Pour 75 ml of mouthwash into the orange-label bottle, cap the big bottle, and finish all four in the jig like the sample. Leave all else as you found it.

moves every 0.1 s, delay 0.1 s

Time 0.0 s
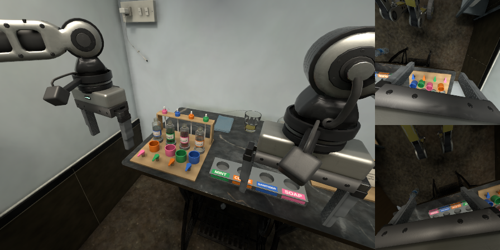C531 R538563295500600500412500547110e600522259 L453560334500600500412500547110e394507293 E528530

hold
B500500506
B500500521
L499500500 B500500539
B500500552
R499500500 B500500555
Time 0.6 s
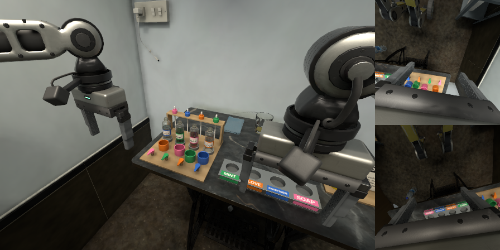C531 R538563295500600500412500547110e600522257 L453560334500600500412500547110e395507295 E528530

B500500548
B500500532
B502500511
R501500500 L501500500 B511500493
B525500481
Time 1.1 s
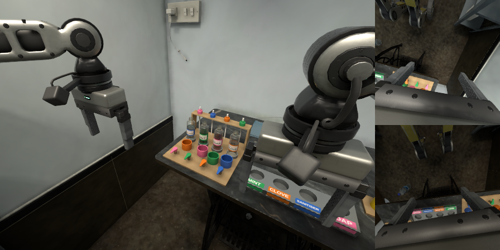C531 R538563295500600500412500547110e599522259 L453560334501600500412501547110e394507293 E528530

B540499472
L502501502 B552498465
B558498461
B558498461
B553498464
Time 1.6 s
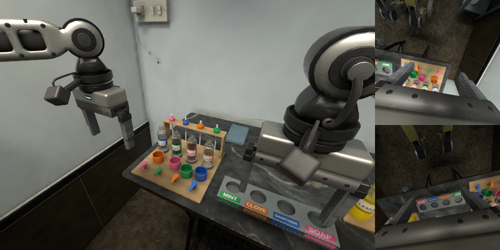C531 R538563295500600500412500547110e599522259 L454560334500600500412500547110e394507293 E528530

R500500499 B543499470
B529499479
B513500490
L498499498
hold
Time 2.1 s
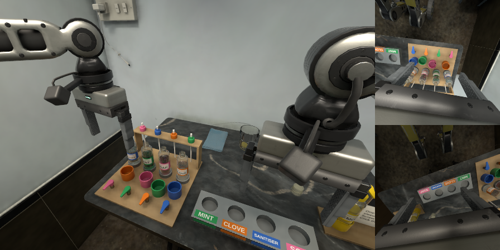C531 R538564294500600500412500547110e599522259 L453560334500600500412500547110e394506293 E528530

hold
hold
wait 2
E495505
E475523
E448547
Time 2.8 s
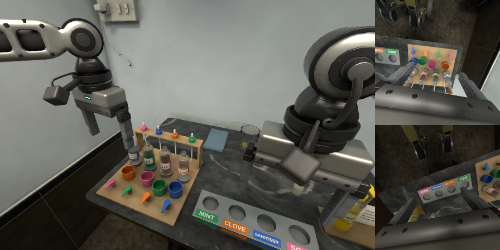C531 R538563295500600500412500547110e600522259 L453560334500600500412500547110e394507293 E528531

E428565
E429564
E451545
hold
hold
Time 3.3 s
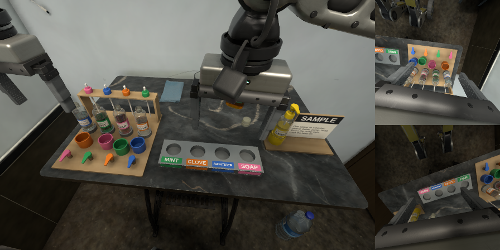C547 R517558305500600500402500519110e586516290 L424555317500600500402500518110e380501260 E511546

hold
hold
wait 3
L499500500
L498501500500498499500
L496502501500497498500
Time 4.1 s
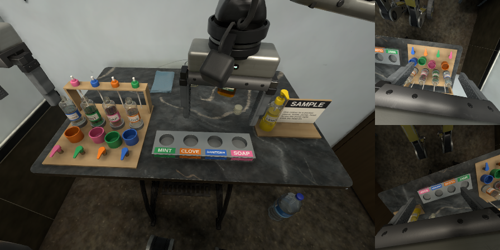C548 R514557306500600500401500516110e584516293 L421554315500600500401500515110e379501257 E509548

L494503502501496497500
L492504503501494496500
L491505504501493495500
L491507504500492494500
L492510504500492493500
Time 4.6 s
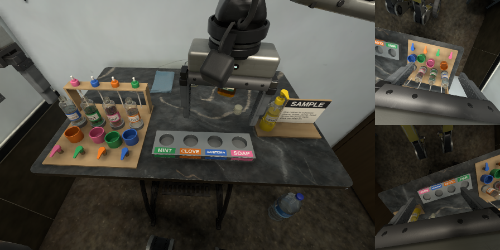C548 R514557306500600500401500516110e584516293 L418556316507600502400507506110e376508255 E509548

L494512506499492492500e493525498
L497514507499492492500e495528503
L501516509498493492500e496531507
L506517511498495492500e497533511
L510518513497496492500
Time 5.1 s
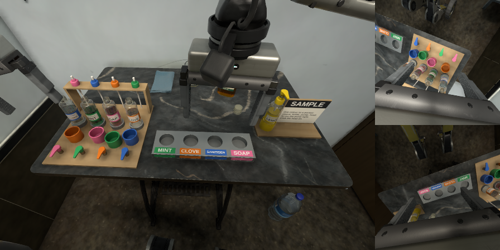C548 R514557306500600500401500516110e584516293 L416563320523597502403523491110e373522255 E509548

Re500500499 L515518514497498493500e504530519
L520516515497499494500e506525523
L525513517497501496500e510523529
L529512518497502498500e513519532
L531508519498503500500e516512535
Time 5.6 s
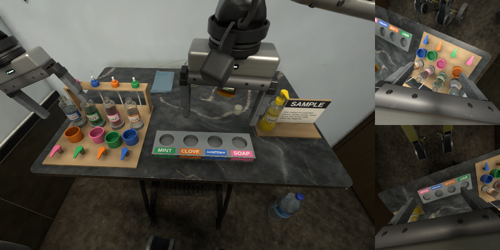C548 R514557306500600500401500516110e584516293 L426572329533594496406532487110e375537267 E509548

L531505518499505501500e517505534
L531502517499505503500e519501534
L530499517500505505500e521497534
L528496516501505507500e522493532
L525494514502505509500e521489528
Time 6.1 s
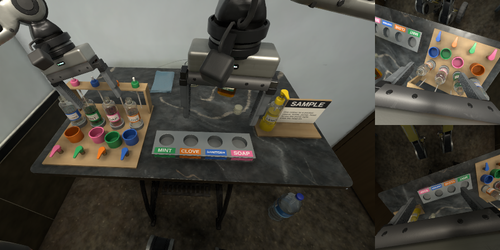C548 R514557306500600500401500516110e584516293 L442573338527596492404527495110e385540285 E509548

L522493513503504509500e520483525
L519492513503503509500e518482521
L515490512504503509500e518484518
Re500498500 L512490510504503509500e516485515
L509492508504502507500e513486511
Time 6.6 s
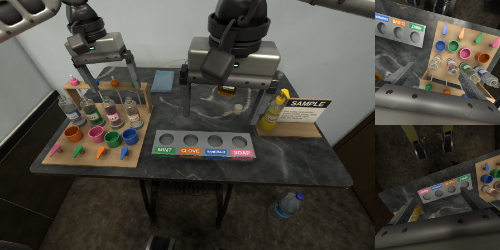C548 R514557306500600500401500515110e584516293 L452569345510599496401510503110e396532298 E509548

L507493507503501506500e512487509
L505494506502500505500e510489507
L503496503502500503500e506493504
L501497501
hold
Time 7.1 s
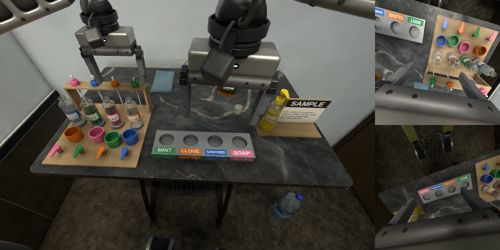C548 R514557306500600500401500516110e584516293 L455566348500600500400500504110e401526303 E509548

L500500500500500500500
hold
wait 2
R486501493494501512494 L500511500500500500460
R471500487488502526500 L500522500500500501460
R461492485484504536500 L501527500500500501460
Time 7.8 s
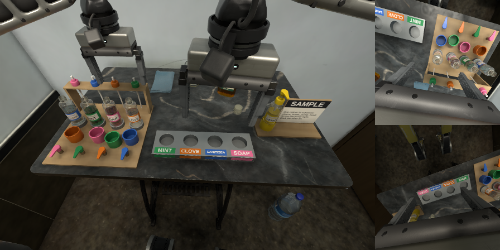C548 R512557305494600497401494516105e585517293 L455567348500600500400500504092e401527303 E509548

R457481487483507542500 L500524500
R460469494482512544500 L500515500
R467460505483515544500 L500505500
R479453517484519543500
R490449528484522542500
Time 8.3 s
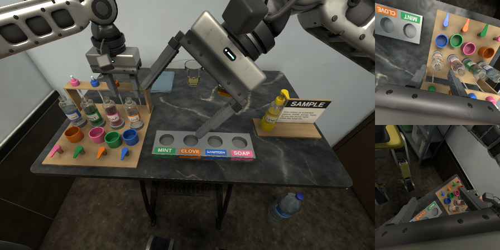C548 R492546301427565478433438541104e594539289 L456577348499600500400499504052e401530302 E509548

R504450540485526539500
R517454550485529536500
R531461558484532533500e520519475
R542471560484533530500e522509475
R544483551487529523500e522499478
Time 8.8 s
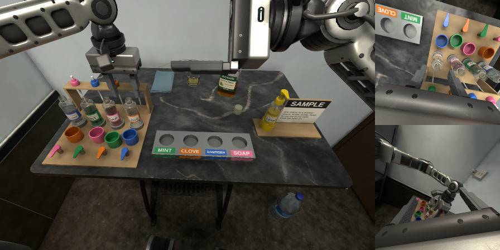C548 R496521323401500515511434574104e602556278 L456577348500600500400500504052e400530302 E509548

R540493540490523516500e522488482
R536498535491520513500e524469485
R532501528492517510500e525450486
R529502520494514508500e521447487
R527504516495512506500e513460489
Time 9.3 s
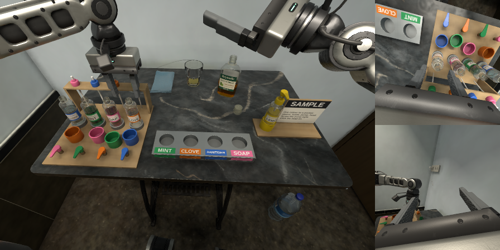C548 R517517345420479556560459569104e615544269 L456577348499600500400499504052e400530302 E509548

R526506517494512505500
R525506516494511505500
R527508516493512505500
R544516521490519507500
R561525525486526509500
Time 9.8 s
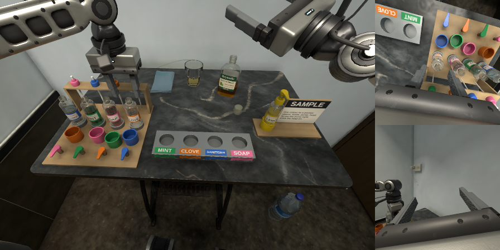C548 R529519352435478572575472559104e619530264 L456577348499600500400499504052e401531302 E509548

R571533522484529508500
R571538516483528507500
R570542507482528506500
R569544500481528505500
R564545492482526503500
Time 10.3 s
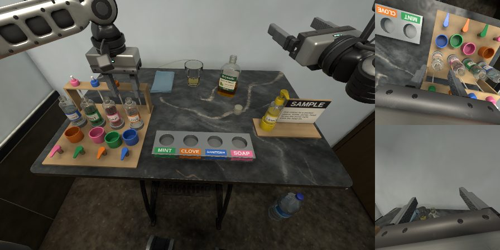C548 R562535362478494597597495522104e623526256 L456577348499600500400499504052e400530302 E509548

R557542487483523502500
R544533486486518502500
R530522489490512501500e501497495
R514511494495506500500
hold
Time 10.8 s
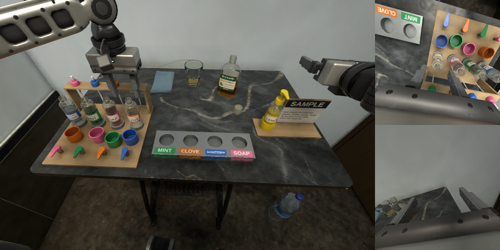C548 R593556357519524595598500481104e626526250 L456577348499600500400499504052e400530302 E509548

R500501499
hold
L500501500
L500508500
L499516500499500499500
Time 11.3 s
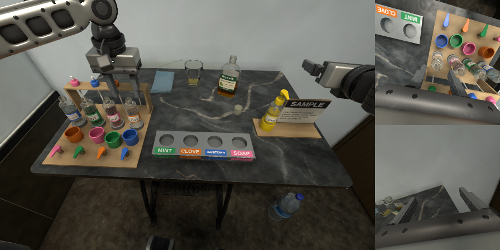C548 R594557356521526594598500479104e626525249 L456577348499600500400499504052e400531302 E509548

L499523500
L500525500
L500523500
L500519500
L500511500
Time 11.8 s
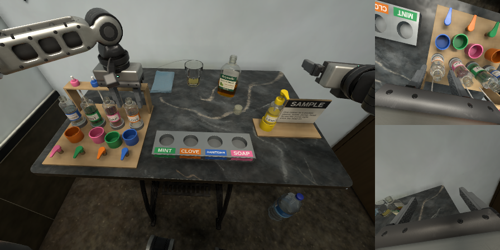C548 R594557356521526594598500479104e626525249 L455588348500600499400500504052e400535302 E509548

L500504500
hold
hold
L500500500500500500460
L500500500500500500460
L500500500500500500460
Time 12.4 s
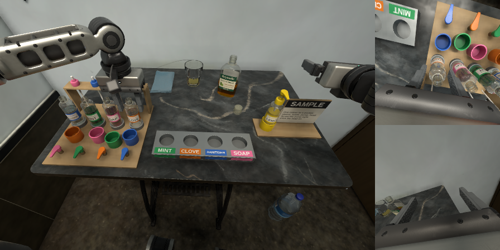C548 R594557356521525594598500479104e626525249 L455591348500600499400500504050e400536302 E509548

L500500500500500500490
L500500500500500500490
L500500500500500500490
L500494500
L500483500
L499474495e496486498
L497469487
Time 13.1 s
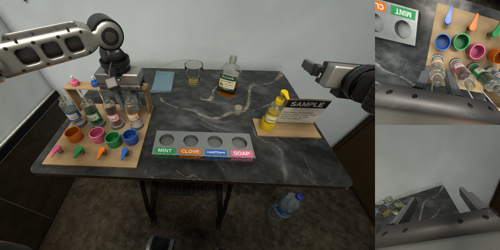C548 R594557356521525594598500479104e626525249 L455588348500600499400500504035e400535302 E509548

L488468478
L474470473
L461477473
L452486476
L448495480
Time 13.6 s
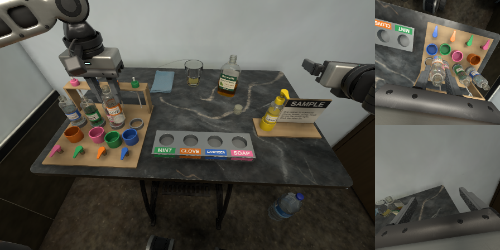C548 R594557356521525595598500479104e626525249 L445572337500600500400500504035e390529292 E509548

L445503485
L445510492
L446515500
L456519506
L470519512
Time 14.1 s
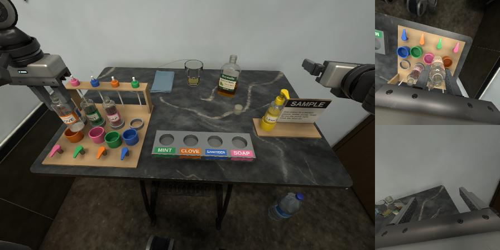C548 R594557356521525595598500479104e626525249 L417575330501600499400501504035e377531272 E509548

L484514512
R500500501 L495507507
hold
hold
hold
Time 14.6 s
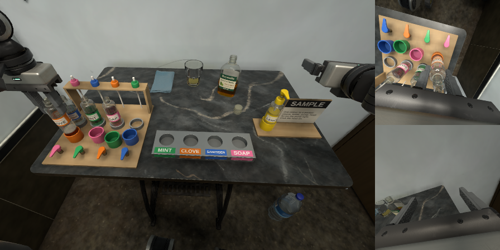C548 R594557356521525594598500479104e626525249 L408580334500600499400500504035e376532270 E509548

hold
L500502499
L500505499
L500509499
L500512499
L501514500
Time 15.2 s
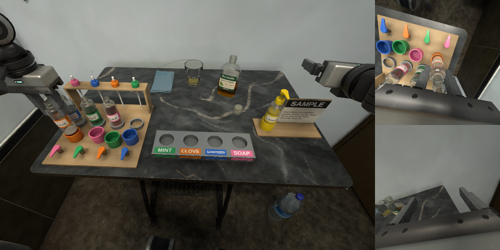C548 R594557356521525594598500479104e626525249 L408582334500600500400500504035e376532270 E509548

L500517500
L500519500499501500500
L500518500
R500500500 L500515500
L500512500
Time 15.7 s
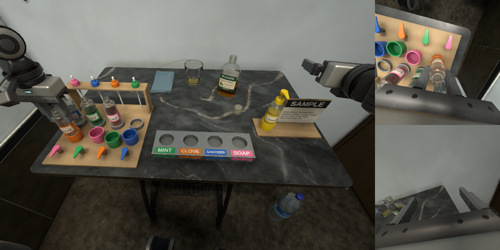C548 R594557357521525594598500479104e626525250 L409589334500600499400500505035e376533270 E509548

hold
hold
L499500499
L501488499
L509474499
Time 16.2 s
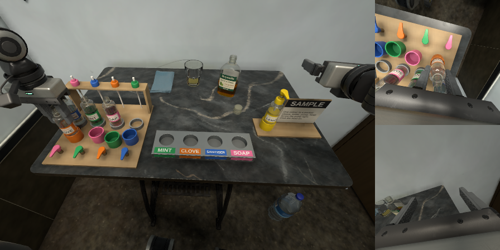C548 R594557356521526594598500479104e626525249 L409589334500600499400500505035e376533270 E509548

L520466499e503492510
L535470498e506493517
L548477497e511495524
Re500501500 L555485497e516496529
L557490497e519495531
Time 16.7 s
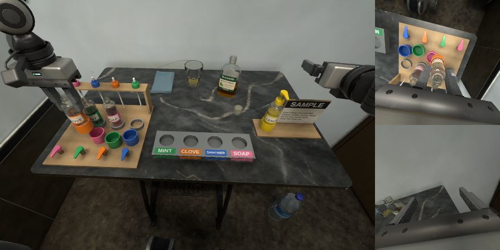C548 R594558356521525594598500479104e626525249 L423577333500600499400500505035e379531277 E509548

L558494496
L559496495
L558499496
L558502496
L558503496
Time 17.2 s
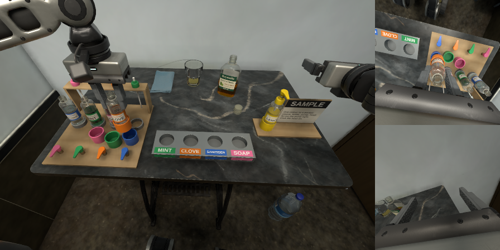C548 R594557356521525594598500479104e626525249 L456573331500600499400500505035e392529295 E509548

L558504496
L557506496e544497527
L557509496
L556511496501500499500
L552514496
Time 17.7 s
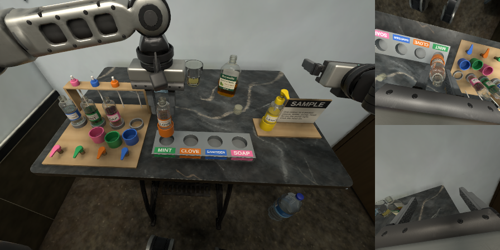C548 R594557356521526594598500479104e626525249 L487576329500600499400500505035e415529311 E509548

L539516497
L525516498
L511510499
hold
hold
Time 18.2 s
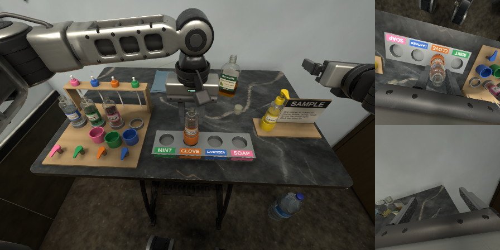C548 R594557356521526594598500479104e626525249 L502583328501600499400501505035e431532316 E509548

hold
L499503501501500500500
L499506501502499499500
L499509500502499499500
L499511500
L500511500
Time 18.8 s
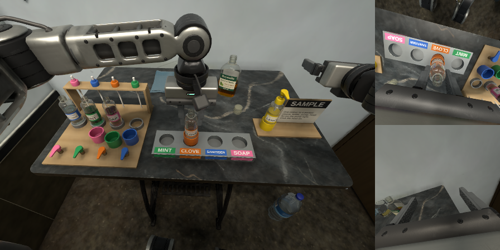C548 R594557356521525594598500479104e626525249 L502585328502600501400502504035e430533316 E509548

L500510500
L500506500
hold
hold
L500500500500500500515
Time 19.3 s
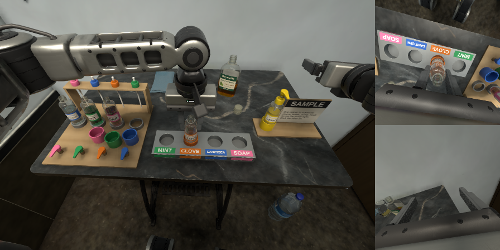C548 R594557356521525594598500479104e626525249 L502589328502600501400502504035e430536316 E509548

hold
hold
hold
L500498500
L500490500
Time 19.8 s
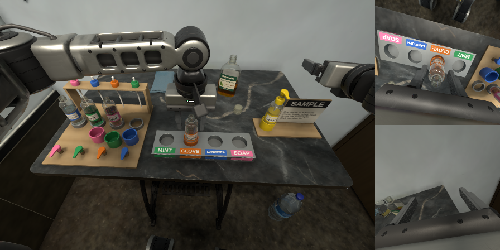C548 R594557356521525594598500479104e626525249 L502589328502600501400501504050e430536316 E509548

L500481500
L500474500e501484501
L500472501
L497475506500497500500
L491483512500494500500
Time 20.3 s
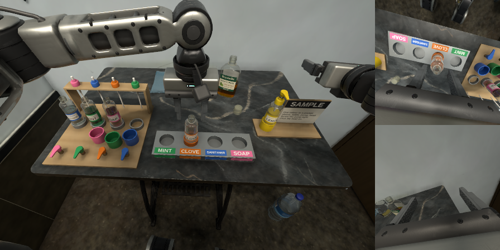C548 R594557356521525594598500479104e626525249 L502578328502600502400502504050e430530316 E509548

L482496524499490501500
L476509534499486501500
L474522537499484501500
L476530533499485501500
L484530521499488501500
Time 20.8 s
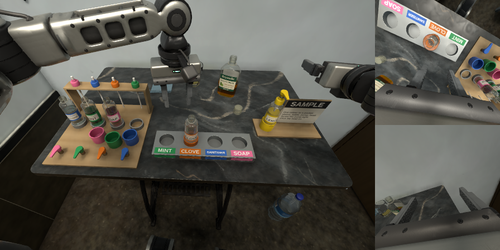C548 R594557356521526594598500479104e626525249 L491581343500600500402500481050e426531315 E509548

L493523510500492500500
L498513503501496500500
hold
hold
hold
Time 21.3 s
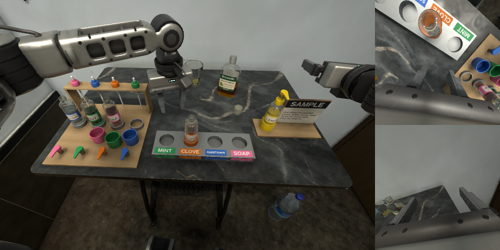C548 R594557356521525594598500479104e626525249 L488589347500600500404500471050e424536314 E509548

hold
B499500501
B499500511
B500500525
R499500501 L499500500 B500500534
B500500529
B501500513
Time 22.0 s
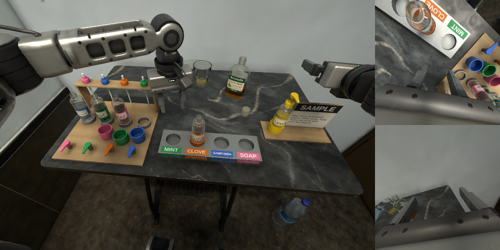C548 R594557356520526594598500479104e626525249 L488589347500600500404500471050e424536314 E509548

R501500499 B504500492
B509500473
L502500500 B515499458
R502501500 B520499446
R502501500 B523499436
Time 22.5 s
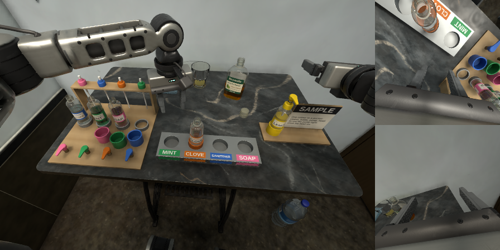C548 R594557356521525594598500479104e627525248 L488589347500600500404500471050e426536317 E509548

R501500499 B525499430
L501500500 B526498430
R500500500500501501500 B524498434
B521499442
R499500500500500500500 B516499454
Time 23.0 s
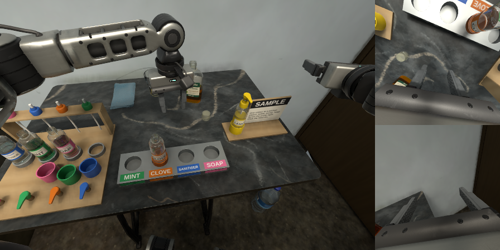C548 R595557356521526594598500479104e627526247 L489589347500600500404500471050e427536317 E509548

L499500500 B511500469
L499500500 B505500485
R498499501 L498500500
L498500499
R500500500
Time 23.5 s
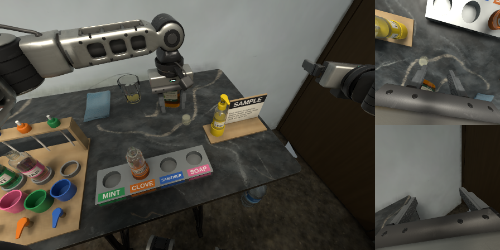C548 R594558356521526594598500478104e626525249 L488589347500600500404500471050e424536314 E509548

L500500500
hold
hold
L506505504500500500497
L514511509
L521520513
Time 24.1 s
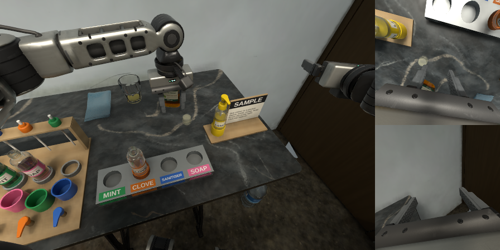C548 R594557356521526594598500478104e626526250 L489590348500600500404500471047e425536314 E509548

L523524516
L519524512
L512519508
L505510503
L501503501
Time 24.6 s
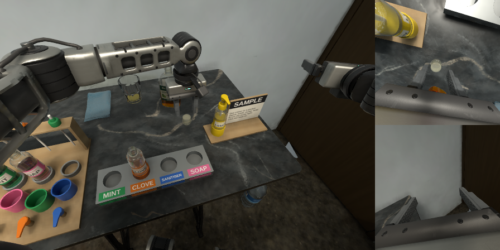C548 R594557356521526594598500478104e626525249 L499601354500600500404500471047e438541316 E509548

hold
hold
L500508500
L500515500500501499500
L500518500
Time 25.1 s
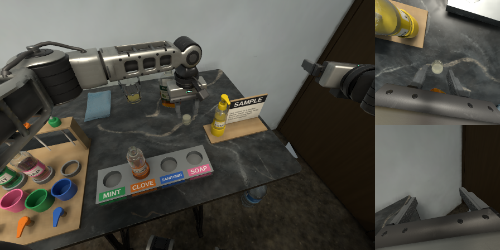C548 R594557356521526594598500478104e626526250 L499603354500600500404500471047e438542316 E509548

L500515500
L501510499
hold
hold
hold
R488499501 L500500501500500500460
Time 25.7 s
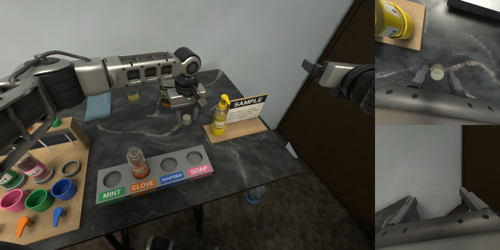C548 R594557356521526594598500478104e626525249 L499609354501600500404501472047e438546316 E509548

R473498501 L500500501500500500460
R455497502500499500500 L500500500500500500468
R443496503500498500500 L499498500
R436497504e473492547 L499489500
R433498503500499500500e464492551 L498479499501501499500
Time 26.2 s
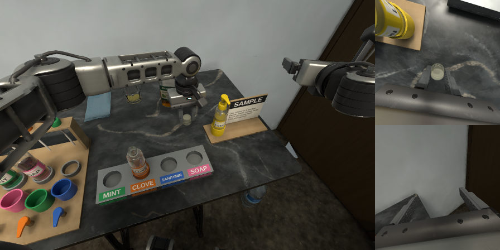C548 R577556357520526595598500480104e621524261 L499609354500600500404500472031e438546316 E509548

R433499503500499500500 L489475493503506497500
R433500504500498500500 L476476485505511494500e454488493
R433501505 L462479477508515491500e434490483
R433503505500498500500 L452483471509518490500e424492471
R434506505 L447487468511519490500
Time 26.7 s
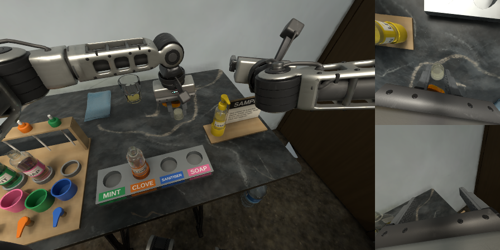C548 R542556359518525595598500482104e598523286 L489597349509599508401510486031e420540312 E509548

R434507506500498500500 L447488468512519491500
R434511507 L446491468513519492500
R435514508500498500500 L446493469513519493500
R437520508500498500500e439515510 L446494470514518493500
R441526510500498500500 L449494472514516494500
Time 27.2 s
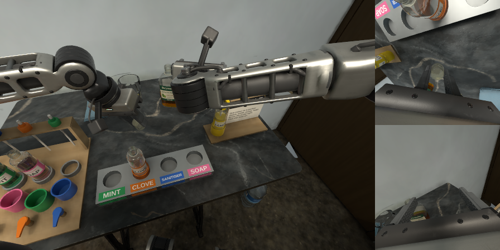C548 R507561363515526595599500484104e567528299 L461591332530592523406524525031e383537282 E509548

R450535512500498500500 L458496479511512496500
R461542513500498500500 L471498487508509497500
R477539512500498500500 L485499495504505499500
R489529508 L494500499
R498516505
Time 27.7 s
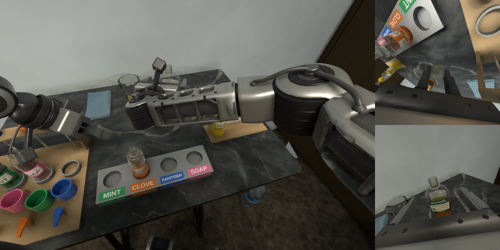C548 R483579368513526596599500486104e542541298 L443590322543585532415525547030e372530252 E509548

R500506502
L500500500
hold
R501501501
R502507506
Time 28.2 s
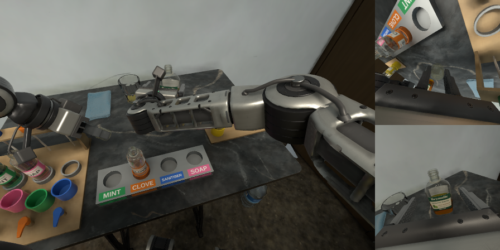C548 R482583370512526596599500487104e540544298 L442590322542585532415524547030e372530252 E509548

R503513513500501500500
R503513519
R503510523
R503507523e492512495
R503505520
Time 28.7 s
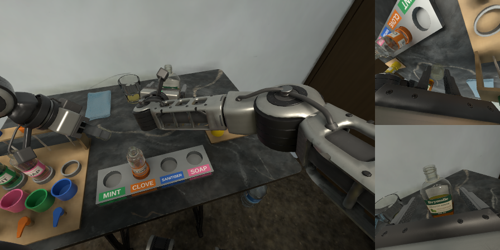C548 R483587376513526596599500486104e537547296 L442590322542585532415524547030e372530252 E509548

R502503512
hold
hold
hold
R500500500500500500460
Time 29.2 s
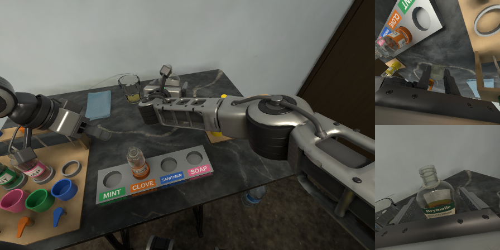C548 R484589383513526596599500486104e535550295 L442590322542585532415524547030e372530252 E509548

R500500500500500500460
R500500500500500500460
R500500500500500500490
R501500500500500500490
R501500500500500500490
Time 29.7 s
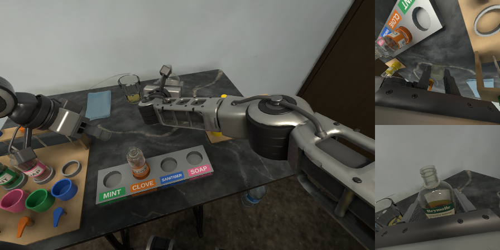C548 R484589383513526596599500486073e535550295 L442590322542585532415524547030e372530252 E509548

R500500500500500500490
R500500500
hold
R500494500
R502489499499500500500
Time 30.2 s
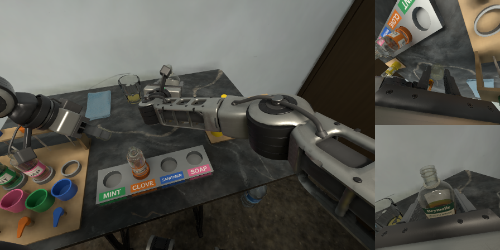C548 R484589383513526596599500487073e535550295 L442590322542585532415524547030e372530252 E509548

R507486495496499498500
R512487487492498496500
R515488474487497494500
R514489461483495493500
R512492451481493492500
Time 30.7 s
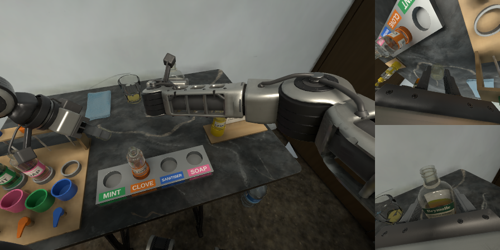C548 R489584377512537592599493490073e546544299 L442590322542585532415524547030e372530252 E509548

R510494447480492492500
R507496445479491492500
R505497444479491493500e519484500
R503498443479490493500
R501499442479489494500
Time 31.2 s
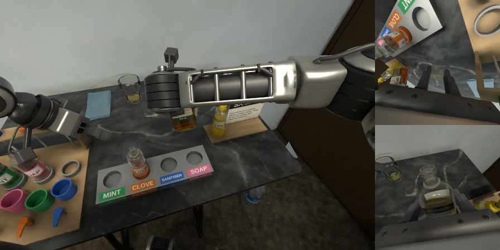C548 R494580346506569572597479512073e561534300 L442590322542585532415524547030e372530252 E509548

R499500442480488495500
R498500442480488495500
R496501441480487496500
R494502441480487497500
R491503441479486498500
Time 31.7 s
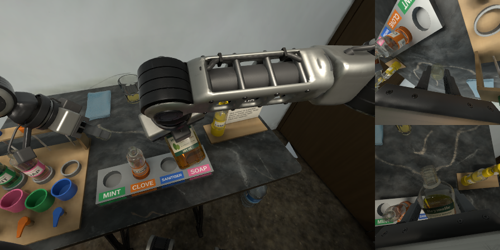C548 R493580315499590544589480541073e565531300 L442589322542585532415524547030e372530252 E509548

R487503443480486498500
R482505450482487499500
R479507459484489500500
R479507475487491501500
R482507488491494501500
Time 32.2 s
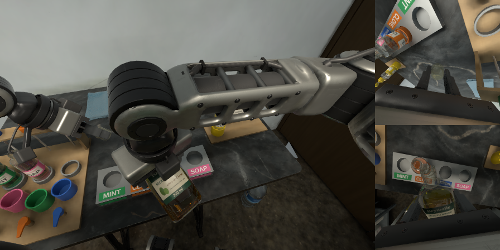C548 R486583291495599515577494563073e558536300 L442589322542585532415524547030e372530252 E509548

R489504496496497501500
hold
hold
R501500500499500500500
hold
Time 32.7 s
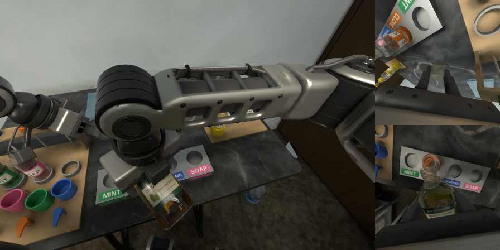C548 R481585288493599508574500568073e555539300 L442589322542585532415524547030e372530252 E509548

R500499500
hold
hold
hold
hold
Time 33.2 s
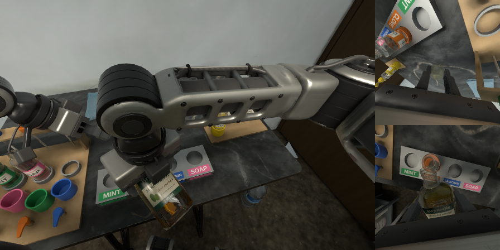C548 R481585288493600507574501567073e555539300 L442589322542585532415524547030e372530252 E509548

hold
hold
hold
R500499501499500499500
R500498501498500498500
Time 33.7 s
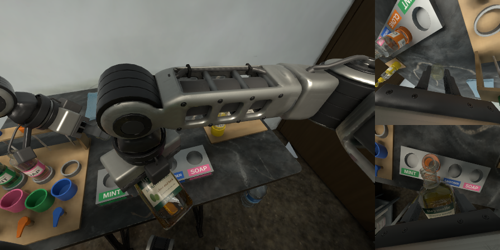C548 R481585288493600507574501568073e555539300 L442589322542585532415524547030e372530252 E509548

R501497500497500497500
R501496499496500496500
R501496499495500496500
R501496499495500495500
R501497499495500495500e493495500
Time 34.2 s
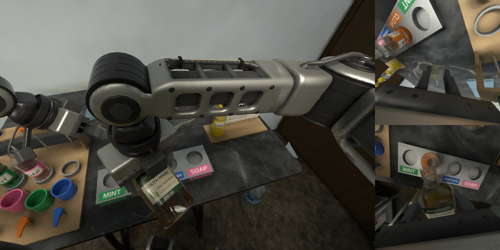C548 R482583288499600500574501568073e553538300 L442589322542585532415524547030e372530252 E509548

R501497499495500496500e494492500
R501497499496500496500e497488501
R501497499496500496500 Le500502499
R500497499496500496500
R500497499497500497500
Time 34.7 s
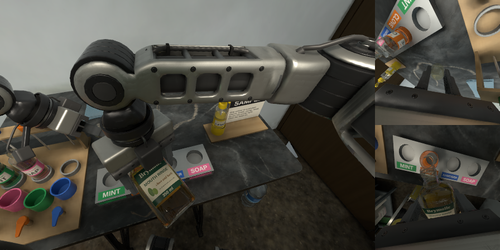C548 R482581288507599492574500568073e550534300 L443589322542585532415524547030e372531252 E509548

R501499500497500497500e498496500
R501497500497500498500
R500497500498500498500e498492501
R500498500498500498500e497489500 Le500499500
R500498500498500498500e498493500
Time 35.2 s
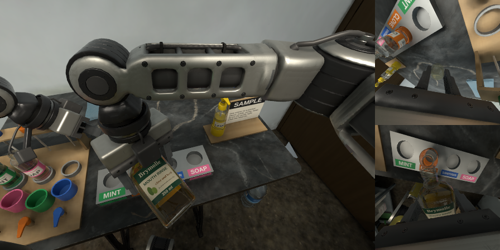C548 R482581288511599488574500568073e548532300 L442590322542585532415524547030e371530252 E509548

R500498499498500498500e498498500 Le499502498
Re499500500
R500499500498500499500 Le500503498
R500498500498500499500e499499500
R500499500 Le500502499
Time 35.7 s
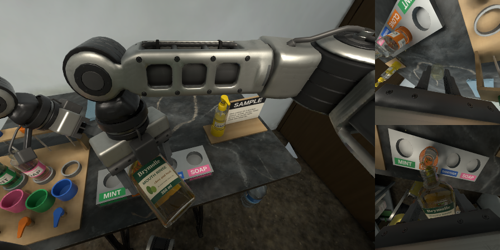C548 R482580288514598484574501568073e547530300 L442590322542585532415524547030e371530252 E509548

R500498500500500499500
hold
hold
hold
hold
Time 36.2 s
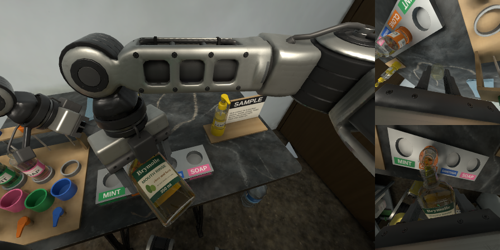C548 R482580288515598484574500568073e546530300 L442589322542585532415524547030e372530252 E509548

hold
hold
hold
hold
hold
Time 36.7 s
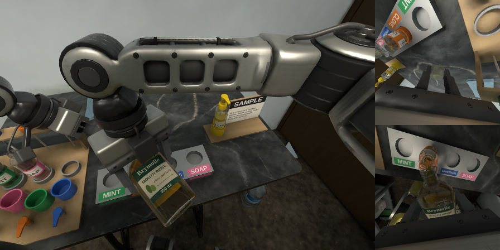C548 R482580288515598484574500568073e546530300 L442589322542585532415524547030e372530252 E509548

R501500500499500499500
hold
hold
hold
R500499500
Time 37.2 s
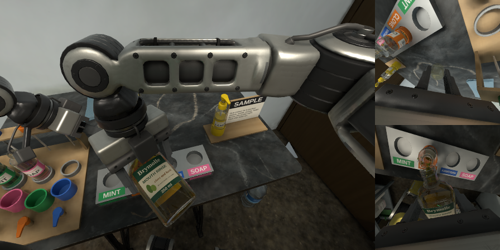C548 R482580288515597483574500568073e546530300 L442589322542585532415524547030e372530252 E509548

R500499500499500499500
hold
hold
R500499499
hold
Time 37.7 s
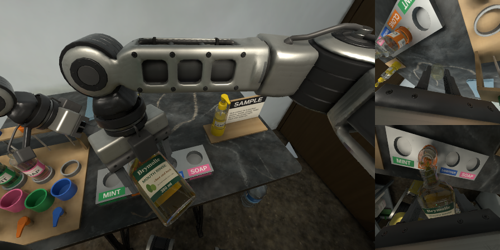C548 R482580288516597483574500568073e546530300 L442589322542585532415524547030e372530252 E509548

hold
hold
hold
R500499500499500500500
hold
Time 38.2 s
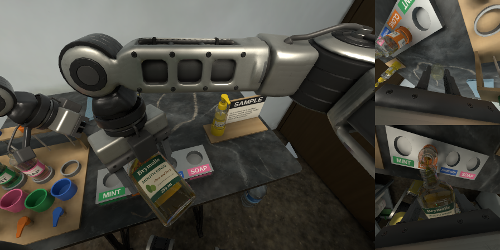C548 R482580287516597482574500568073e546530300 L442589322542585532415524547030e372530252 E509548

hold
hold
R500500500500500499500
Re500494500
R500499500e500489500 Le500500499
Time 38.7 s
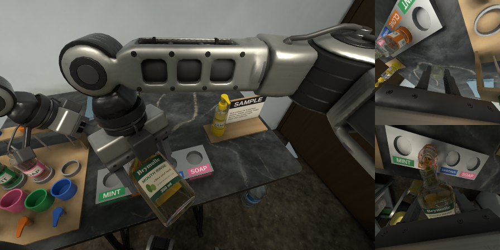C548 R482580287517597482574500568073e545530300 L442589322542585532415524547030e372530252 E509548

Re500488499
hold
hold
R500499500499500500500
hold
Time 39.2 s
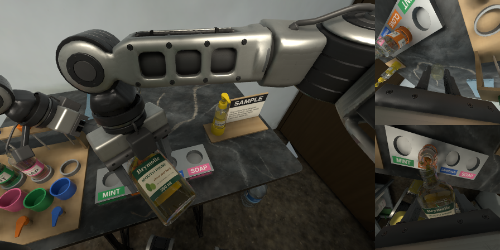C548 R482578288517597482574500568073e545525299 L442588322542585532415524547030e371530252 E509548

hold
R500499500
hold
R500499500500500499500
hold
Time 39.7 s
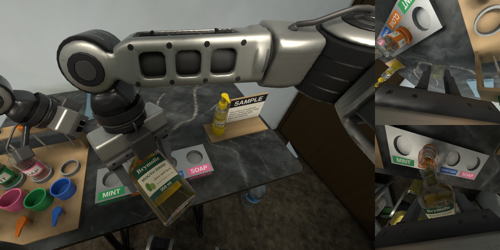C548 R482578288517597481574500568073e545525299 L442588322542585532415524547030e371530252 E509548

hold
R500499500499500500500
hold
hold
hold
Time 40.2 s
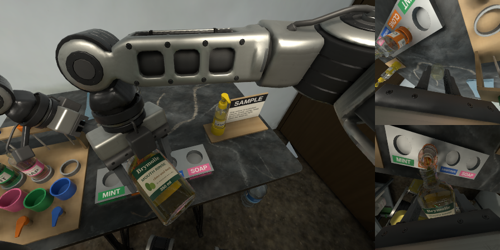C548 R482578288517596480574500568073e545525299 L442588322542585532415524547030e371530252 E509548

hold
hold
R500499500500500499500
hold
hold
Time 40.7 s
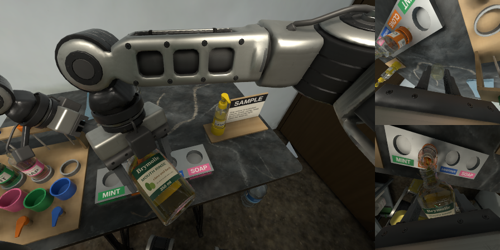C548 R482578288518596480574500568073e545525299 L442588322542585532415524547030e371530252 E509548

hold
R500500500
hold
hold
hold
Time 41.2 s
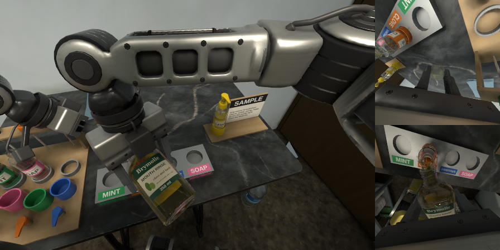C548 R482578288518596481574500568073e545525299 L442588322542585532415524547030e371530252 E509548

hold
hold
R500499500499500500500
hold
hold
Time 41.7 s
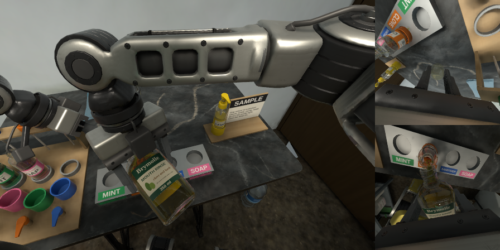C548 R482578288518596480574500568073e545525299 L442588322542585532415524547030e371530252 E509548

hold
hold
hold
hold
hold
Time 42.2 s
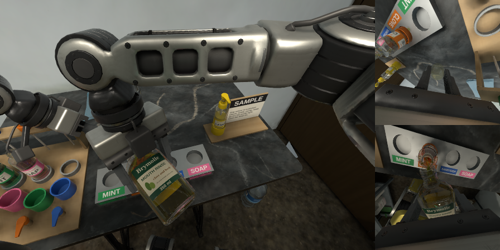C548 R482578288518596480574500568073e545525299 L442588322542585532415524547030e371530252 E509548

hold
hold
R501499499499500499500
hold
R500499500
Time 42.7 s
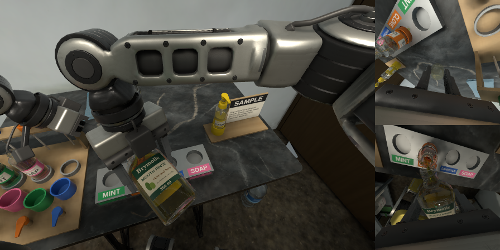C548 R483578287519596479574500568073e545525299 L442588322542585532415524547030e371530252 E509548

hold
hold
hold
hold
hold
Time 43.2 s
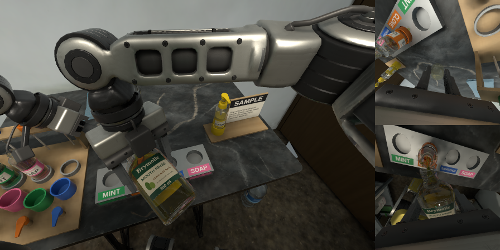C548 R483578287519596479574500568073e544525299 L442588322542585532415524547030e371530252 E509548

hold
hold
hold
hold
R500499500
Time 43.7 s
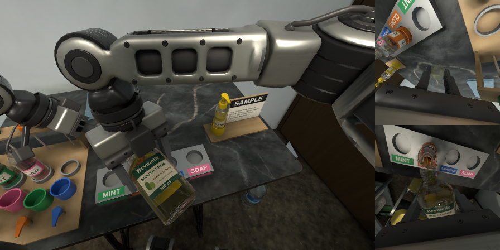C548 R483578287519596479574500568073e544525299 L442588322542585532415524547030e371530252 E509548

R500499500499500499500
hold
hold
R500499499
hold
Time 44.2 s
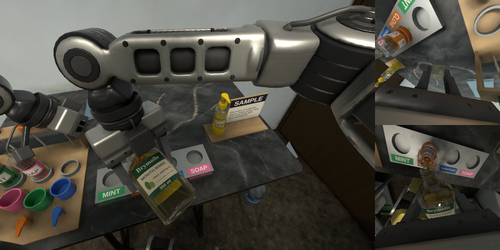C548 R483578287520596478574500568073e544525299 L442588322542585532415524547030e371530252 E509548

hold
hold
hold
hold
hold
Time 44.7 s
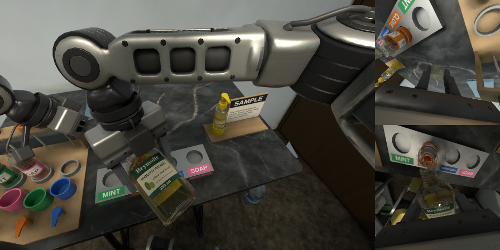C548 R483578287520596478574500568073e544525299 L442588322542585532415524547030e371530252 E509548

hold
hold
hold
hold
hold
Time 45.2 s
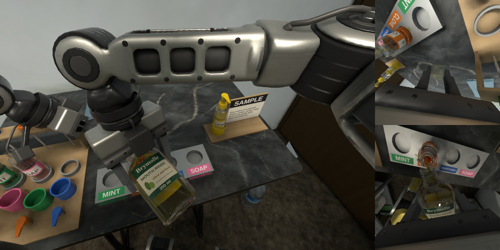C548 R483578287520596478574500568073e544525299 L442588322542585532415524547030e371530252 E509548

hold
hold
hold
hold
hold
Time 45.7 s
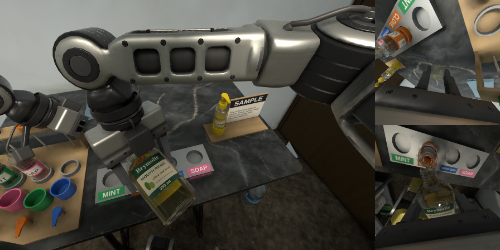C548 R483578287520596478574500568073e544525299 L442588322542585532415524547030e371530252 E509548

R500500500
R500501501502500502500
R500502501504500503500
R500502501505500504500
R499503500505500505500
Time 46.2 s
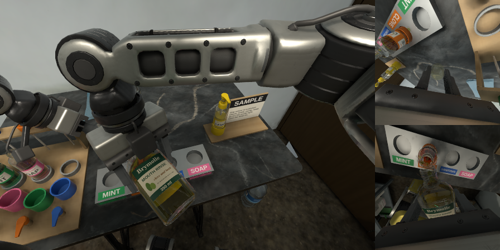C548 R483578288517597482574500568073e545525299 L442588322542585532415524547030e371530252 E509548

R499503500506500506500
R499503501506500506500
R499503501505500505500
R500502501504500504500
R500501500
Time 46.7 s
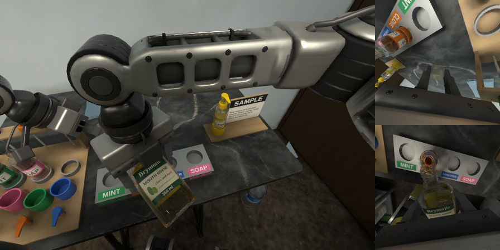C548 R482580288507599492574500568073e550525300 L442588322542585532415524547030e371530252 E509548

hold
hold
hold
hold
hold
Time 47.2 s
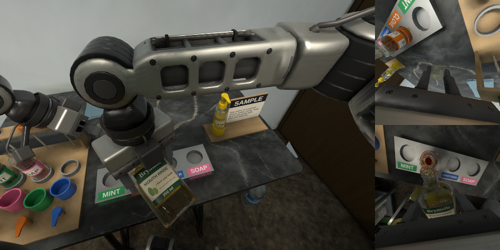C548 R482580288506600493574500568073e551525300 L442588322542585532415524547030e371530252 E509548

hold
hold
hold
hold
hold
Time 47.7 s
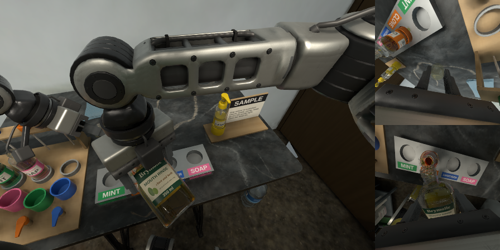C548 R482580288506600493574501568073e551525300 L442588322542585532415524547030e371530252 E509548

hold
hold
hold
hold
hold
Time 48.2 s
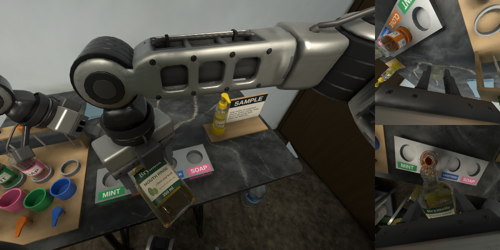C548 R482580288506600493574501568073e551525300 L442588322542585532415524547030e371530252 E509548

R501499501501500500500
R508497509506502501500
R516495520511505501500
R518496536517507503500
R515497549521508504500e523487498
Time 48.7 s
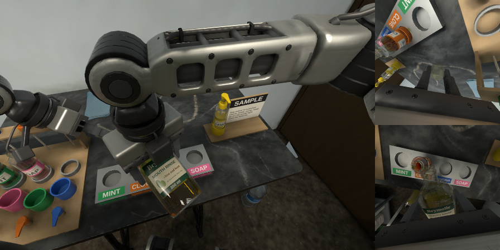C548 R486579294504600504577494564073e554523300 L442588322542585532415524547030e371530252 E509548

R511499556522509505500e518487497
R508500558523510506500e514494498
R505501558523509507500e511501499
R503501558523508508500e507504500 L501498501500499500500
R501502558522508509500e505506500 L503491504497496499500
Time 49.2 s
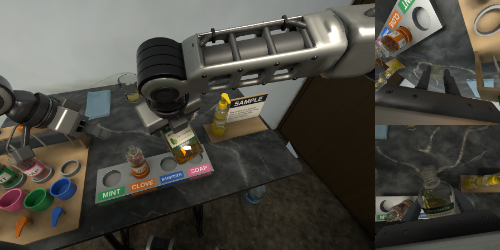C548 R491579324497589545587481545073e564519299 L442589322542585532415524547030e371530252 E509548

R499502558522508510500 L507482510493492499500
R498503557522507511500 L515477519489487499500
R497503556522507511500 L522474528487483499500
R495505556522506512500 L525475534486480500500
R491506555523505512500 L526478535486480500500
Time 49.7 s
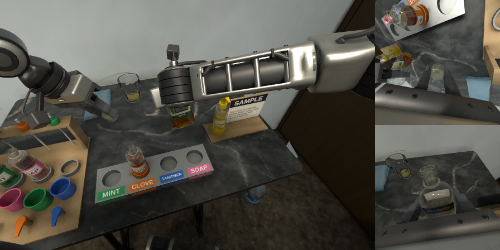C548 R490580351491567574595483526073e564525300 L448579330538589527409531527030e375532266 E509548

R488509552522504513500 L527480535487480500500
R485511547521503513500 L527482536487479501500e535492551
R483512533517502510500 L528483537488479502500
R483512518512501507500 L528484537488479502500
R489509507506501505500 L528486536489479502500
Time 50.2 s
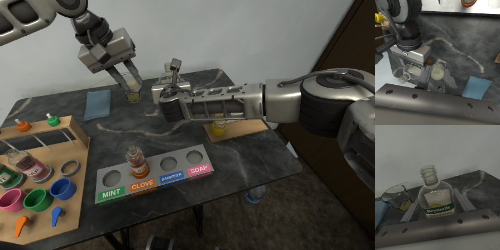C548 R484585377486532594599497516073e554542299 L462568349528594516406531483030e392531295 E509548

R496507501502500502500 L529488538490479503500
R499504500 L529491538490478504500
R500502500500500500500 L527495537490479504500
L521502529493483503500
L514508519496488502500
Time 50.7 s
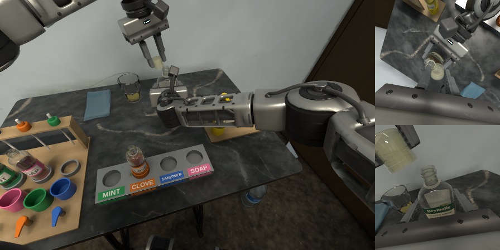C548 R481588379486526595599500515073e550547298 L479563370518598504421517441030e421525313 E509548

L506507509498494501500
L501503503
hold
L499500500501500500500
hold
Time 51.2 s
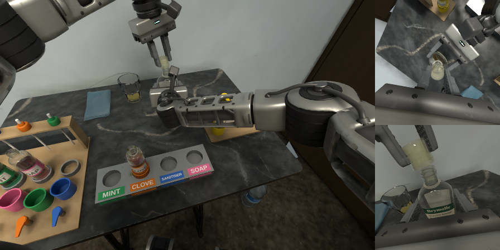C548 R482588379486526595599500515073e550547299 L481565374516599502426514434030e430525316 E509548

hold
L500504502
L501507502499498500500
L503506502498494500500
L504503501498489500500
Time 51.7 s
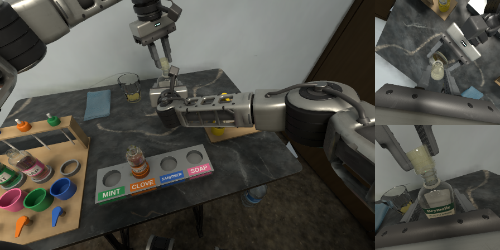C548 R482588379486526595599500515073e550547299 L481566374516599502428514432030e430526316 E509548

L505502501498484501500
L504502501497482503500
L504502501497483505500e514493502
L504502501498483507500
L503502500498482506500
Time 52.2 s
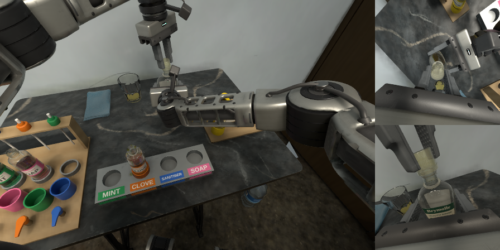C548 R482588379485526595599501515073e551547299 L482567375509600501449506414030e435524316 E509548

L502503500498480505500
L501504500499480503500
L501505501500478503500
L500505501500477502500
L500506501500478500500
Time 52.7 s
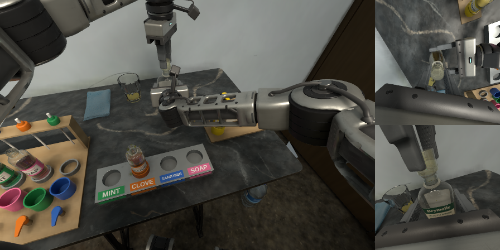C548 R481588379483526595598500518073e552547299 L482567374500600501474501403031e440523317 E509548

L500505501500487499500
L500501500
hold
hold
L500502500500490500500
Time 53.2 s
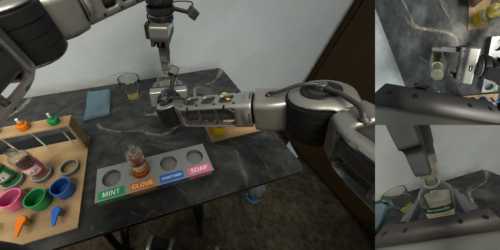C548 R482588379486526595599500515073e551547299 L482568374500600500495500400030e440524317 E509548

L499504500500479500500
L499506500500472500500
L499506500500471500500e498501500
L500507501500469500500
R500500500500500500500 L500500501500503500500
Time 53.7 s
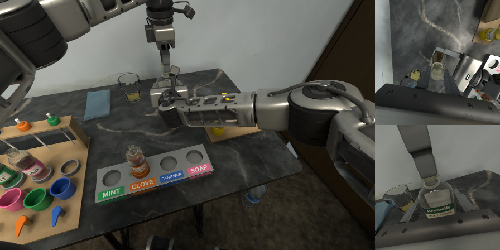C548 R481588379483526595598500518073e552547299 L482570375500600501532501405031e439525317 E509548

L500498500
R500500500500499500500
hold
hold
L501500500500525500500
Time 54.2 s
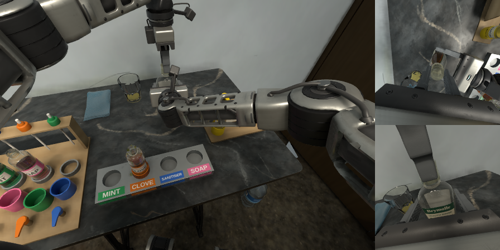C548 R481588379483526595598500518073e551547299 L482571374500600501525501403030e439525317 E509548

L501503499500550500500
L501503499500560500500
L501502500500560499500
L501502500499560499500e500499499
L501502500500561500500
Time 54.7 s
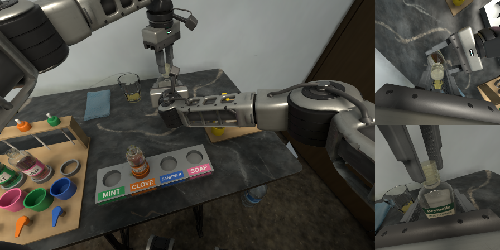C548 R481588379483526595598500517073e551547299 L482571374501600500439501421030e439526317 E509548

L501502500500561500500
L501502500500561499500
L501502500500560499500
L501502499500560500500e501498501
L501502499500561500500
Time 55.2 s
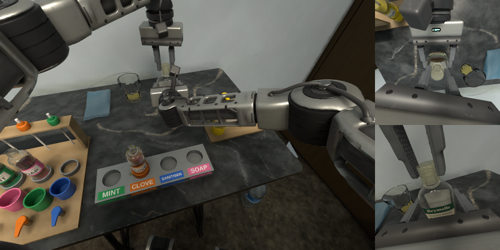C548 R481588379483526595598500517073e552547299 L482571374501600500402501519030e439526317 E509548

L501502500499561499500
L501502500499561500500
L501502499500561500500e501498501
L501502499500561500500
L501502499499561500500
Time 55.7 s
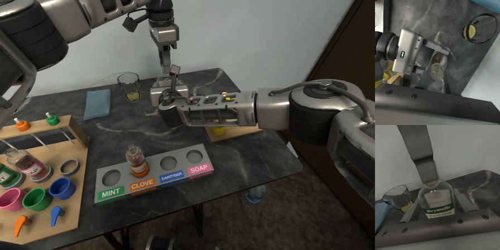C548 R481587379483526595598500517073e552546299 L482571374500600500473500596030e439525317 E509548

L501502499499561500500
L501502499499561500500
L501502499499561500500e501499500
L501502499499560500500
L501502499499560500500
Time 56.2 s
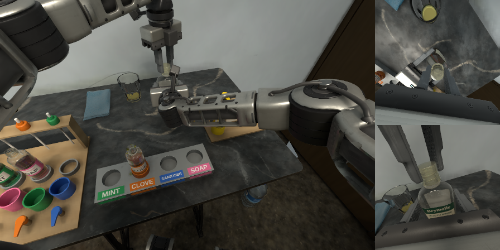C548 R481587378483526595598500518073e552547299 L482571374500600500574500567030e439525317 E509548

L501502499500561500500
L501502499500561500500e498499500
L501502499499558500500
L501502500499542500500
L501502499500525500500
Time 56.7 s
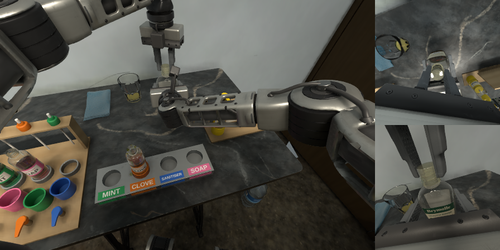C548 R481588378483526595598500518073e552547299 L482572375500600500595501468030e439525317 E509548

L501502499500511500500
hold
hold
L500501499500500500510
L500500499500496500500
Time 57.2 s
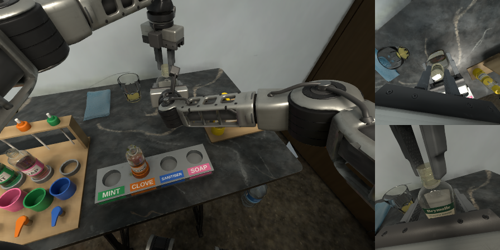C548 R481588378483526595598500518073e552547299 L482572375500600501589501454031e439526317 E509548

L500499500500476500500
L500499500500454500500
L500500500500443500500e500498499
L499500500500440500500
L499500500500440500500
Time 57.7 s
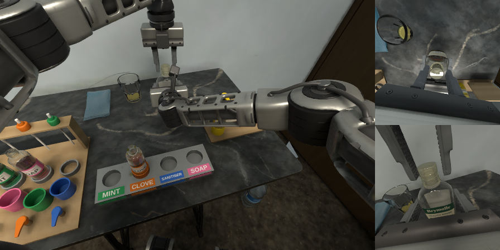C548 R481588379483526595598500518073e552547299 L482572374499600500598501518040e439526317 E509548

L500501499500441500500
R500500500 L500500499500441500500e501498501
L500500500500440500500
L500499500500440500500
L500500500500441500500
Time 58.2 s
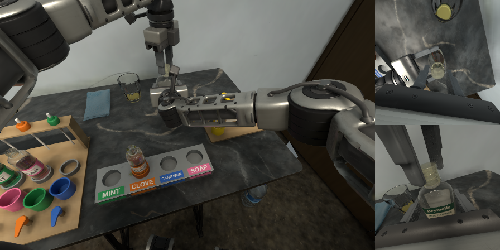C548 R481588379483526595598500518073e551547299 L482571374500600499529501596040e440525317 E509548

L500500500500441500500e500497500
L500501499500444500500
L500500500500464500500
hold
L501500500500498500500
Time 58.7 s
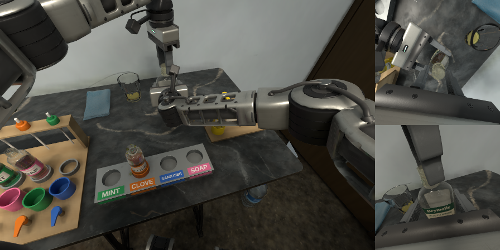C548 R481587379483526595598500518073e552546299 L482571374500600499446501584040e439525317 E509548

hold
L500500500
L500500500500500500460
hold
hold
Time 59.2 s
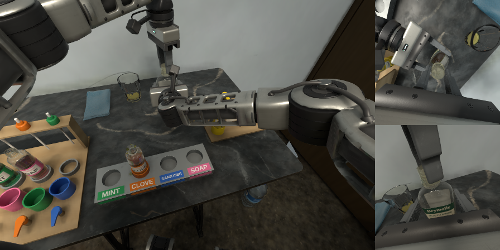C548 R481587378483526595598500518073e552546299 L482571374500600500446500584031e439525317 E509548

L501500499
L501500499500505500500
L501500499499525500500
L500500499499547500500
L500500500499558500500
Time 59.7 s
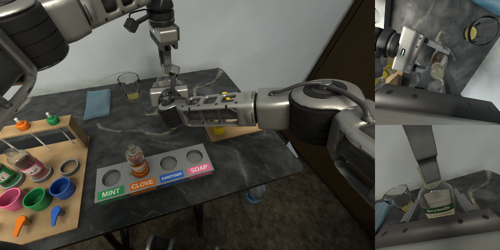C548 R481587378483526595598500518073e552546299 L482571374500600500467500595030e440525317 E509548

L500500500499561500500e500499499
L500500500500561499500
L500500500500561499500
L500500500499560500500
L501500500499560500500e501498499
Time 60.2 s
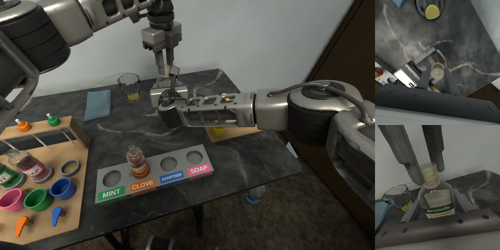C548 R481588379483526595598499518073e551547299 L482572374499600500570501571030e439526317 E509548

L501500500500558499500
L501500500500554499500
L501500500499543500500
L501500500499532500500
L501500500500526499500
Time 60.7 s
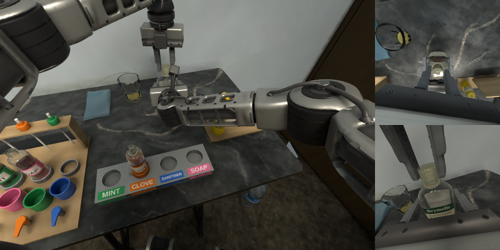C548 R482588379485527595599500516073e551547299 L482572374499600500600501494030e440526317 E509548

L500500500500522499500
L500500499500515500500
hold
hold
L501500500500504500500
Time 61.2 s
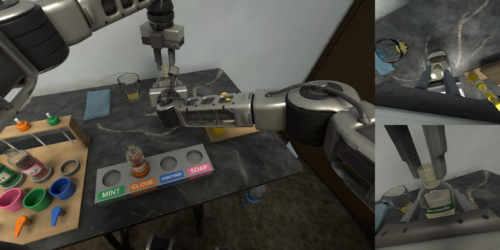C548 R481588379486526596599500515073e550547299 L482572374500600501595501468031e439526317 E509548

hold
hold
R500500500500500500500
hold
L500500500
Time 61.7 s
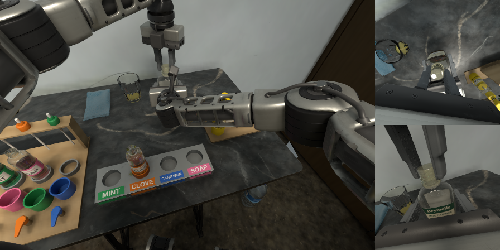C548 R482588379487526596599500514073e550547298 L482572374500600501594501467031e439526317 E509548

hold
R500500500500500500500
hold
hold
hold
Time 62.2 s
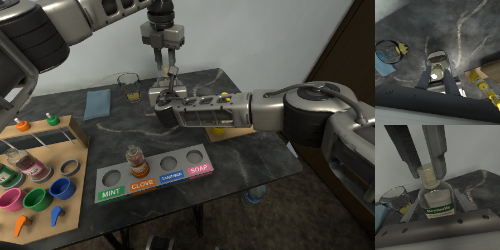C548 R482588379488526596599500512073e550547298 L482572374500600501594501465031e439526317 E509548

R500500500500499500527 L500500500499501500519
hold
hold
hold
hold
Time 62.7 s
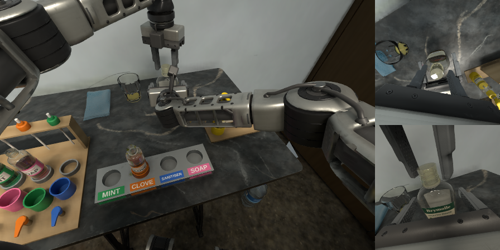C548 R482588379487526596599500513100e550547298 L482572374500600500594500465050e440526317 E509548

L500493500
L500482500
R500498494500497500500 L495475496501490500500
R501496485500495499500 L487475491501475500500
R503494477500496499500 L475481483500461500500
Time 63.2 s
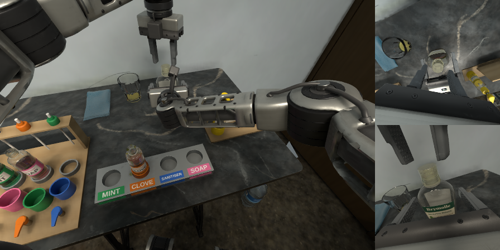C548 R482587377485526595599500516100e551547299 L481564373500600501597501475050e439523317 E509548

R504491471501497500500 L467487477500451499500e456497492
R507484465501496501500 L462492473500446499500e449499486
R511476459501494501500 L460494471500445500500e451501483
R514470455502492500500 L460496470499445500500e455501481
R515467454502491500500 L460498471499445499500
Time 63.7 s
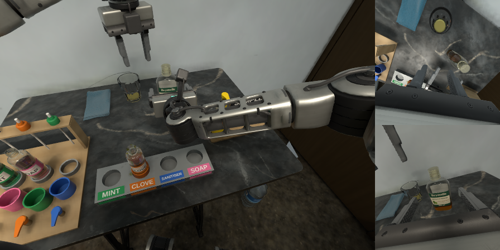C548 R486578358476525594597500525100e564541299 L463558360500600501579500561050e416522311 E509548

R515467455502492501500 L460498471499445499500
R514468456502492501500 L460497471499445500500
R511475462502493500500 L465495475499451500500
R507483472501495500500e514487495 L474493481499461500500
R503491484e504491498 L484494489499475500500
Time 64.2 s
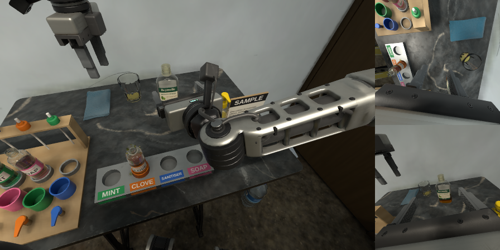C548 R493563336462521590592499539100e581531296 L443556346501600501497499600050e396524298 E509548

R501497494
R500501499 L499500499
L501500500500500500500
hold
hold
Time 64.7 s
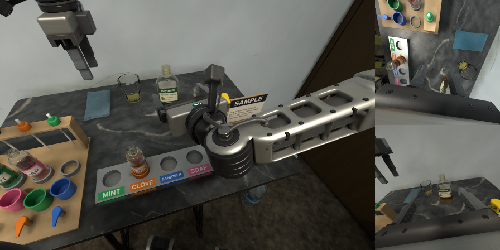C548 R493562333461521590592500540100e583530295 L440556344501600500481500598050e392524295 E509548

B498500505
B493500518
L499500499 B487500536
R498499499501500500500 B481499551
L498500499 B477499562
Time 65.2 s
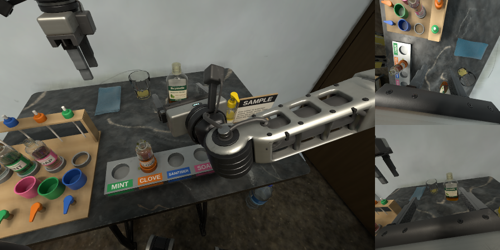C548 R493563333461521590592500540100e584530294 L440556344500600500481500598050e394524298 E509548

B475498566
L499499500500499500500 B476498565
L500500500 B479499557
B484500545
B490500529
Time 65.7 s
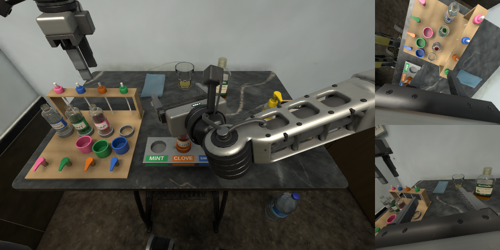C548 R493562333461520590592499539100e584530295 L440556344501600500480500598050e394524297 E509548

L502500501
R502501501 L503500501500501501500
hold
hold
hold
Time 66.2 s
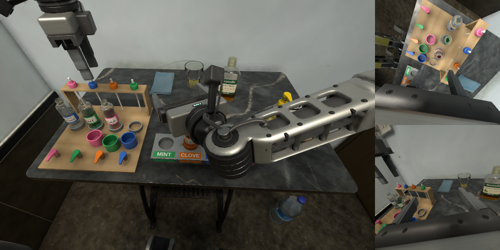C548 R493563333461520590592500539100e582530295 L440556344500600500481500598050e392524295 E509548

hold
R502501499500501500460 L500501500500497500503
R510503495500503500460 L499508500500485500500
R519507490500506500470 L498517501500470500500
R528510486500509500500 L497523502500457500500
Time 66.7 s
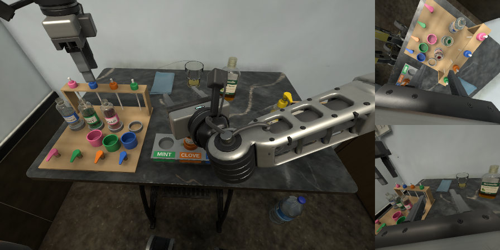C548 R496563332464520591593500537052e583531295 L440558344500600500467500594053e392524295 E509548

R534512483500511500500 L497527502500449500500
R537515482500511500500 L497528501500446500500e495506495
R537516483501512500500 L498528501500447500500
R537516483501512500500 L499524501500453500500
R536517483501512500500 L499520500500463500500
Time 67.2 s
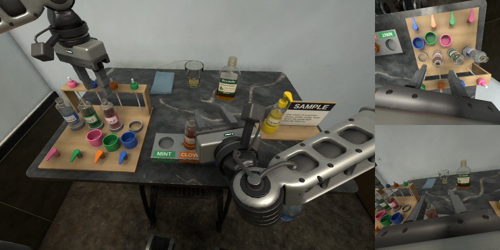C548 R514570323483520596598499518052e589538292 L439572345500600500405500531053e390528293 E509548

R536519484501512500500e514525488 L499510500501478500500
R536521486501512500500e518533481 L500503500
R535524489501512500500e521537475
R532526492501511500500e519536472
R523524497501510500500e513531476
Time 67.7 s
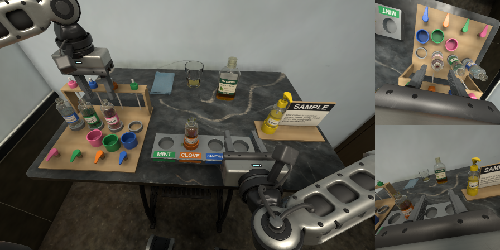C548 R533582315504518598600500496052e597553284 L439576345500600500400500504053e390530292 E509548

R514521502501508500500e506525482
R507513503
hold
R500500500
hold
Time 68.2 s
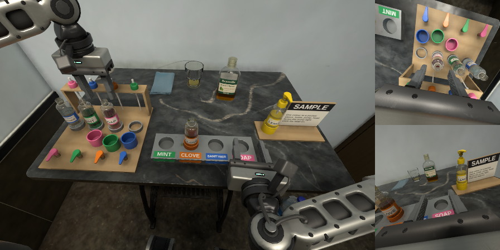C548 R539589316513517598599500487052e601563276 L439576345500600500400500504053e390530292 E509548

L500502500
L499508500
L499516500500500499500
L499523500
L500525500
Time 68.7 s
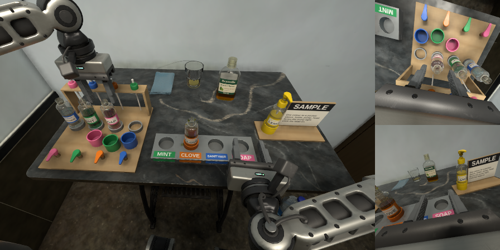C548 R539589316512517598599500488052e601563276 L438580345500600500400500504053e389531292 E509548

L500524499
L500519499
L500511500
hold
hold
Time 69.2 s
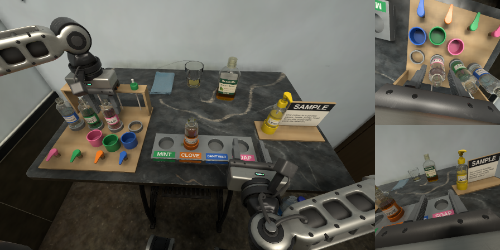C548 R539589316512517598599500488052e601563276 L438590345500600500400500504053e389535292 E509548

hold
hold
hold
L501499501
hold
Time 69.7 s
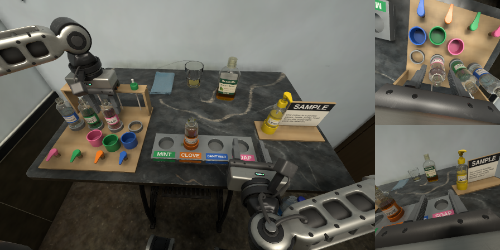C548 R539589316512517598599500488052e601563276 L438590345501600500400500504053e389535292 E509548

hold
hold
L500500500500500500460
L500500500500500500460
L500500500500500500460
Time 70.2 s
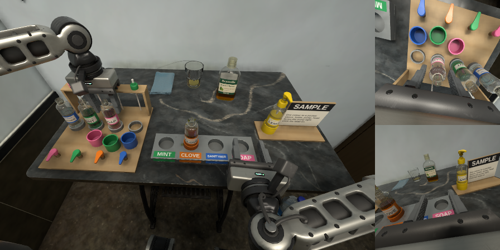C548 R539589316512517598599500488052e601563276 L439590345500600500400500504039e389535292 E509548

L500500500500500500490
L500500500500500500490
L500500500500500500490
L500495500
L500485500
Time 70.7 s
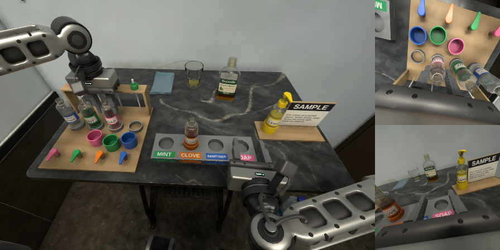C548 R539589316512517598599500488052e601563276 L439590345500600500400500504036e389535292 E509548

L498475497
L494471491
L486474481
L478484470
L477496469
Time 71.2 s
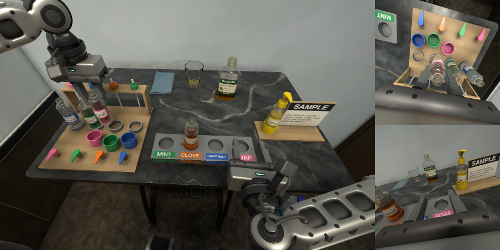C548 R539589316512517598599500488052e601563276 L434577339501600501400500504036e386531288 E509548

L482506476
L490509486
hold
hold
L500500500
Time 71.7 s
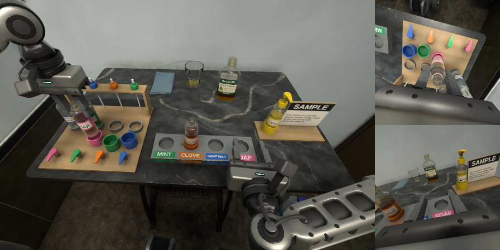C548 R539589316512517598599500488052e601563276 L428579330500600500400500504036e379532277 E509548

hold
L500502500
L500505500
L500508499
L500511499
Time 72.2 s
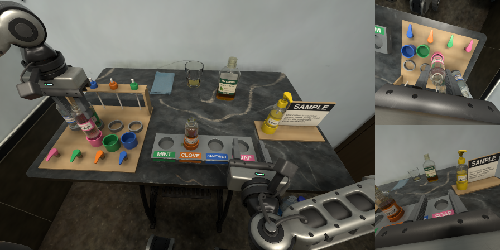C548 R539589316512517598599500488052e601563276 L428581330501600500400501504036e379532277 E509548

L500513500
L500516500
L500518500
L500517500
L500515500
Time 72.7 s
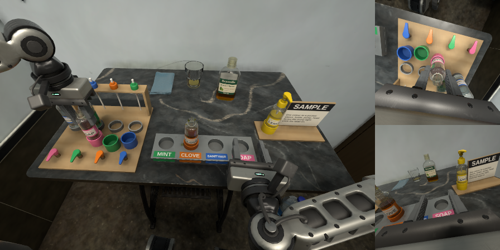C548 R539589316512517598599500488052e601563276 L428588330501600500400501504036e379533277 E509548

L500513500
L499512500
hold
hold
L499501500e500497501
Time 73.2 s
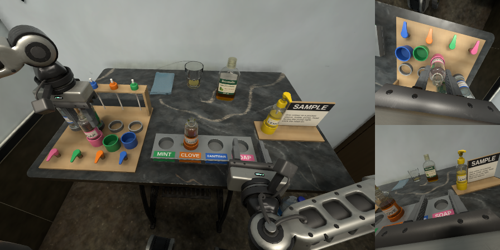C548 R539589316512517598599500488052e601563276 L428589331501600501400501504036e379534277 E509548

L500490501e500494501
L504481509
L511475519
L525475526
L540476526
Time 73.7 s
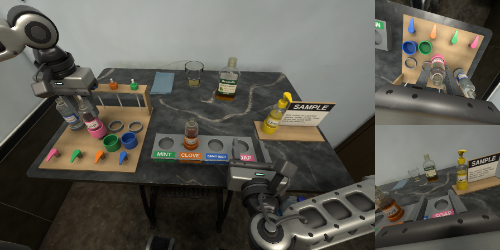C548 R539589316512517598599500488052e601563276 L431581335500600500400500504036e381532281 E509548

L551480522
L556486516e537493538
L559490511e538494534
L560493506e541494531
L560496503e542494527
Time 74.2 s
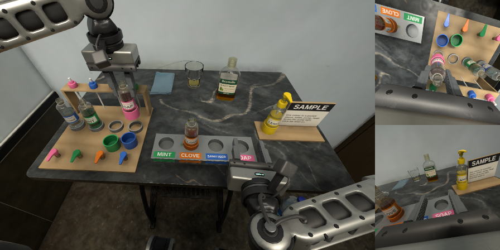C548 R539589316512517598599500487052e601563276 L460573345500600500400500504036e399529301 E509548

L560498501
L561498499
L561500496
L560502494
L560503492
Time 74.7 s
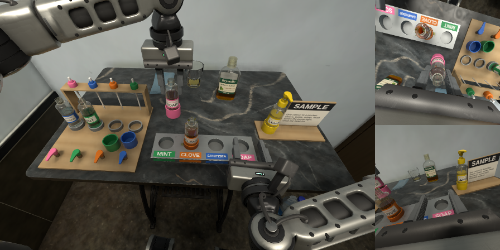C548 R539589316512517598599500487052e601563276 L492572344500600500400500504036e424527314 E509548

L559504489e549498506
L559506487e549499502
L557507484e550502499
L556510479e549503495
L551512473e544505493
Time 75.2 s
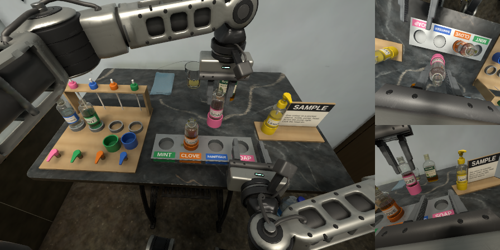C548 R539590316512517598599500487052e601563276 L523576338500600500400500504036e452528317 E509548

L544514468500500499500e536507492
L528512469e522506495
L513511474e508506497
L504505486
L501502495
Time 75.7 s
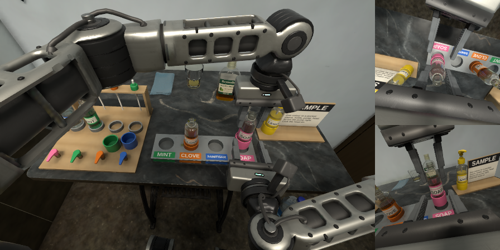C548 R539589316512517598599500488052e601562276 L540582323501600500400501504036e468530314 E509548

hold
hold
hold
hold
L500503501501500501500
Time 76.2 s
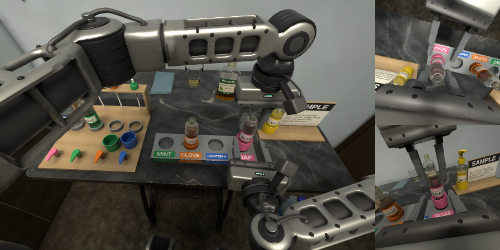C548 R539589316512517598599500488052e601563276 L540582322501600500400501504036e468530314 E509548

L500506501502500501500
L500509500
L500510500
L500511500
L500510500
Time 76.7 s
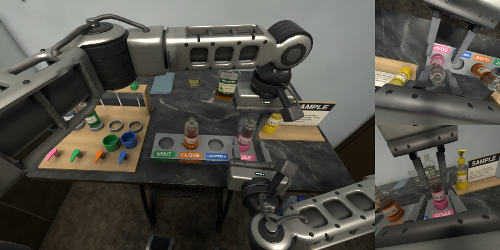C548 R539589316512517598599500488052e601563276 L540586323500600502400500504036e468532314 E509548

hold
hold
L500500500
hold
hold
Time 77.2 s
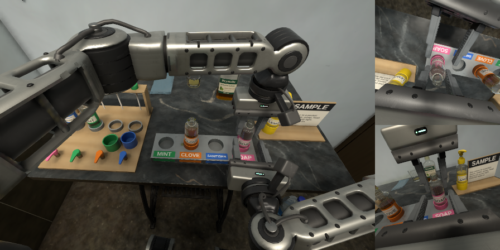C548 R539589316512517598599500488052e601563276 L540588323500600502400500504036e468533314 E509548

hold
hold
hold
hold
L500501500500500501516
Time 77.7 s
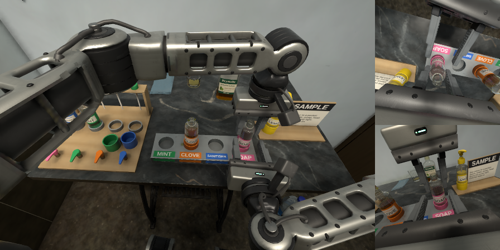C548 R539589316512517598599500488052e601563276 L540588323500600502400500504036e468533314 E509548

hold
hold
hold
L500494499
L500483499
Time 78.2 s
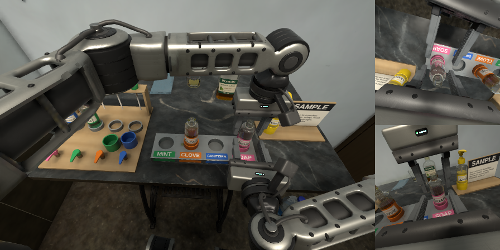C548 R539589316512517598599500488052e601563276 L540588323499600502400499504052e468533314 E509548

L500474500
L500470501
L493472501
L480478503e480486505
L464484507
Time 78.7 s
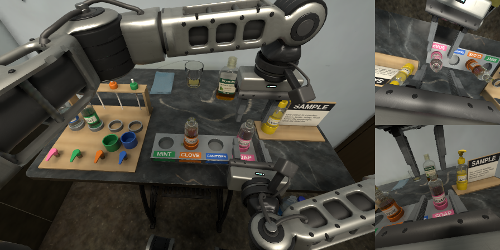C548 R539589316512517598599500488052e601563276 L538575323499600502400499504052e468528314 E509548

L448488510
L439492511499500500500
L435494512
L435496512e439501496
L435497512e438499490
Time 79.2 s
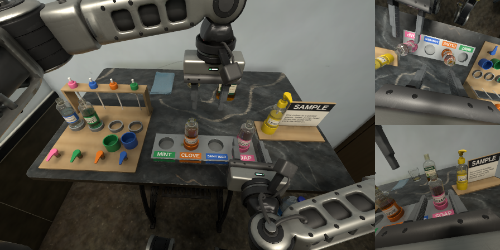C548 R539589316512517598599500488052e601563276 L508570328500600501400500504052e441526317 E509548

L435497512
L435498512
L435500511
L435500511
L435500512
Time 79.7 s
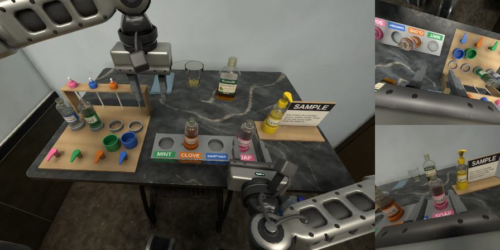C548 R539589316512517598599500488052e601563276 L474569334500600501400500504052e411527309 E509548

L435501512499500500500e458501468
L435502512
L435503512
L435504512
L435505512
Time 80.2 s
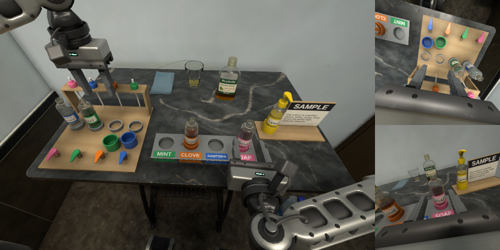C548 R539589316512517598599500488052e601563276 L442569340501600500400501504052e390529292 E509548

L437506512
L439509511
L448511509
L463513507
L480510504e497499496
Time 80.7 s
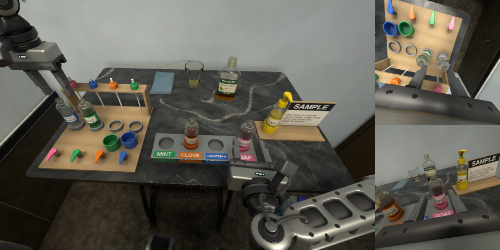C548 R539589316512517598599500488052e601563276 L408574346501600500400501504052e381531280 E509548

L492505502e498498498
L499501500e500499501
Le500501501
hold
hold
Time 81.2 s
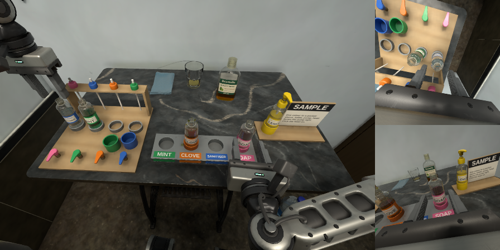C548 R539589316512517598599500488052e601563276 L404576346500600500400500504052e380531279 E509548

hold
L501499501
hold
hold
hold
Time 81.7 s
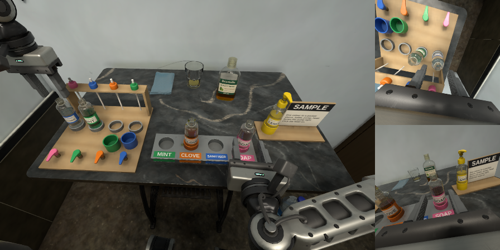C548 R539589316512517598599500488052e601563276 L405576347500600501400500504052e380531279 E509548

L500509499499500500500
L499517498
L499523498
L499525499
L500524500
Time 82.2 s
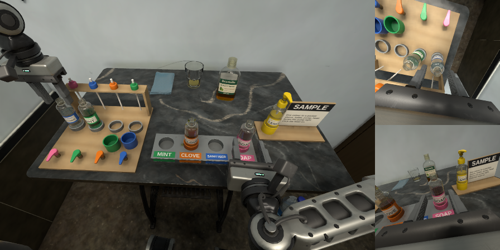C548 R539589316512517598599500488052e601563276 L405583346500600500400500504052e380532279 E509548

L500519500
L501511500
hold
hold
hold
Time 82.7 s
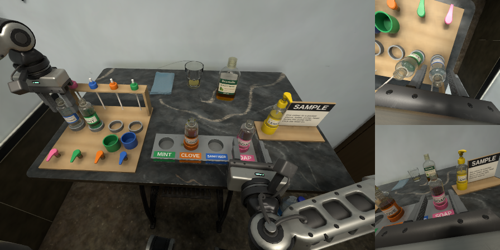C548 R539589316512517598599500488052e601563276 L405590346500600500400500504052e380534279 E509548

L499500500500500500460
L499500500500500500460
L500500500500500500460
L500500499500500500490
L500500500500500500490
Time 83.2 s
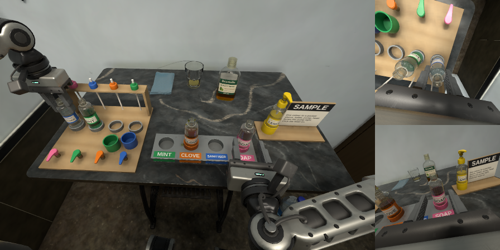C548 R539589316512517598599500488052e601563276 L404590346500600500400500504036e380534278 E509548

L500500500500500500490
L500494500
L500484500
L502477495
L504477485
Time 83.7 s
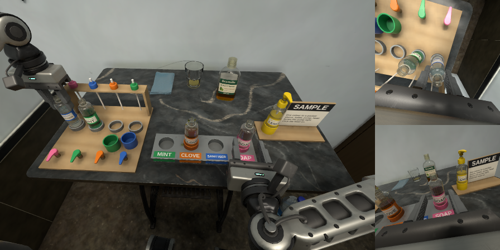C548 R539589316512517598599500488052e601563276 L405586346500600500400500505036e380534278 E509548

L513479475
L528480469
L542483469
Re501500500 L550488472e502495505
L553493476
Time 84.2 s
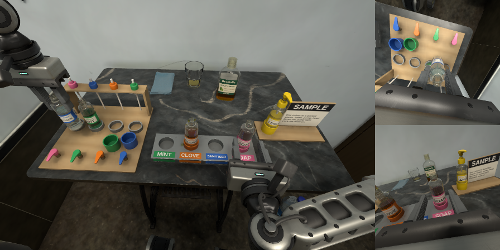C548 R539589316512517598599500488052e601563276 L418576332500600500400500505036e377532273 E509548

L556496480
L557501486
L558506493
L549511501
L535514509e523502528
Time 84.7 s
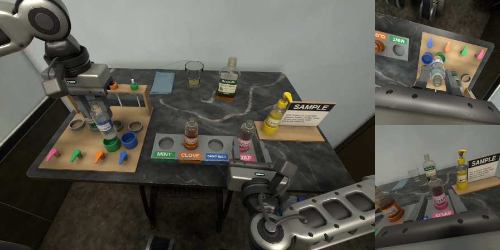C548 R539589316512517598599500487052e601563276 L448576325500600500400500505036e385531286 E509548

L519512511e514500516
L507506507
hold
hold
hold
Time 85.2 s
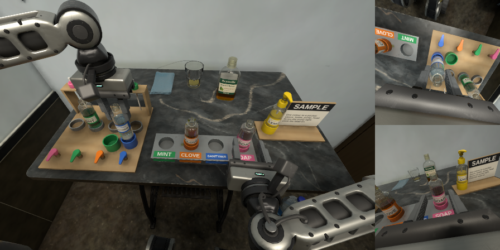C548 R539589316512517598599500488052e601563276 L455580328500600500400500504036e392532294 E509548

hold
hold
hold
hold
L500502499
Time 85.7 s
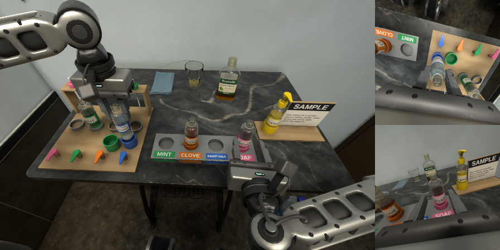C548 R539589316512517598599500488052e601563276 L455580328500600500400500505036e391532294 E509548

L500505499
L500509499
L500512500
L500514500
L499518500
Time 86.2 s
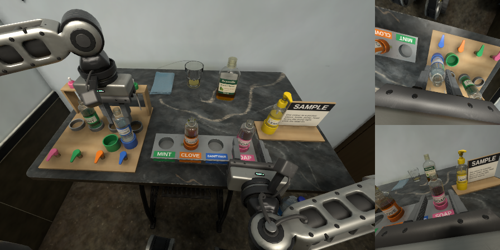C548 R539589316512517598599500488052e601563276 L455583328500600500400500505036e391533294 E509548

L499519500
L499517500
L499515500
L499512500
hold
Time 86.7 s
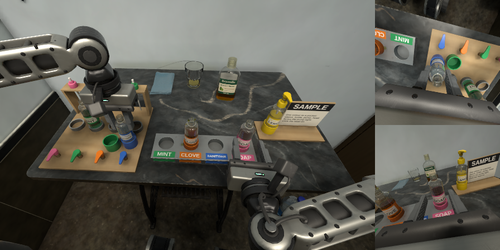C548 R539589316512517598599500488052e601563276 L455589328500600500400500505036e391535294 E509548

hold
L499501499
L500492500
L502485505
L509481512
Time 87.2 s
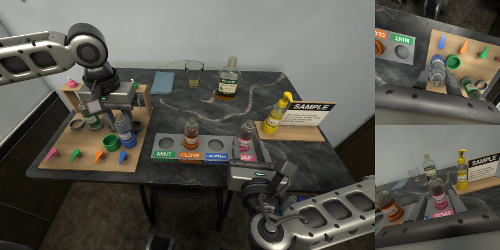C548 R539589316512517598599500488052e601563276 L455587328500600500400500504036e391535294 E509548

L522482518
L537483522
L548485519e541491532
L553489514
L554492509
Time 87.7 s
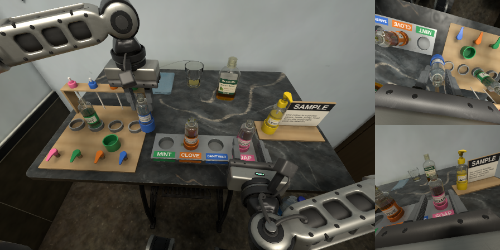C548 R539589316512517598599500487052e601563276 L472579337500600499400500504036e405532305 E509548

L556494506
L556496502
L556499497
L555502492e548498509
L553505486e545498505
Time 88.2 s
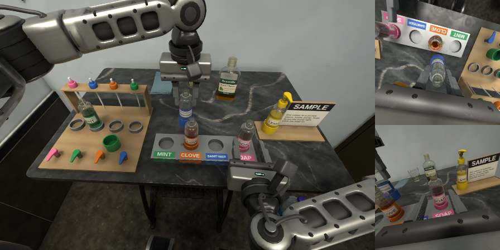C548 R539589316512517598599500487052e601563276 L501577338500600499400500504036e431530316 E509548

L546508476e537500502
L537511469
L523511470
L509509476
L501505486
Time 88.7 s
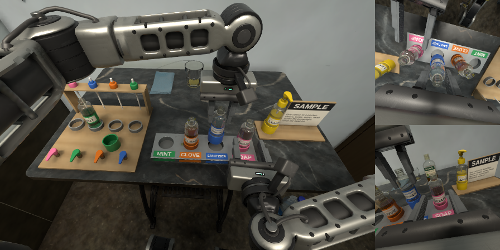C548 R539589316512517598599500488052e601563276 L521581325500600500400500505036e449531317 E509548

L500502495
hold
hold
hold
L500502501501500500500
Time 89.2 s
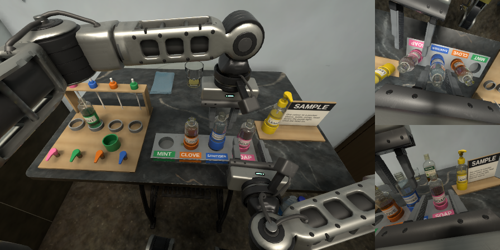C548 R539589316512517598599500488052e601563276 L521582323500600499400500504036e449532317 E509548

L501505501502500500500
L501508500502500501500
L500510499
L500511500
L500510500
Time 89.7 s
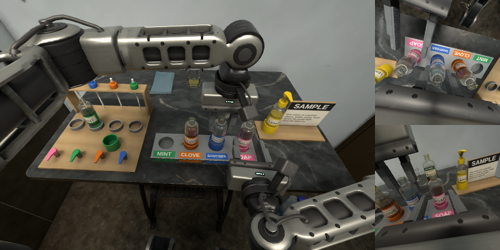C548 R539589316512517598599500488052e601563276 L521586323499600502400499504036e450533317 E509548

L500506500
hold
hold
L500500500500500500516
hold
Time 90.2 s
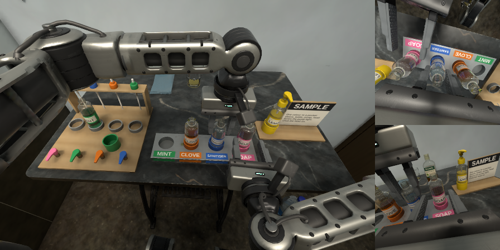C548 R539589316512517598599500488052e601563276 L521588323499600502400499504036e450535317 E509548

hold
hold
L500494500
L500482500
L500472500
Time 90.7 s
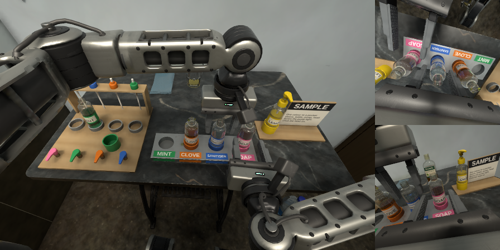C548 R539589316512517598599500488052e601563276 L521586323499600502400499504052e450534317 E509548

L500468500
L490471502
L474477506
L456483511e459492499
L443488514e446495495
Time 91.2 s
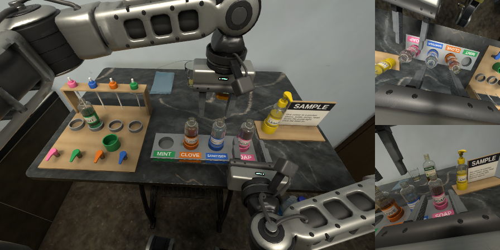C548 R539589316512517598599500488052e601563276 L514572325499600502400499505052e445528317 E509548

L435492515499500500500e438497489
L433495515
L433496515499500500500
L432498515
L431500516
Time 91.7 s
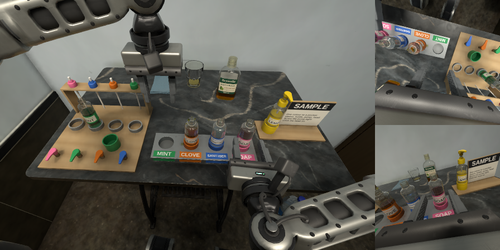C548 R539588316512517598599500488052e601562276 L479568333500600501400500505052e415527311 E509548

L432501516
L433503516e462501470
L433504516e466499469
L434506515499500500500
L435509515
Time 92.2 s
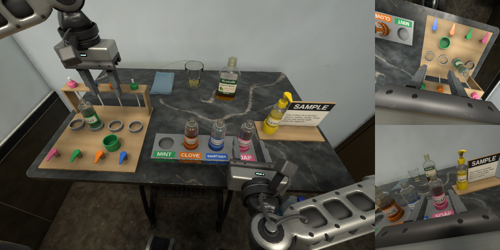C548 R539589316512517598599500488052e601563276 L446569340500600501400500504052e392529295 E509548

L445512513
L462515508
L479513504
L492506502
hold
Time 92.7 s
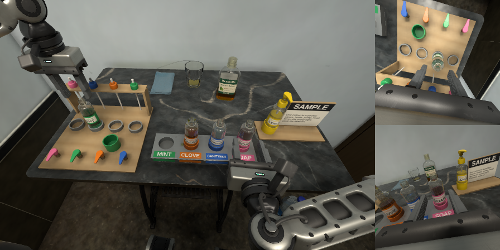C548 R539589316512517598599500488052e601563276 L422576345501600500400501505052e384531285 E509548

hold
hold
hold
L501500501
hold
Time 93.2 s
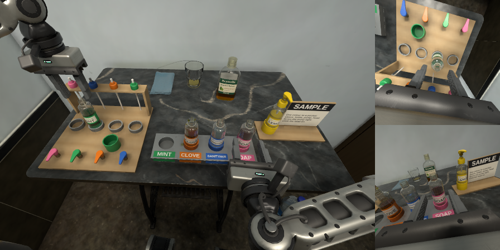C548 R539589316512517598599500488052e601563276 L422576345500600500400500505052e384531285 E509548

hold
hold
L500508499500499500500
L500516499
L499523499
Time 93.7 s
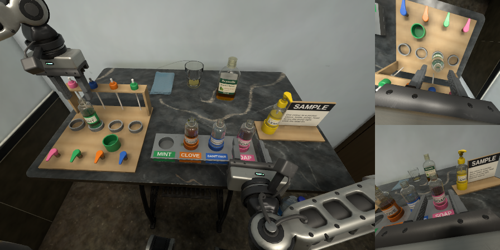C548 R539589316512517598599500488052e601563276 L422577346500600500400500504052e384532285 E509548

L500525499
L500523500
L500519500
L500511500
hold
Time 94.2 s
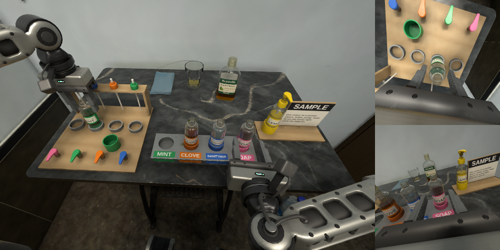C548 R539589316512517598599500488052e601563276 L422590345500600500400500504052e384535284 E509548

hold
L500500500500500500460
L500500500500500500460
L500500500500500500463
hold
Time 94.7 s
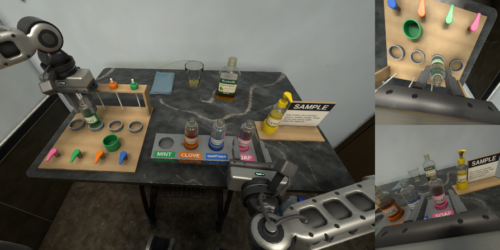C548 R539589316512517598599500488052e601563276 L422590345500600500400500504036e384535284 E509548

hold
hold
L500498500
L500490500
L501480499
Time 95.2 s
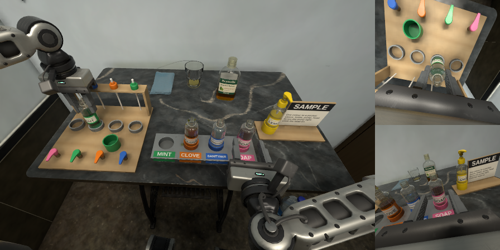C548 R539589316512517598599500488052e601563276 L422589345500600500400500504036e384535284 E509548

L506475494
L512475488
L522479479e498492498
L530484470e498493498
L534492465e499496500
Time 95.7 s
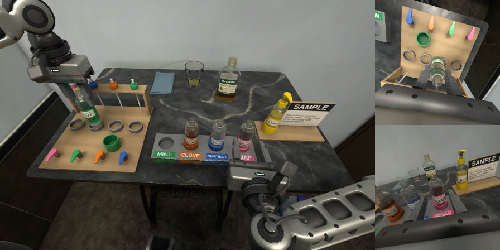C548 R539589316512517598599500487052e601563276 L427578340500600500400500504036e383532284 E509548

L534499467
L526506475
L516511484
L507508493
L503503498
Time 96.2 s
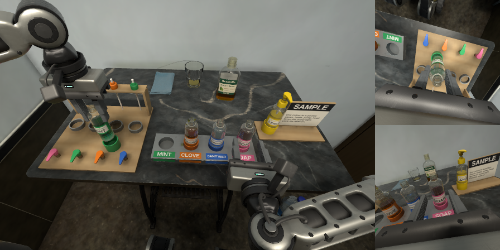C548 R539589316512517598599500488052e601563276 L442579325500600500400500504036e383532284 E509548

hold
L500500500
hold
hold
L499500500
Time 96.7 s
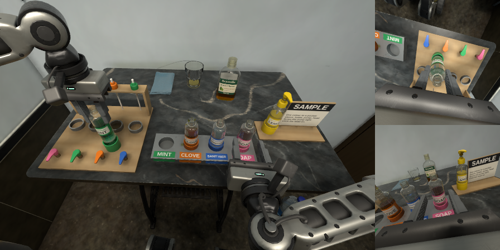C548 R539589316512517598599500488052e601563276 L442580325500600500400500504036e383532284 E509548

hold
L499500500
hold
hold
hold
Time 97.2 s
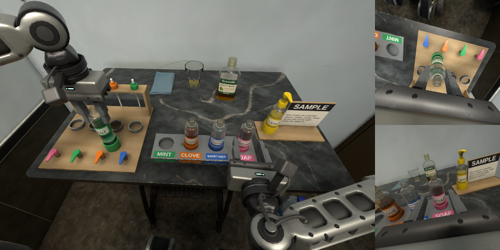C548 R539589316512517598599500488052e601563276 L442580325500600500400500504036e383532284 E509548

L500503500
L500506500
L500509500
L500511500
L500514499
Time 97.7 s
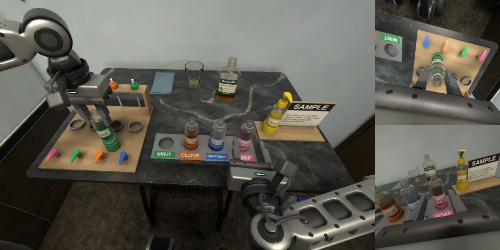C548 R539589316512517598599500488052e601563276 L442582325500600500400500504036e383533284 E509548

L500518500
L500519500
L499517500
L499514500
L499511500
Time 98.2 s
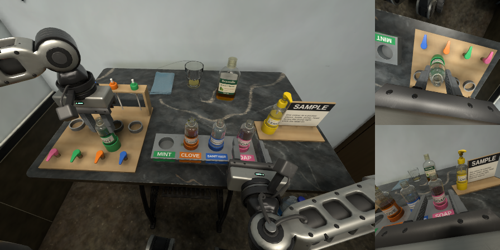C548 R539589316512517598599500488052e601563276 L442589325500600500400500504036e383535284 E509548

hold
hold
L499501499
L501490499
L508479500
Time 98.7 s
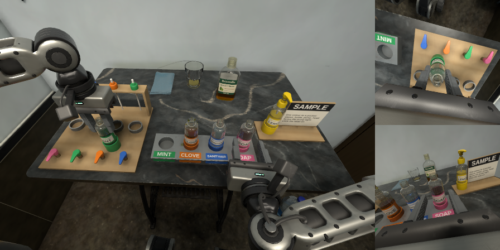C548 R539589316512517598599500488052e601563276 L442589325500600500400500504036e383535283 E509548

L519472500
L534476500e519491526
L546482500e528491534
L553488500
L555494499
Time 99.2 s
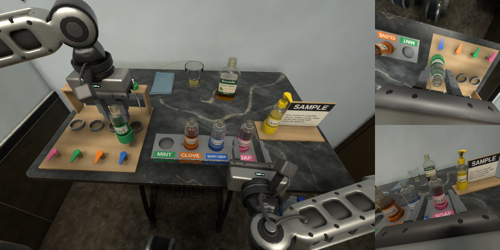C548 R539589316512517598599500487052e601563276 L455578325500600500400500504036e391532294 E509548

L555501499
L551508499
L536514499
L521515500500501499500
L509510501
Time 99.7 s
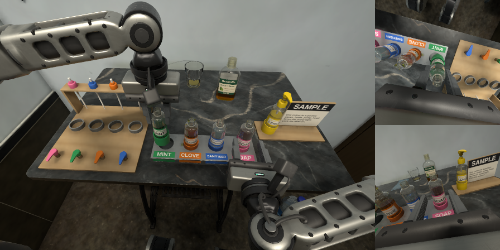C548 R539589316512517598599500487052e601563276 L481580325499600500400499504036e412533309 E509548

hold
hold
hold
L499502499501500500500
L499505499501500501500
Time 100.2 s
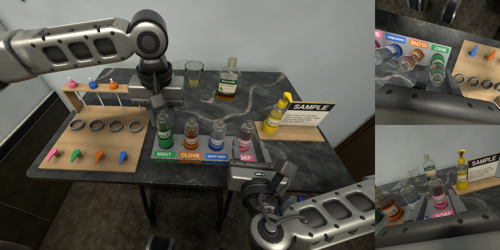C548 R539589316512517598599500488052e601563276 L484582325500600500400500504036e413534310 E509548

L499509499
L500510500
L500511500
L500510500
L500506500
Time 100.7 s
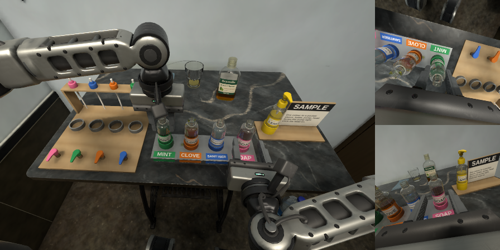C548 R539589316512517598599500488052e601563276 L483587325499600500400499504036e413536310 E509548

hold
hold
R500501506e502503496 L500500500501500500514
R501503512500501501500e504507492 L500498500
R503503516 L500488500e501490501
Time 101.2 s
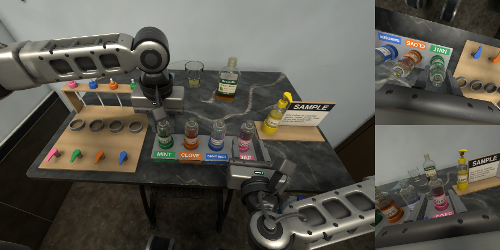C548 R539589317513517598599500487052e601563275 L483588325500600501400499504050e413537310 E509548

R503503516 L500477500
R502502516 L499470500
R502503513 L496468502
R501501508 L483471509
L468477517
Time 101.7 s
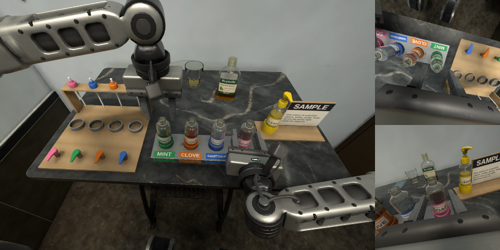C548 R540591325513517598599501487052e602563274 L482575325500600502400499505050e413531310 E509548

L453483525
R500500500 L444486530499500500500
L439490533
L438493533e476496480
L438495533e480495482
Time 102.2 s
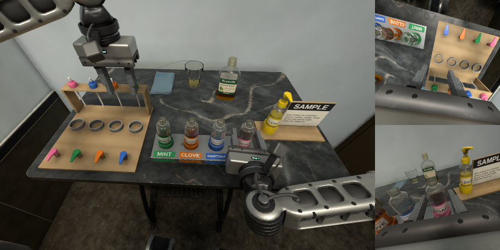C548 R540591325513517598599501487052e603563274 L458567338500600500400500505050e399528301 E509548

L438496533
L438498533
L438501533
L440505532
L444509530500500501500
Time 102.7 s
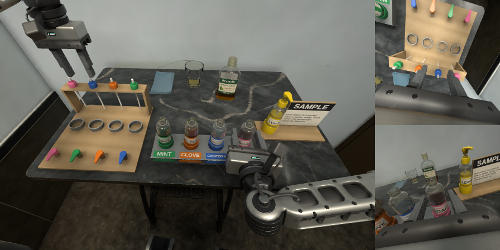C548 R540591325513517598599501487052e603562274 L421565357500600500400500504050e391527294 E509548

L457512524
L473514516
L488510508
hold
hold
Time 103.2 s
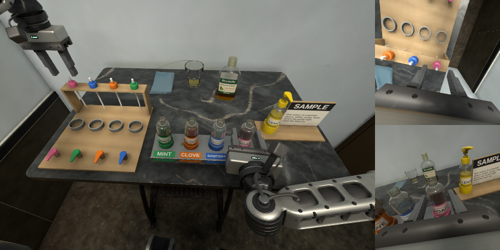C548 R540591325513518598599501487052e603562274 L405571366500600500400500504050e393529296 E509548

hold
hold
L500500500
R500500500500500500460 L500506500
R500500500500500499460 L501515501
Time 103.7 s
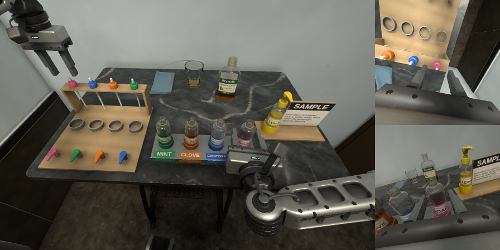C548 R540591325513517598599501487050e603562274 L405571366500600500400500504050e393529296 E509548

R500501500500500499463 L501522501499499499500e501505500
L501524501e500505500
L501518500500500500500
L500509499
L500502500
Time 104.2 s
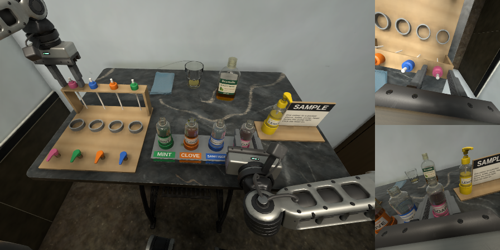C548 R540591325513517598599500487035e602563274 L406581366500600500400500504050e393532296 E509548

hold
hold
hold
L500499500500500500460
L500499500500500500460
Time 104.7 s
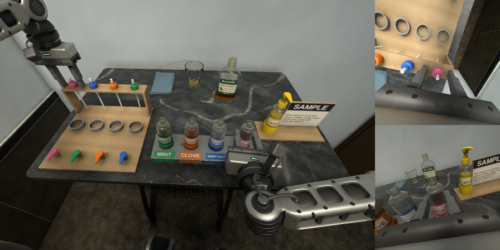C548 R540591325513517598599500487035e602563274 L405581366500600500400500504050e393532296 E509548

L500500500500500500462
hold
hold
hold
L500498500
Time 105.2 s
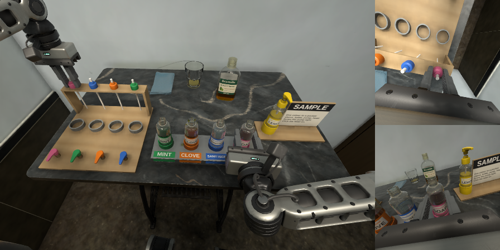C548 R540591325513517598599500487035e602563274 L405581366500600500400500504023e393532296 E509548

L500487500
L500474501
L500460501
L500452500
L500453498
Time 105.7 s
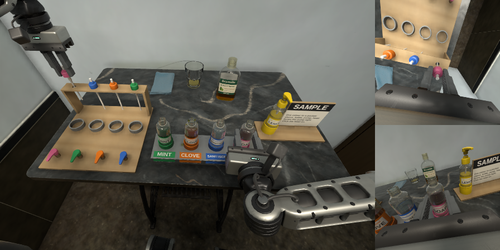C548 R540591325513517598599500487035e602563274 L405568366500600500400500504023e394529296 E509548

L503462495500499500500
L514473487500495500500
L529480478500491500500e492493491
L544485474499488500500e494492492
L556488474499487500500e501489499
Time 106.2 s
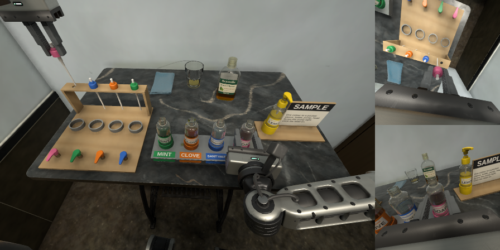C548 R540591325513517598599500487035e603563274 L412552361500600501400500497023e393522295 E509548

L562491476499487500500e506484502
L564493477500486499500e512485508
L565494479500486499500e517484511
L565495480499486499500e522484514
L565495481499486499500e528484517
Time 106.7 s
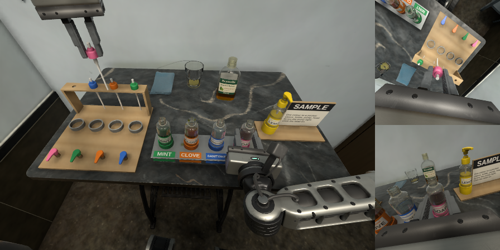C548 R540591325513517598599500487035e603563274 L447547347499600500404500470023e397515298 E509548

L565496481500486499500
L565497482500486499500
L565497483500486499500
L565498483500486500500
L565499483500486500500e547487512
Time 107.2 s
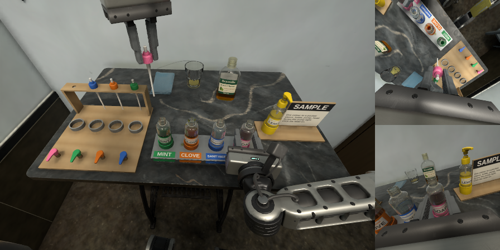C548 R540591325513517598599500487035e602563274 L481545338500600500415500447023e415508307 E509548

L565500483500486499500e551487509
L565500484500486499500e553490506
L565501484500486499500e556493503
L564503484500486500500e558495498
L563505484500486500500e558498494
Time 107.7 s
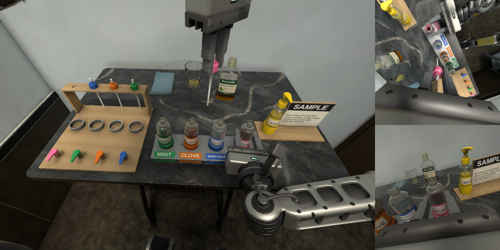C548 R540591325513517598599500487035e602563274 L516545329500600499432499427023e444503312 E509548

L559507486501487499500e555501491
L545510490501490499500e542504491
L529512494500493500500e527506493
L513508498
L504503499
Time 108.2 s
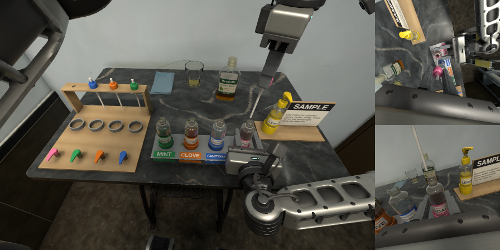C548 R540591325513517598599500487035e602563274 L540550323500600499446499416023e469503308 E509548

L500500500500500499500
hold
L499501501
L499505500501500500500
L499510500
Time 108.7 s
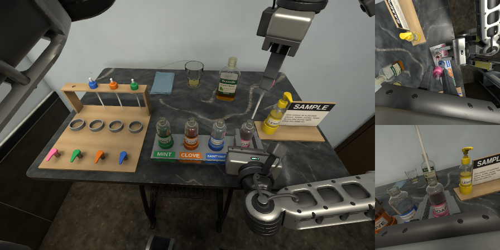C548 R540591325513517598599500487035e602563274 L540550323501600499447500415023e470504308 E509548

L499518500501500500500
L500526501
L500534500500500499500
L500539500500501497500
L499537500500500495500e488517509
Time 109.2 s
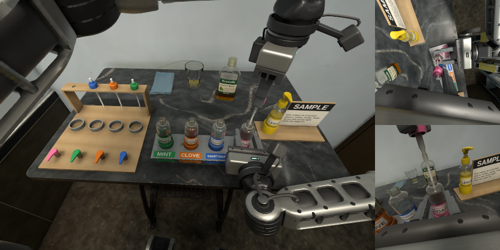C548 R540591325513517598599500487035e602563274 L540563323502600501447501416023e468509310 E509548

L499530500499500492500e484513508
L499521501499500491500e481510507
L498513501500500491500e481511507
L499505500500500494500e487506504
hold
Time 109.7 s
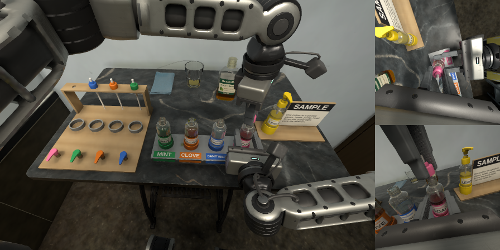C548 R540591325513517598599500487035e603563274 L539576323516599500447509416023e460516315 E509548

L500500500
hold
L500501500
L500503500
L500505499500501501500
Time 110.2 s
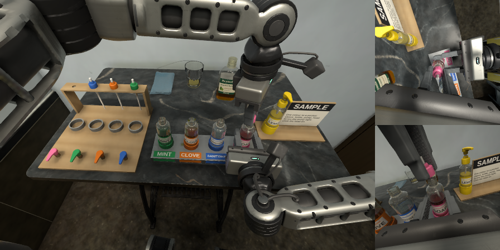C548 R540591325513517598599500487035e603563274 L539576323516599500447509416023e459517315 E509548

L502504499500506501500
L503503500501511501500
L504502500502515501500
L504503500503518503500
L503503500503518505500
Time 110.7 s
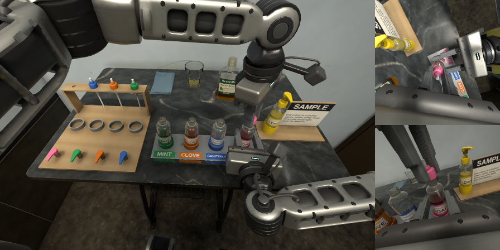C548 R540591326513517598599500487035e603563274 L540577323515599499436509424023e460518315 E509548

L503504500502517507500
L502503501502518506500
R499500500500499499500 L501502500502519504500
L500502500501518503500
L500502500500516504500
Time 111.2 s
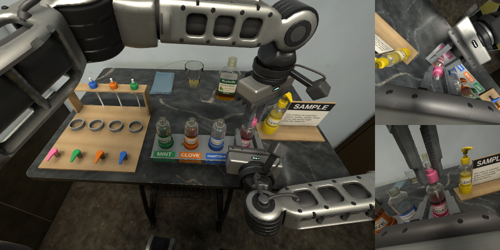C548 R540591325513517598599500487035e603563274 L540578323503600500412503452023e467519313 E509548

L500501500500510503500e506498498
hold
hold
hold
L500502500500506500500
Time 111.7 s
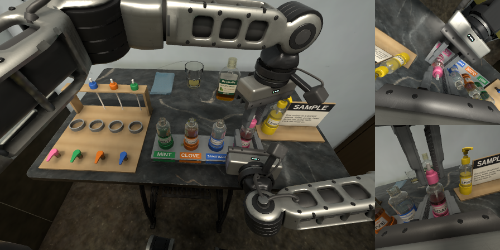C548 R540591325513517598599500487035e603563274 L540579322500600500407500463023e469519313 E509548

L499503500500514500500
L499503500500526499500
L500503500500537500500
L500503500500549500500e500503500
L500503500500557500500
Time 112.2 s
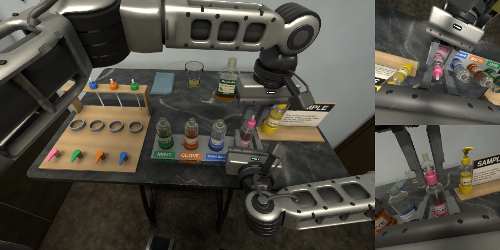C548 R540591325513517598599499487035e603563274 L540579323500600500400500506023e468521313 E509548

L500503500500560500500
L500503500499561500500e500506501
L500503500499561500500
L500503499499561500500
L500503499499561500500e500503500
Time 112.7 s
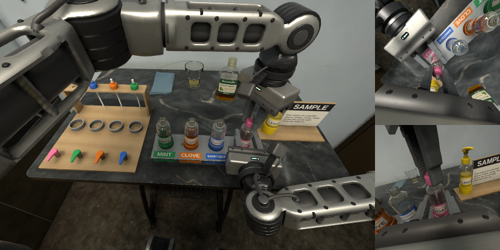C548 R540591325513517598599499487035e603563274 L540579323500600500450500587023e468522313 E509548

L500503499499561500500
L500503499499561500500
L500503499499561500500
L500503499499562501500e501504500
L499503499499562501500
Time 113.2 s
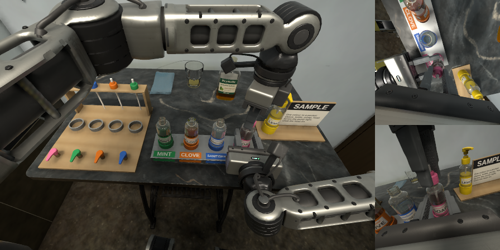C548 R540591325513517598599500487035e603562274 L540579323500600500564500577023e468524314 E509548

L499503499499561501500
L499503500499561501500e501503500
L499503500499561501500
L499503500499561501500
L499503500500561501500e500502500
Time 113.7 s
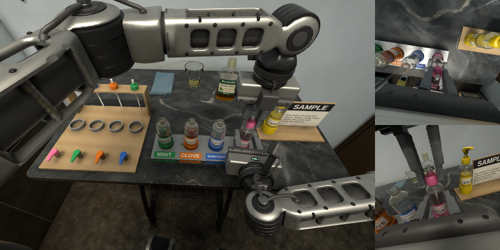C548 R540591325513517598599500487035e603563274 L540580323500600500597500477023e468526314 E509548

L499503500500560501500
L499503500500557501500
L499503500500549501500
L499503500500530501500e501500500
L499502501500512501500
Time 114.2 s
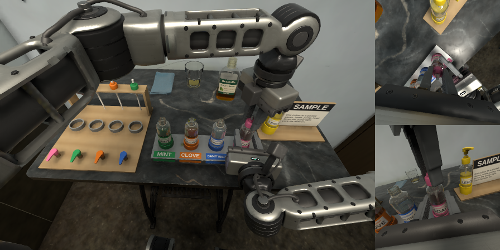C548 R540591325513517598599500487035e603563274 L540580323500600500536500407023e468527314 E509548

hold
hold
L499501500501500501510
L499500500501496501500
L499500500500476500500
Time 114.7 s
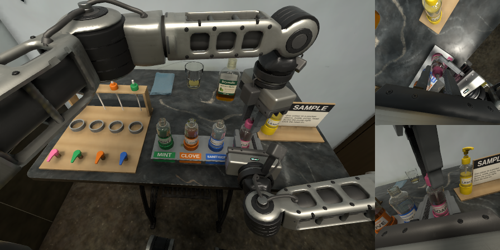C548 R540592325513517598599500487035e602563274 L540581323500600501531501405033e468527314 E509548

L500499500500454500500
L500500500500443500500e501495499
L500500500500441500500
L499500500500440500500
L500499500500440500500
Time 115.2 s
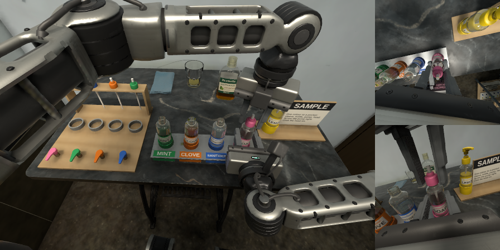C548 R540590325513517598599500487035e603562274 L539579323499600500588501453033e468525314 E509548

L500500499500441500500e501497500
L500500500500441500500
L500500500501440500500
L500501500500440500500e501498500
L500500499500441500500
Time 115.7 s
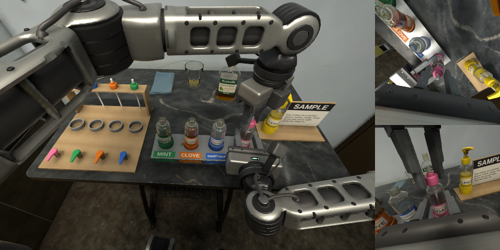C548 R540591325513517598599499487035e603562274 L539580323500600500575500566033e468525314 E509548

L500500500500441500500
L500500500500440500500e501497500
L500500500500440500500
L501500500500440500500e501494499
L501501500500441500500
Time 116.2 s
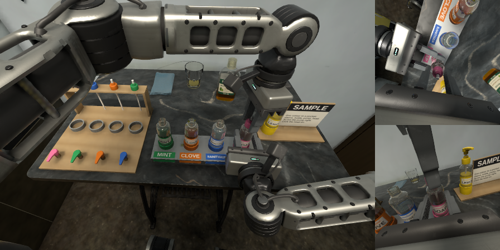C548 R540591325513517598599500487035e603563274 L539580322500600500476500597033e468524314 E509548

L500500500500441500500
L500500500500441500500e500494499
L500500500500440500500
L500500500500440500500
L500500500500441500500
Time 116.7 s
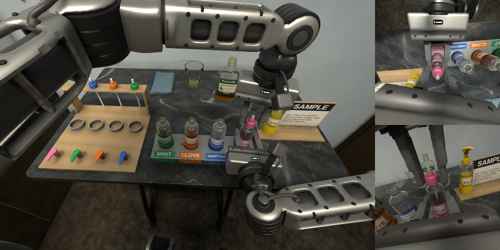C548 R540591325513517598599500487035e603562274 L540580322500600500403500524033e468521313 E509548

L500500501500441500500e501494499
L500500501501440500500
L500500500501444500500
L500500499500465500500
L500499500500487500500
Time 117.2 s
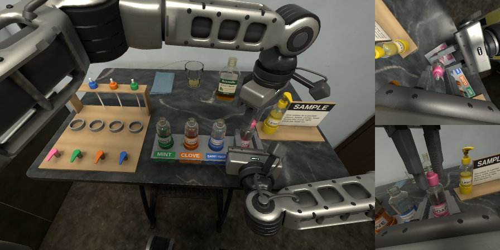C548 R540591325513517598599500487035e603563274 L540580323500600501430500429033e469519313 E509548

hold
hold
L500500500500500500467
hold
hold
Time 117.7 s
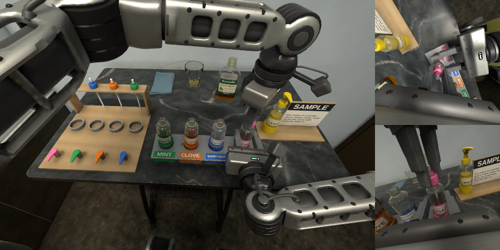C548 R540591325513517598599499487035e603563274 L540580323500600501433500426023e469518313 E509548

hold
L500501500500504500500
L500501500500525500500e500500500
L500501500499547500500
L500501500499558500500
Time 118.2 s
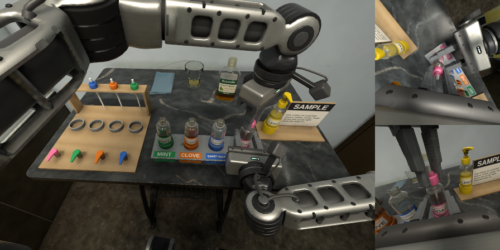C548 R540591325513517598599500487035e603563274 L540580323500600501417500444023e469518313 E509548

L500501500499560500500e499505501
L500501499499561500500
L500501499500561500500
L500501499500560500500e500506501
L500501499499560500500
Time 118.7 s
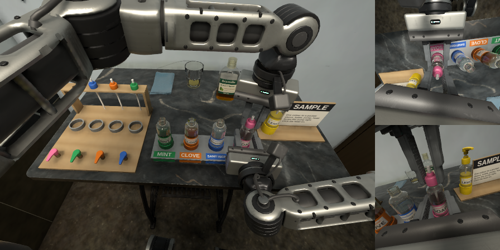C548 R540591325513517598599500487035e603563274 L540580323500600500412500548023e468521313 E509548

L500501499499561501500e501504500
L500501499499561501500
L500501499499561501500
L499501500499560500500e500502500
L499501500500560500500
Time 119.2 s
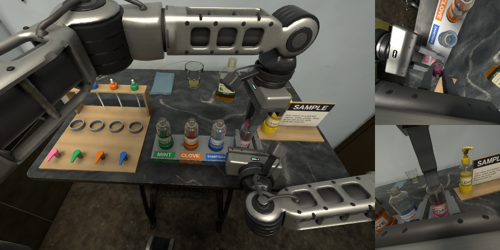C548 R540591325513517598599500487035e603563274 L540580323500600500504500600023e468524314 E509548

L499501500500561501500
L500501500500561501500e502503500
L499501500500560501500
L499501500500560501500
L499501500500561501500e501502500
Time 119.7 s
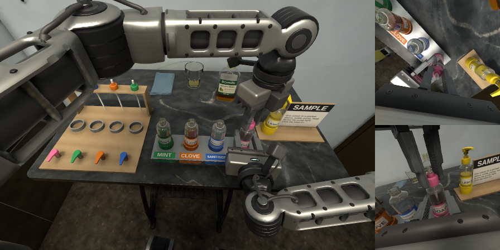C548 R540592325513517598599500487035e602563274 L539581323500600500591500541023e468526314 E509548

L500501500500561501500
L500501500500559500500
L500501501500553500500e501501500
L500501501500544500500
L500500500500534500500
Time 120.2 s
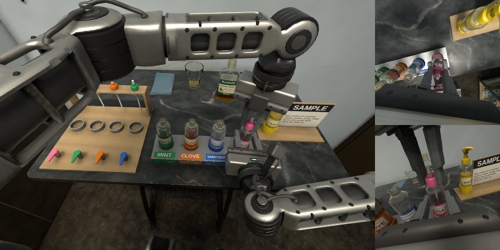C548 R540592325513517598599500487035e602563274 L540581323500600500582500443023e468527314 E509548

L499500500500525500500
L499500500500520500500
L500500501501516500500
L500500501501510500500
hold
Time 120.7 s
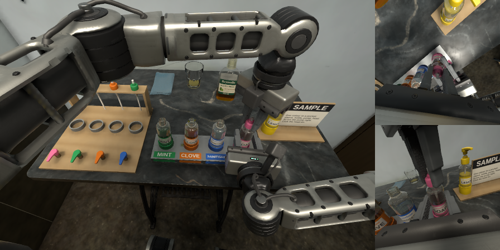C548 R540591326514517597599500485035e602563274 L540581323500600500556500417023e468528314 E509548

hold
L500500500500502501517
hold
hold
L500500500
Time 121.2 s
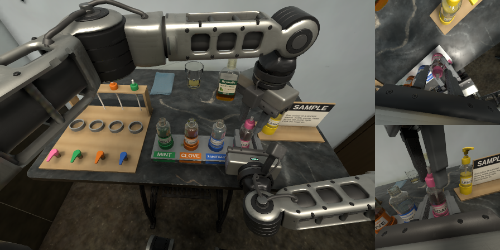C548 R540591325513517598599500487035e602563274 L539581323499600500554501416040e468528314 E509548

L500499500
L500489500
L500479500e499487499
L498475500500499500500e498485499
L492477499500498500500e493485500
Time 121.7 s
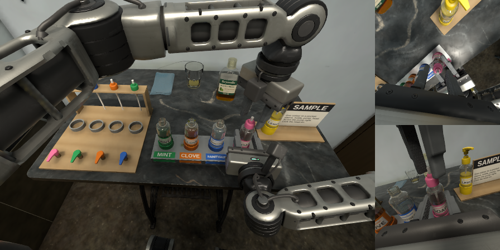C548 R540592325513517598599500487035e603563274 L539575323499600501554501416040e468525314 E509548

L477483499500495500500
L459490499500491500500
L445498498500489500500
L438503497500488500500
L435505497499488500500e435503500
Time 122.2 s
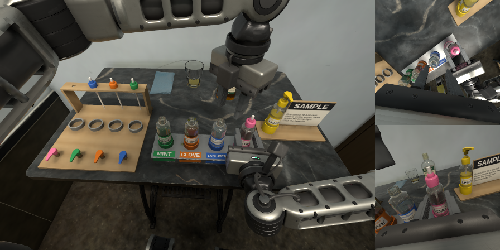C548 R540590325513517598599499487035e603562274 L520568322499600501565501424040e452520316 E509548

L435507497499487500500e435504494
L435509497499487500500e437506488
L434510497499487501500e438508482
L434510497499487501500e437507475
L435511497500487500500
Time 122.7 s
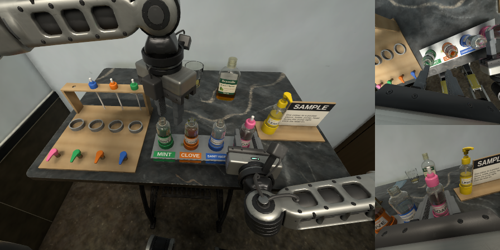C548 R540591325513517598599499487035e603562274 L486572320500600500581500441040e418523312 E509548

L435512497500487500500
L435512497499488501500
L436513498499488501500
L436514498500487501500
L436515497500487501500
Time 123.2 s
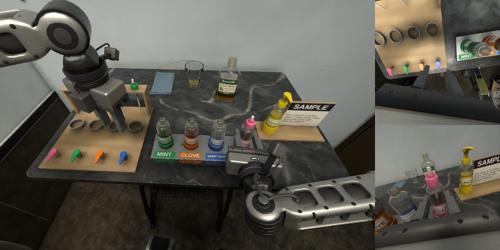C548 R540591325513517598599499487035e603563274 L451579319500600500592500461040e389528291 E509548

L437515497500488500500
L437517497500488500500
L438519497500487501500
L441522498500487501500
L446524498500489500500
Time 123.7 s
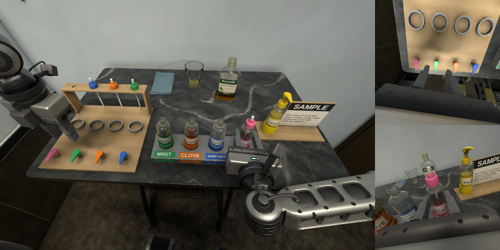C548 R540591325513517598599499487035e603563274 L418588317500600500599500484040e374531263 E509548

L461523498500491500500
L477520499500494501500
L490512500500497501500
L497504500
hold
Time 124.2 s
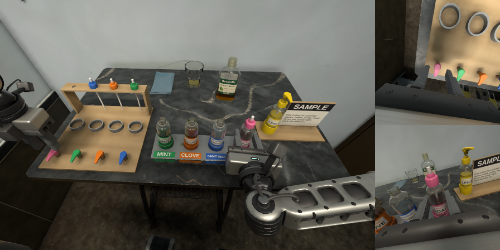C548 R540591325513517598599500487035e603563274 L403598316500600500600500496040e372531253 E509548

hold
hold
hold
L501500500
hold
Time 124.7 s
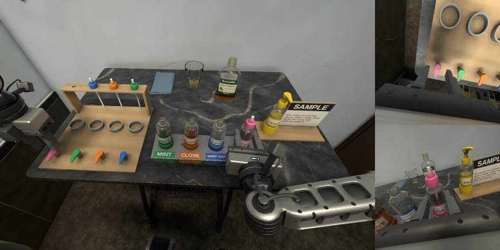C548 R540591325513517598599500487035e603563274 L403598316500600500600500496040e372531253 E509548

L501500500
hold
hold
L500507500
L499515501
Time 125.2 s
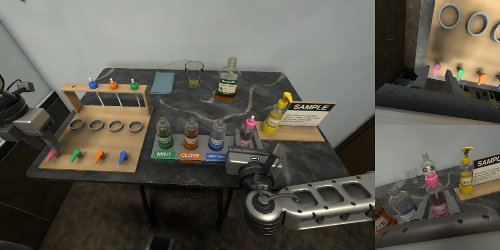C548 R540591325513517598599500487035e603563274 L404598316500600500600500496040e372531253 E509548

L499518500
L500516500
L500509500
L500503500
hold
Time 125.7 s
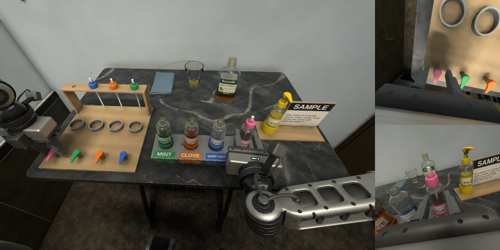C548 R540591325513517598599500487035e603563274 L403605316500600500600500496040e372531254 E509548

hold
hold
hold
hold
L499500500
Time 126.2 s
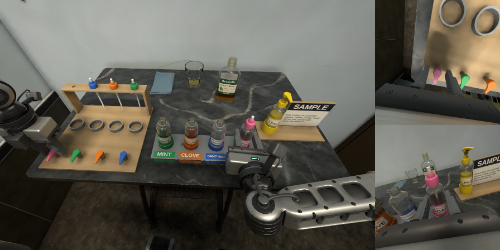C548 R540591325513517598599500487035e603563274 L403605316500600500600500496040e372531254 E509548

hold
hold
hold
L500500500500499500460
hold
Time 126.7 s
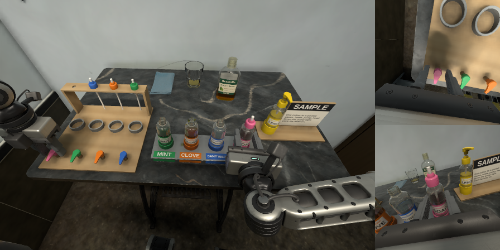C548 R540591325513517598599500487035e603563274 L403605316500600500600500496035e372531254 E509548

hold
hold
hold
hold
L500494500
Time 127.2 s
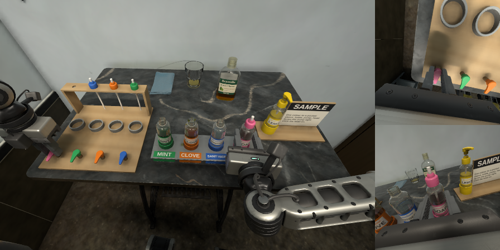C548 R540591325513517598599500487035e603563274 L403605316500600500600500497017e372531254 E509548

L500483500
L507474500
L519471501
L535471502
L550473503
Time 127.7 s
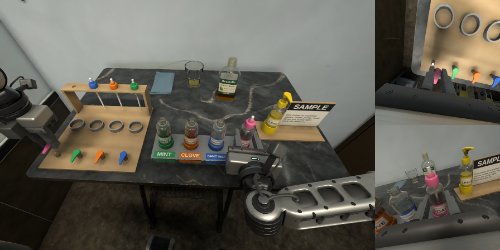C548 R540591325513517598599500487035e603563274 L408594317500600500600500497017e372531254 E509548

L560476503
Re500500500 L563478503e516496548
L564480503
L564482503
L565485503
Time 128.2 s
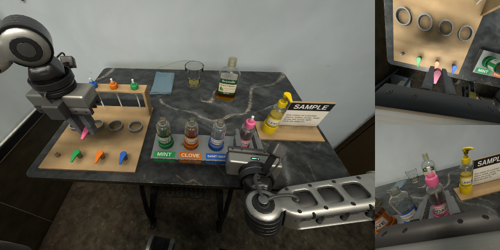C548 R540591325513517598599500487035e603563274 L441582318499600500600501496017e379530276 E509548

L565485504500500499500e540491551
L566486503e547489548
L566487503e551488543
L566487503
L566488503
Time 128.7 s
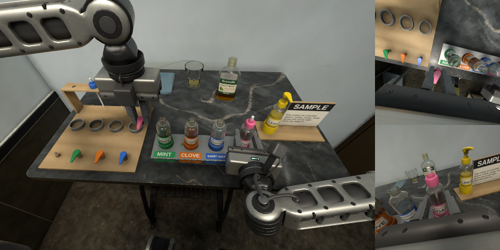C548 R540591325513517598599500487035e603563274 L475574320499600500600501496017e402525303 E509548

L566489503
L566490503e564491519
L567491503e564489512
L567492503
L566494503
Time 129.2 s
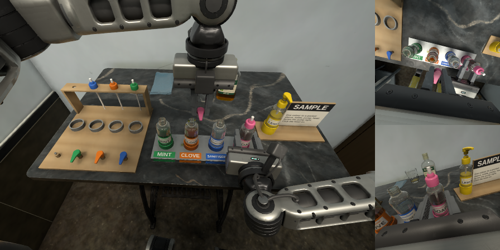C548 R540591325513517598599500487035e603562274 L511568322499600499600501496017e436520316 E509548

L564497504
L555502503
L539507502
L522507502
L508504502
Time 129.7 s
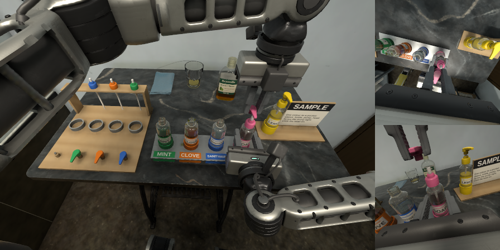C548 R540591325513517598599500487035e602563274 L537568322499600499600501496017e466520314 E509548

hold
hold
hold
L500503500500501500500
L501506500e502500500
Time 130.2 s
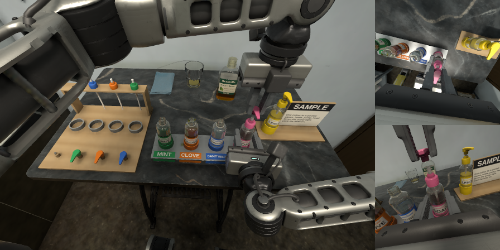C548 R540591325513517598599500487035e603563274 L539569323500600500600500496017e468521313 E509548

L501508500e501501500
L500507500e499500500
L499509500e500503501
L499510501
L500515501
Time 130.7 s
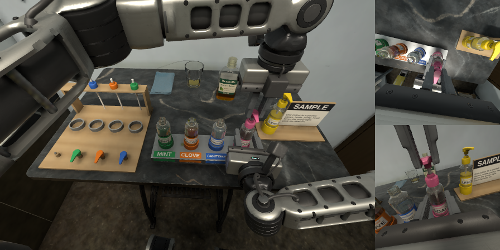C548 R540591326513517598599499487035e603563274 L540572323500600500600500495017e468521313 E509548

L499517501
L499518501
L499517501
L499507501
L499500501
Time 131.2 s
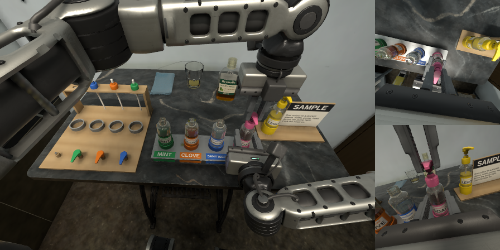C548 R540591326513517598599500487035e603563274 L540574323501600500600499495017e468523314 E509548

L499499501500500501500
L500499501
hold
hold
R500501499500500500517 L500499501500500500521
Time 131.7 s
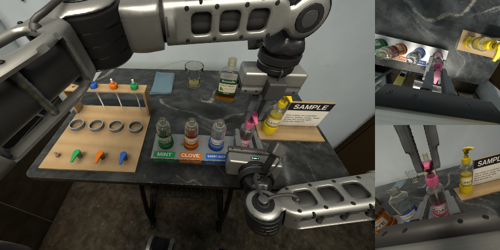C548 R540591326513518598599500487035e603562274 L540574323500600500600500495017e468522313 E509548

hold
hold
hold
R500499496 L500494499
R499497489 L499485499
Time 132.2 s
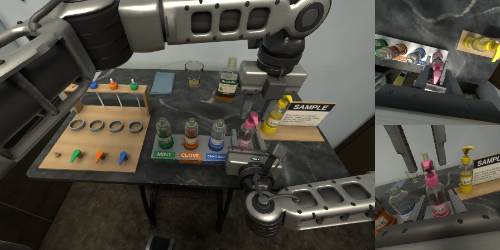C548 R540591325513518598599500487052e603563274 L540573323500600500600500495038e468522313 E509548

R497496482 L492480502501493500500
R495496478e498515492 L480481508500482500500
R489497480500498500500e496520489 L465485514500471500500
R480498486500495500500e492520492 L450489519500461500500e453491507
R471499493501492500500e488515499 L441493522500455500500e444492505
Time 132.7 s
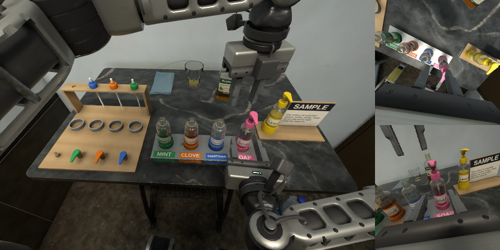C548 R536589316511518598599500489052e602568271 L529564327500600500596500526038e461518315 E509548

R466499498501490500500 L437495523500453500500e442495501
R469500505500491500500 L437497523500452500500e445498497
R477502511500493500500 L438498524500452500500e447500493
R486503516500496500500 L438500524500453500500e451501490
R494504519 L438501523500453501500e454501487
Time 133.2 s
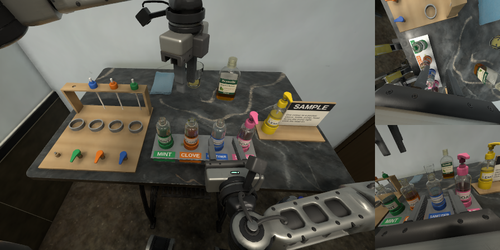C548 R522589318497517598600500504052e595572274 L495562339500600501542499591038e431515314 E509548

R498503519 L437501523500453501500e458502485
R499503518 L438501523500453500500e462503484
R499502513 L438503523500452500500e466504484
R500501506 L438504524500452500500e470505484
L437505523500453500500e475503485
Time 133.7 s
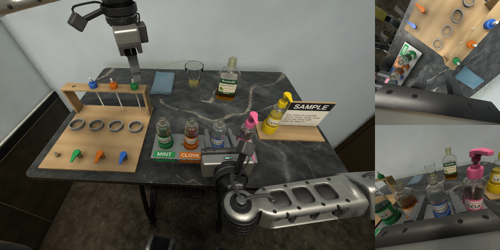C548 R521591326496517598600500504052e594570276 L462563352500600500456500590038e409517306 E509548

L437507523500453500500
L439508523500454500500
L441511522500455501500
L451512519500461501500
L466513513500471500500
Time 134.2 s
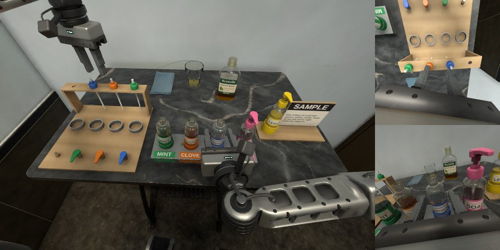C548 R521591326496517598600500504052e594570276 L430567363500600500404500527038e398520299 E509548

L481511507501482500500
L493506503
L499502501500499501500
L501500500
hold
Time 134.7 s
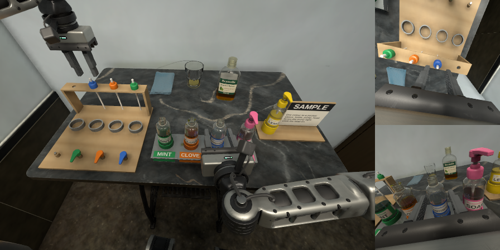C548 R521591326496517598600500504052e594570276 L422571366500600500400500504038e397522299 E509548

R500500500500499500460 L500505499
R500500500500499501460 L500515498
R500500501500500501460 L500522498e497505498
R500500500500500500490 L500523499e498505499
R500500500500500500490 L501518499e499504500
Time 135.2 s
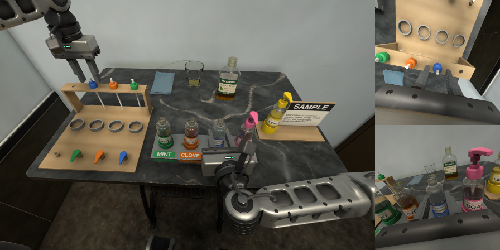C548 R521591326495517598600500505035e595570276 L422577366500600500400500505038e396524299 E509548

R500500500500500500490 L500510499
L500502500
hold
hold
hold
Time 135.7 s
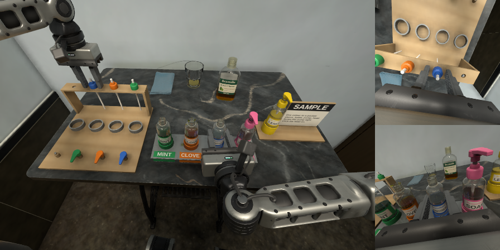C548 R521591326495517598600500505035e595570276 L422581365500600500400500505038e396525298 E509548

hold
L500499500500500500462
hold
hold
hold
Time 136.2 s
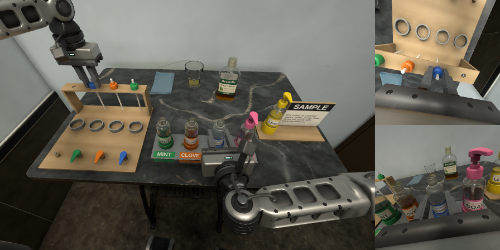C548 R521591326495517598600500505035e595570276 L423581365500600500400500505023e396525298 E509548

hold
hold
L500494500
L500483500
L500468500
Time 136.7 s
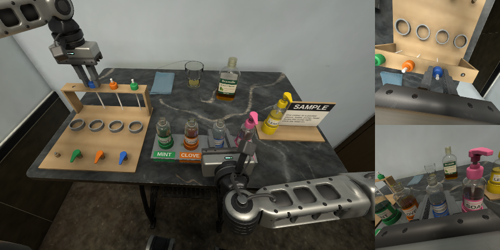C548 R521591326495517598600500505035e595570276 L422579365500600500400500505023e396525298 E509548

L501456500
L501452500
L501456500500499500500
L508465497500496500500
L520475491500493500500e505486501
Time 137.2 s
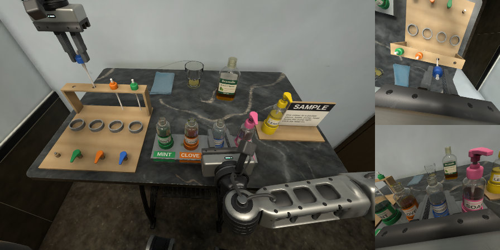C548 R521591326495517598600500505035e595570276 L423557365500600500400500504023e398518299 E509548

L535482485500489500500
L549485479500485500500
L557488476500483500500
L558491474499482500500e515489507
L559493474499482499500
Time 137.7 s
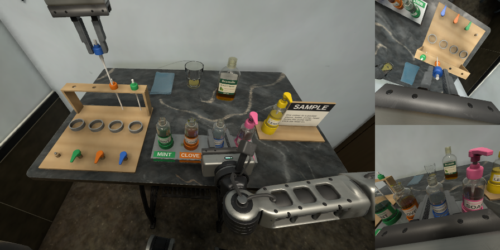C548 R521591326495517598600500505035e594570276 L446548355499600500402499479023e402512300 E509548

L559494474500482499500
L559495474500482500500
L559496474500482500500e530487511
L560497475500482499500e534486510
L559498475500482499500e538487510
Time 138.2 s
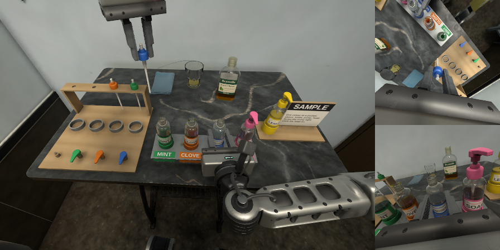C548 R521591326495517598600500505035e595570276 L474546343499600500412499452023e415506306 E509548

L559500474500482500500e541489509
L559501474500482500500e543489506
L558504475500483499500e546491504
L556506476500483499500
L547509480500485499500
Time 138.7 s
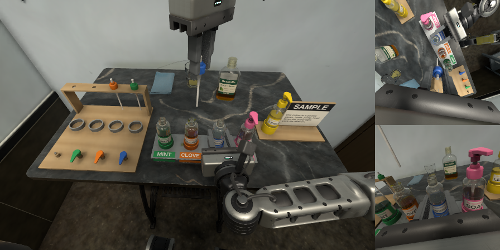C548 R521591326495517598600500505035e594570276 L509546328499600500435499424023e438500310 E509548

L532512486500489499500
L517511492500494500500
L506505497500497500500
L501501500
hold
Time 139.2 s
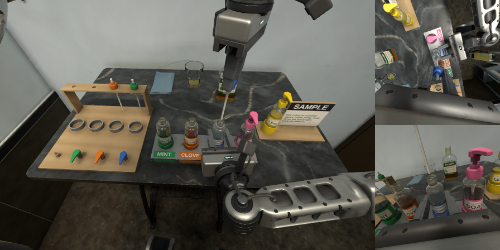C548 R521591326495517598600500505035e594570276 L521550323499600500446499416023e451500310 E509548

L500500500
L500502501
L500505502500501499500
L500512503
L500521502
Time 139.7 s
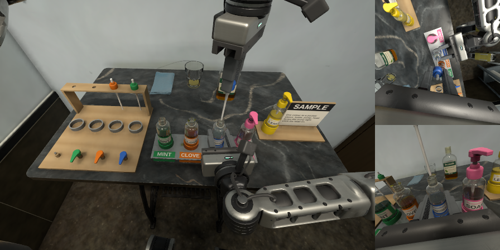C548 R521591326495517598600500505035e595570276 L521552323500600500446500416023e450501311 E509548

L499531500
L499537500500500498500e497514506
L500538500500500496500e492516506
L500534500500500493500e487517506
L498526499500500491500
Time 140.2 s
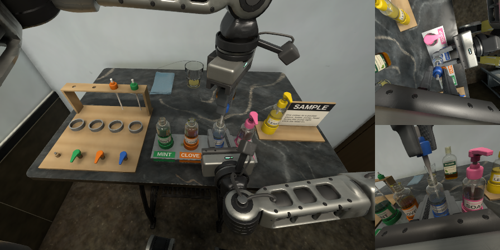C548 R521591326495517598600500505035e595570276 L521568324503600500446501416023e448508314 E509548

L498516500500500490500
L499509500499500493500
hold
L500500500500500499500
hold
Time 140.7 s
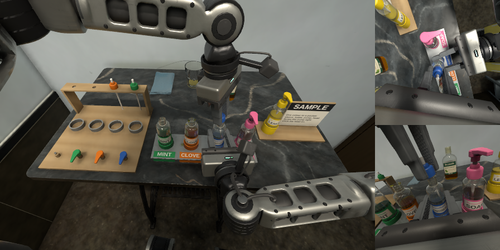C548 R521591326495517598600500505035e595570276 L521576324516599499446508416023e441514315 E509548

hold
L500502500500499500500
L500504500500500500500
L501504500501505500500
L503502500502511500500
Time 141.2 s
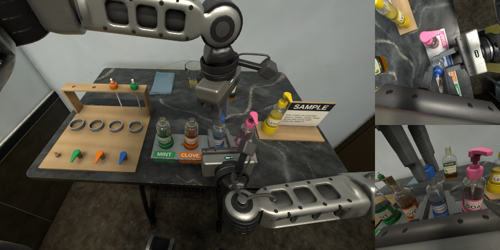C548 R521591326495517598600500505035e595570276 L520577324516599499446508416023e441514315 E509548

L504502500503516501500
L504502500503518503500
L503503500502518505500
L502503500502517507500
L501502500502517506500
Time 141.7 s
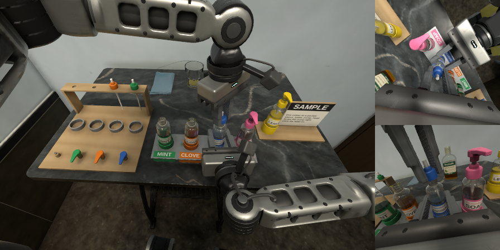C548 R521591326496517598600501504036e595570276 L521578323509600499424507436023e444515316 E509548

L501502500502518504500e509497499
L500502500501518503500
L500502500500516504500
L500502500500510503500
hold
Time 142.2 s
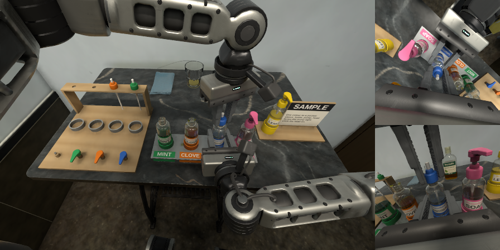C548 R521591326496517598600500504037e595570276 L521578323500600500408500462023e450514315 E509548

hold
hold
L500502500500506499500
L499503500500514500500
L499502501500526500500
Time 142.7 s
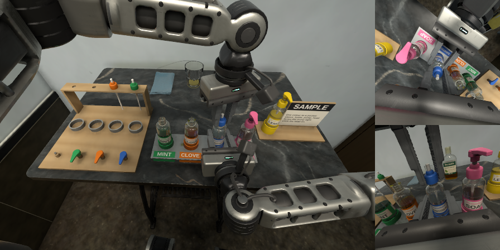C548 R521591326496517598600500505037e595570276 L521579323500600500405500469023e450515316 E509548

L499502500500537500500
L499502500500549500500e499505501
L500502500500557500500
L500502500500560500500
L500502500500561500500e499506501
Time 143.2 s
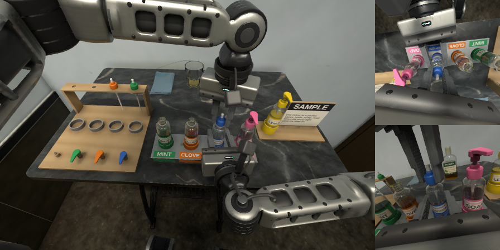C548 R521591326496517598600500505037e594570276 L521579323500600500412500547023e449517316 E509548

L500502500500561500500
L500502500500561500500
L499502500500561500500e499505501
L499502500500561500500
L500502500500561500500
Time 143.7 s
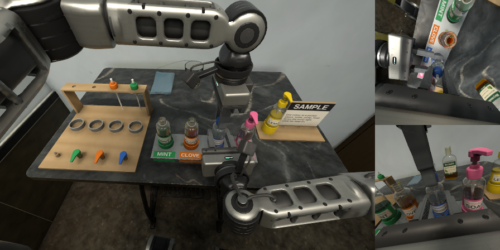C548 R521591326496517598600500505037e595570276 L521579323500600500492500600023e449520317 E509548

L500502500500561500500e501506501
L500502500500561500500
L499502500500561500500e498502500
L499502500500561500500
L500502500500561500500
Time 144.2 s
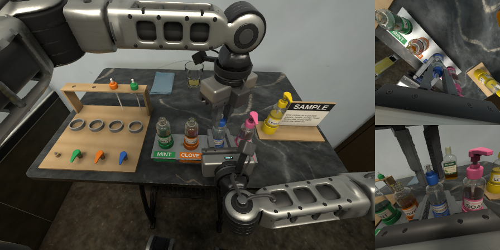C548 R521591326495517598600500505037e594570276 L521579324500600500586500552023e449523317 E509548

L500502500500561501500
L499502500500561501500e499501500
L499502500500561500500
L499502500500560500500
L499502500500557501500
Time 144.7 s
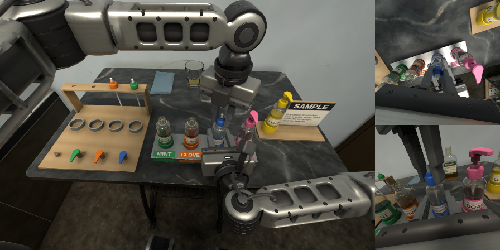C548 R521591326495517598600500505037e594570276 L521579324501600500578500437023e449524317 E509548

L500502500500551501500e499501500
L499502500500532500500
L499502500500513500500
hold
hold
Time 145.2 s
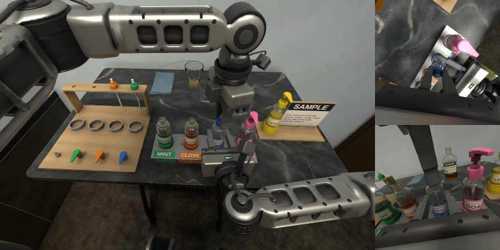C548 R521591326495517598600500505037e594570276 L521580324501600500528500404023e449525317 E509548

L499501500500499500510
L499500500500496500500
L499499500500476500500
L500499500500454500500
L500500501500442500500e502497500
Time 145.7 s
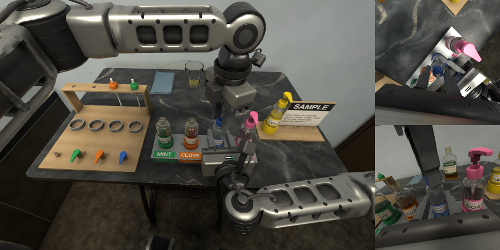C548 R521591326495517598600500505037e595570276 L521579324501600500550500413033e449525317 E509548

L500500500500440500500
L500500500500441500500e500494499
L499500500500441500500
L499499500500440500500
L500499500500440500500
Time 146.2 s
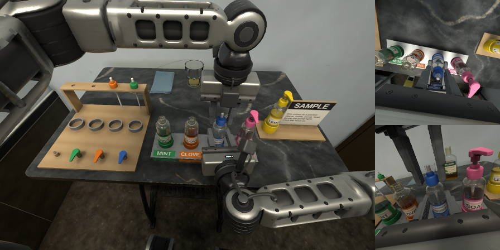C548 R521590326495517598600500505037e595570276 L521579324500600500600500504033e449523317 E509548

L500500500500441500500e501496500
L500501499500441500500
L500500499500441500500e500493499
L500501500499440500500
L501499500500440500500
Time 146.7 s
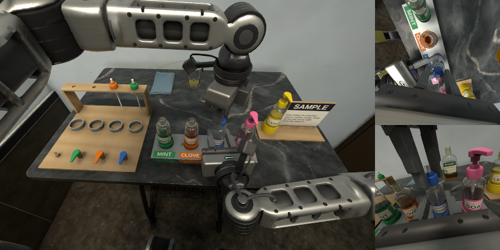C548 R521591326495517598600500505037e595570276 L521579323500600500543500590033e449521317 E509548

L501500500500441500500e501494499
L500500500500441500500
L500500500500440500500
L500500500500440500500
L500500500500441500500e500493499
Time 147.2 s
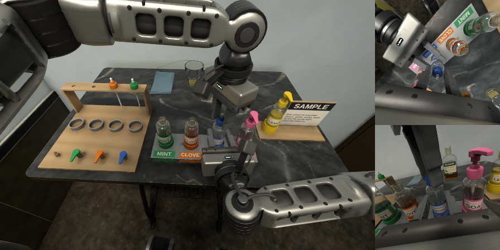C548 R521591326495517598600500505037e595570276 L521579323500600500440500580033e449519316 E509548

L500500500500441499500
L501500500500440499500
L500500500500440500500e502494499
L500500500500441500500
L500500500500441500500e501491498
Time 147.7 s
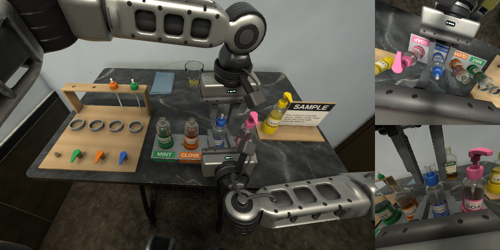C548 R521591326495517598600500505037e595570276 L521580323500600500400500494033e450516316 E509548

L500500500500444500500
L500500500500465500500
L500500500500487500500
hold
hold
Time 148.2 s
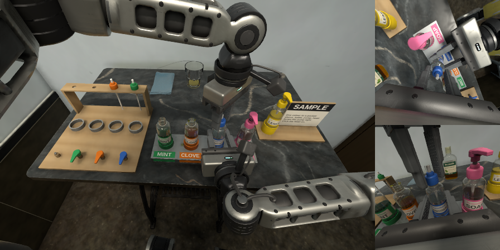C548 R521591326495517598600500505037e595570276 L521580324500600500431500427033e450514315 E509548

L500500500500500500467
hold
hold
hold
L500500500500504500500
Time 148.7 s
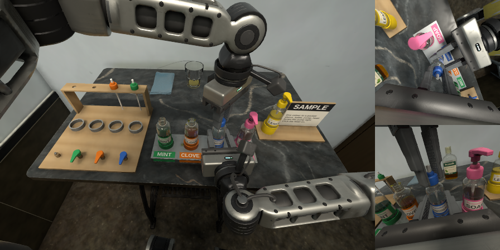C548 R521591326495517598600500505037e594570276 L521580324500600500431500427023e450514315 E509548

L500500500500525500500
L500500500500547500500e498505501
L500500500500558500500
L500500500500560500500
L500500499500561500500e498505501
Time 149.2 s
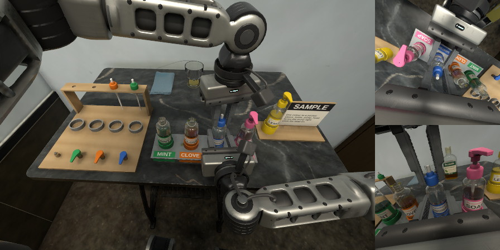C548 R521591326495517598600500505037e594570276 L521579324500600500403500476023e450516316 E509548

L500500499500561500500
L500500499500560500500
L499500500499560500500e498505501
R500500501 L499500500500561500500
L499500500500561500500
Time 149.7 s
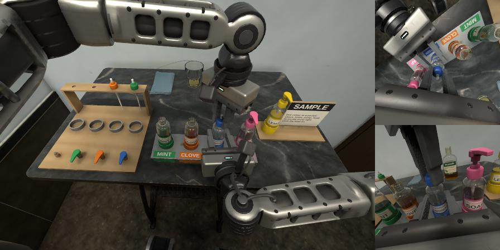C548 R521591326495518598600500505037e594570276 L521580323501600500444501583023e449519316 E509548

L500501500500560501500
L500500500500560501500e500502500
L499500500500561500500
L499500500500561500500
L499500500500560501500e500502500
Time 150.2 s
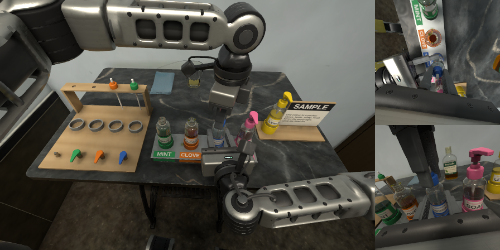C548 R521591326495517598600500505037e594570276 L521580324500600500549500587023e449521317 E509548

L500500500500560501500
L500500500500561500500
L499500500500561500500
L499500500500560500500e499500500
L500500500500559500500
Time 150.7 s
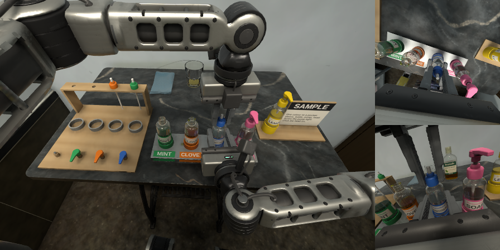C548 R521590326495517598600500505037e595570276 L521579324500600500600500506023e449524317 E509548

L500500501500552500500
L500500501500543500500
L500500500501532500500
L500500500501524500500
L499500500500518500500
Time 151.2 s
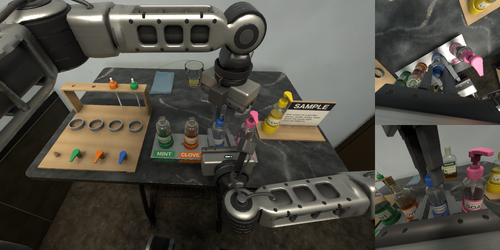C548 R521590326496517598600500504036e594570276 L521580323500600500567500426023e449525317 E509548

L499500501500514500500
L499500501500509500500
hold
hold
L499500500500501501517
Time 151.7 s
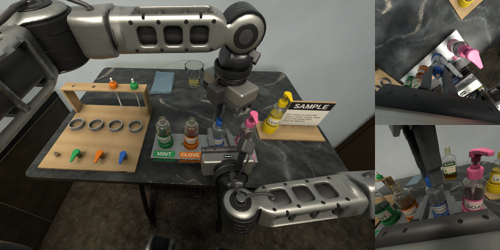C548 R521590327497518598600500503036e594570276 L521580324501600500555500416023e449526317 E509548

Le501497500
hold
hold
L500499500
L500488500
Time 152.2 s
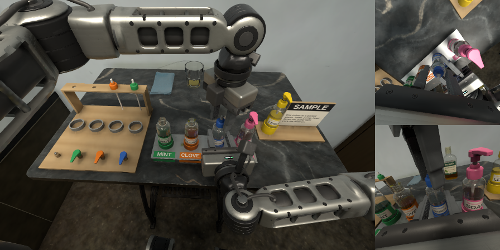C548 R521591326495517598600500505036e595570276 L521580324500600500554500416040e449526317 E509548

L500477500
L496473500500498500500
L490475498500495500500
L472483496500489500500e471488498
L453494493500483500500e452492496
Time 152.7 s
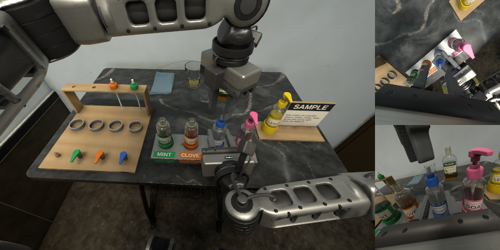C548 R521591326495517598600500505036e594570276 L517569323500600500558500419040e447521317 E509548

L440504492500479500500
L435512491500477500500
L434518491499476500500
L434522490499476500500
L436527491499476501500e439512468
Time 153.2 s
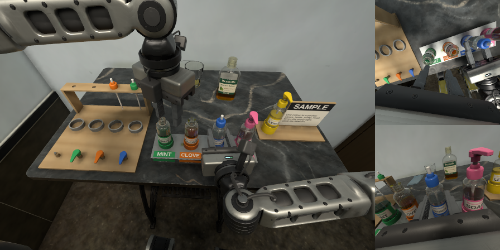C548 R521591326495517598600500505036e595570276 L485573319501600500585499448040e417522311 E509548

L439531491499476501500
L445537492500476500500
L453541493500478500500
L469537495500483501500
L485529497500488501500
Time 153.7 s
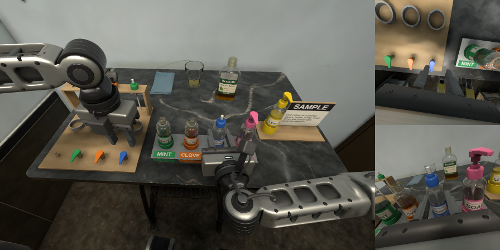C548 R521591326495517598600500505036e595570276 L458590315501600500599499485040e389530292 E509548

L495517499
L498506500500498500500
hold
hold
L501506501
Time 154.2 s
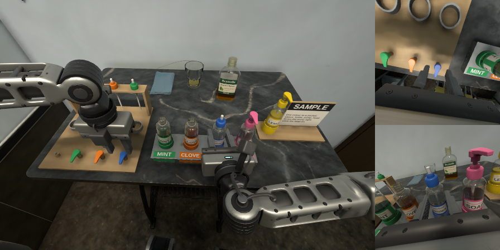C548 R521591326495517598600500505036e595570276 L454598314500600500600500496040e387533289 E509548

L501513501
L500517500
L500515500
L500509500
L500503500
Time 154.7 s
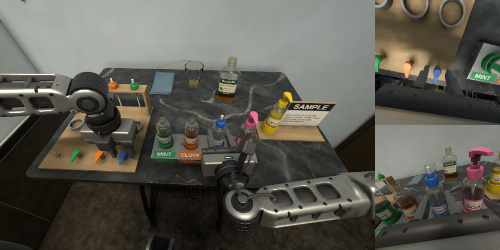C548 R521591326495517598600500505036e595570276 L454604314500600500600500496040e388536290 E509548

hold
hold
L500500500500500501460
hold
hold
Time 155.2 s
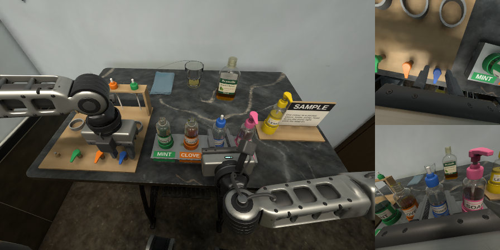C548 R521591326495517598600500505036e595570276 L454605314500600500600500496025e388536290 E509548

hold
hold
hold
hold
hold
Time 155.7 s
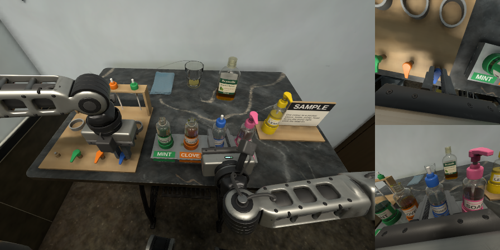C548 R521591326495517598600500505036e595570276 L454605314499600500600501496017e388536290 E509548

L500494500
L500485500
L502479497
L507478492
L519475491e510489513
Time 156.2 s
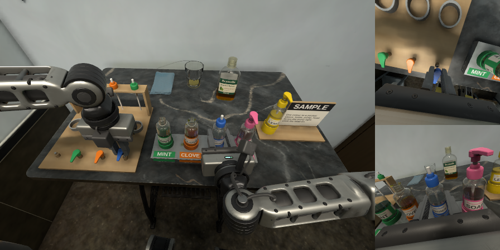C548 R521591326495517598600500505036e595570276 L455598313500600500600500496017e388534290 E509548

Re499500500 L536470493e525486527
L549467498e538484537
L555467504e549484539
L557469509e553484535
L558472511500500499500e556485529
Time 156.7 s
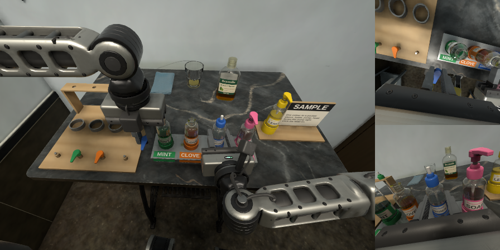C548 R521591326495517598600500505036e594570276 L477582312499600500600501496017e403528304 E509548

L559474513e557486523
L560476515e557485517
L559480516
L557484517
L548491515
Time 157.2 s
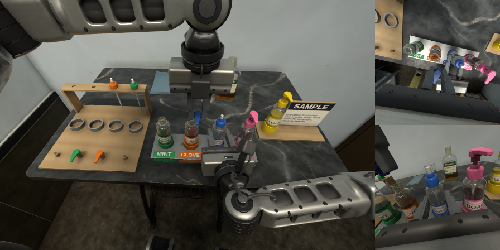C548 R521591326495517598600500505036e594570276 L508569320499600500600501496017e434519315 E509548

L534501511
L518506506
L506505503
hold
hold
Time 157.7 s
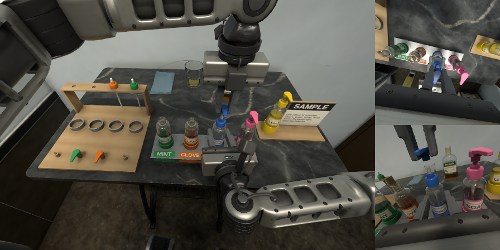C548 R521591326495517598600500505036e595570276 L521569324500600500600500496017e450519316 E509548

hold
L500503499
L499506499
L499508499
L499508500500500499500
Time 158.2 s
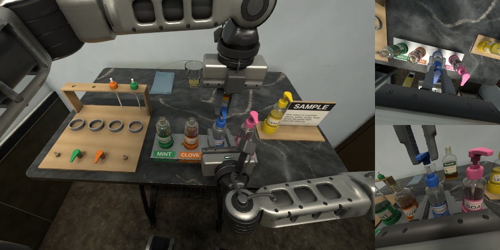C548 R521591326495517598600500505036e595570276 L521571323500600500600500496017e449520316 E509548

L500509500
L500511500
L500515500
L500518500e502506501
L499518501e502506501
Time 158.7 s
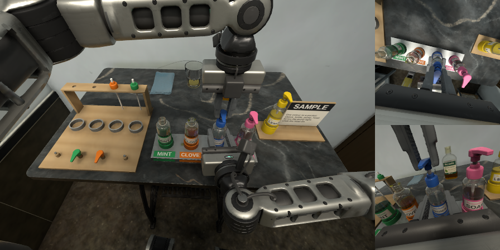C548 R521591327495518598600500504036e595570276 L521573324502600501600499496017e449522317 E509548

Le501507501
L499508501
L499501501
L499499501
hold
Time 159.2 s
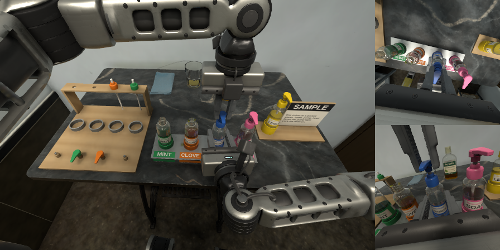C548 R521591326495518598600500505036e594570276 L521574323501600500600499496017e449522317 E509548

hold
R500500500500500500516 L500499500500500501521
hold
L500500500500501500500
hold
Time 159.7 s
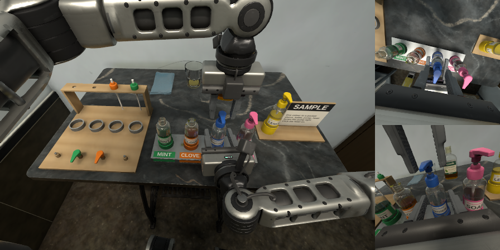C548 R521591326495518598600500505052e594570276 L521573323500600500600500496038e449522317 E509548

R501500495 L500495500
R501498487 L500485500500499500500
R501496480 L495479503500492500500
R500496476 L484480508500479500500e486487498
R493496479501498500500 L471484515500465500500e475489498
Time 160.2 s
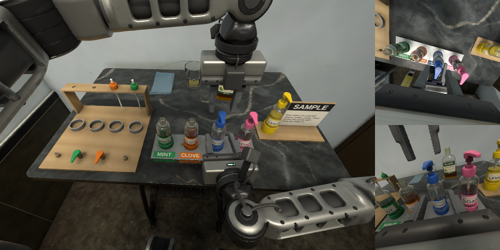C548 R521590320495518598600500505052e595571275 L519567324501600500600499504038e448519316 E509548

R481497485501494500500 L460489520500455500500e465492497
R471498493500491500500 L453493524499450500500e460494495
R465500499500490500500 L451496525499448500500e461496493
R468501506500491500500 L451498526500447500500e462498491
R476502512500494500500 L451500525500447501500e465499490
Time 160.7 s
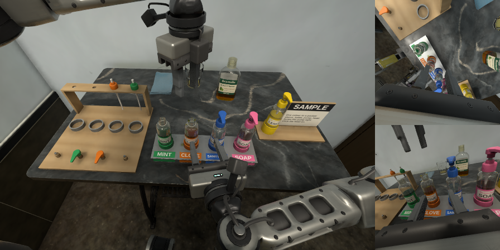C548 R508589315483517597598500518052e589573277 L497562336501600500562499578038e430515314 E509548

R485503517500496500500 L451500525500448501500e468500489
R492503519 L452501525500448500500e471501489
R496503520 L452503525500448500500e474502489
R496503518 L451504525500448500500e476503489
R497503514 L451505525500448501500e480503490
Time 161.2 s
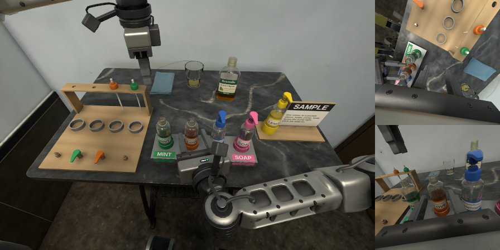C548 R502590324478517596597500522052e585571281 L471563349501600500471500596038e413515308 E509548

L452506525500447501500e484502491
L453508525500448500500
L453511524500449500500
L460514520500455500500
L473516514500465501500
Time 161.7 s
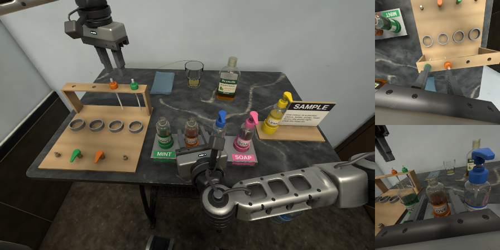C548 R502591327478517596597500522052e585571282 L447566361501600500408501539038e404518303 E509548

L485512508500478501500
L494506503
hold
L501500500
L501500500500500500500
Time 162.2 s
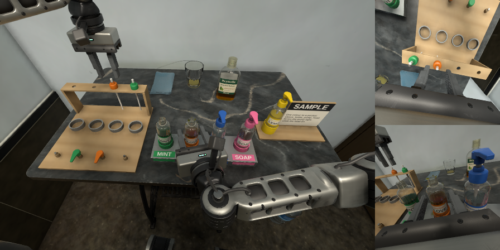C548 R502591327478517596597500522052e585571282 L439571365500600500400500505038e403520303 E509548

hold
hold
R500500500500501500460 L500509500
R500500500499501500460 L500518499501500500500e497504499
R499500500499500500464 L500523499e497505499
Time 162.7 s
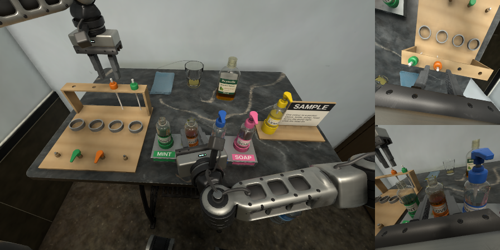C548 R502591327478517596598500522035e585571282 L440573365500600500400500505038e403521303 E509548

R499500500500500500500 L500521499
L500513500
L500504500
L500500500
hold
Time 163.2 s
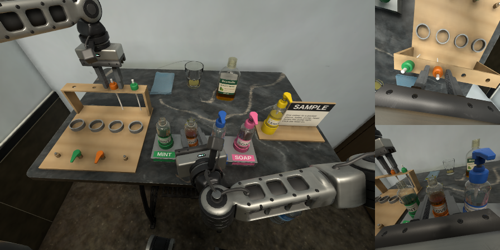C548 R501591327479518596598500521034e584571282 L440581365500600500400500505038e402523303 E509548

hold
hold
hold
hold
hold
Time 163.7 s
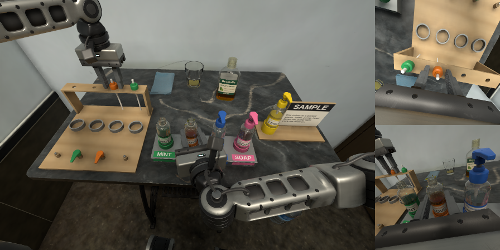C548 R501591327479518596598500521034e584571282 L440581365500600500400500505038e402523303 E509548

hold
L500500500500500500462
hold
hold
hold
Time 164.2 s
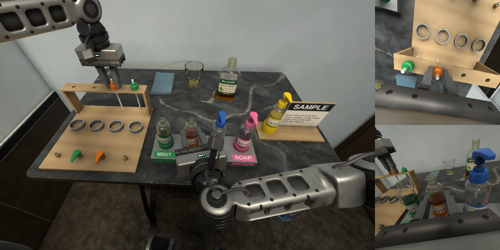C548 R501591327479518596598500521034e584571282 L439581365500600500400500505023e402523303 E509548

hold
hold
hold
L500491500
L500477500
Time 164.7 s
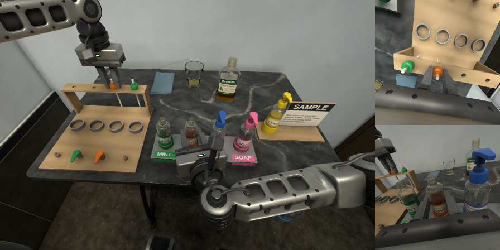C548 R501591327479518596598500521034e584571282 L439581365500600500400500505023e402523303 E509548

L500461500
L500450500
L501450500500499500500e506479499
L503458498500497500500e507480500
L515467490499491500500
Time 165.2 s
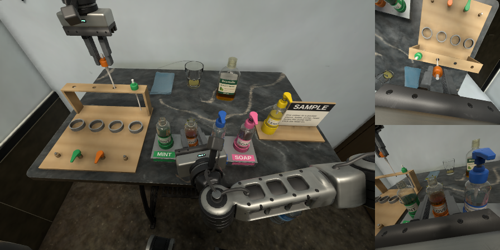C548 R501591327479518596598500521034e584571282 L440561365500600501400500504023e403516303 E509548

L531474480499483500500
L546480471500478500500
L553484465500475500500e511486502
L556489463500474500500e515484503
L558492462500473499500e520484505
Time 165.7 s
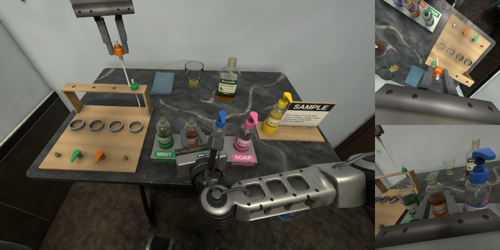C548 R501591327479518596598500521034e584571282 L460547351500600501405500469023e408508303 E509548

L558495462500473499500e525486507
L558497462499473499500e530485507
L558501463500474499500
L556505464500474500500
L544510471500478500500
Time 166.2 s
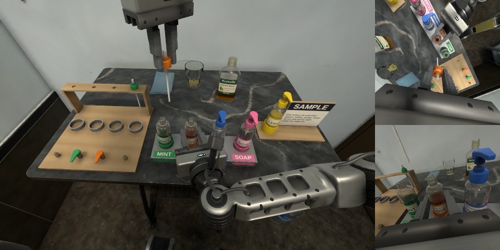C548 R501591327479518596598500521034e584571282 L491545331499600501430500428023e422500306 E509548

L529514481500484499500
L514512491500491499500
L505505497
hold
hold
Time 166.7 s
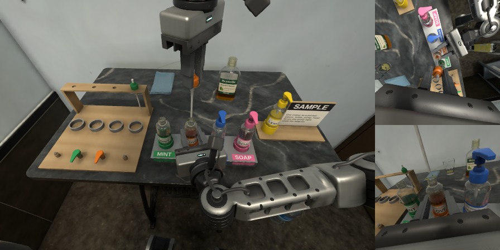C548 R501591327479518596598500521034e584571282 L502550324500600501446500416023e432498308 E509548

L500504501
L499510502499499500500
L499519502
L500526501500500499500e498509504
L500534500e497510504
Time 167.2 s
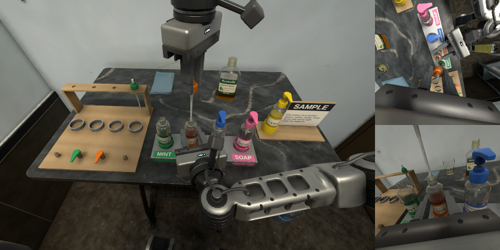C548 R501591327479518596598500521034e584571282 L502556324500600500447499415023e432500309 E509548

L500538499500500498500
L499536500500500495500
L499530500500500491500
L498521500500500490500
L498513500499500491500
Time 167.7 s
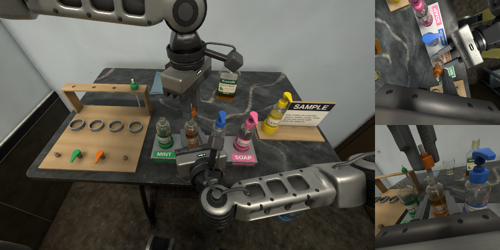C548 R501591327479518596598500521034e584571282 L502573324509600500447505416023e428508312 E509548

hold
L500502500500500498500
hold
L500500500
hold
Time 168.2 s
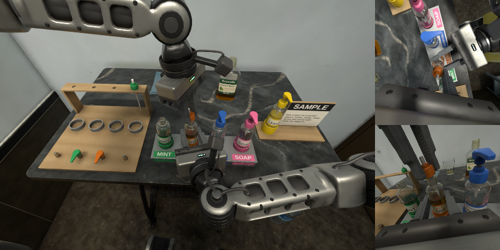C548 R501591327479518596598500521034e584571282 L502576324516599500447508415023e423512311 E509548

L499502500
L499504500500501500500
L501504500501506500500
L503502501502511501500
L503501500502516502500
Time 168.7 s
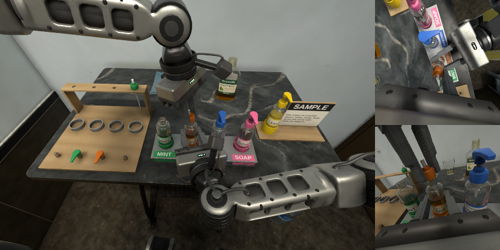C548 R502591327479518596598500521034e584571282 L502577324515599499442508419023e423513311 E509548

L503501500503518503500
L503501500503518505500
L502501500502517507500e516495503
L502502500501517506500
R499501500 L501502500501518504500
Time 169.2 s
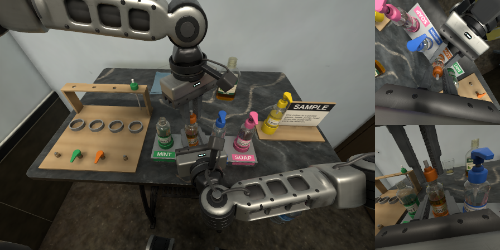C548 R502591327479518596598501521034e584571282 L502578324505600500419504441023e428512313 E509548

L500502500501518503500
L500502500501516503500
L500502500500510502500
hold
L500501500500500500500
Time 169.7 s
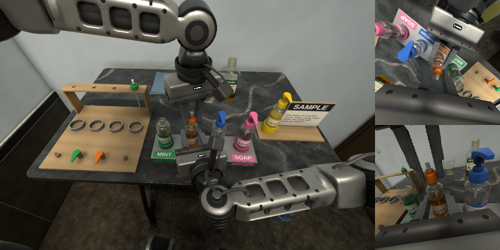C548 R502591327479517596598500521034e584571282 L502579324500600500407500463023e432513314 E509548

hold
L500500500500501500500
L500501501500506500500
L499503501500513500500
L499503500500525500500e498502500
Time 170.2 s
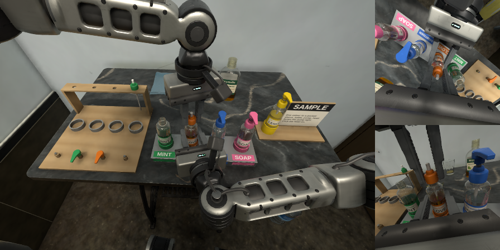C548 R502591327479517596598500521034e584571282 L502579324499600500406500467023e432513314 E509548

L499502500500537500500
L500502500500549500500
L500501501500556500500e498506501
L500501500500560500500
L500501500500560500500
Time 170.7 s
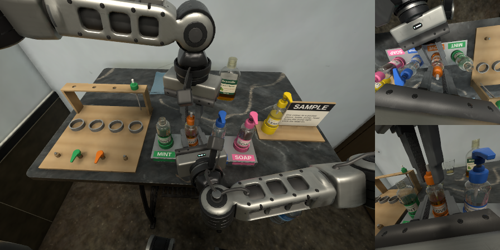C548 R502591327479517596598500521034e584571282 L502579324500600500412500548023e431515314 E509548

L500501500500561500500e499506501
L500501500500561500500
L500501500500560500500
L500501500500560500500e500506501
L500501500500561500500
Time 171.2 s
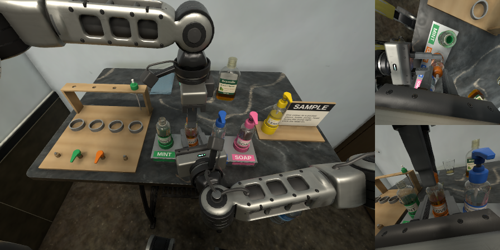C548 R502591327479517596598500521034e584571282 L502579324501600500503500600023e430519315 E509548

L500501500500561500500e500502500
L500501500500560500500
L500501500500560500500
L500501500500561500500
L499501500500561500500e502504501
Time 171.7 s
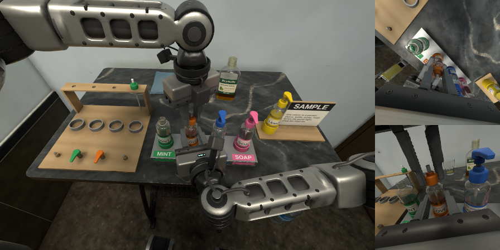C548 R502591327479517596598500521034e584571282 L502579324501600499591500542023e430521315 E509548

L499501500500560500500
L499501500500560501500
L499501500500561501500e501501500
L499501500500560501500
L499501500500556500500
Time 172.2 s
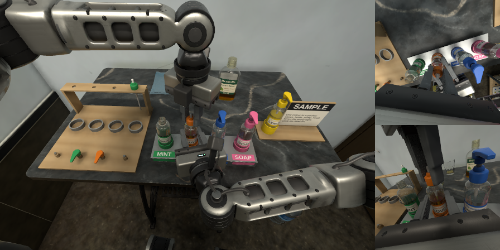C548 R501590327479517596598500521034e584571282 L502579324500600499578499437023e430523316 E509548

L499501500500548501500
L499501500500529501500
hold
L499501500500502500500
hold
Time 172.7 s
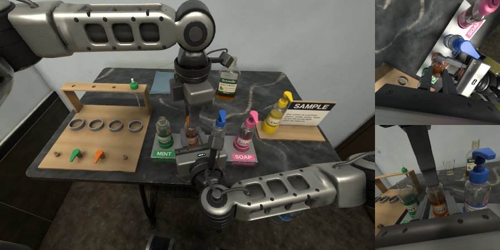C548 R501590327479517596598500521034e584571282 L502579324500600500532500405023e431525316 E509548

hold
hold
hold
hold
L500500500500500501510
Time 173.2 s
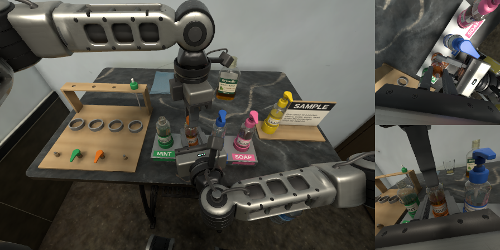C548 R501590327479517596598500522034e584571282 L502579324500600500531500405023e430525316 E509548

L500500500500496501500e501495500
L499499500500475500500e501495500
L500499500500453500500
L500500500500443500500e501498500
L500500500500441500500
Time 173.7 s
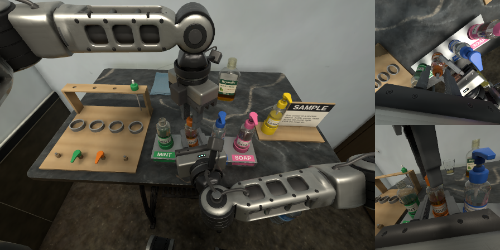C548 R502591327479517596598500521034e584571282 L502580324500600499570500428033e430525316 E509548

L500500500500441500500e500494499
L500500500500441500500
L501500501500440500500
L500500500500440500500e501496500
L500500500500440501500
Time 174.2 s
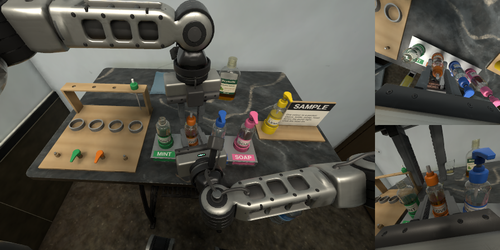C548 R502591327479517596598500521034e584571282 L502579324501600499596500528033e430522315 E509548

L500500500500441500500
L500501500500441500500e500495499
L500500500500440500500
L501499500500440500500
L500500501500441500500e501493499
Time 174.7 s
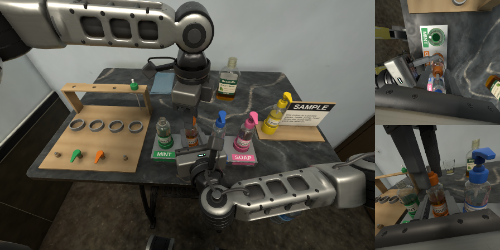C548 R502591327479517596598500521034e584571282 L502580324501600500530500596033e430520315 E509548

L500500501500441500500
L500500500500441500500
L500501500500440500500e502494499
L500500500500440500500
L500499501500441500500
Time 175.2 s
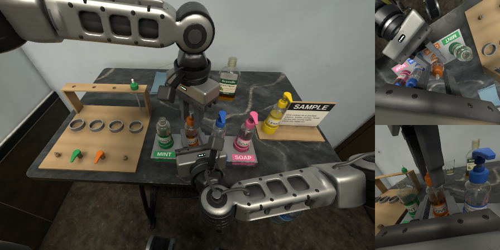C548 R502591327479517596598500521034e584571282 L502580324500600500429500570033e431517315 E509548

L500500500500441500500e502493499
L500501500500440500500
L500500500500440500500e502491498
L499500501500441500500
L500499501500445500500
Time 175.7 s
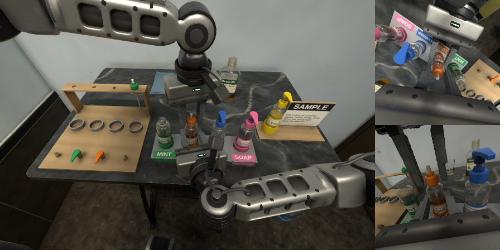C548 R502591327479517596598500521034e584571282 L502579325499600500409500459033e432513314 E509548

L500500500500465500500
L500500500500486500500
hold
hold
hold
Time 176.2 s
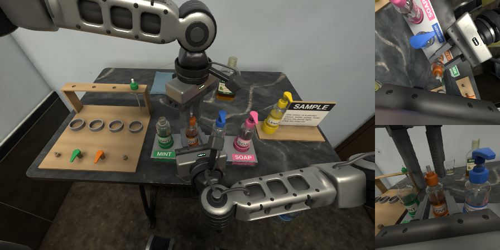C548 R502591327479517596598500521034e584571282 L502579325499600500434499425033e432511314 E509548

hold
hold
L500501500500500500467
hold
hold
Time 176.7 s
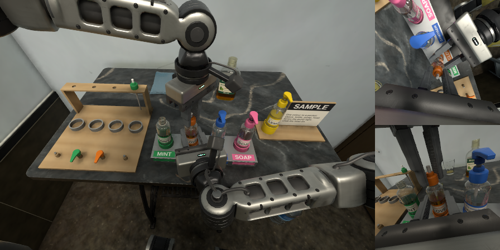C548 R502591327479517596598500521034e584571282 L502579325499600500434499425023e432511314 E509548

hold
L500500500500503500500
L500500500500523500500e499500500
L500501500500545500500
L500501500500557500500
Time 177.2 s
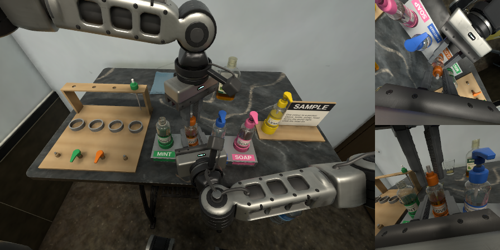C548 R502591327479517596598500521034e584571282 L502579325499600500419500442023e432512314 E509548

L500501500500560500500e496506501
L500501500500561500500
L500501500499561500500
L500501500499560500500e498506501
L500501500500560500500
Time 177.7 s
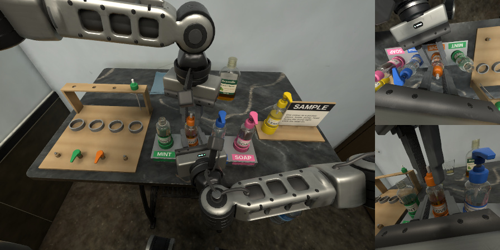C548 R502591327479517596598500521034e584571282 L502580325500600501411500546023e431516314 E509548

L500500500500561500500
L500500500500561500500
L500501500500560500500e501505501
L500501500500560501500
L499500500500561501500
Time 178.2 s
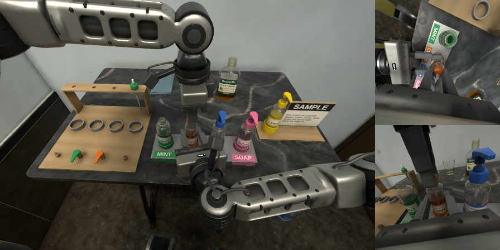C548 R502591327479517596598500521034e584571282 L502580324501600500501500600023e430519315 E509548

L499500500500561500500e499503500
L499500500500560500500
L499500500500560501500
L499500500500561501500e501504501
L499500500500561501500
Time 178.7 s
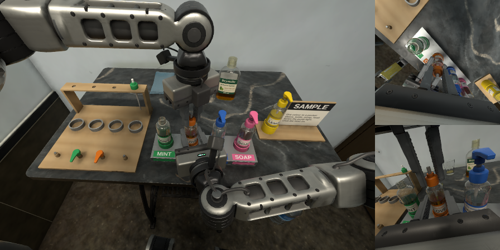C548 R501591327479517596598500521034e584571282 L502579324501600499585500553023e430521315 E509548

L499500500500560500500
L500500501500560500500e500501500
L500500501500554500500
L500500501501545501500
L500500500501535500500
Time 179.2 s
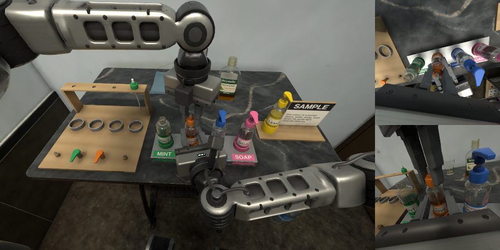C548 R502591327480517596598500521034e584571282 L502580324500600499584499445023e431523315 E509548

L499500500500527500500
L499500500500521500500
L500500500500517500500
L500500500500511500500
hold
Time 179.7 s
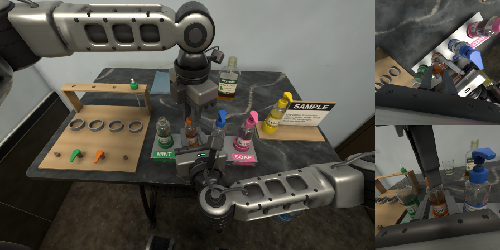C548 R502591327480517596598500520034e584571282 L502580324500600499556500417023e431524316 E509548

hold
hold
hold
hold
hold
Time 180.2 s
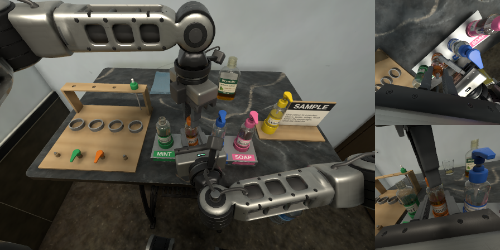C548 R502591327480517596598500520034e584571282 L502580324500600499555500416023e431524316 E509548

hold
hold
hold
L500500500500501500517
hold
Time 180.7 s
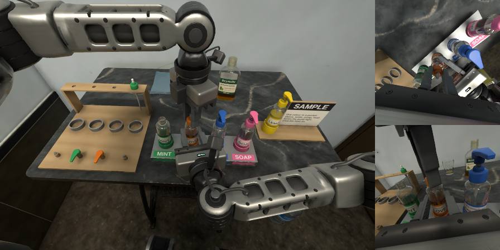C548 R502591327480517596598500520034e584571282 L502580324500600499555500416023e431524316 E509548

hold
hold
L500499500500501500500
L500489500
L499479500e501487499
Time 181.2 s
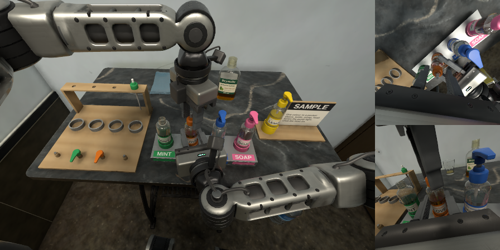C548 R502591327479517596598500521034e584571282 L502579324500600499554500416040e431524316 E509548

L497474500500498500500e499485498
L492476500500496500500e495487497
L477487497500490500500e477493493
L460498494500484500500e461497488
L446509493500479500500
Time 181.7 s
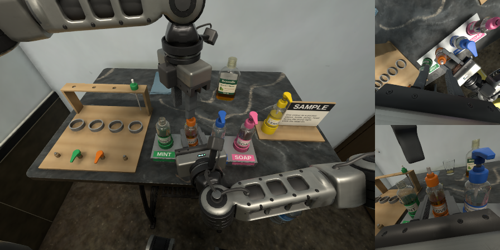C548 R501591327479517596598500522034e584571282 L495569323500600500562500422040e426519314 E509548

L440517492500477500500
L438523491500476500500
L440525491500476500500
L441527491499475501500
L441529491499475501500
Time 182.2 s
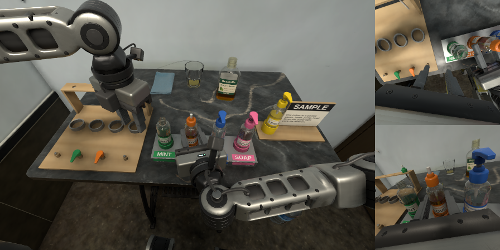C548 R502591327479517596598500522034e584571282 L464580319500600500589500455040e397525299 E509548

L444531492500476500500
L449533493500478500500
L464529495500483501500
L479523497500488501500
L491513499
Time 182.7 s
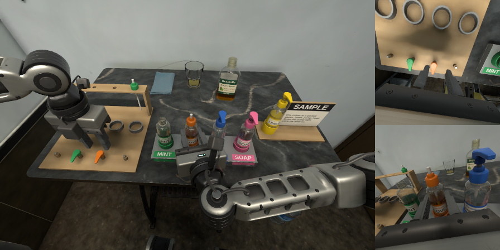C548 R502591327479517596598500521034e584571282 L440594315500600500600500490040e379532277 E509548

L497505500500498500500
hold
L500500500
hold
hold
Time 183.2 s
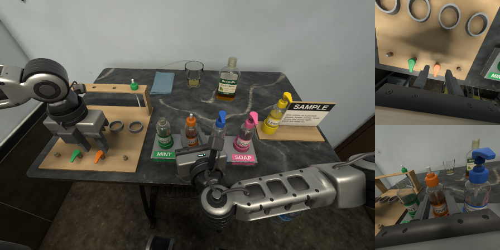C548 R502591327479517596598500521034e584571282 L437598315500600500600500496040e378533275 E509548

hold
hold
hold
hold
hold
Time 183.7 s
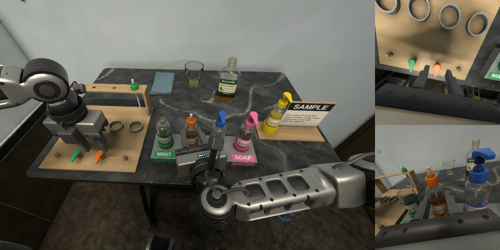C548 R502591327479517596598500521034e584571282 L437598315500600500600500496040e378533275 E509548

hold
hold
hold
hold
hold
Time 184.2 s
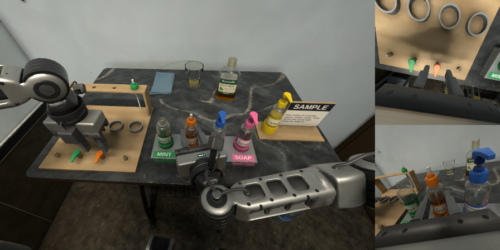C548 R502591327479517596598500521034e584571282 L437598315500600500600500496040e378533275 E509548

hold
hold
hold
L500507500
L500514500
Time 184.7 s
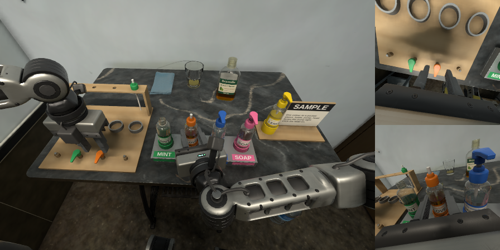C548 R502591327479517596598500521034e584571282 L437598315500600500600500496040e378533275 E509548

L499517500
L499515500e501499503
L500510499e501498502
hold
hold
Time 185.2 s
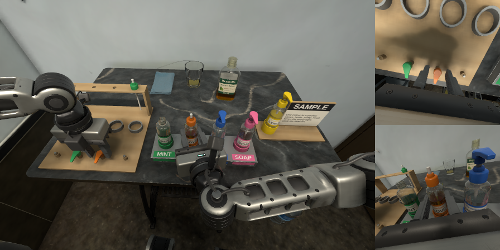C548 R502591327479517596598500521034e584571282 L437605315500600500600500496040e379533276 E509548

hold
hold
hold
hold
hold
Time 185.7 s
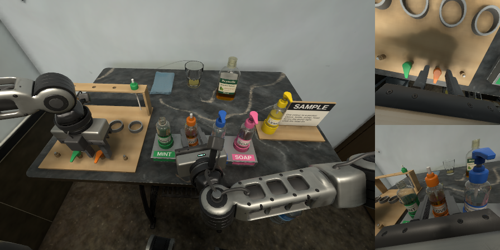C548 R502591327479517596598500521034e584571282 L437605315500600500600500496040e379533276 E509548

hold
hold
L500500501500500500460
hold
L500500500
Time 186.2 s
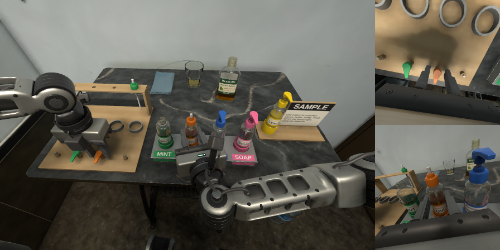C548 R502591327479517596598500521034e584571282 L437605315500600500600500496020e379533276 E509548

hold
hold
hold
L500497500
L500486500
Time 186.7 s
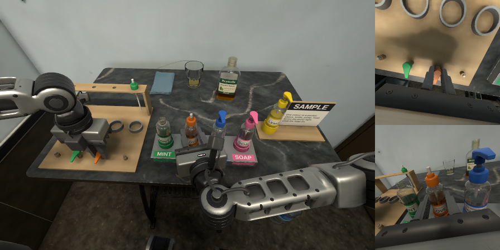C548 R502591327479517596598500521034e584571282 L437605315500600500600500496017e379533276 E509548

L504475501
L516468503
L530465505
L545463507
L556464508
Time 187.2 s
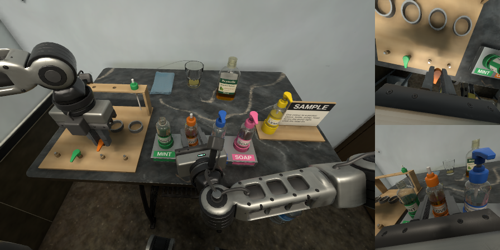C548 R502591327479517596598500521034e584571282 L446590316500600500600500496017e381530281 E509548

L561467509
L562470509500500500500e550480545
L563472509
L564475509
L564480509
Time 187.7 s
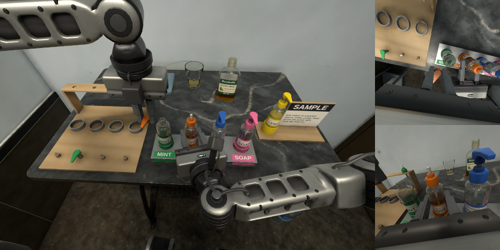C548 R502591327479517596598500521034e584571282 L475574320499600500600501496017e405522305 E509548

L559486508e555487519
L543497506e541492511
L526505504e524501506
L511505502
hold
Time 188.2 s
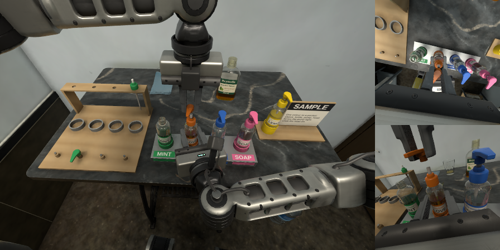C548 R502591327479517596598500521034e584571282 L502569324499600500600500496017e430517314 E509548

hold
hold
hold
hold
hold
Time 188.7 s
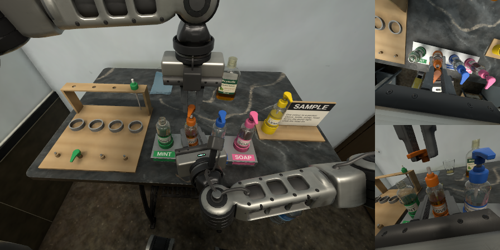C548 R502591327479517596598500521034e584571282 L502569324500600500600500496017e431517315 E509548

hold
hold
hold
hold
hold
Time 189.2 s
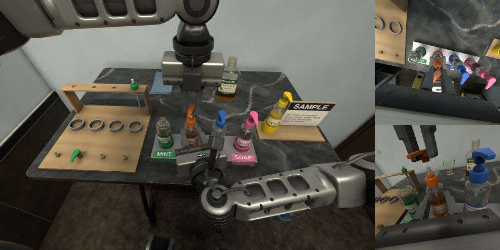C548 R502591327479517596598500521034e584571282 L502569324500600500600500496017e431517315 E509548

hold
L500503501
L500506502
L500508501
L500508500
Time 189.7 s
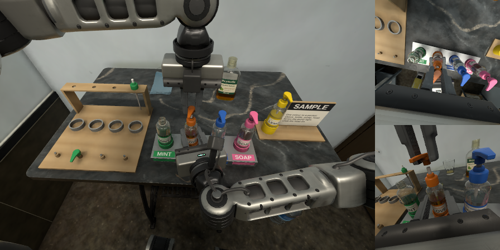C548 R502591327479517596598500521034e584571282 L502571324500600500600500496017e431518315 E509548

L500509500
R500500500 L499511500
L499515500
L499518500499500500500
L500519500
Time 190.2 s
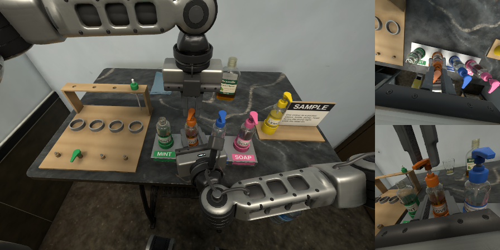C548 R502591327479517596598500521034e584571282 L502573325500600501600500496017e431520315 E509548

L499517500
L499508500
L499501500
L499499500
hold
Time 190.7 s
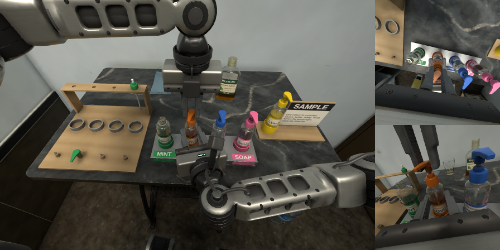C548 R502591327479517596598500521034e584571282 L502573324500600500600500496017e430520315 E509548

hold
hold
hold
hold
hold
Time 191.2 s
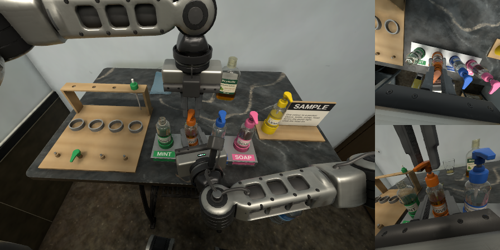C548 R502591327479518596598500521034e584571282 L502573324500600500600500496017e430520315 E509548

hold
hold
R500500500500500500517 L500500500500500500521
hold
hold
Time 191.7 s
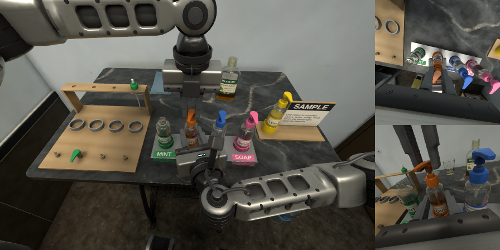C548 R502591327479518596598500521050e584571282 L502573324500600500600500496035e430520315 E509548

hold
R500500499 L500499500
R502499493 L500490500500499500500
R504498485 L499480501500495500500
R505496479 L492477508500479500500e494485496
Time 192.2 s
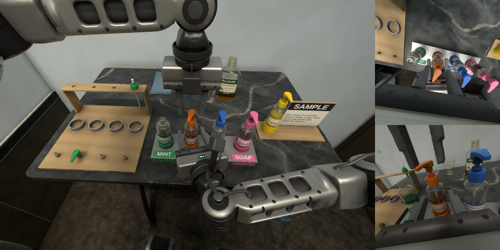C548 R502590326479518596598500521051e585571281 L502572324500600500600500496038e430519315 E509548

R504495477 L483481516500461500500e487485494
R497496477500499500500 L475487522500449500500e482489493
R489497480500497500500 L472492524500446501500
R478498489500495500500 L470495526500445501500
R470499498500494500500 L470498526500444500500
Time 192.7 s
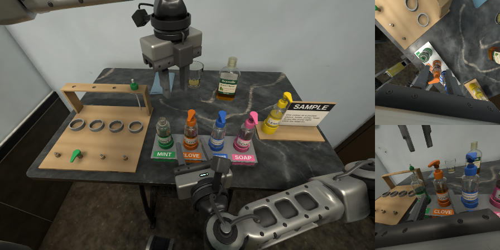C548 R500588314476518595597500524051e584574280 L491563334500600500573500569038e424514312 E509548

R468500505500494500500 L470500526500444500500e484497493
R471501509500494500500 L470501526500444500500e486495493
R479502513500496500500 L470502526500445500500
R487504517 L470503526500445500500
R492504519 L470505526500444501500
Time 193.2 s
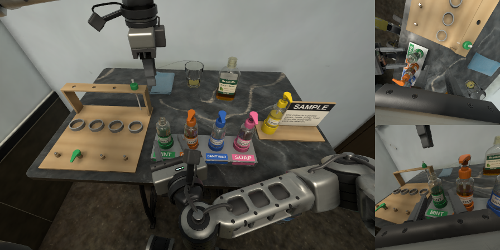C548 R486589318468518593594500533051e574575283 L475563348501600500479501598038e415513309 E509548

R493503520e495493506 L471506526500444501500e494500497
R493503518 L471509526500445501500e496500498
R494503516 L472511525501446500500e497504500
R497502510 L478515520501451500500e497506500
R499501504 L484517513500460500500e499505501
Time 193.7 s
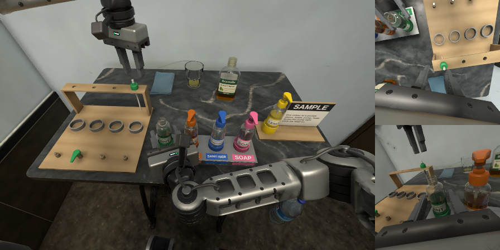C548 R483591327468518593594500533051e572572286 L460567362500600500406500533038e412514307 E509548

L492512507500476500500e500504501
hold
hold
hold
L500500500500500500500
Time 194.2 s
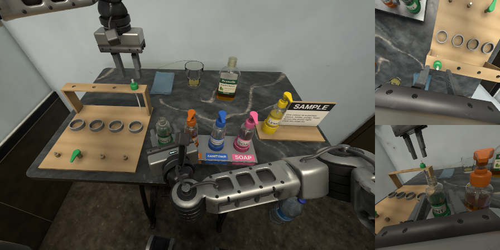C548 R482591328467518593594500533051e571572286 L456571364500600500400500505038e412516308 E509548

hold
hold
hold
hold
hold
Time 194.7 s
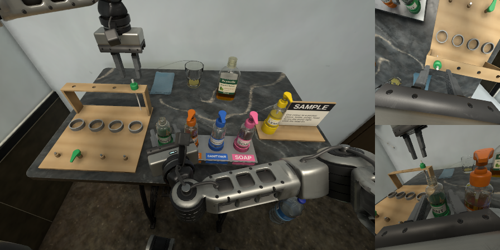C548 R483591328467518593594500533051e571572286 L456571364500600500400500504038e412516308 E509548

hold
hold
hold
hold
hold
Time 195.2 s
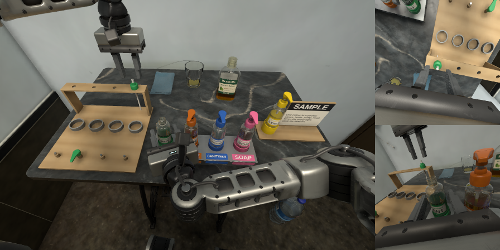C548 R483591328467518593594500533051e571572286 L456571364500600500400500505038e412516308 E509548

hold
hold
hold
hold
hold
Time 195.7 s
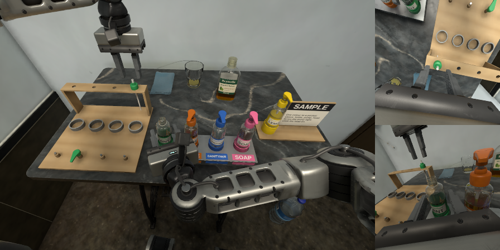C548 R483591328467518593594500533051e571572286 L456571364500600500400500505038e412516308 E509548

R500499500500500500460 L500509499
R500499500500500500460 L500519499
R500500500500500500460 L500524499
R500500500500500500490 L500521500
R500500500500500500490 L500513500
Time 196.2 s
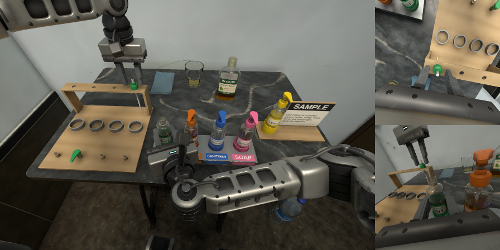C548 R483591328467518593594500533035e571572286 L457579364500600500400500504038e411519308 E509548

R500500500500500500490
hold
hold
hold
hold
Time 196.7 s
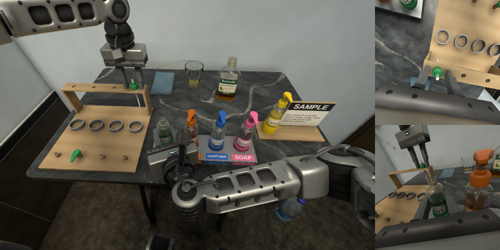C548 R483591328467518593594500533035e571572286 L456581364500600500400500504038e411520308 E509548

hold
hold
hold
hold
hold
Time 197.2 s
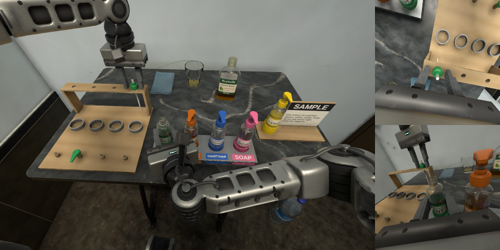C548 R483591328467518593594500533035e571572286 L456581364500600500400500505038e411520308 E509548

hold
hold
L500500500500500501462
hold
hold
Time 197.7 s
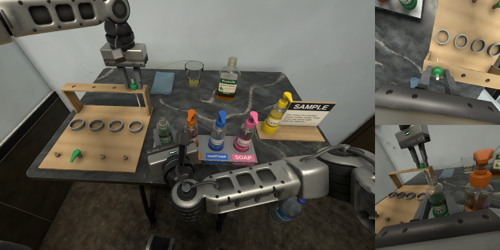C548 R483591328467518593594500533035e571572286 L456581364500600500400500505023e411520308 E509548

hold
hold
hold
L500499500
L500489500
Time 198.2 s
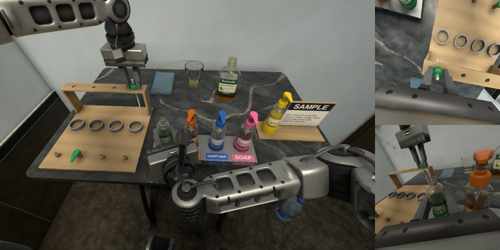C548 R483591328467518593594500533035e571572286 L456581364499600500400499504023e411520308 E509548

L500475500
L500459500e502481497
L500449500500499500500e504476496
L502449498500496500500
L504456495500492500500
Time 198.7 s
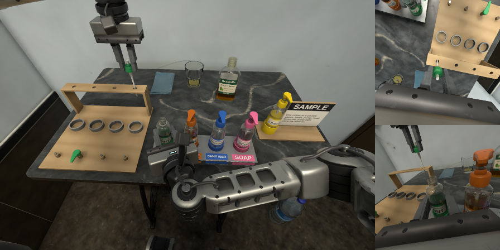C548 R483591328467518593594500533035e571572286 L457562364500600500400500503023e412513307 E509548

L514464481500483500500
L525471464500472500500
L534479451500464500500e496481490
L538486445500461500500e499480490
L539494443500460499500e503482493
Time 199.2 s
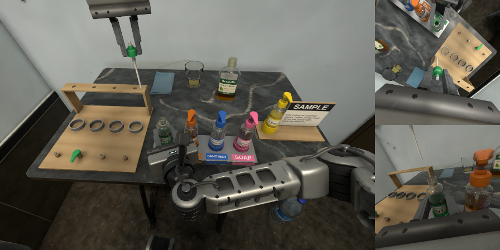C548 R483591328467518593594500533035e571572286 L468546347499600501409500459023e412504304 E509548

L538501444499461499500e507484495
L530510456499468499500
L519516472499477499500
L509513487499487499500
L503506495
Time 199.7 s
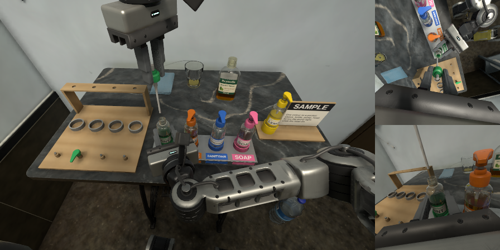C548 R483591328467518593594500533035e571572286 L483549325500600500445500417023e415497302 E509548

L501501499500499500500
hold
hold
hold
hold
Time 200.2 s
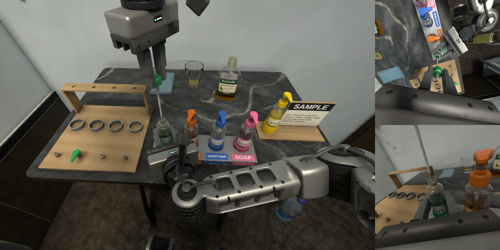C548 R483591328467518593594500533035e571572286 L484550325500600500446500416023e415497302 E509548

hold
hold
hold
hold
hold
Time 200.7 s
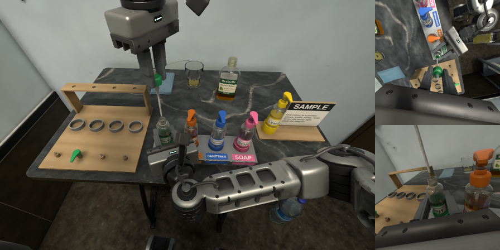C548 R483591328467518593594500533035e571572286 L484550325500600500446500416023e415497302 E509548

hold
hold
L500504501
L500509501
L500518501
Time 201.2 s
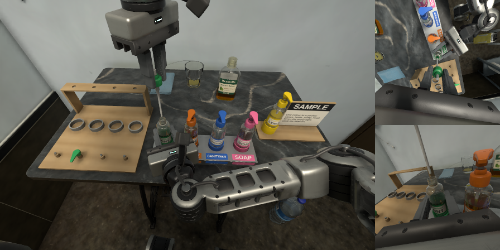C548 R483591328467518593594500533035e571572286 L484551325500600500446500416023e415497302 E509548

L500526500500500499500
L500534500
L500539500500500497500e496514505
L500537500500500494500
L499530500500500492500
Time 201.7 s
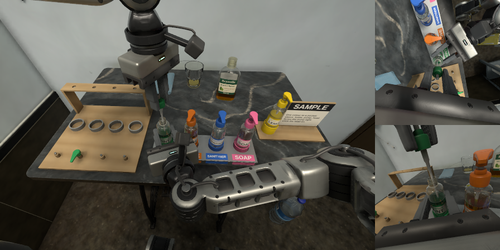C548 R483591328467518593594500533035e571572286 L484568325503600500446502416023e414503304 E509548

L498520500500500491500
L498512500500500491500
L499505500
L500501500500500498500
hold
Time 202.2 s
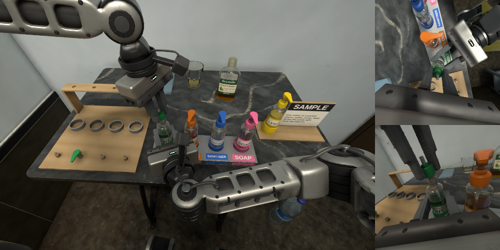C548 R483591328467518593594500533035e572572286 L483576325516599500447508416023e407511303 E509548

L500500500
hold
hold
hold
hold
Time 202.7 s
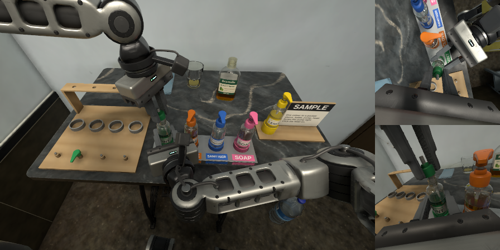C548 R483591328468518593594500533035e571572286 L483576325516599500447509416023e406511303 E509548

hold
hold
L500503500499500500500
L500505500499501500500
L501505499500506500500
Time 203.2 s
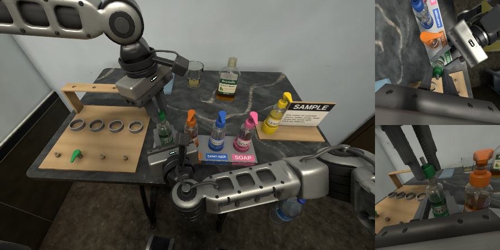C548 R483591328467518593594500533035e571572286 L483576325516599500447508416023e406511303 E509548

L503503499502511500500
L504502499502515501500
L504502500502518502500
R499500500500499500500 L503503500502518504500
R499500500 L502503500502518507500
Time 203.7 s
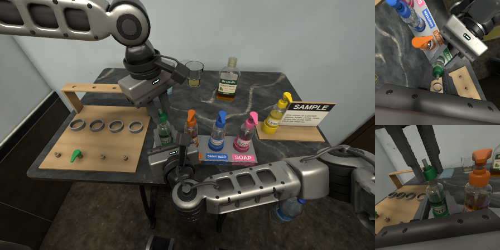C548 R483591328468517593594500533035e572572286 L484577325513599499431508429023e409512305 E509548

L501504500502518506500
L501504500502519504500e509496503
L500503500501518504500
R499500500500500500500 L500502500501516504500
L500501500500510502500
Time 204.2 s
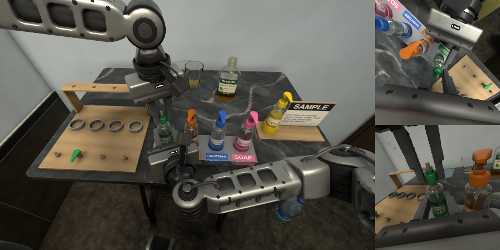C548 R483591328467517593594500533035e572572286 L484578325501600499409501458023e414510307 E509548

hold
hold
hold
L500500500
hold
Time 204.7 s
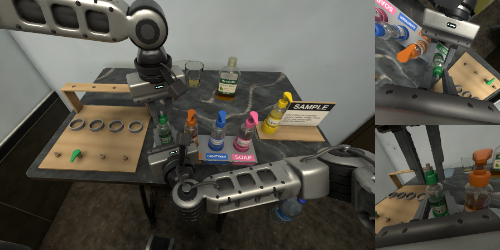C548 R483591328467517593594500533035e572572286 L484579325500600499407500463023e415510308 E509548

L500500500500501500500
L499502500500506500500
L499503500500514500500
L499502501500527499500
L499503501500539499500
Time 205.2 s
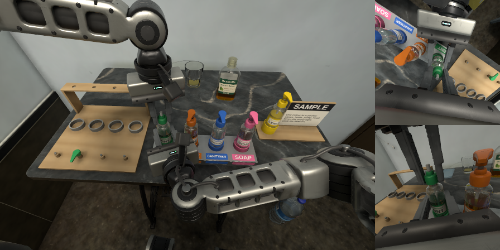C548 R483591328467517593594500533035e572572286 L484579325500600499403500477023e415511308 E509548

L499503501500550500500e499505501
L500502501501557500500
L500502501500560499500
L499503501500561499500e499506501
L499502501500561499500
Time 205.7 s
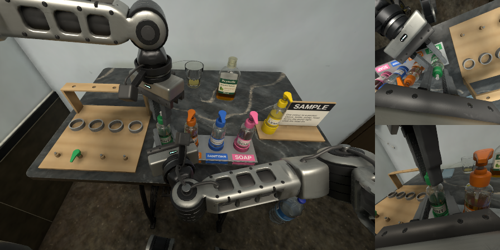C548 R483591328467518593594500533035e572572286 L483579325500600499426500567023e414514308 E509548

L500502500500561499500
L500503501500561499500e499507501
L500502501500561499500
L500502501500561499500
L500502501500561499500e498505500
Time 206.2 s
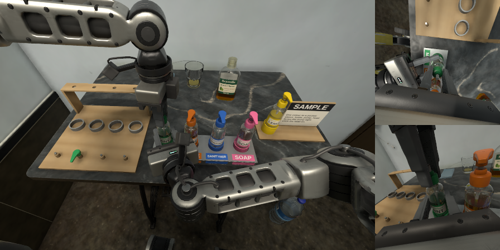C548 R483591328467518593594500533035e571572286 L483579325499600500527501596023e414517309 E509548

L500502500500561499500
L500502500500561499500
L500502500500561500500e498503500
L500502500500561500500
L500502500500561500500
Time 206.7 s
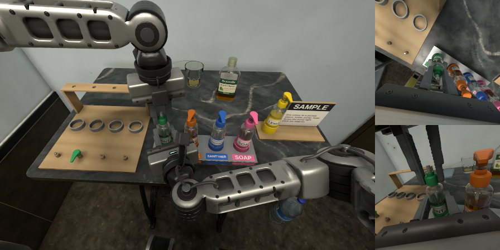C548 R483591328467518593594500533035e572572286 L483580325500600500598500519023e413519309 E509548

L500502500500561500500e498504500
L500502500500561500500
L500502500500559500500
L500502500500549500500
L500502500500536500500e500501500
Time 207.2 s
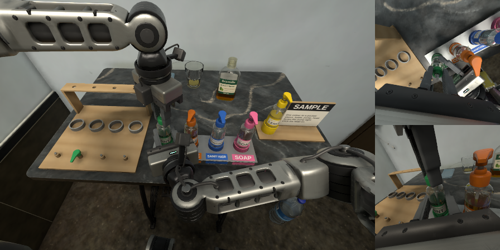C548 R482591328467517593594500533035e571572286 L484580325500600500563500422023e413521309 E509548

L500502500500520500500
hold
hold
hold
hold
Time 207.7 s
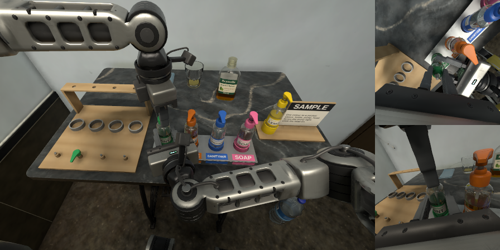C548 R483591328467517593594500533035e572572286 L484580325500600500542500409023e413521309 E509548

hold
hold
L500501500500500500510
L500500500500496500500
L500500501500476500500
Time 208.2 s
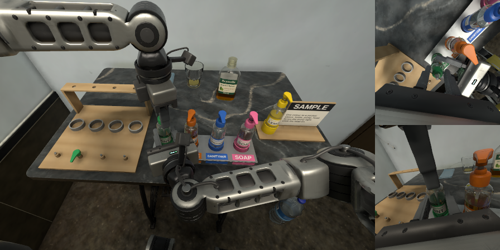C548 R482591328467517593594500533035e572572286 L484580325500600500542500409033e413521309 E509548

L499500501500454500500
L499500500500443500500e499495499
L499500500500440500500
L500500500500440500500
L500500500500440500500e502496500
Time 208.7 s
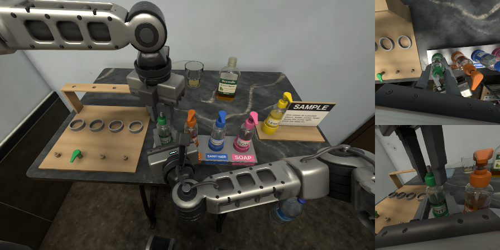C548 R482591328467517593594500533035e572572286 L483580325500600500594500465033e413520309 E509548

L500500500500441500500
L500500500500441500500e500494499
L499500500500440500500
L499500500500440500500
L499500499499441500500e500495499
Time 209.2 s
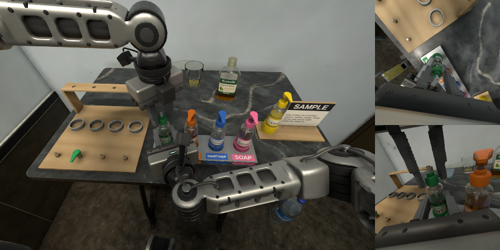C548 R482591328467517593594500533035e572572286 L483580325500600500574500567033e413518309 E509548

L500500499499441500500
L500500500500441501500
L500500500500440501500e503494500
L500500500500440500500
L500500500500441500500
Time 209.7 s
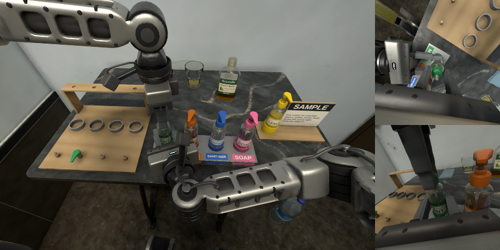C548 R482591328467517593594500533035e572572286 L483580325500600499465500594033e414516309 E509548

R500500500 L500500499500441500500e502494499
L501500500500440500500
L501500500500440500500
L500500500500440500500e502494499
L500500500500441500500
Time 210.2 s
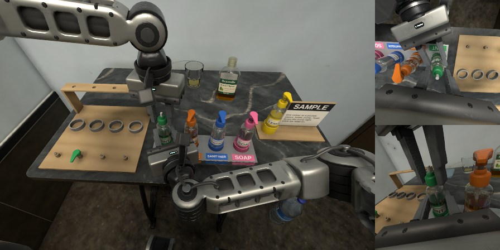C548 R483591328467517593594500533035e572572286 L483580325500600499401500512033e414513308 E509548

L500500500500441500500e502491498
L500500500500441500500
L501500500500444500500
L500500500500465500500
L500500500500487500500
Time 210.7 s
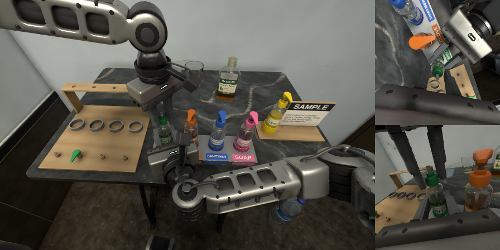C548 R483591328467517593594500533035e572572286 L484580325501600500439500421033e415509307 E509548

hold
hold
hold
hold
hold
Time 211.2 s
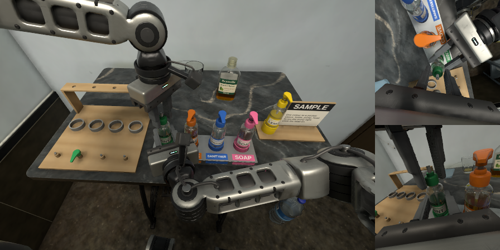C548 R483591328467517593594500533035e572572286 L484580325501600500442500418033e415509307 E509548

L500500500500500500467
hold
hold
hold
L500500500500502500500
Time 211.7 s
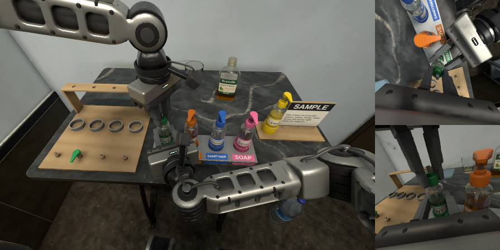C548 R483591328467517593594500533035e572572286 L484580325501600500442500418023e415509307 E509548

L500500500500522500500
L500500500500545500500e499503501
L499500500500558500500
L499500500500560500500
L499500500500560500500e499506501
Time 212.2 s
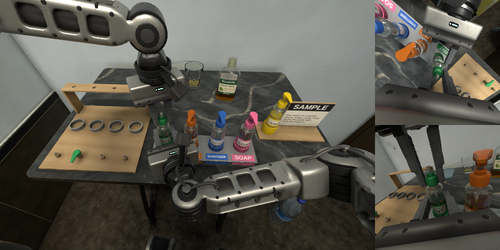C548 R482591328467517593594500533035e572572286 L483580325500600499405500470023e415511308 E509548

L499500500500560500500
L499500500500561500500
L499500500500561500500e500505501
L499500501500560500500
L500500501500560500500e498502500
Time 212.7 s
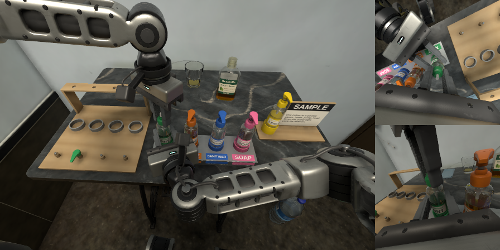C548 R482591328467517593594499534035e571572286 L483580325500600499431501572023e414515308 E509548

L499500501501561500500
L500500500501561500500
L500500501500560499500
L500500501500560499500e498503500
L500500501500561499500
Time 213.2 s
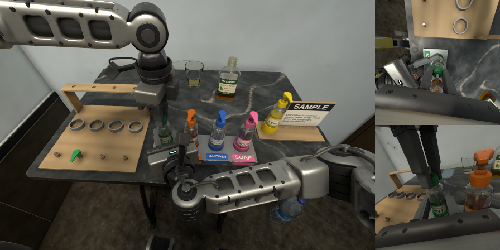C548 R482591328467517593594500533035e571572286 L483580325499600499523501597023e414518309 E509548

L500500500501561500500
L500500500500560499500e499504500
L500500501500560499500
L500500501500561499500
L501500500500560500500e498503500
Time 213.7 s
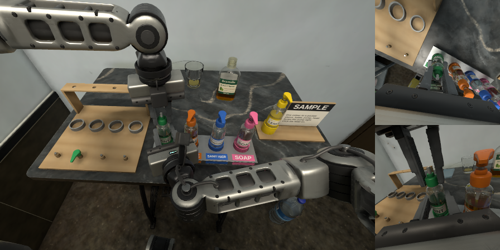C548 R482591328467518593594500533035e571572286 L483580325500600500599500512023e413520309 E509548

L501500500500556500500
L500500500500552500500
L500500500500541499500
L500500500500530499500e498499499
L500500500500523500500
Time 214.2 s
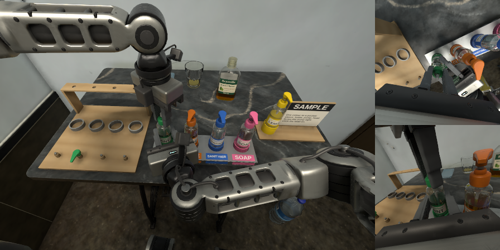C548 R483591328468518593595500532035e571572286 L484580325501600500572500431023e413522309 E509548

L500500500500521501500
L500500500500514500500
hold
hold
hold
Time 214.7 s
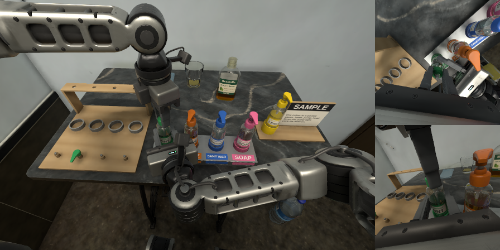C548 R483591328469517593595500532035e571573286 L484580325501600500555500417023e413522309 E509548

hold
hold
hold
hold
hold
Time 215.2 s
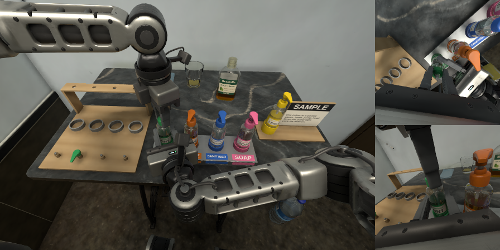C548 R483591328469517593595500532035e571573286 L484581325501600500555500417023e413522309 E509548

hold
L499500500500502501517
hold
hold
hold
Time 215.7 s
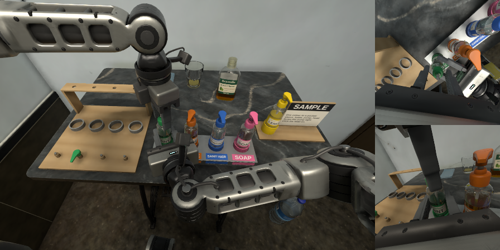C548 R483591328467517593594500534035e572572286 L483581325500600500554500416040e413522309 E509548

L501497500
L501488500
L500478500
L497474499500498500500
L491476499500495500500
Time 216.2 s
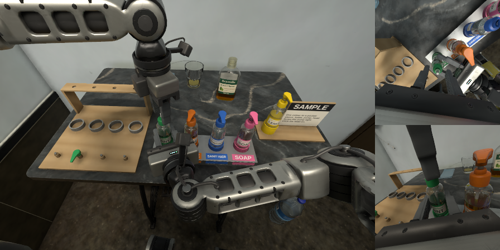C548 R483591328467517593594500533035e572572286 L483574325500600500554500416040e413520309 E509548

L476487497500490500500
L460499494500484500500e463501478
L447511492499479500500e453507469
L441517491499477500500e451513462
L439523490499476500500e454516457
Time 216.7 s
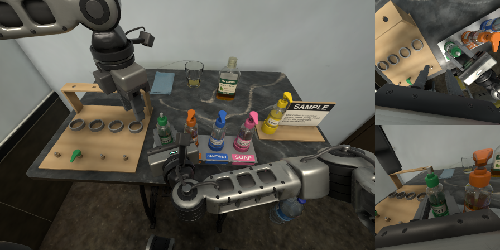C548 R483591328467517593594500533035e572572286 L465572322501600500575499433040e399519300 E509548

L440525490500475500500
L441527491500475501500
L442529491500476501500
L445532492500476501500
L452533493500478501500
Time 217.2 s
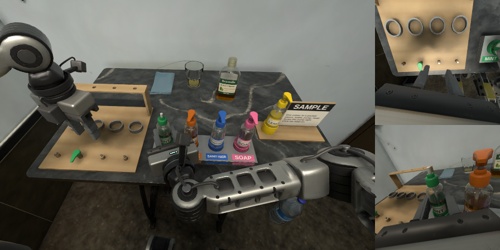C548 R483591328467517593594500533035e572572286 L433587317501600500596499473040e378528275 E509548

L466529495499483501500
L481522497500488500500
L492512498
hold
hold
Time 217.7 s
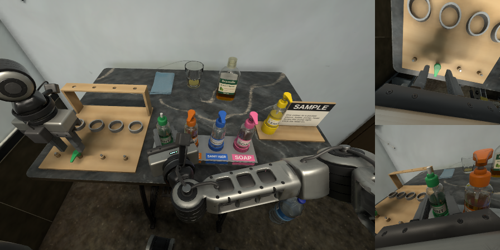C548 R483591328467517593594500533035e572572286 L420598315501600500600499496040e373532262 E509548

hold
hold
hold
L501500501
hold
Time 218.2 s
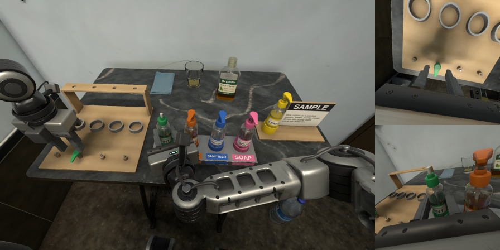C548 R483591328467517593594500533035e572572286 L420598315500600500600500496040e373532262 E509548

hold
hold
hold
hold
hold
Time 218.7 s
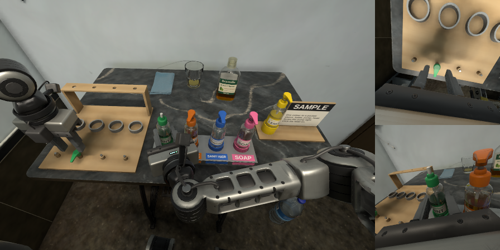C548 R483591328467517593594500533035e572572286 L421598315500600500600500496040e373532262 E509548

hold
hold
hold
hold
hold
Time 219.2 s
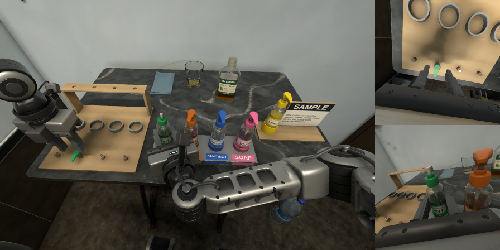C548 R483591328467517593594500533035e572572286 L421598315500600500600500496040e373532262 E509548

hold
hold
hold
hold
hold
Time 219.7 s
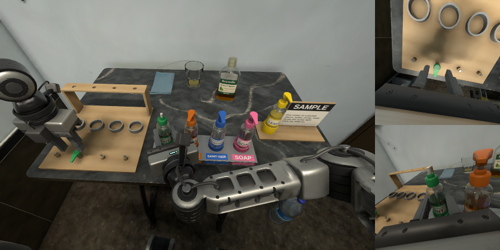C548 R483591328467517593594500533035e572572286 L421598315500600500600500496040e373532262 E509548

L499507500
L499514500
L499517500500499501500
L500515500
L500509500500500500500
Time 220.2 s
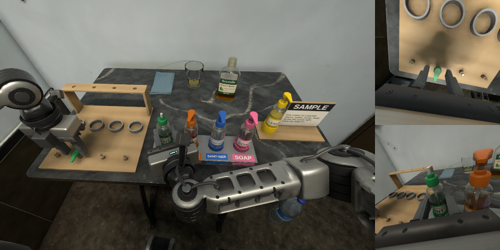C548 R483591328467517593594500533035e572572286 L420604315500600500600500497040e374532263 E509548

hold
hold
hold
hold
hold
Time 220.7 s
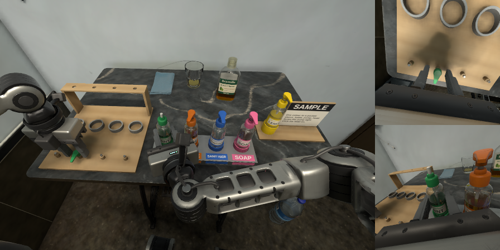C548 R483591328467517593594500533035e572572286 L420605315500600500600500496040e374533263 E509548

hold
hold
hold
hold
hold
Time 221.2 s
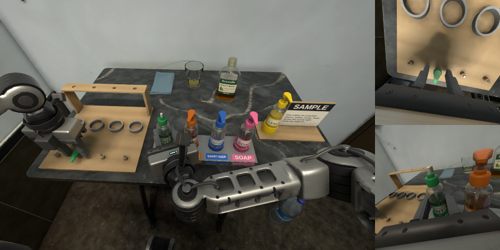C548 R483591328467517593594500533035e572572286 L420605315500600500600500496040e374533263 E509548

hold
L500500500500500500460
hold
hold
hold
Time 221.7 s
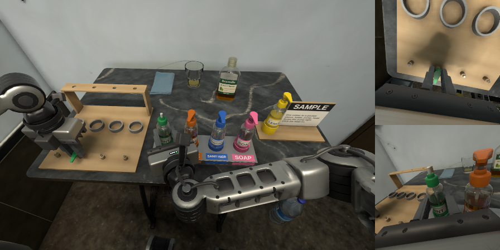C548 R483591328467517593594500533035e572572286 L420605315500600500600500496017e374533263 E509548

hold
hold
L500495500
L500484500
L506473501
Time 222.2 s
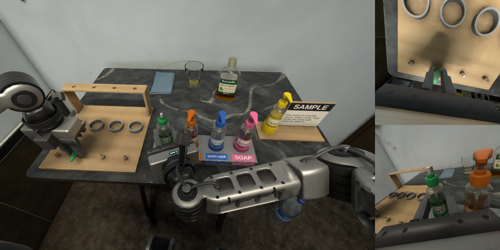C548 R483591328467517593594500533035e572572286 L420603315500600500600500496017e374532263 E509548

L518467503
L532464505
Re501500500 L547464507e516487540
L556465509
L559467510
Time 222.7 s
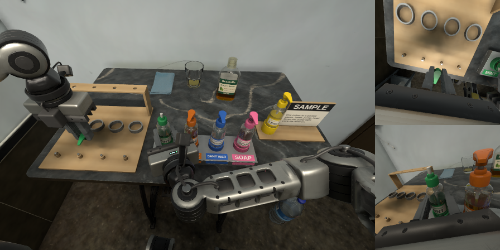C548 R483591328467517593594500533035e572572286 L436585318500600500600500496017e377529272 E509548

L561470509
L563472510e543478548
L563476510
L562480509
L554488508
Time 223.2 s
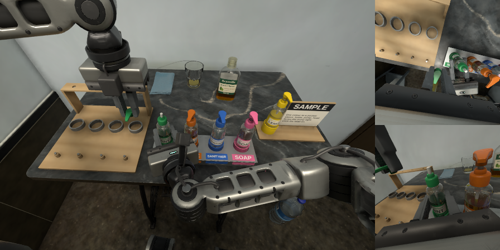C548 R482591328467517593594500533035e572572286 L469570323499600499600501496017e398518299 E509548

L539499506
L522506503
L509505501
hold
hold
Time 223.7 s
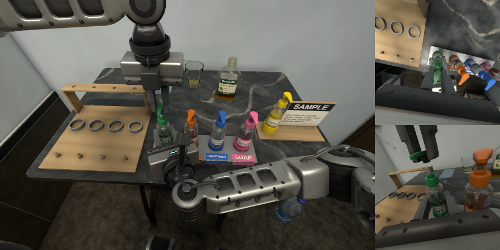C548 R483591328467517593594500533035e572572286 L484570325500600500600500496017e414516309 E509548

hold
hold
hold
L499500500
hold
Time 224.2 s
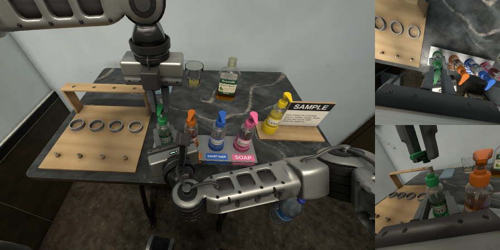C548 R483591328467517593594500533035e572572286 L483570325500600500600500496017e413516309 E509548

hold
hold
hold
hold
hold
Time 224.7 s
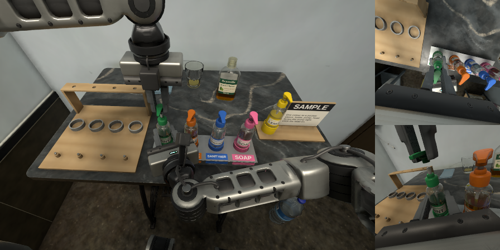C548 R483591328467517593594500533035e572572286 L483570325500600500600500496017e413516308 E509548

hold
hold
hold
hold
L500502500
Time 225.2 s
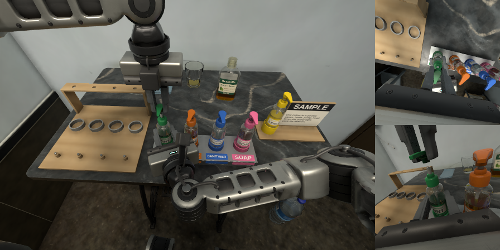C548 R483591328467517593594500533035e572572286 L483570325500600500600500496017e413516308 E509548

L500504499500501500500
L500506499
L500508500e500500500
L500509500
L500510500
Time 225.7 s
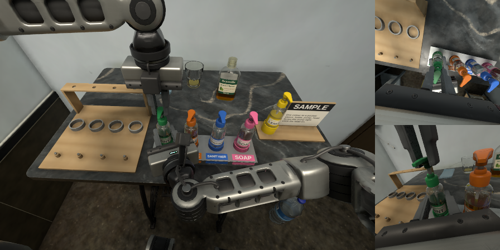C548 R483591328467517593594500533035e572572286 L483572325500600500600500495017e413517309 E509548

L500514500
L499516500
L499516500
hold
L499507500
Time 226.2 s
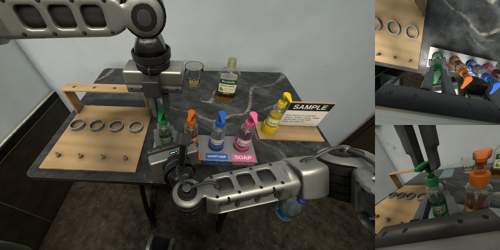C548 R483591328467517593594500533035e572572286 L484574325500600501600500495017e413518309 E509548

L499500500
L499499500
hold
L500499500
hold
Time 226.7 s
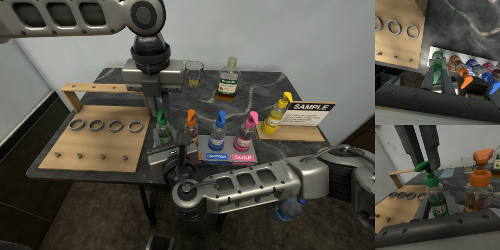C548 R482591328467517593594500533035e572572286 L483573325500600500600500495017e413518309 E509548

hold
hold
hold
hold
hold
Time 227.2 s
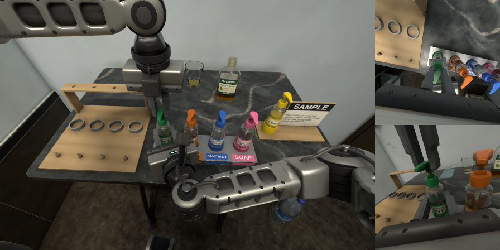C548 R482591328467517593594500533035e572572286 L483573325500600500600500495017e413518309 E509548

hold
hold
hold
R500500500500500500517 L500499500500500500540
L500500500500500500540
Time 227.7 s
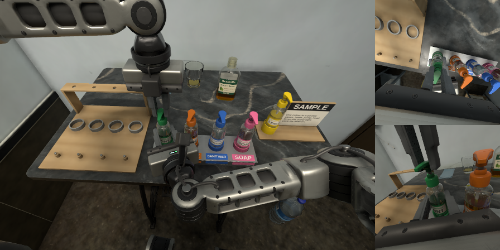C548 R482591328467517593594500533035e572572286 L483573325500600500600500495018e413518309 E509548

R500500500 L500500500500500500528
hold
hold
R502499495 L500494500
R505497486 L500484500
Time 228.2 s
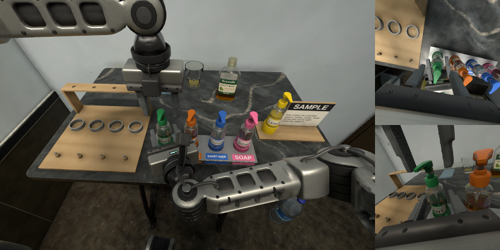C548 R483591328467517593594500533052e572572286 L483573325500600500600500495060e413518309 E509548

R508496479 L494476497
R509496475 L485472492
R509493474 L473471486e476488483
R508489474 L463471482e467490476
R507486478 L464476482e469494476
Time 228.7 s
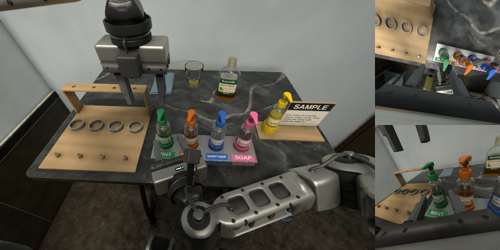C548 R487588316467517593594500534052e574574284 L475560321500600500600500495060e408513304 E509548

R506485483 L473483487
R505488490 L485491493
R502494496 L494497497
hold
L501500500
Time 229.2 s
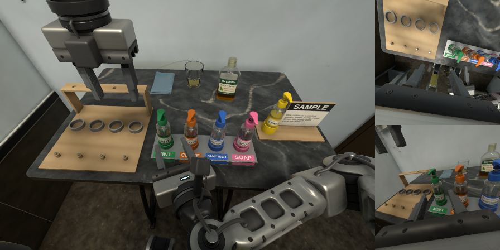C548 R489582309467517593594500533052e575575283 L465553316500600500600500495060e397512296 E509548

hold
hold
hold
hold
hold
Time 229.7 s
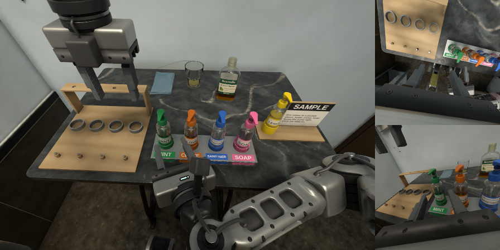C548 R489582309467517593594500533052e575575283 L465553316500600500600500495060e397512296 E509548

hold
hold
hold
hold
hold
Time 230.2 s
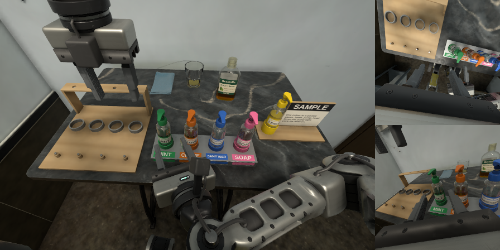C548 R489582309467517593594500533052e575575283 L465553316500600500600500495060e397512296 E509548

hold
hold
hold
hold
hold
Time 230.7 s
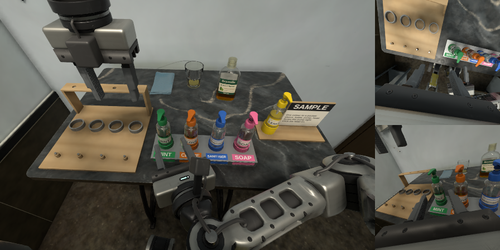C548 R489582309467517593594500533052e575575283 L465553316500600500600500495060e397512296 E509548

hold
hold
hold
hold
hold
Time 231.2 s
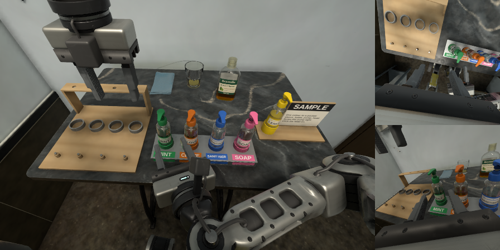C548 R489582309467517593594500533052e575575283 L465553316500600500600500495060e397512296 E509548

hold
hold
hold
hold
hold
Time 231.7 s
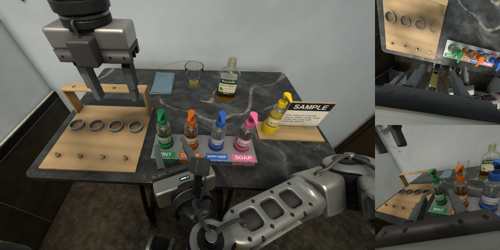C548 R489582309467517593594500533052e575575283 L465553316500600500600500495060e397512296 E509548

hold
hold
hold
hold
hold
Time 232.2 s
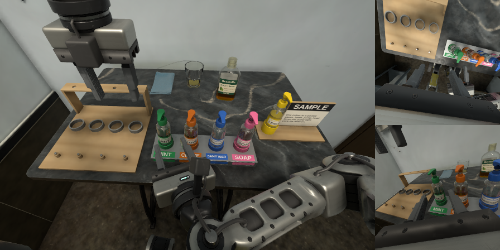C548 R489582309467517593594500533052e575575283 L465553316500600500600500495060e397512296 E509548

hold
hold
hold
hold
hold
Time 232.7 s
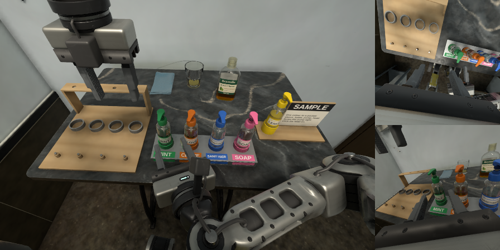C548 R489582309467517593594500533052e575575283 L465553316500600500600500495060e397512296 E509548

hold
hold
hold
hold
hold
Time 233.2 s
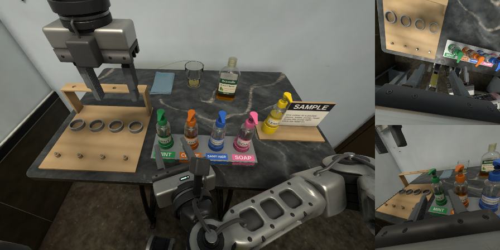C548 R489582309467517593594500533052e575575283 L465553316500600500600500495060e397512296 E509548

hold
hold
hold
hold
hold
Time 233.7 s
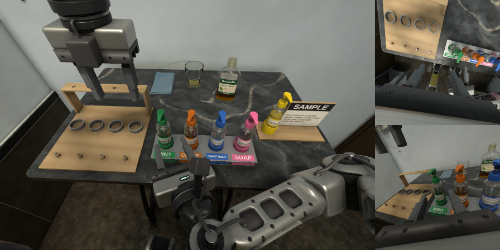C548 R489582309467517593594500533052e575575283 L465553316500600500600500495060e397512296 E509548

hold
hold
hold
hold
hold
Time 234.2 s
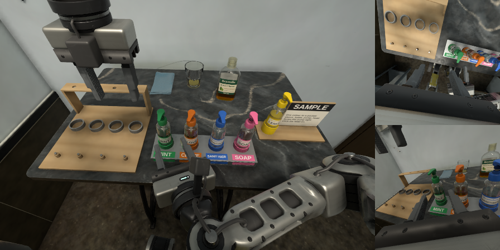C548 R489582309467517593594500533052e575575283 L465553316500600500600500495060e397512296 E509548

hold
hold
hold
hold
hold
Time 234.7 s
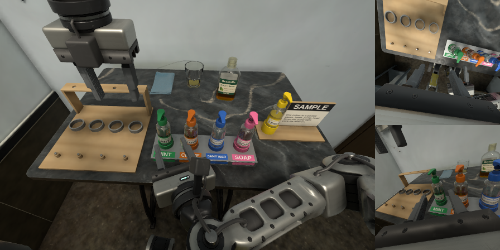C548 R489582309467517593594500533052e575575283 L465553316500600500600500495060e397512296 E509548

hold
hold
hold
hold
hold
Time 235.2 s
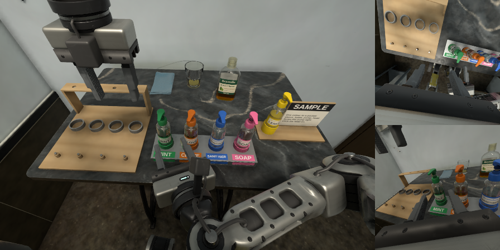C548 R489582309467517593594500533052e575575283 L465553316500600500600500495060e397512296 E509548

hold
hold
hold
hold
hold
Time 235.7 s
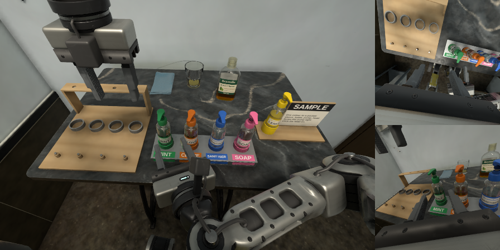C548 R489582309467517593594500533052e575575283 L465553316500600500600500495060e397512296 E509548

hold
hold
hold
hold
hold
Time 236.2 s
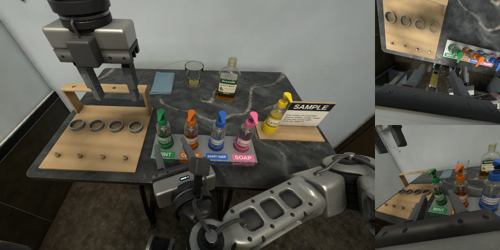C548 R489582309467517593594500533052e575575283 L465553316500600500600500495060e397512296 E509548

hold
hold
hold
hold
hold
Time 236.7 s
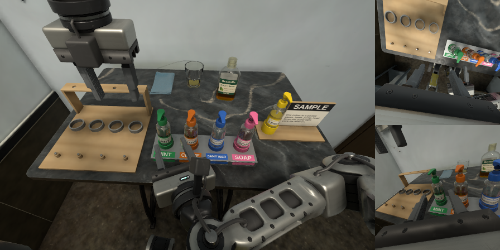C548 R489582309467517593594500533052e575575283 L465553316500600500600500495060e397512296 E509548

hold
hold
hold
hold
hold
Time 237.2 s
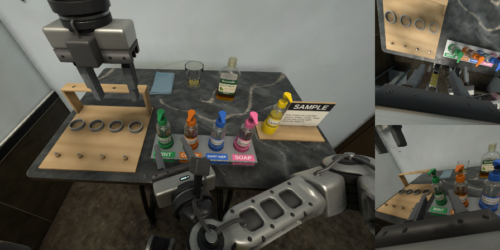C548 R489582309467517593594500533052e575575283 L465553316500600500600500495060e397512296 E509548

done
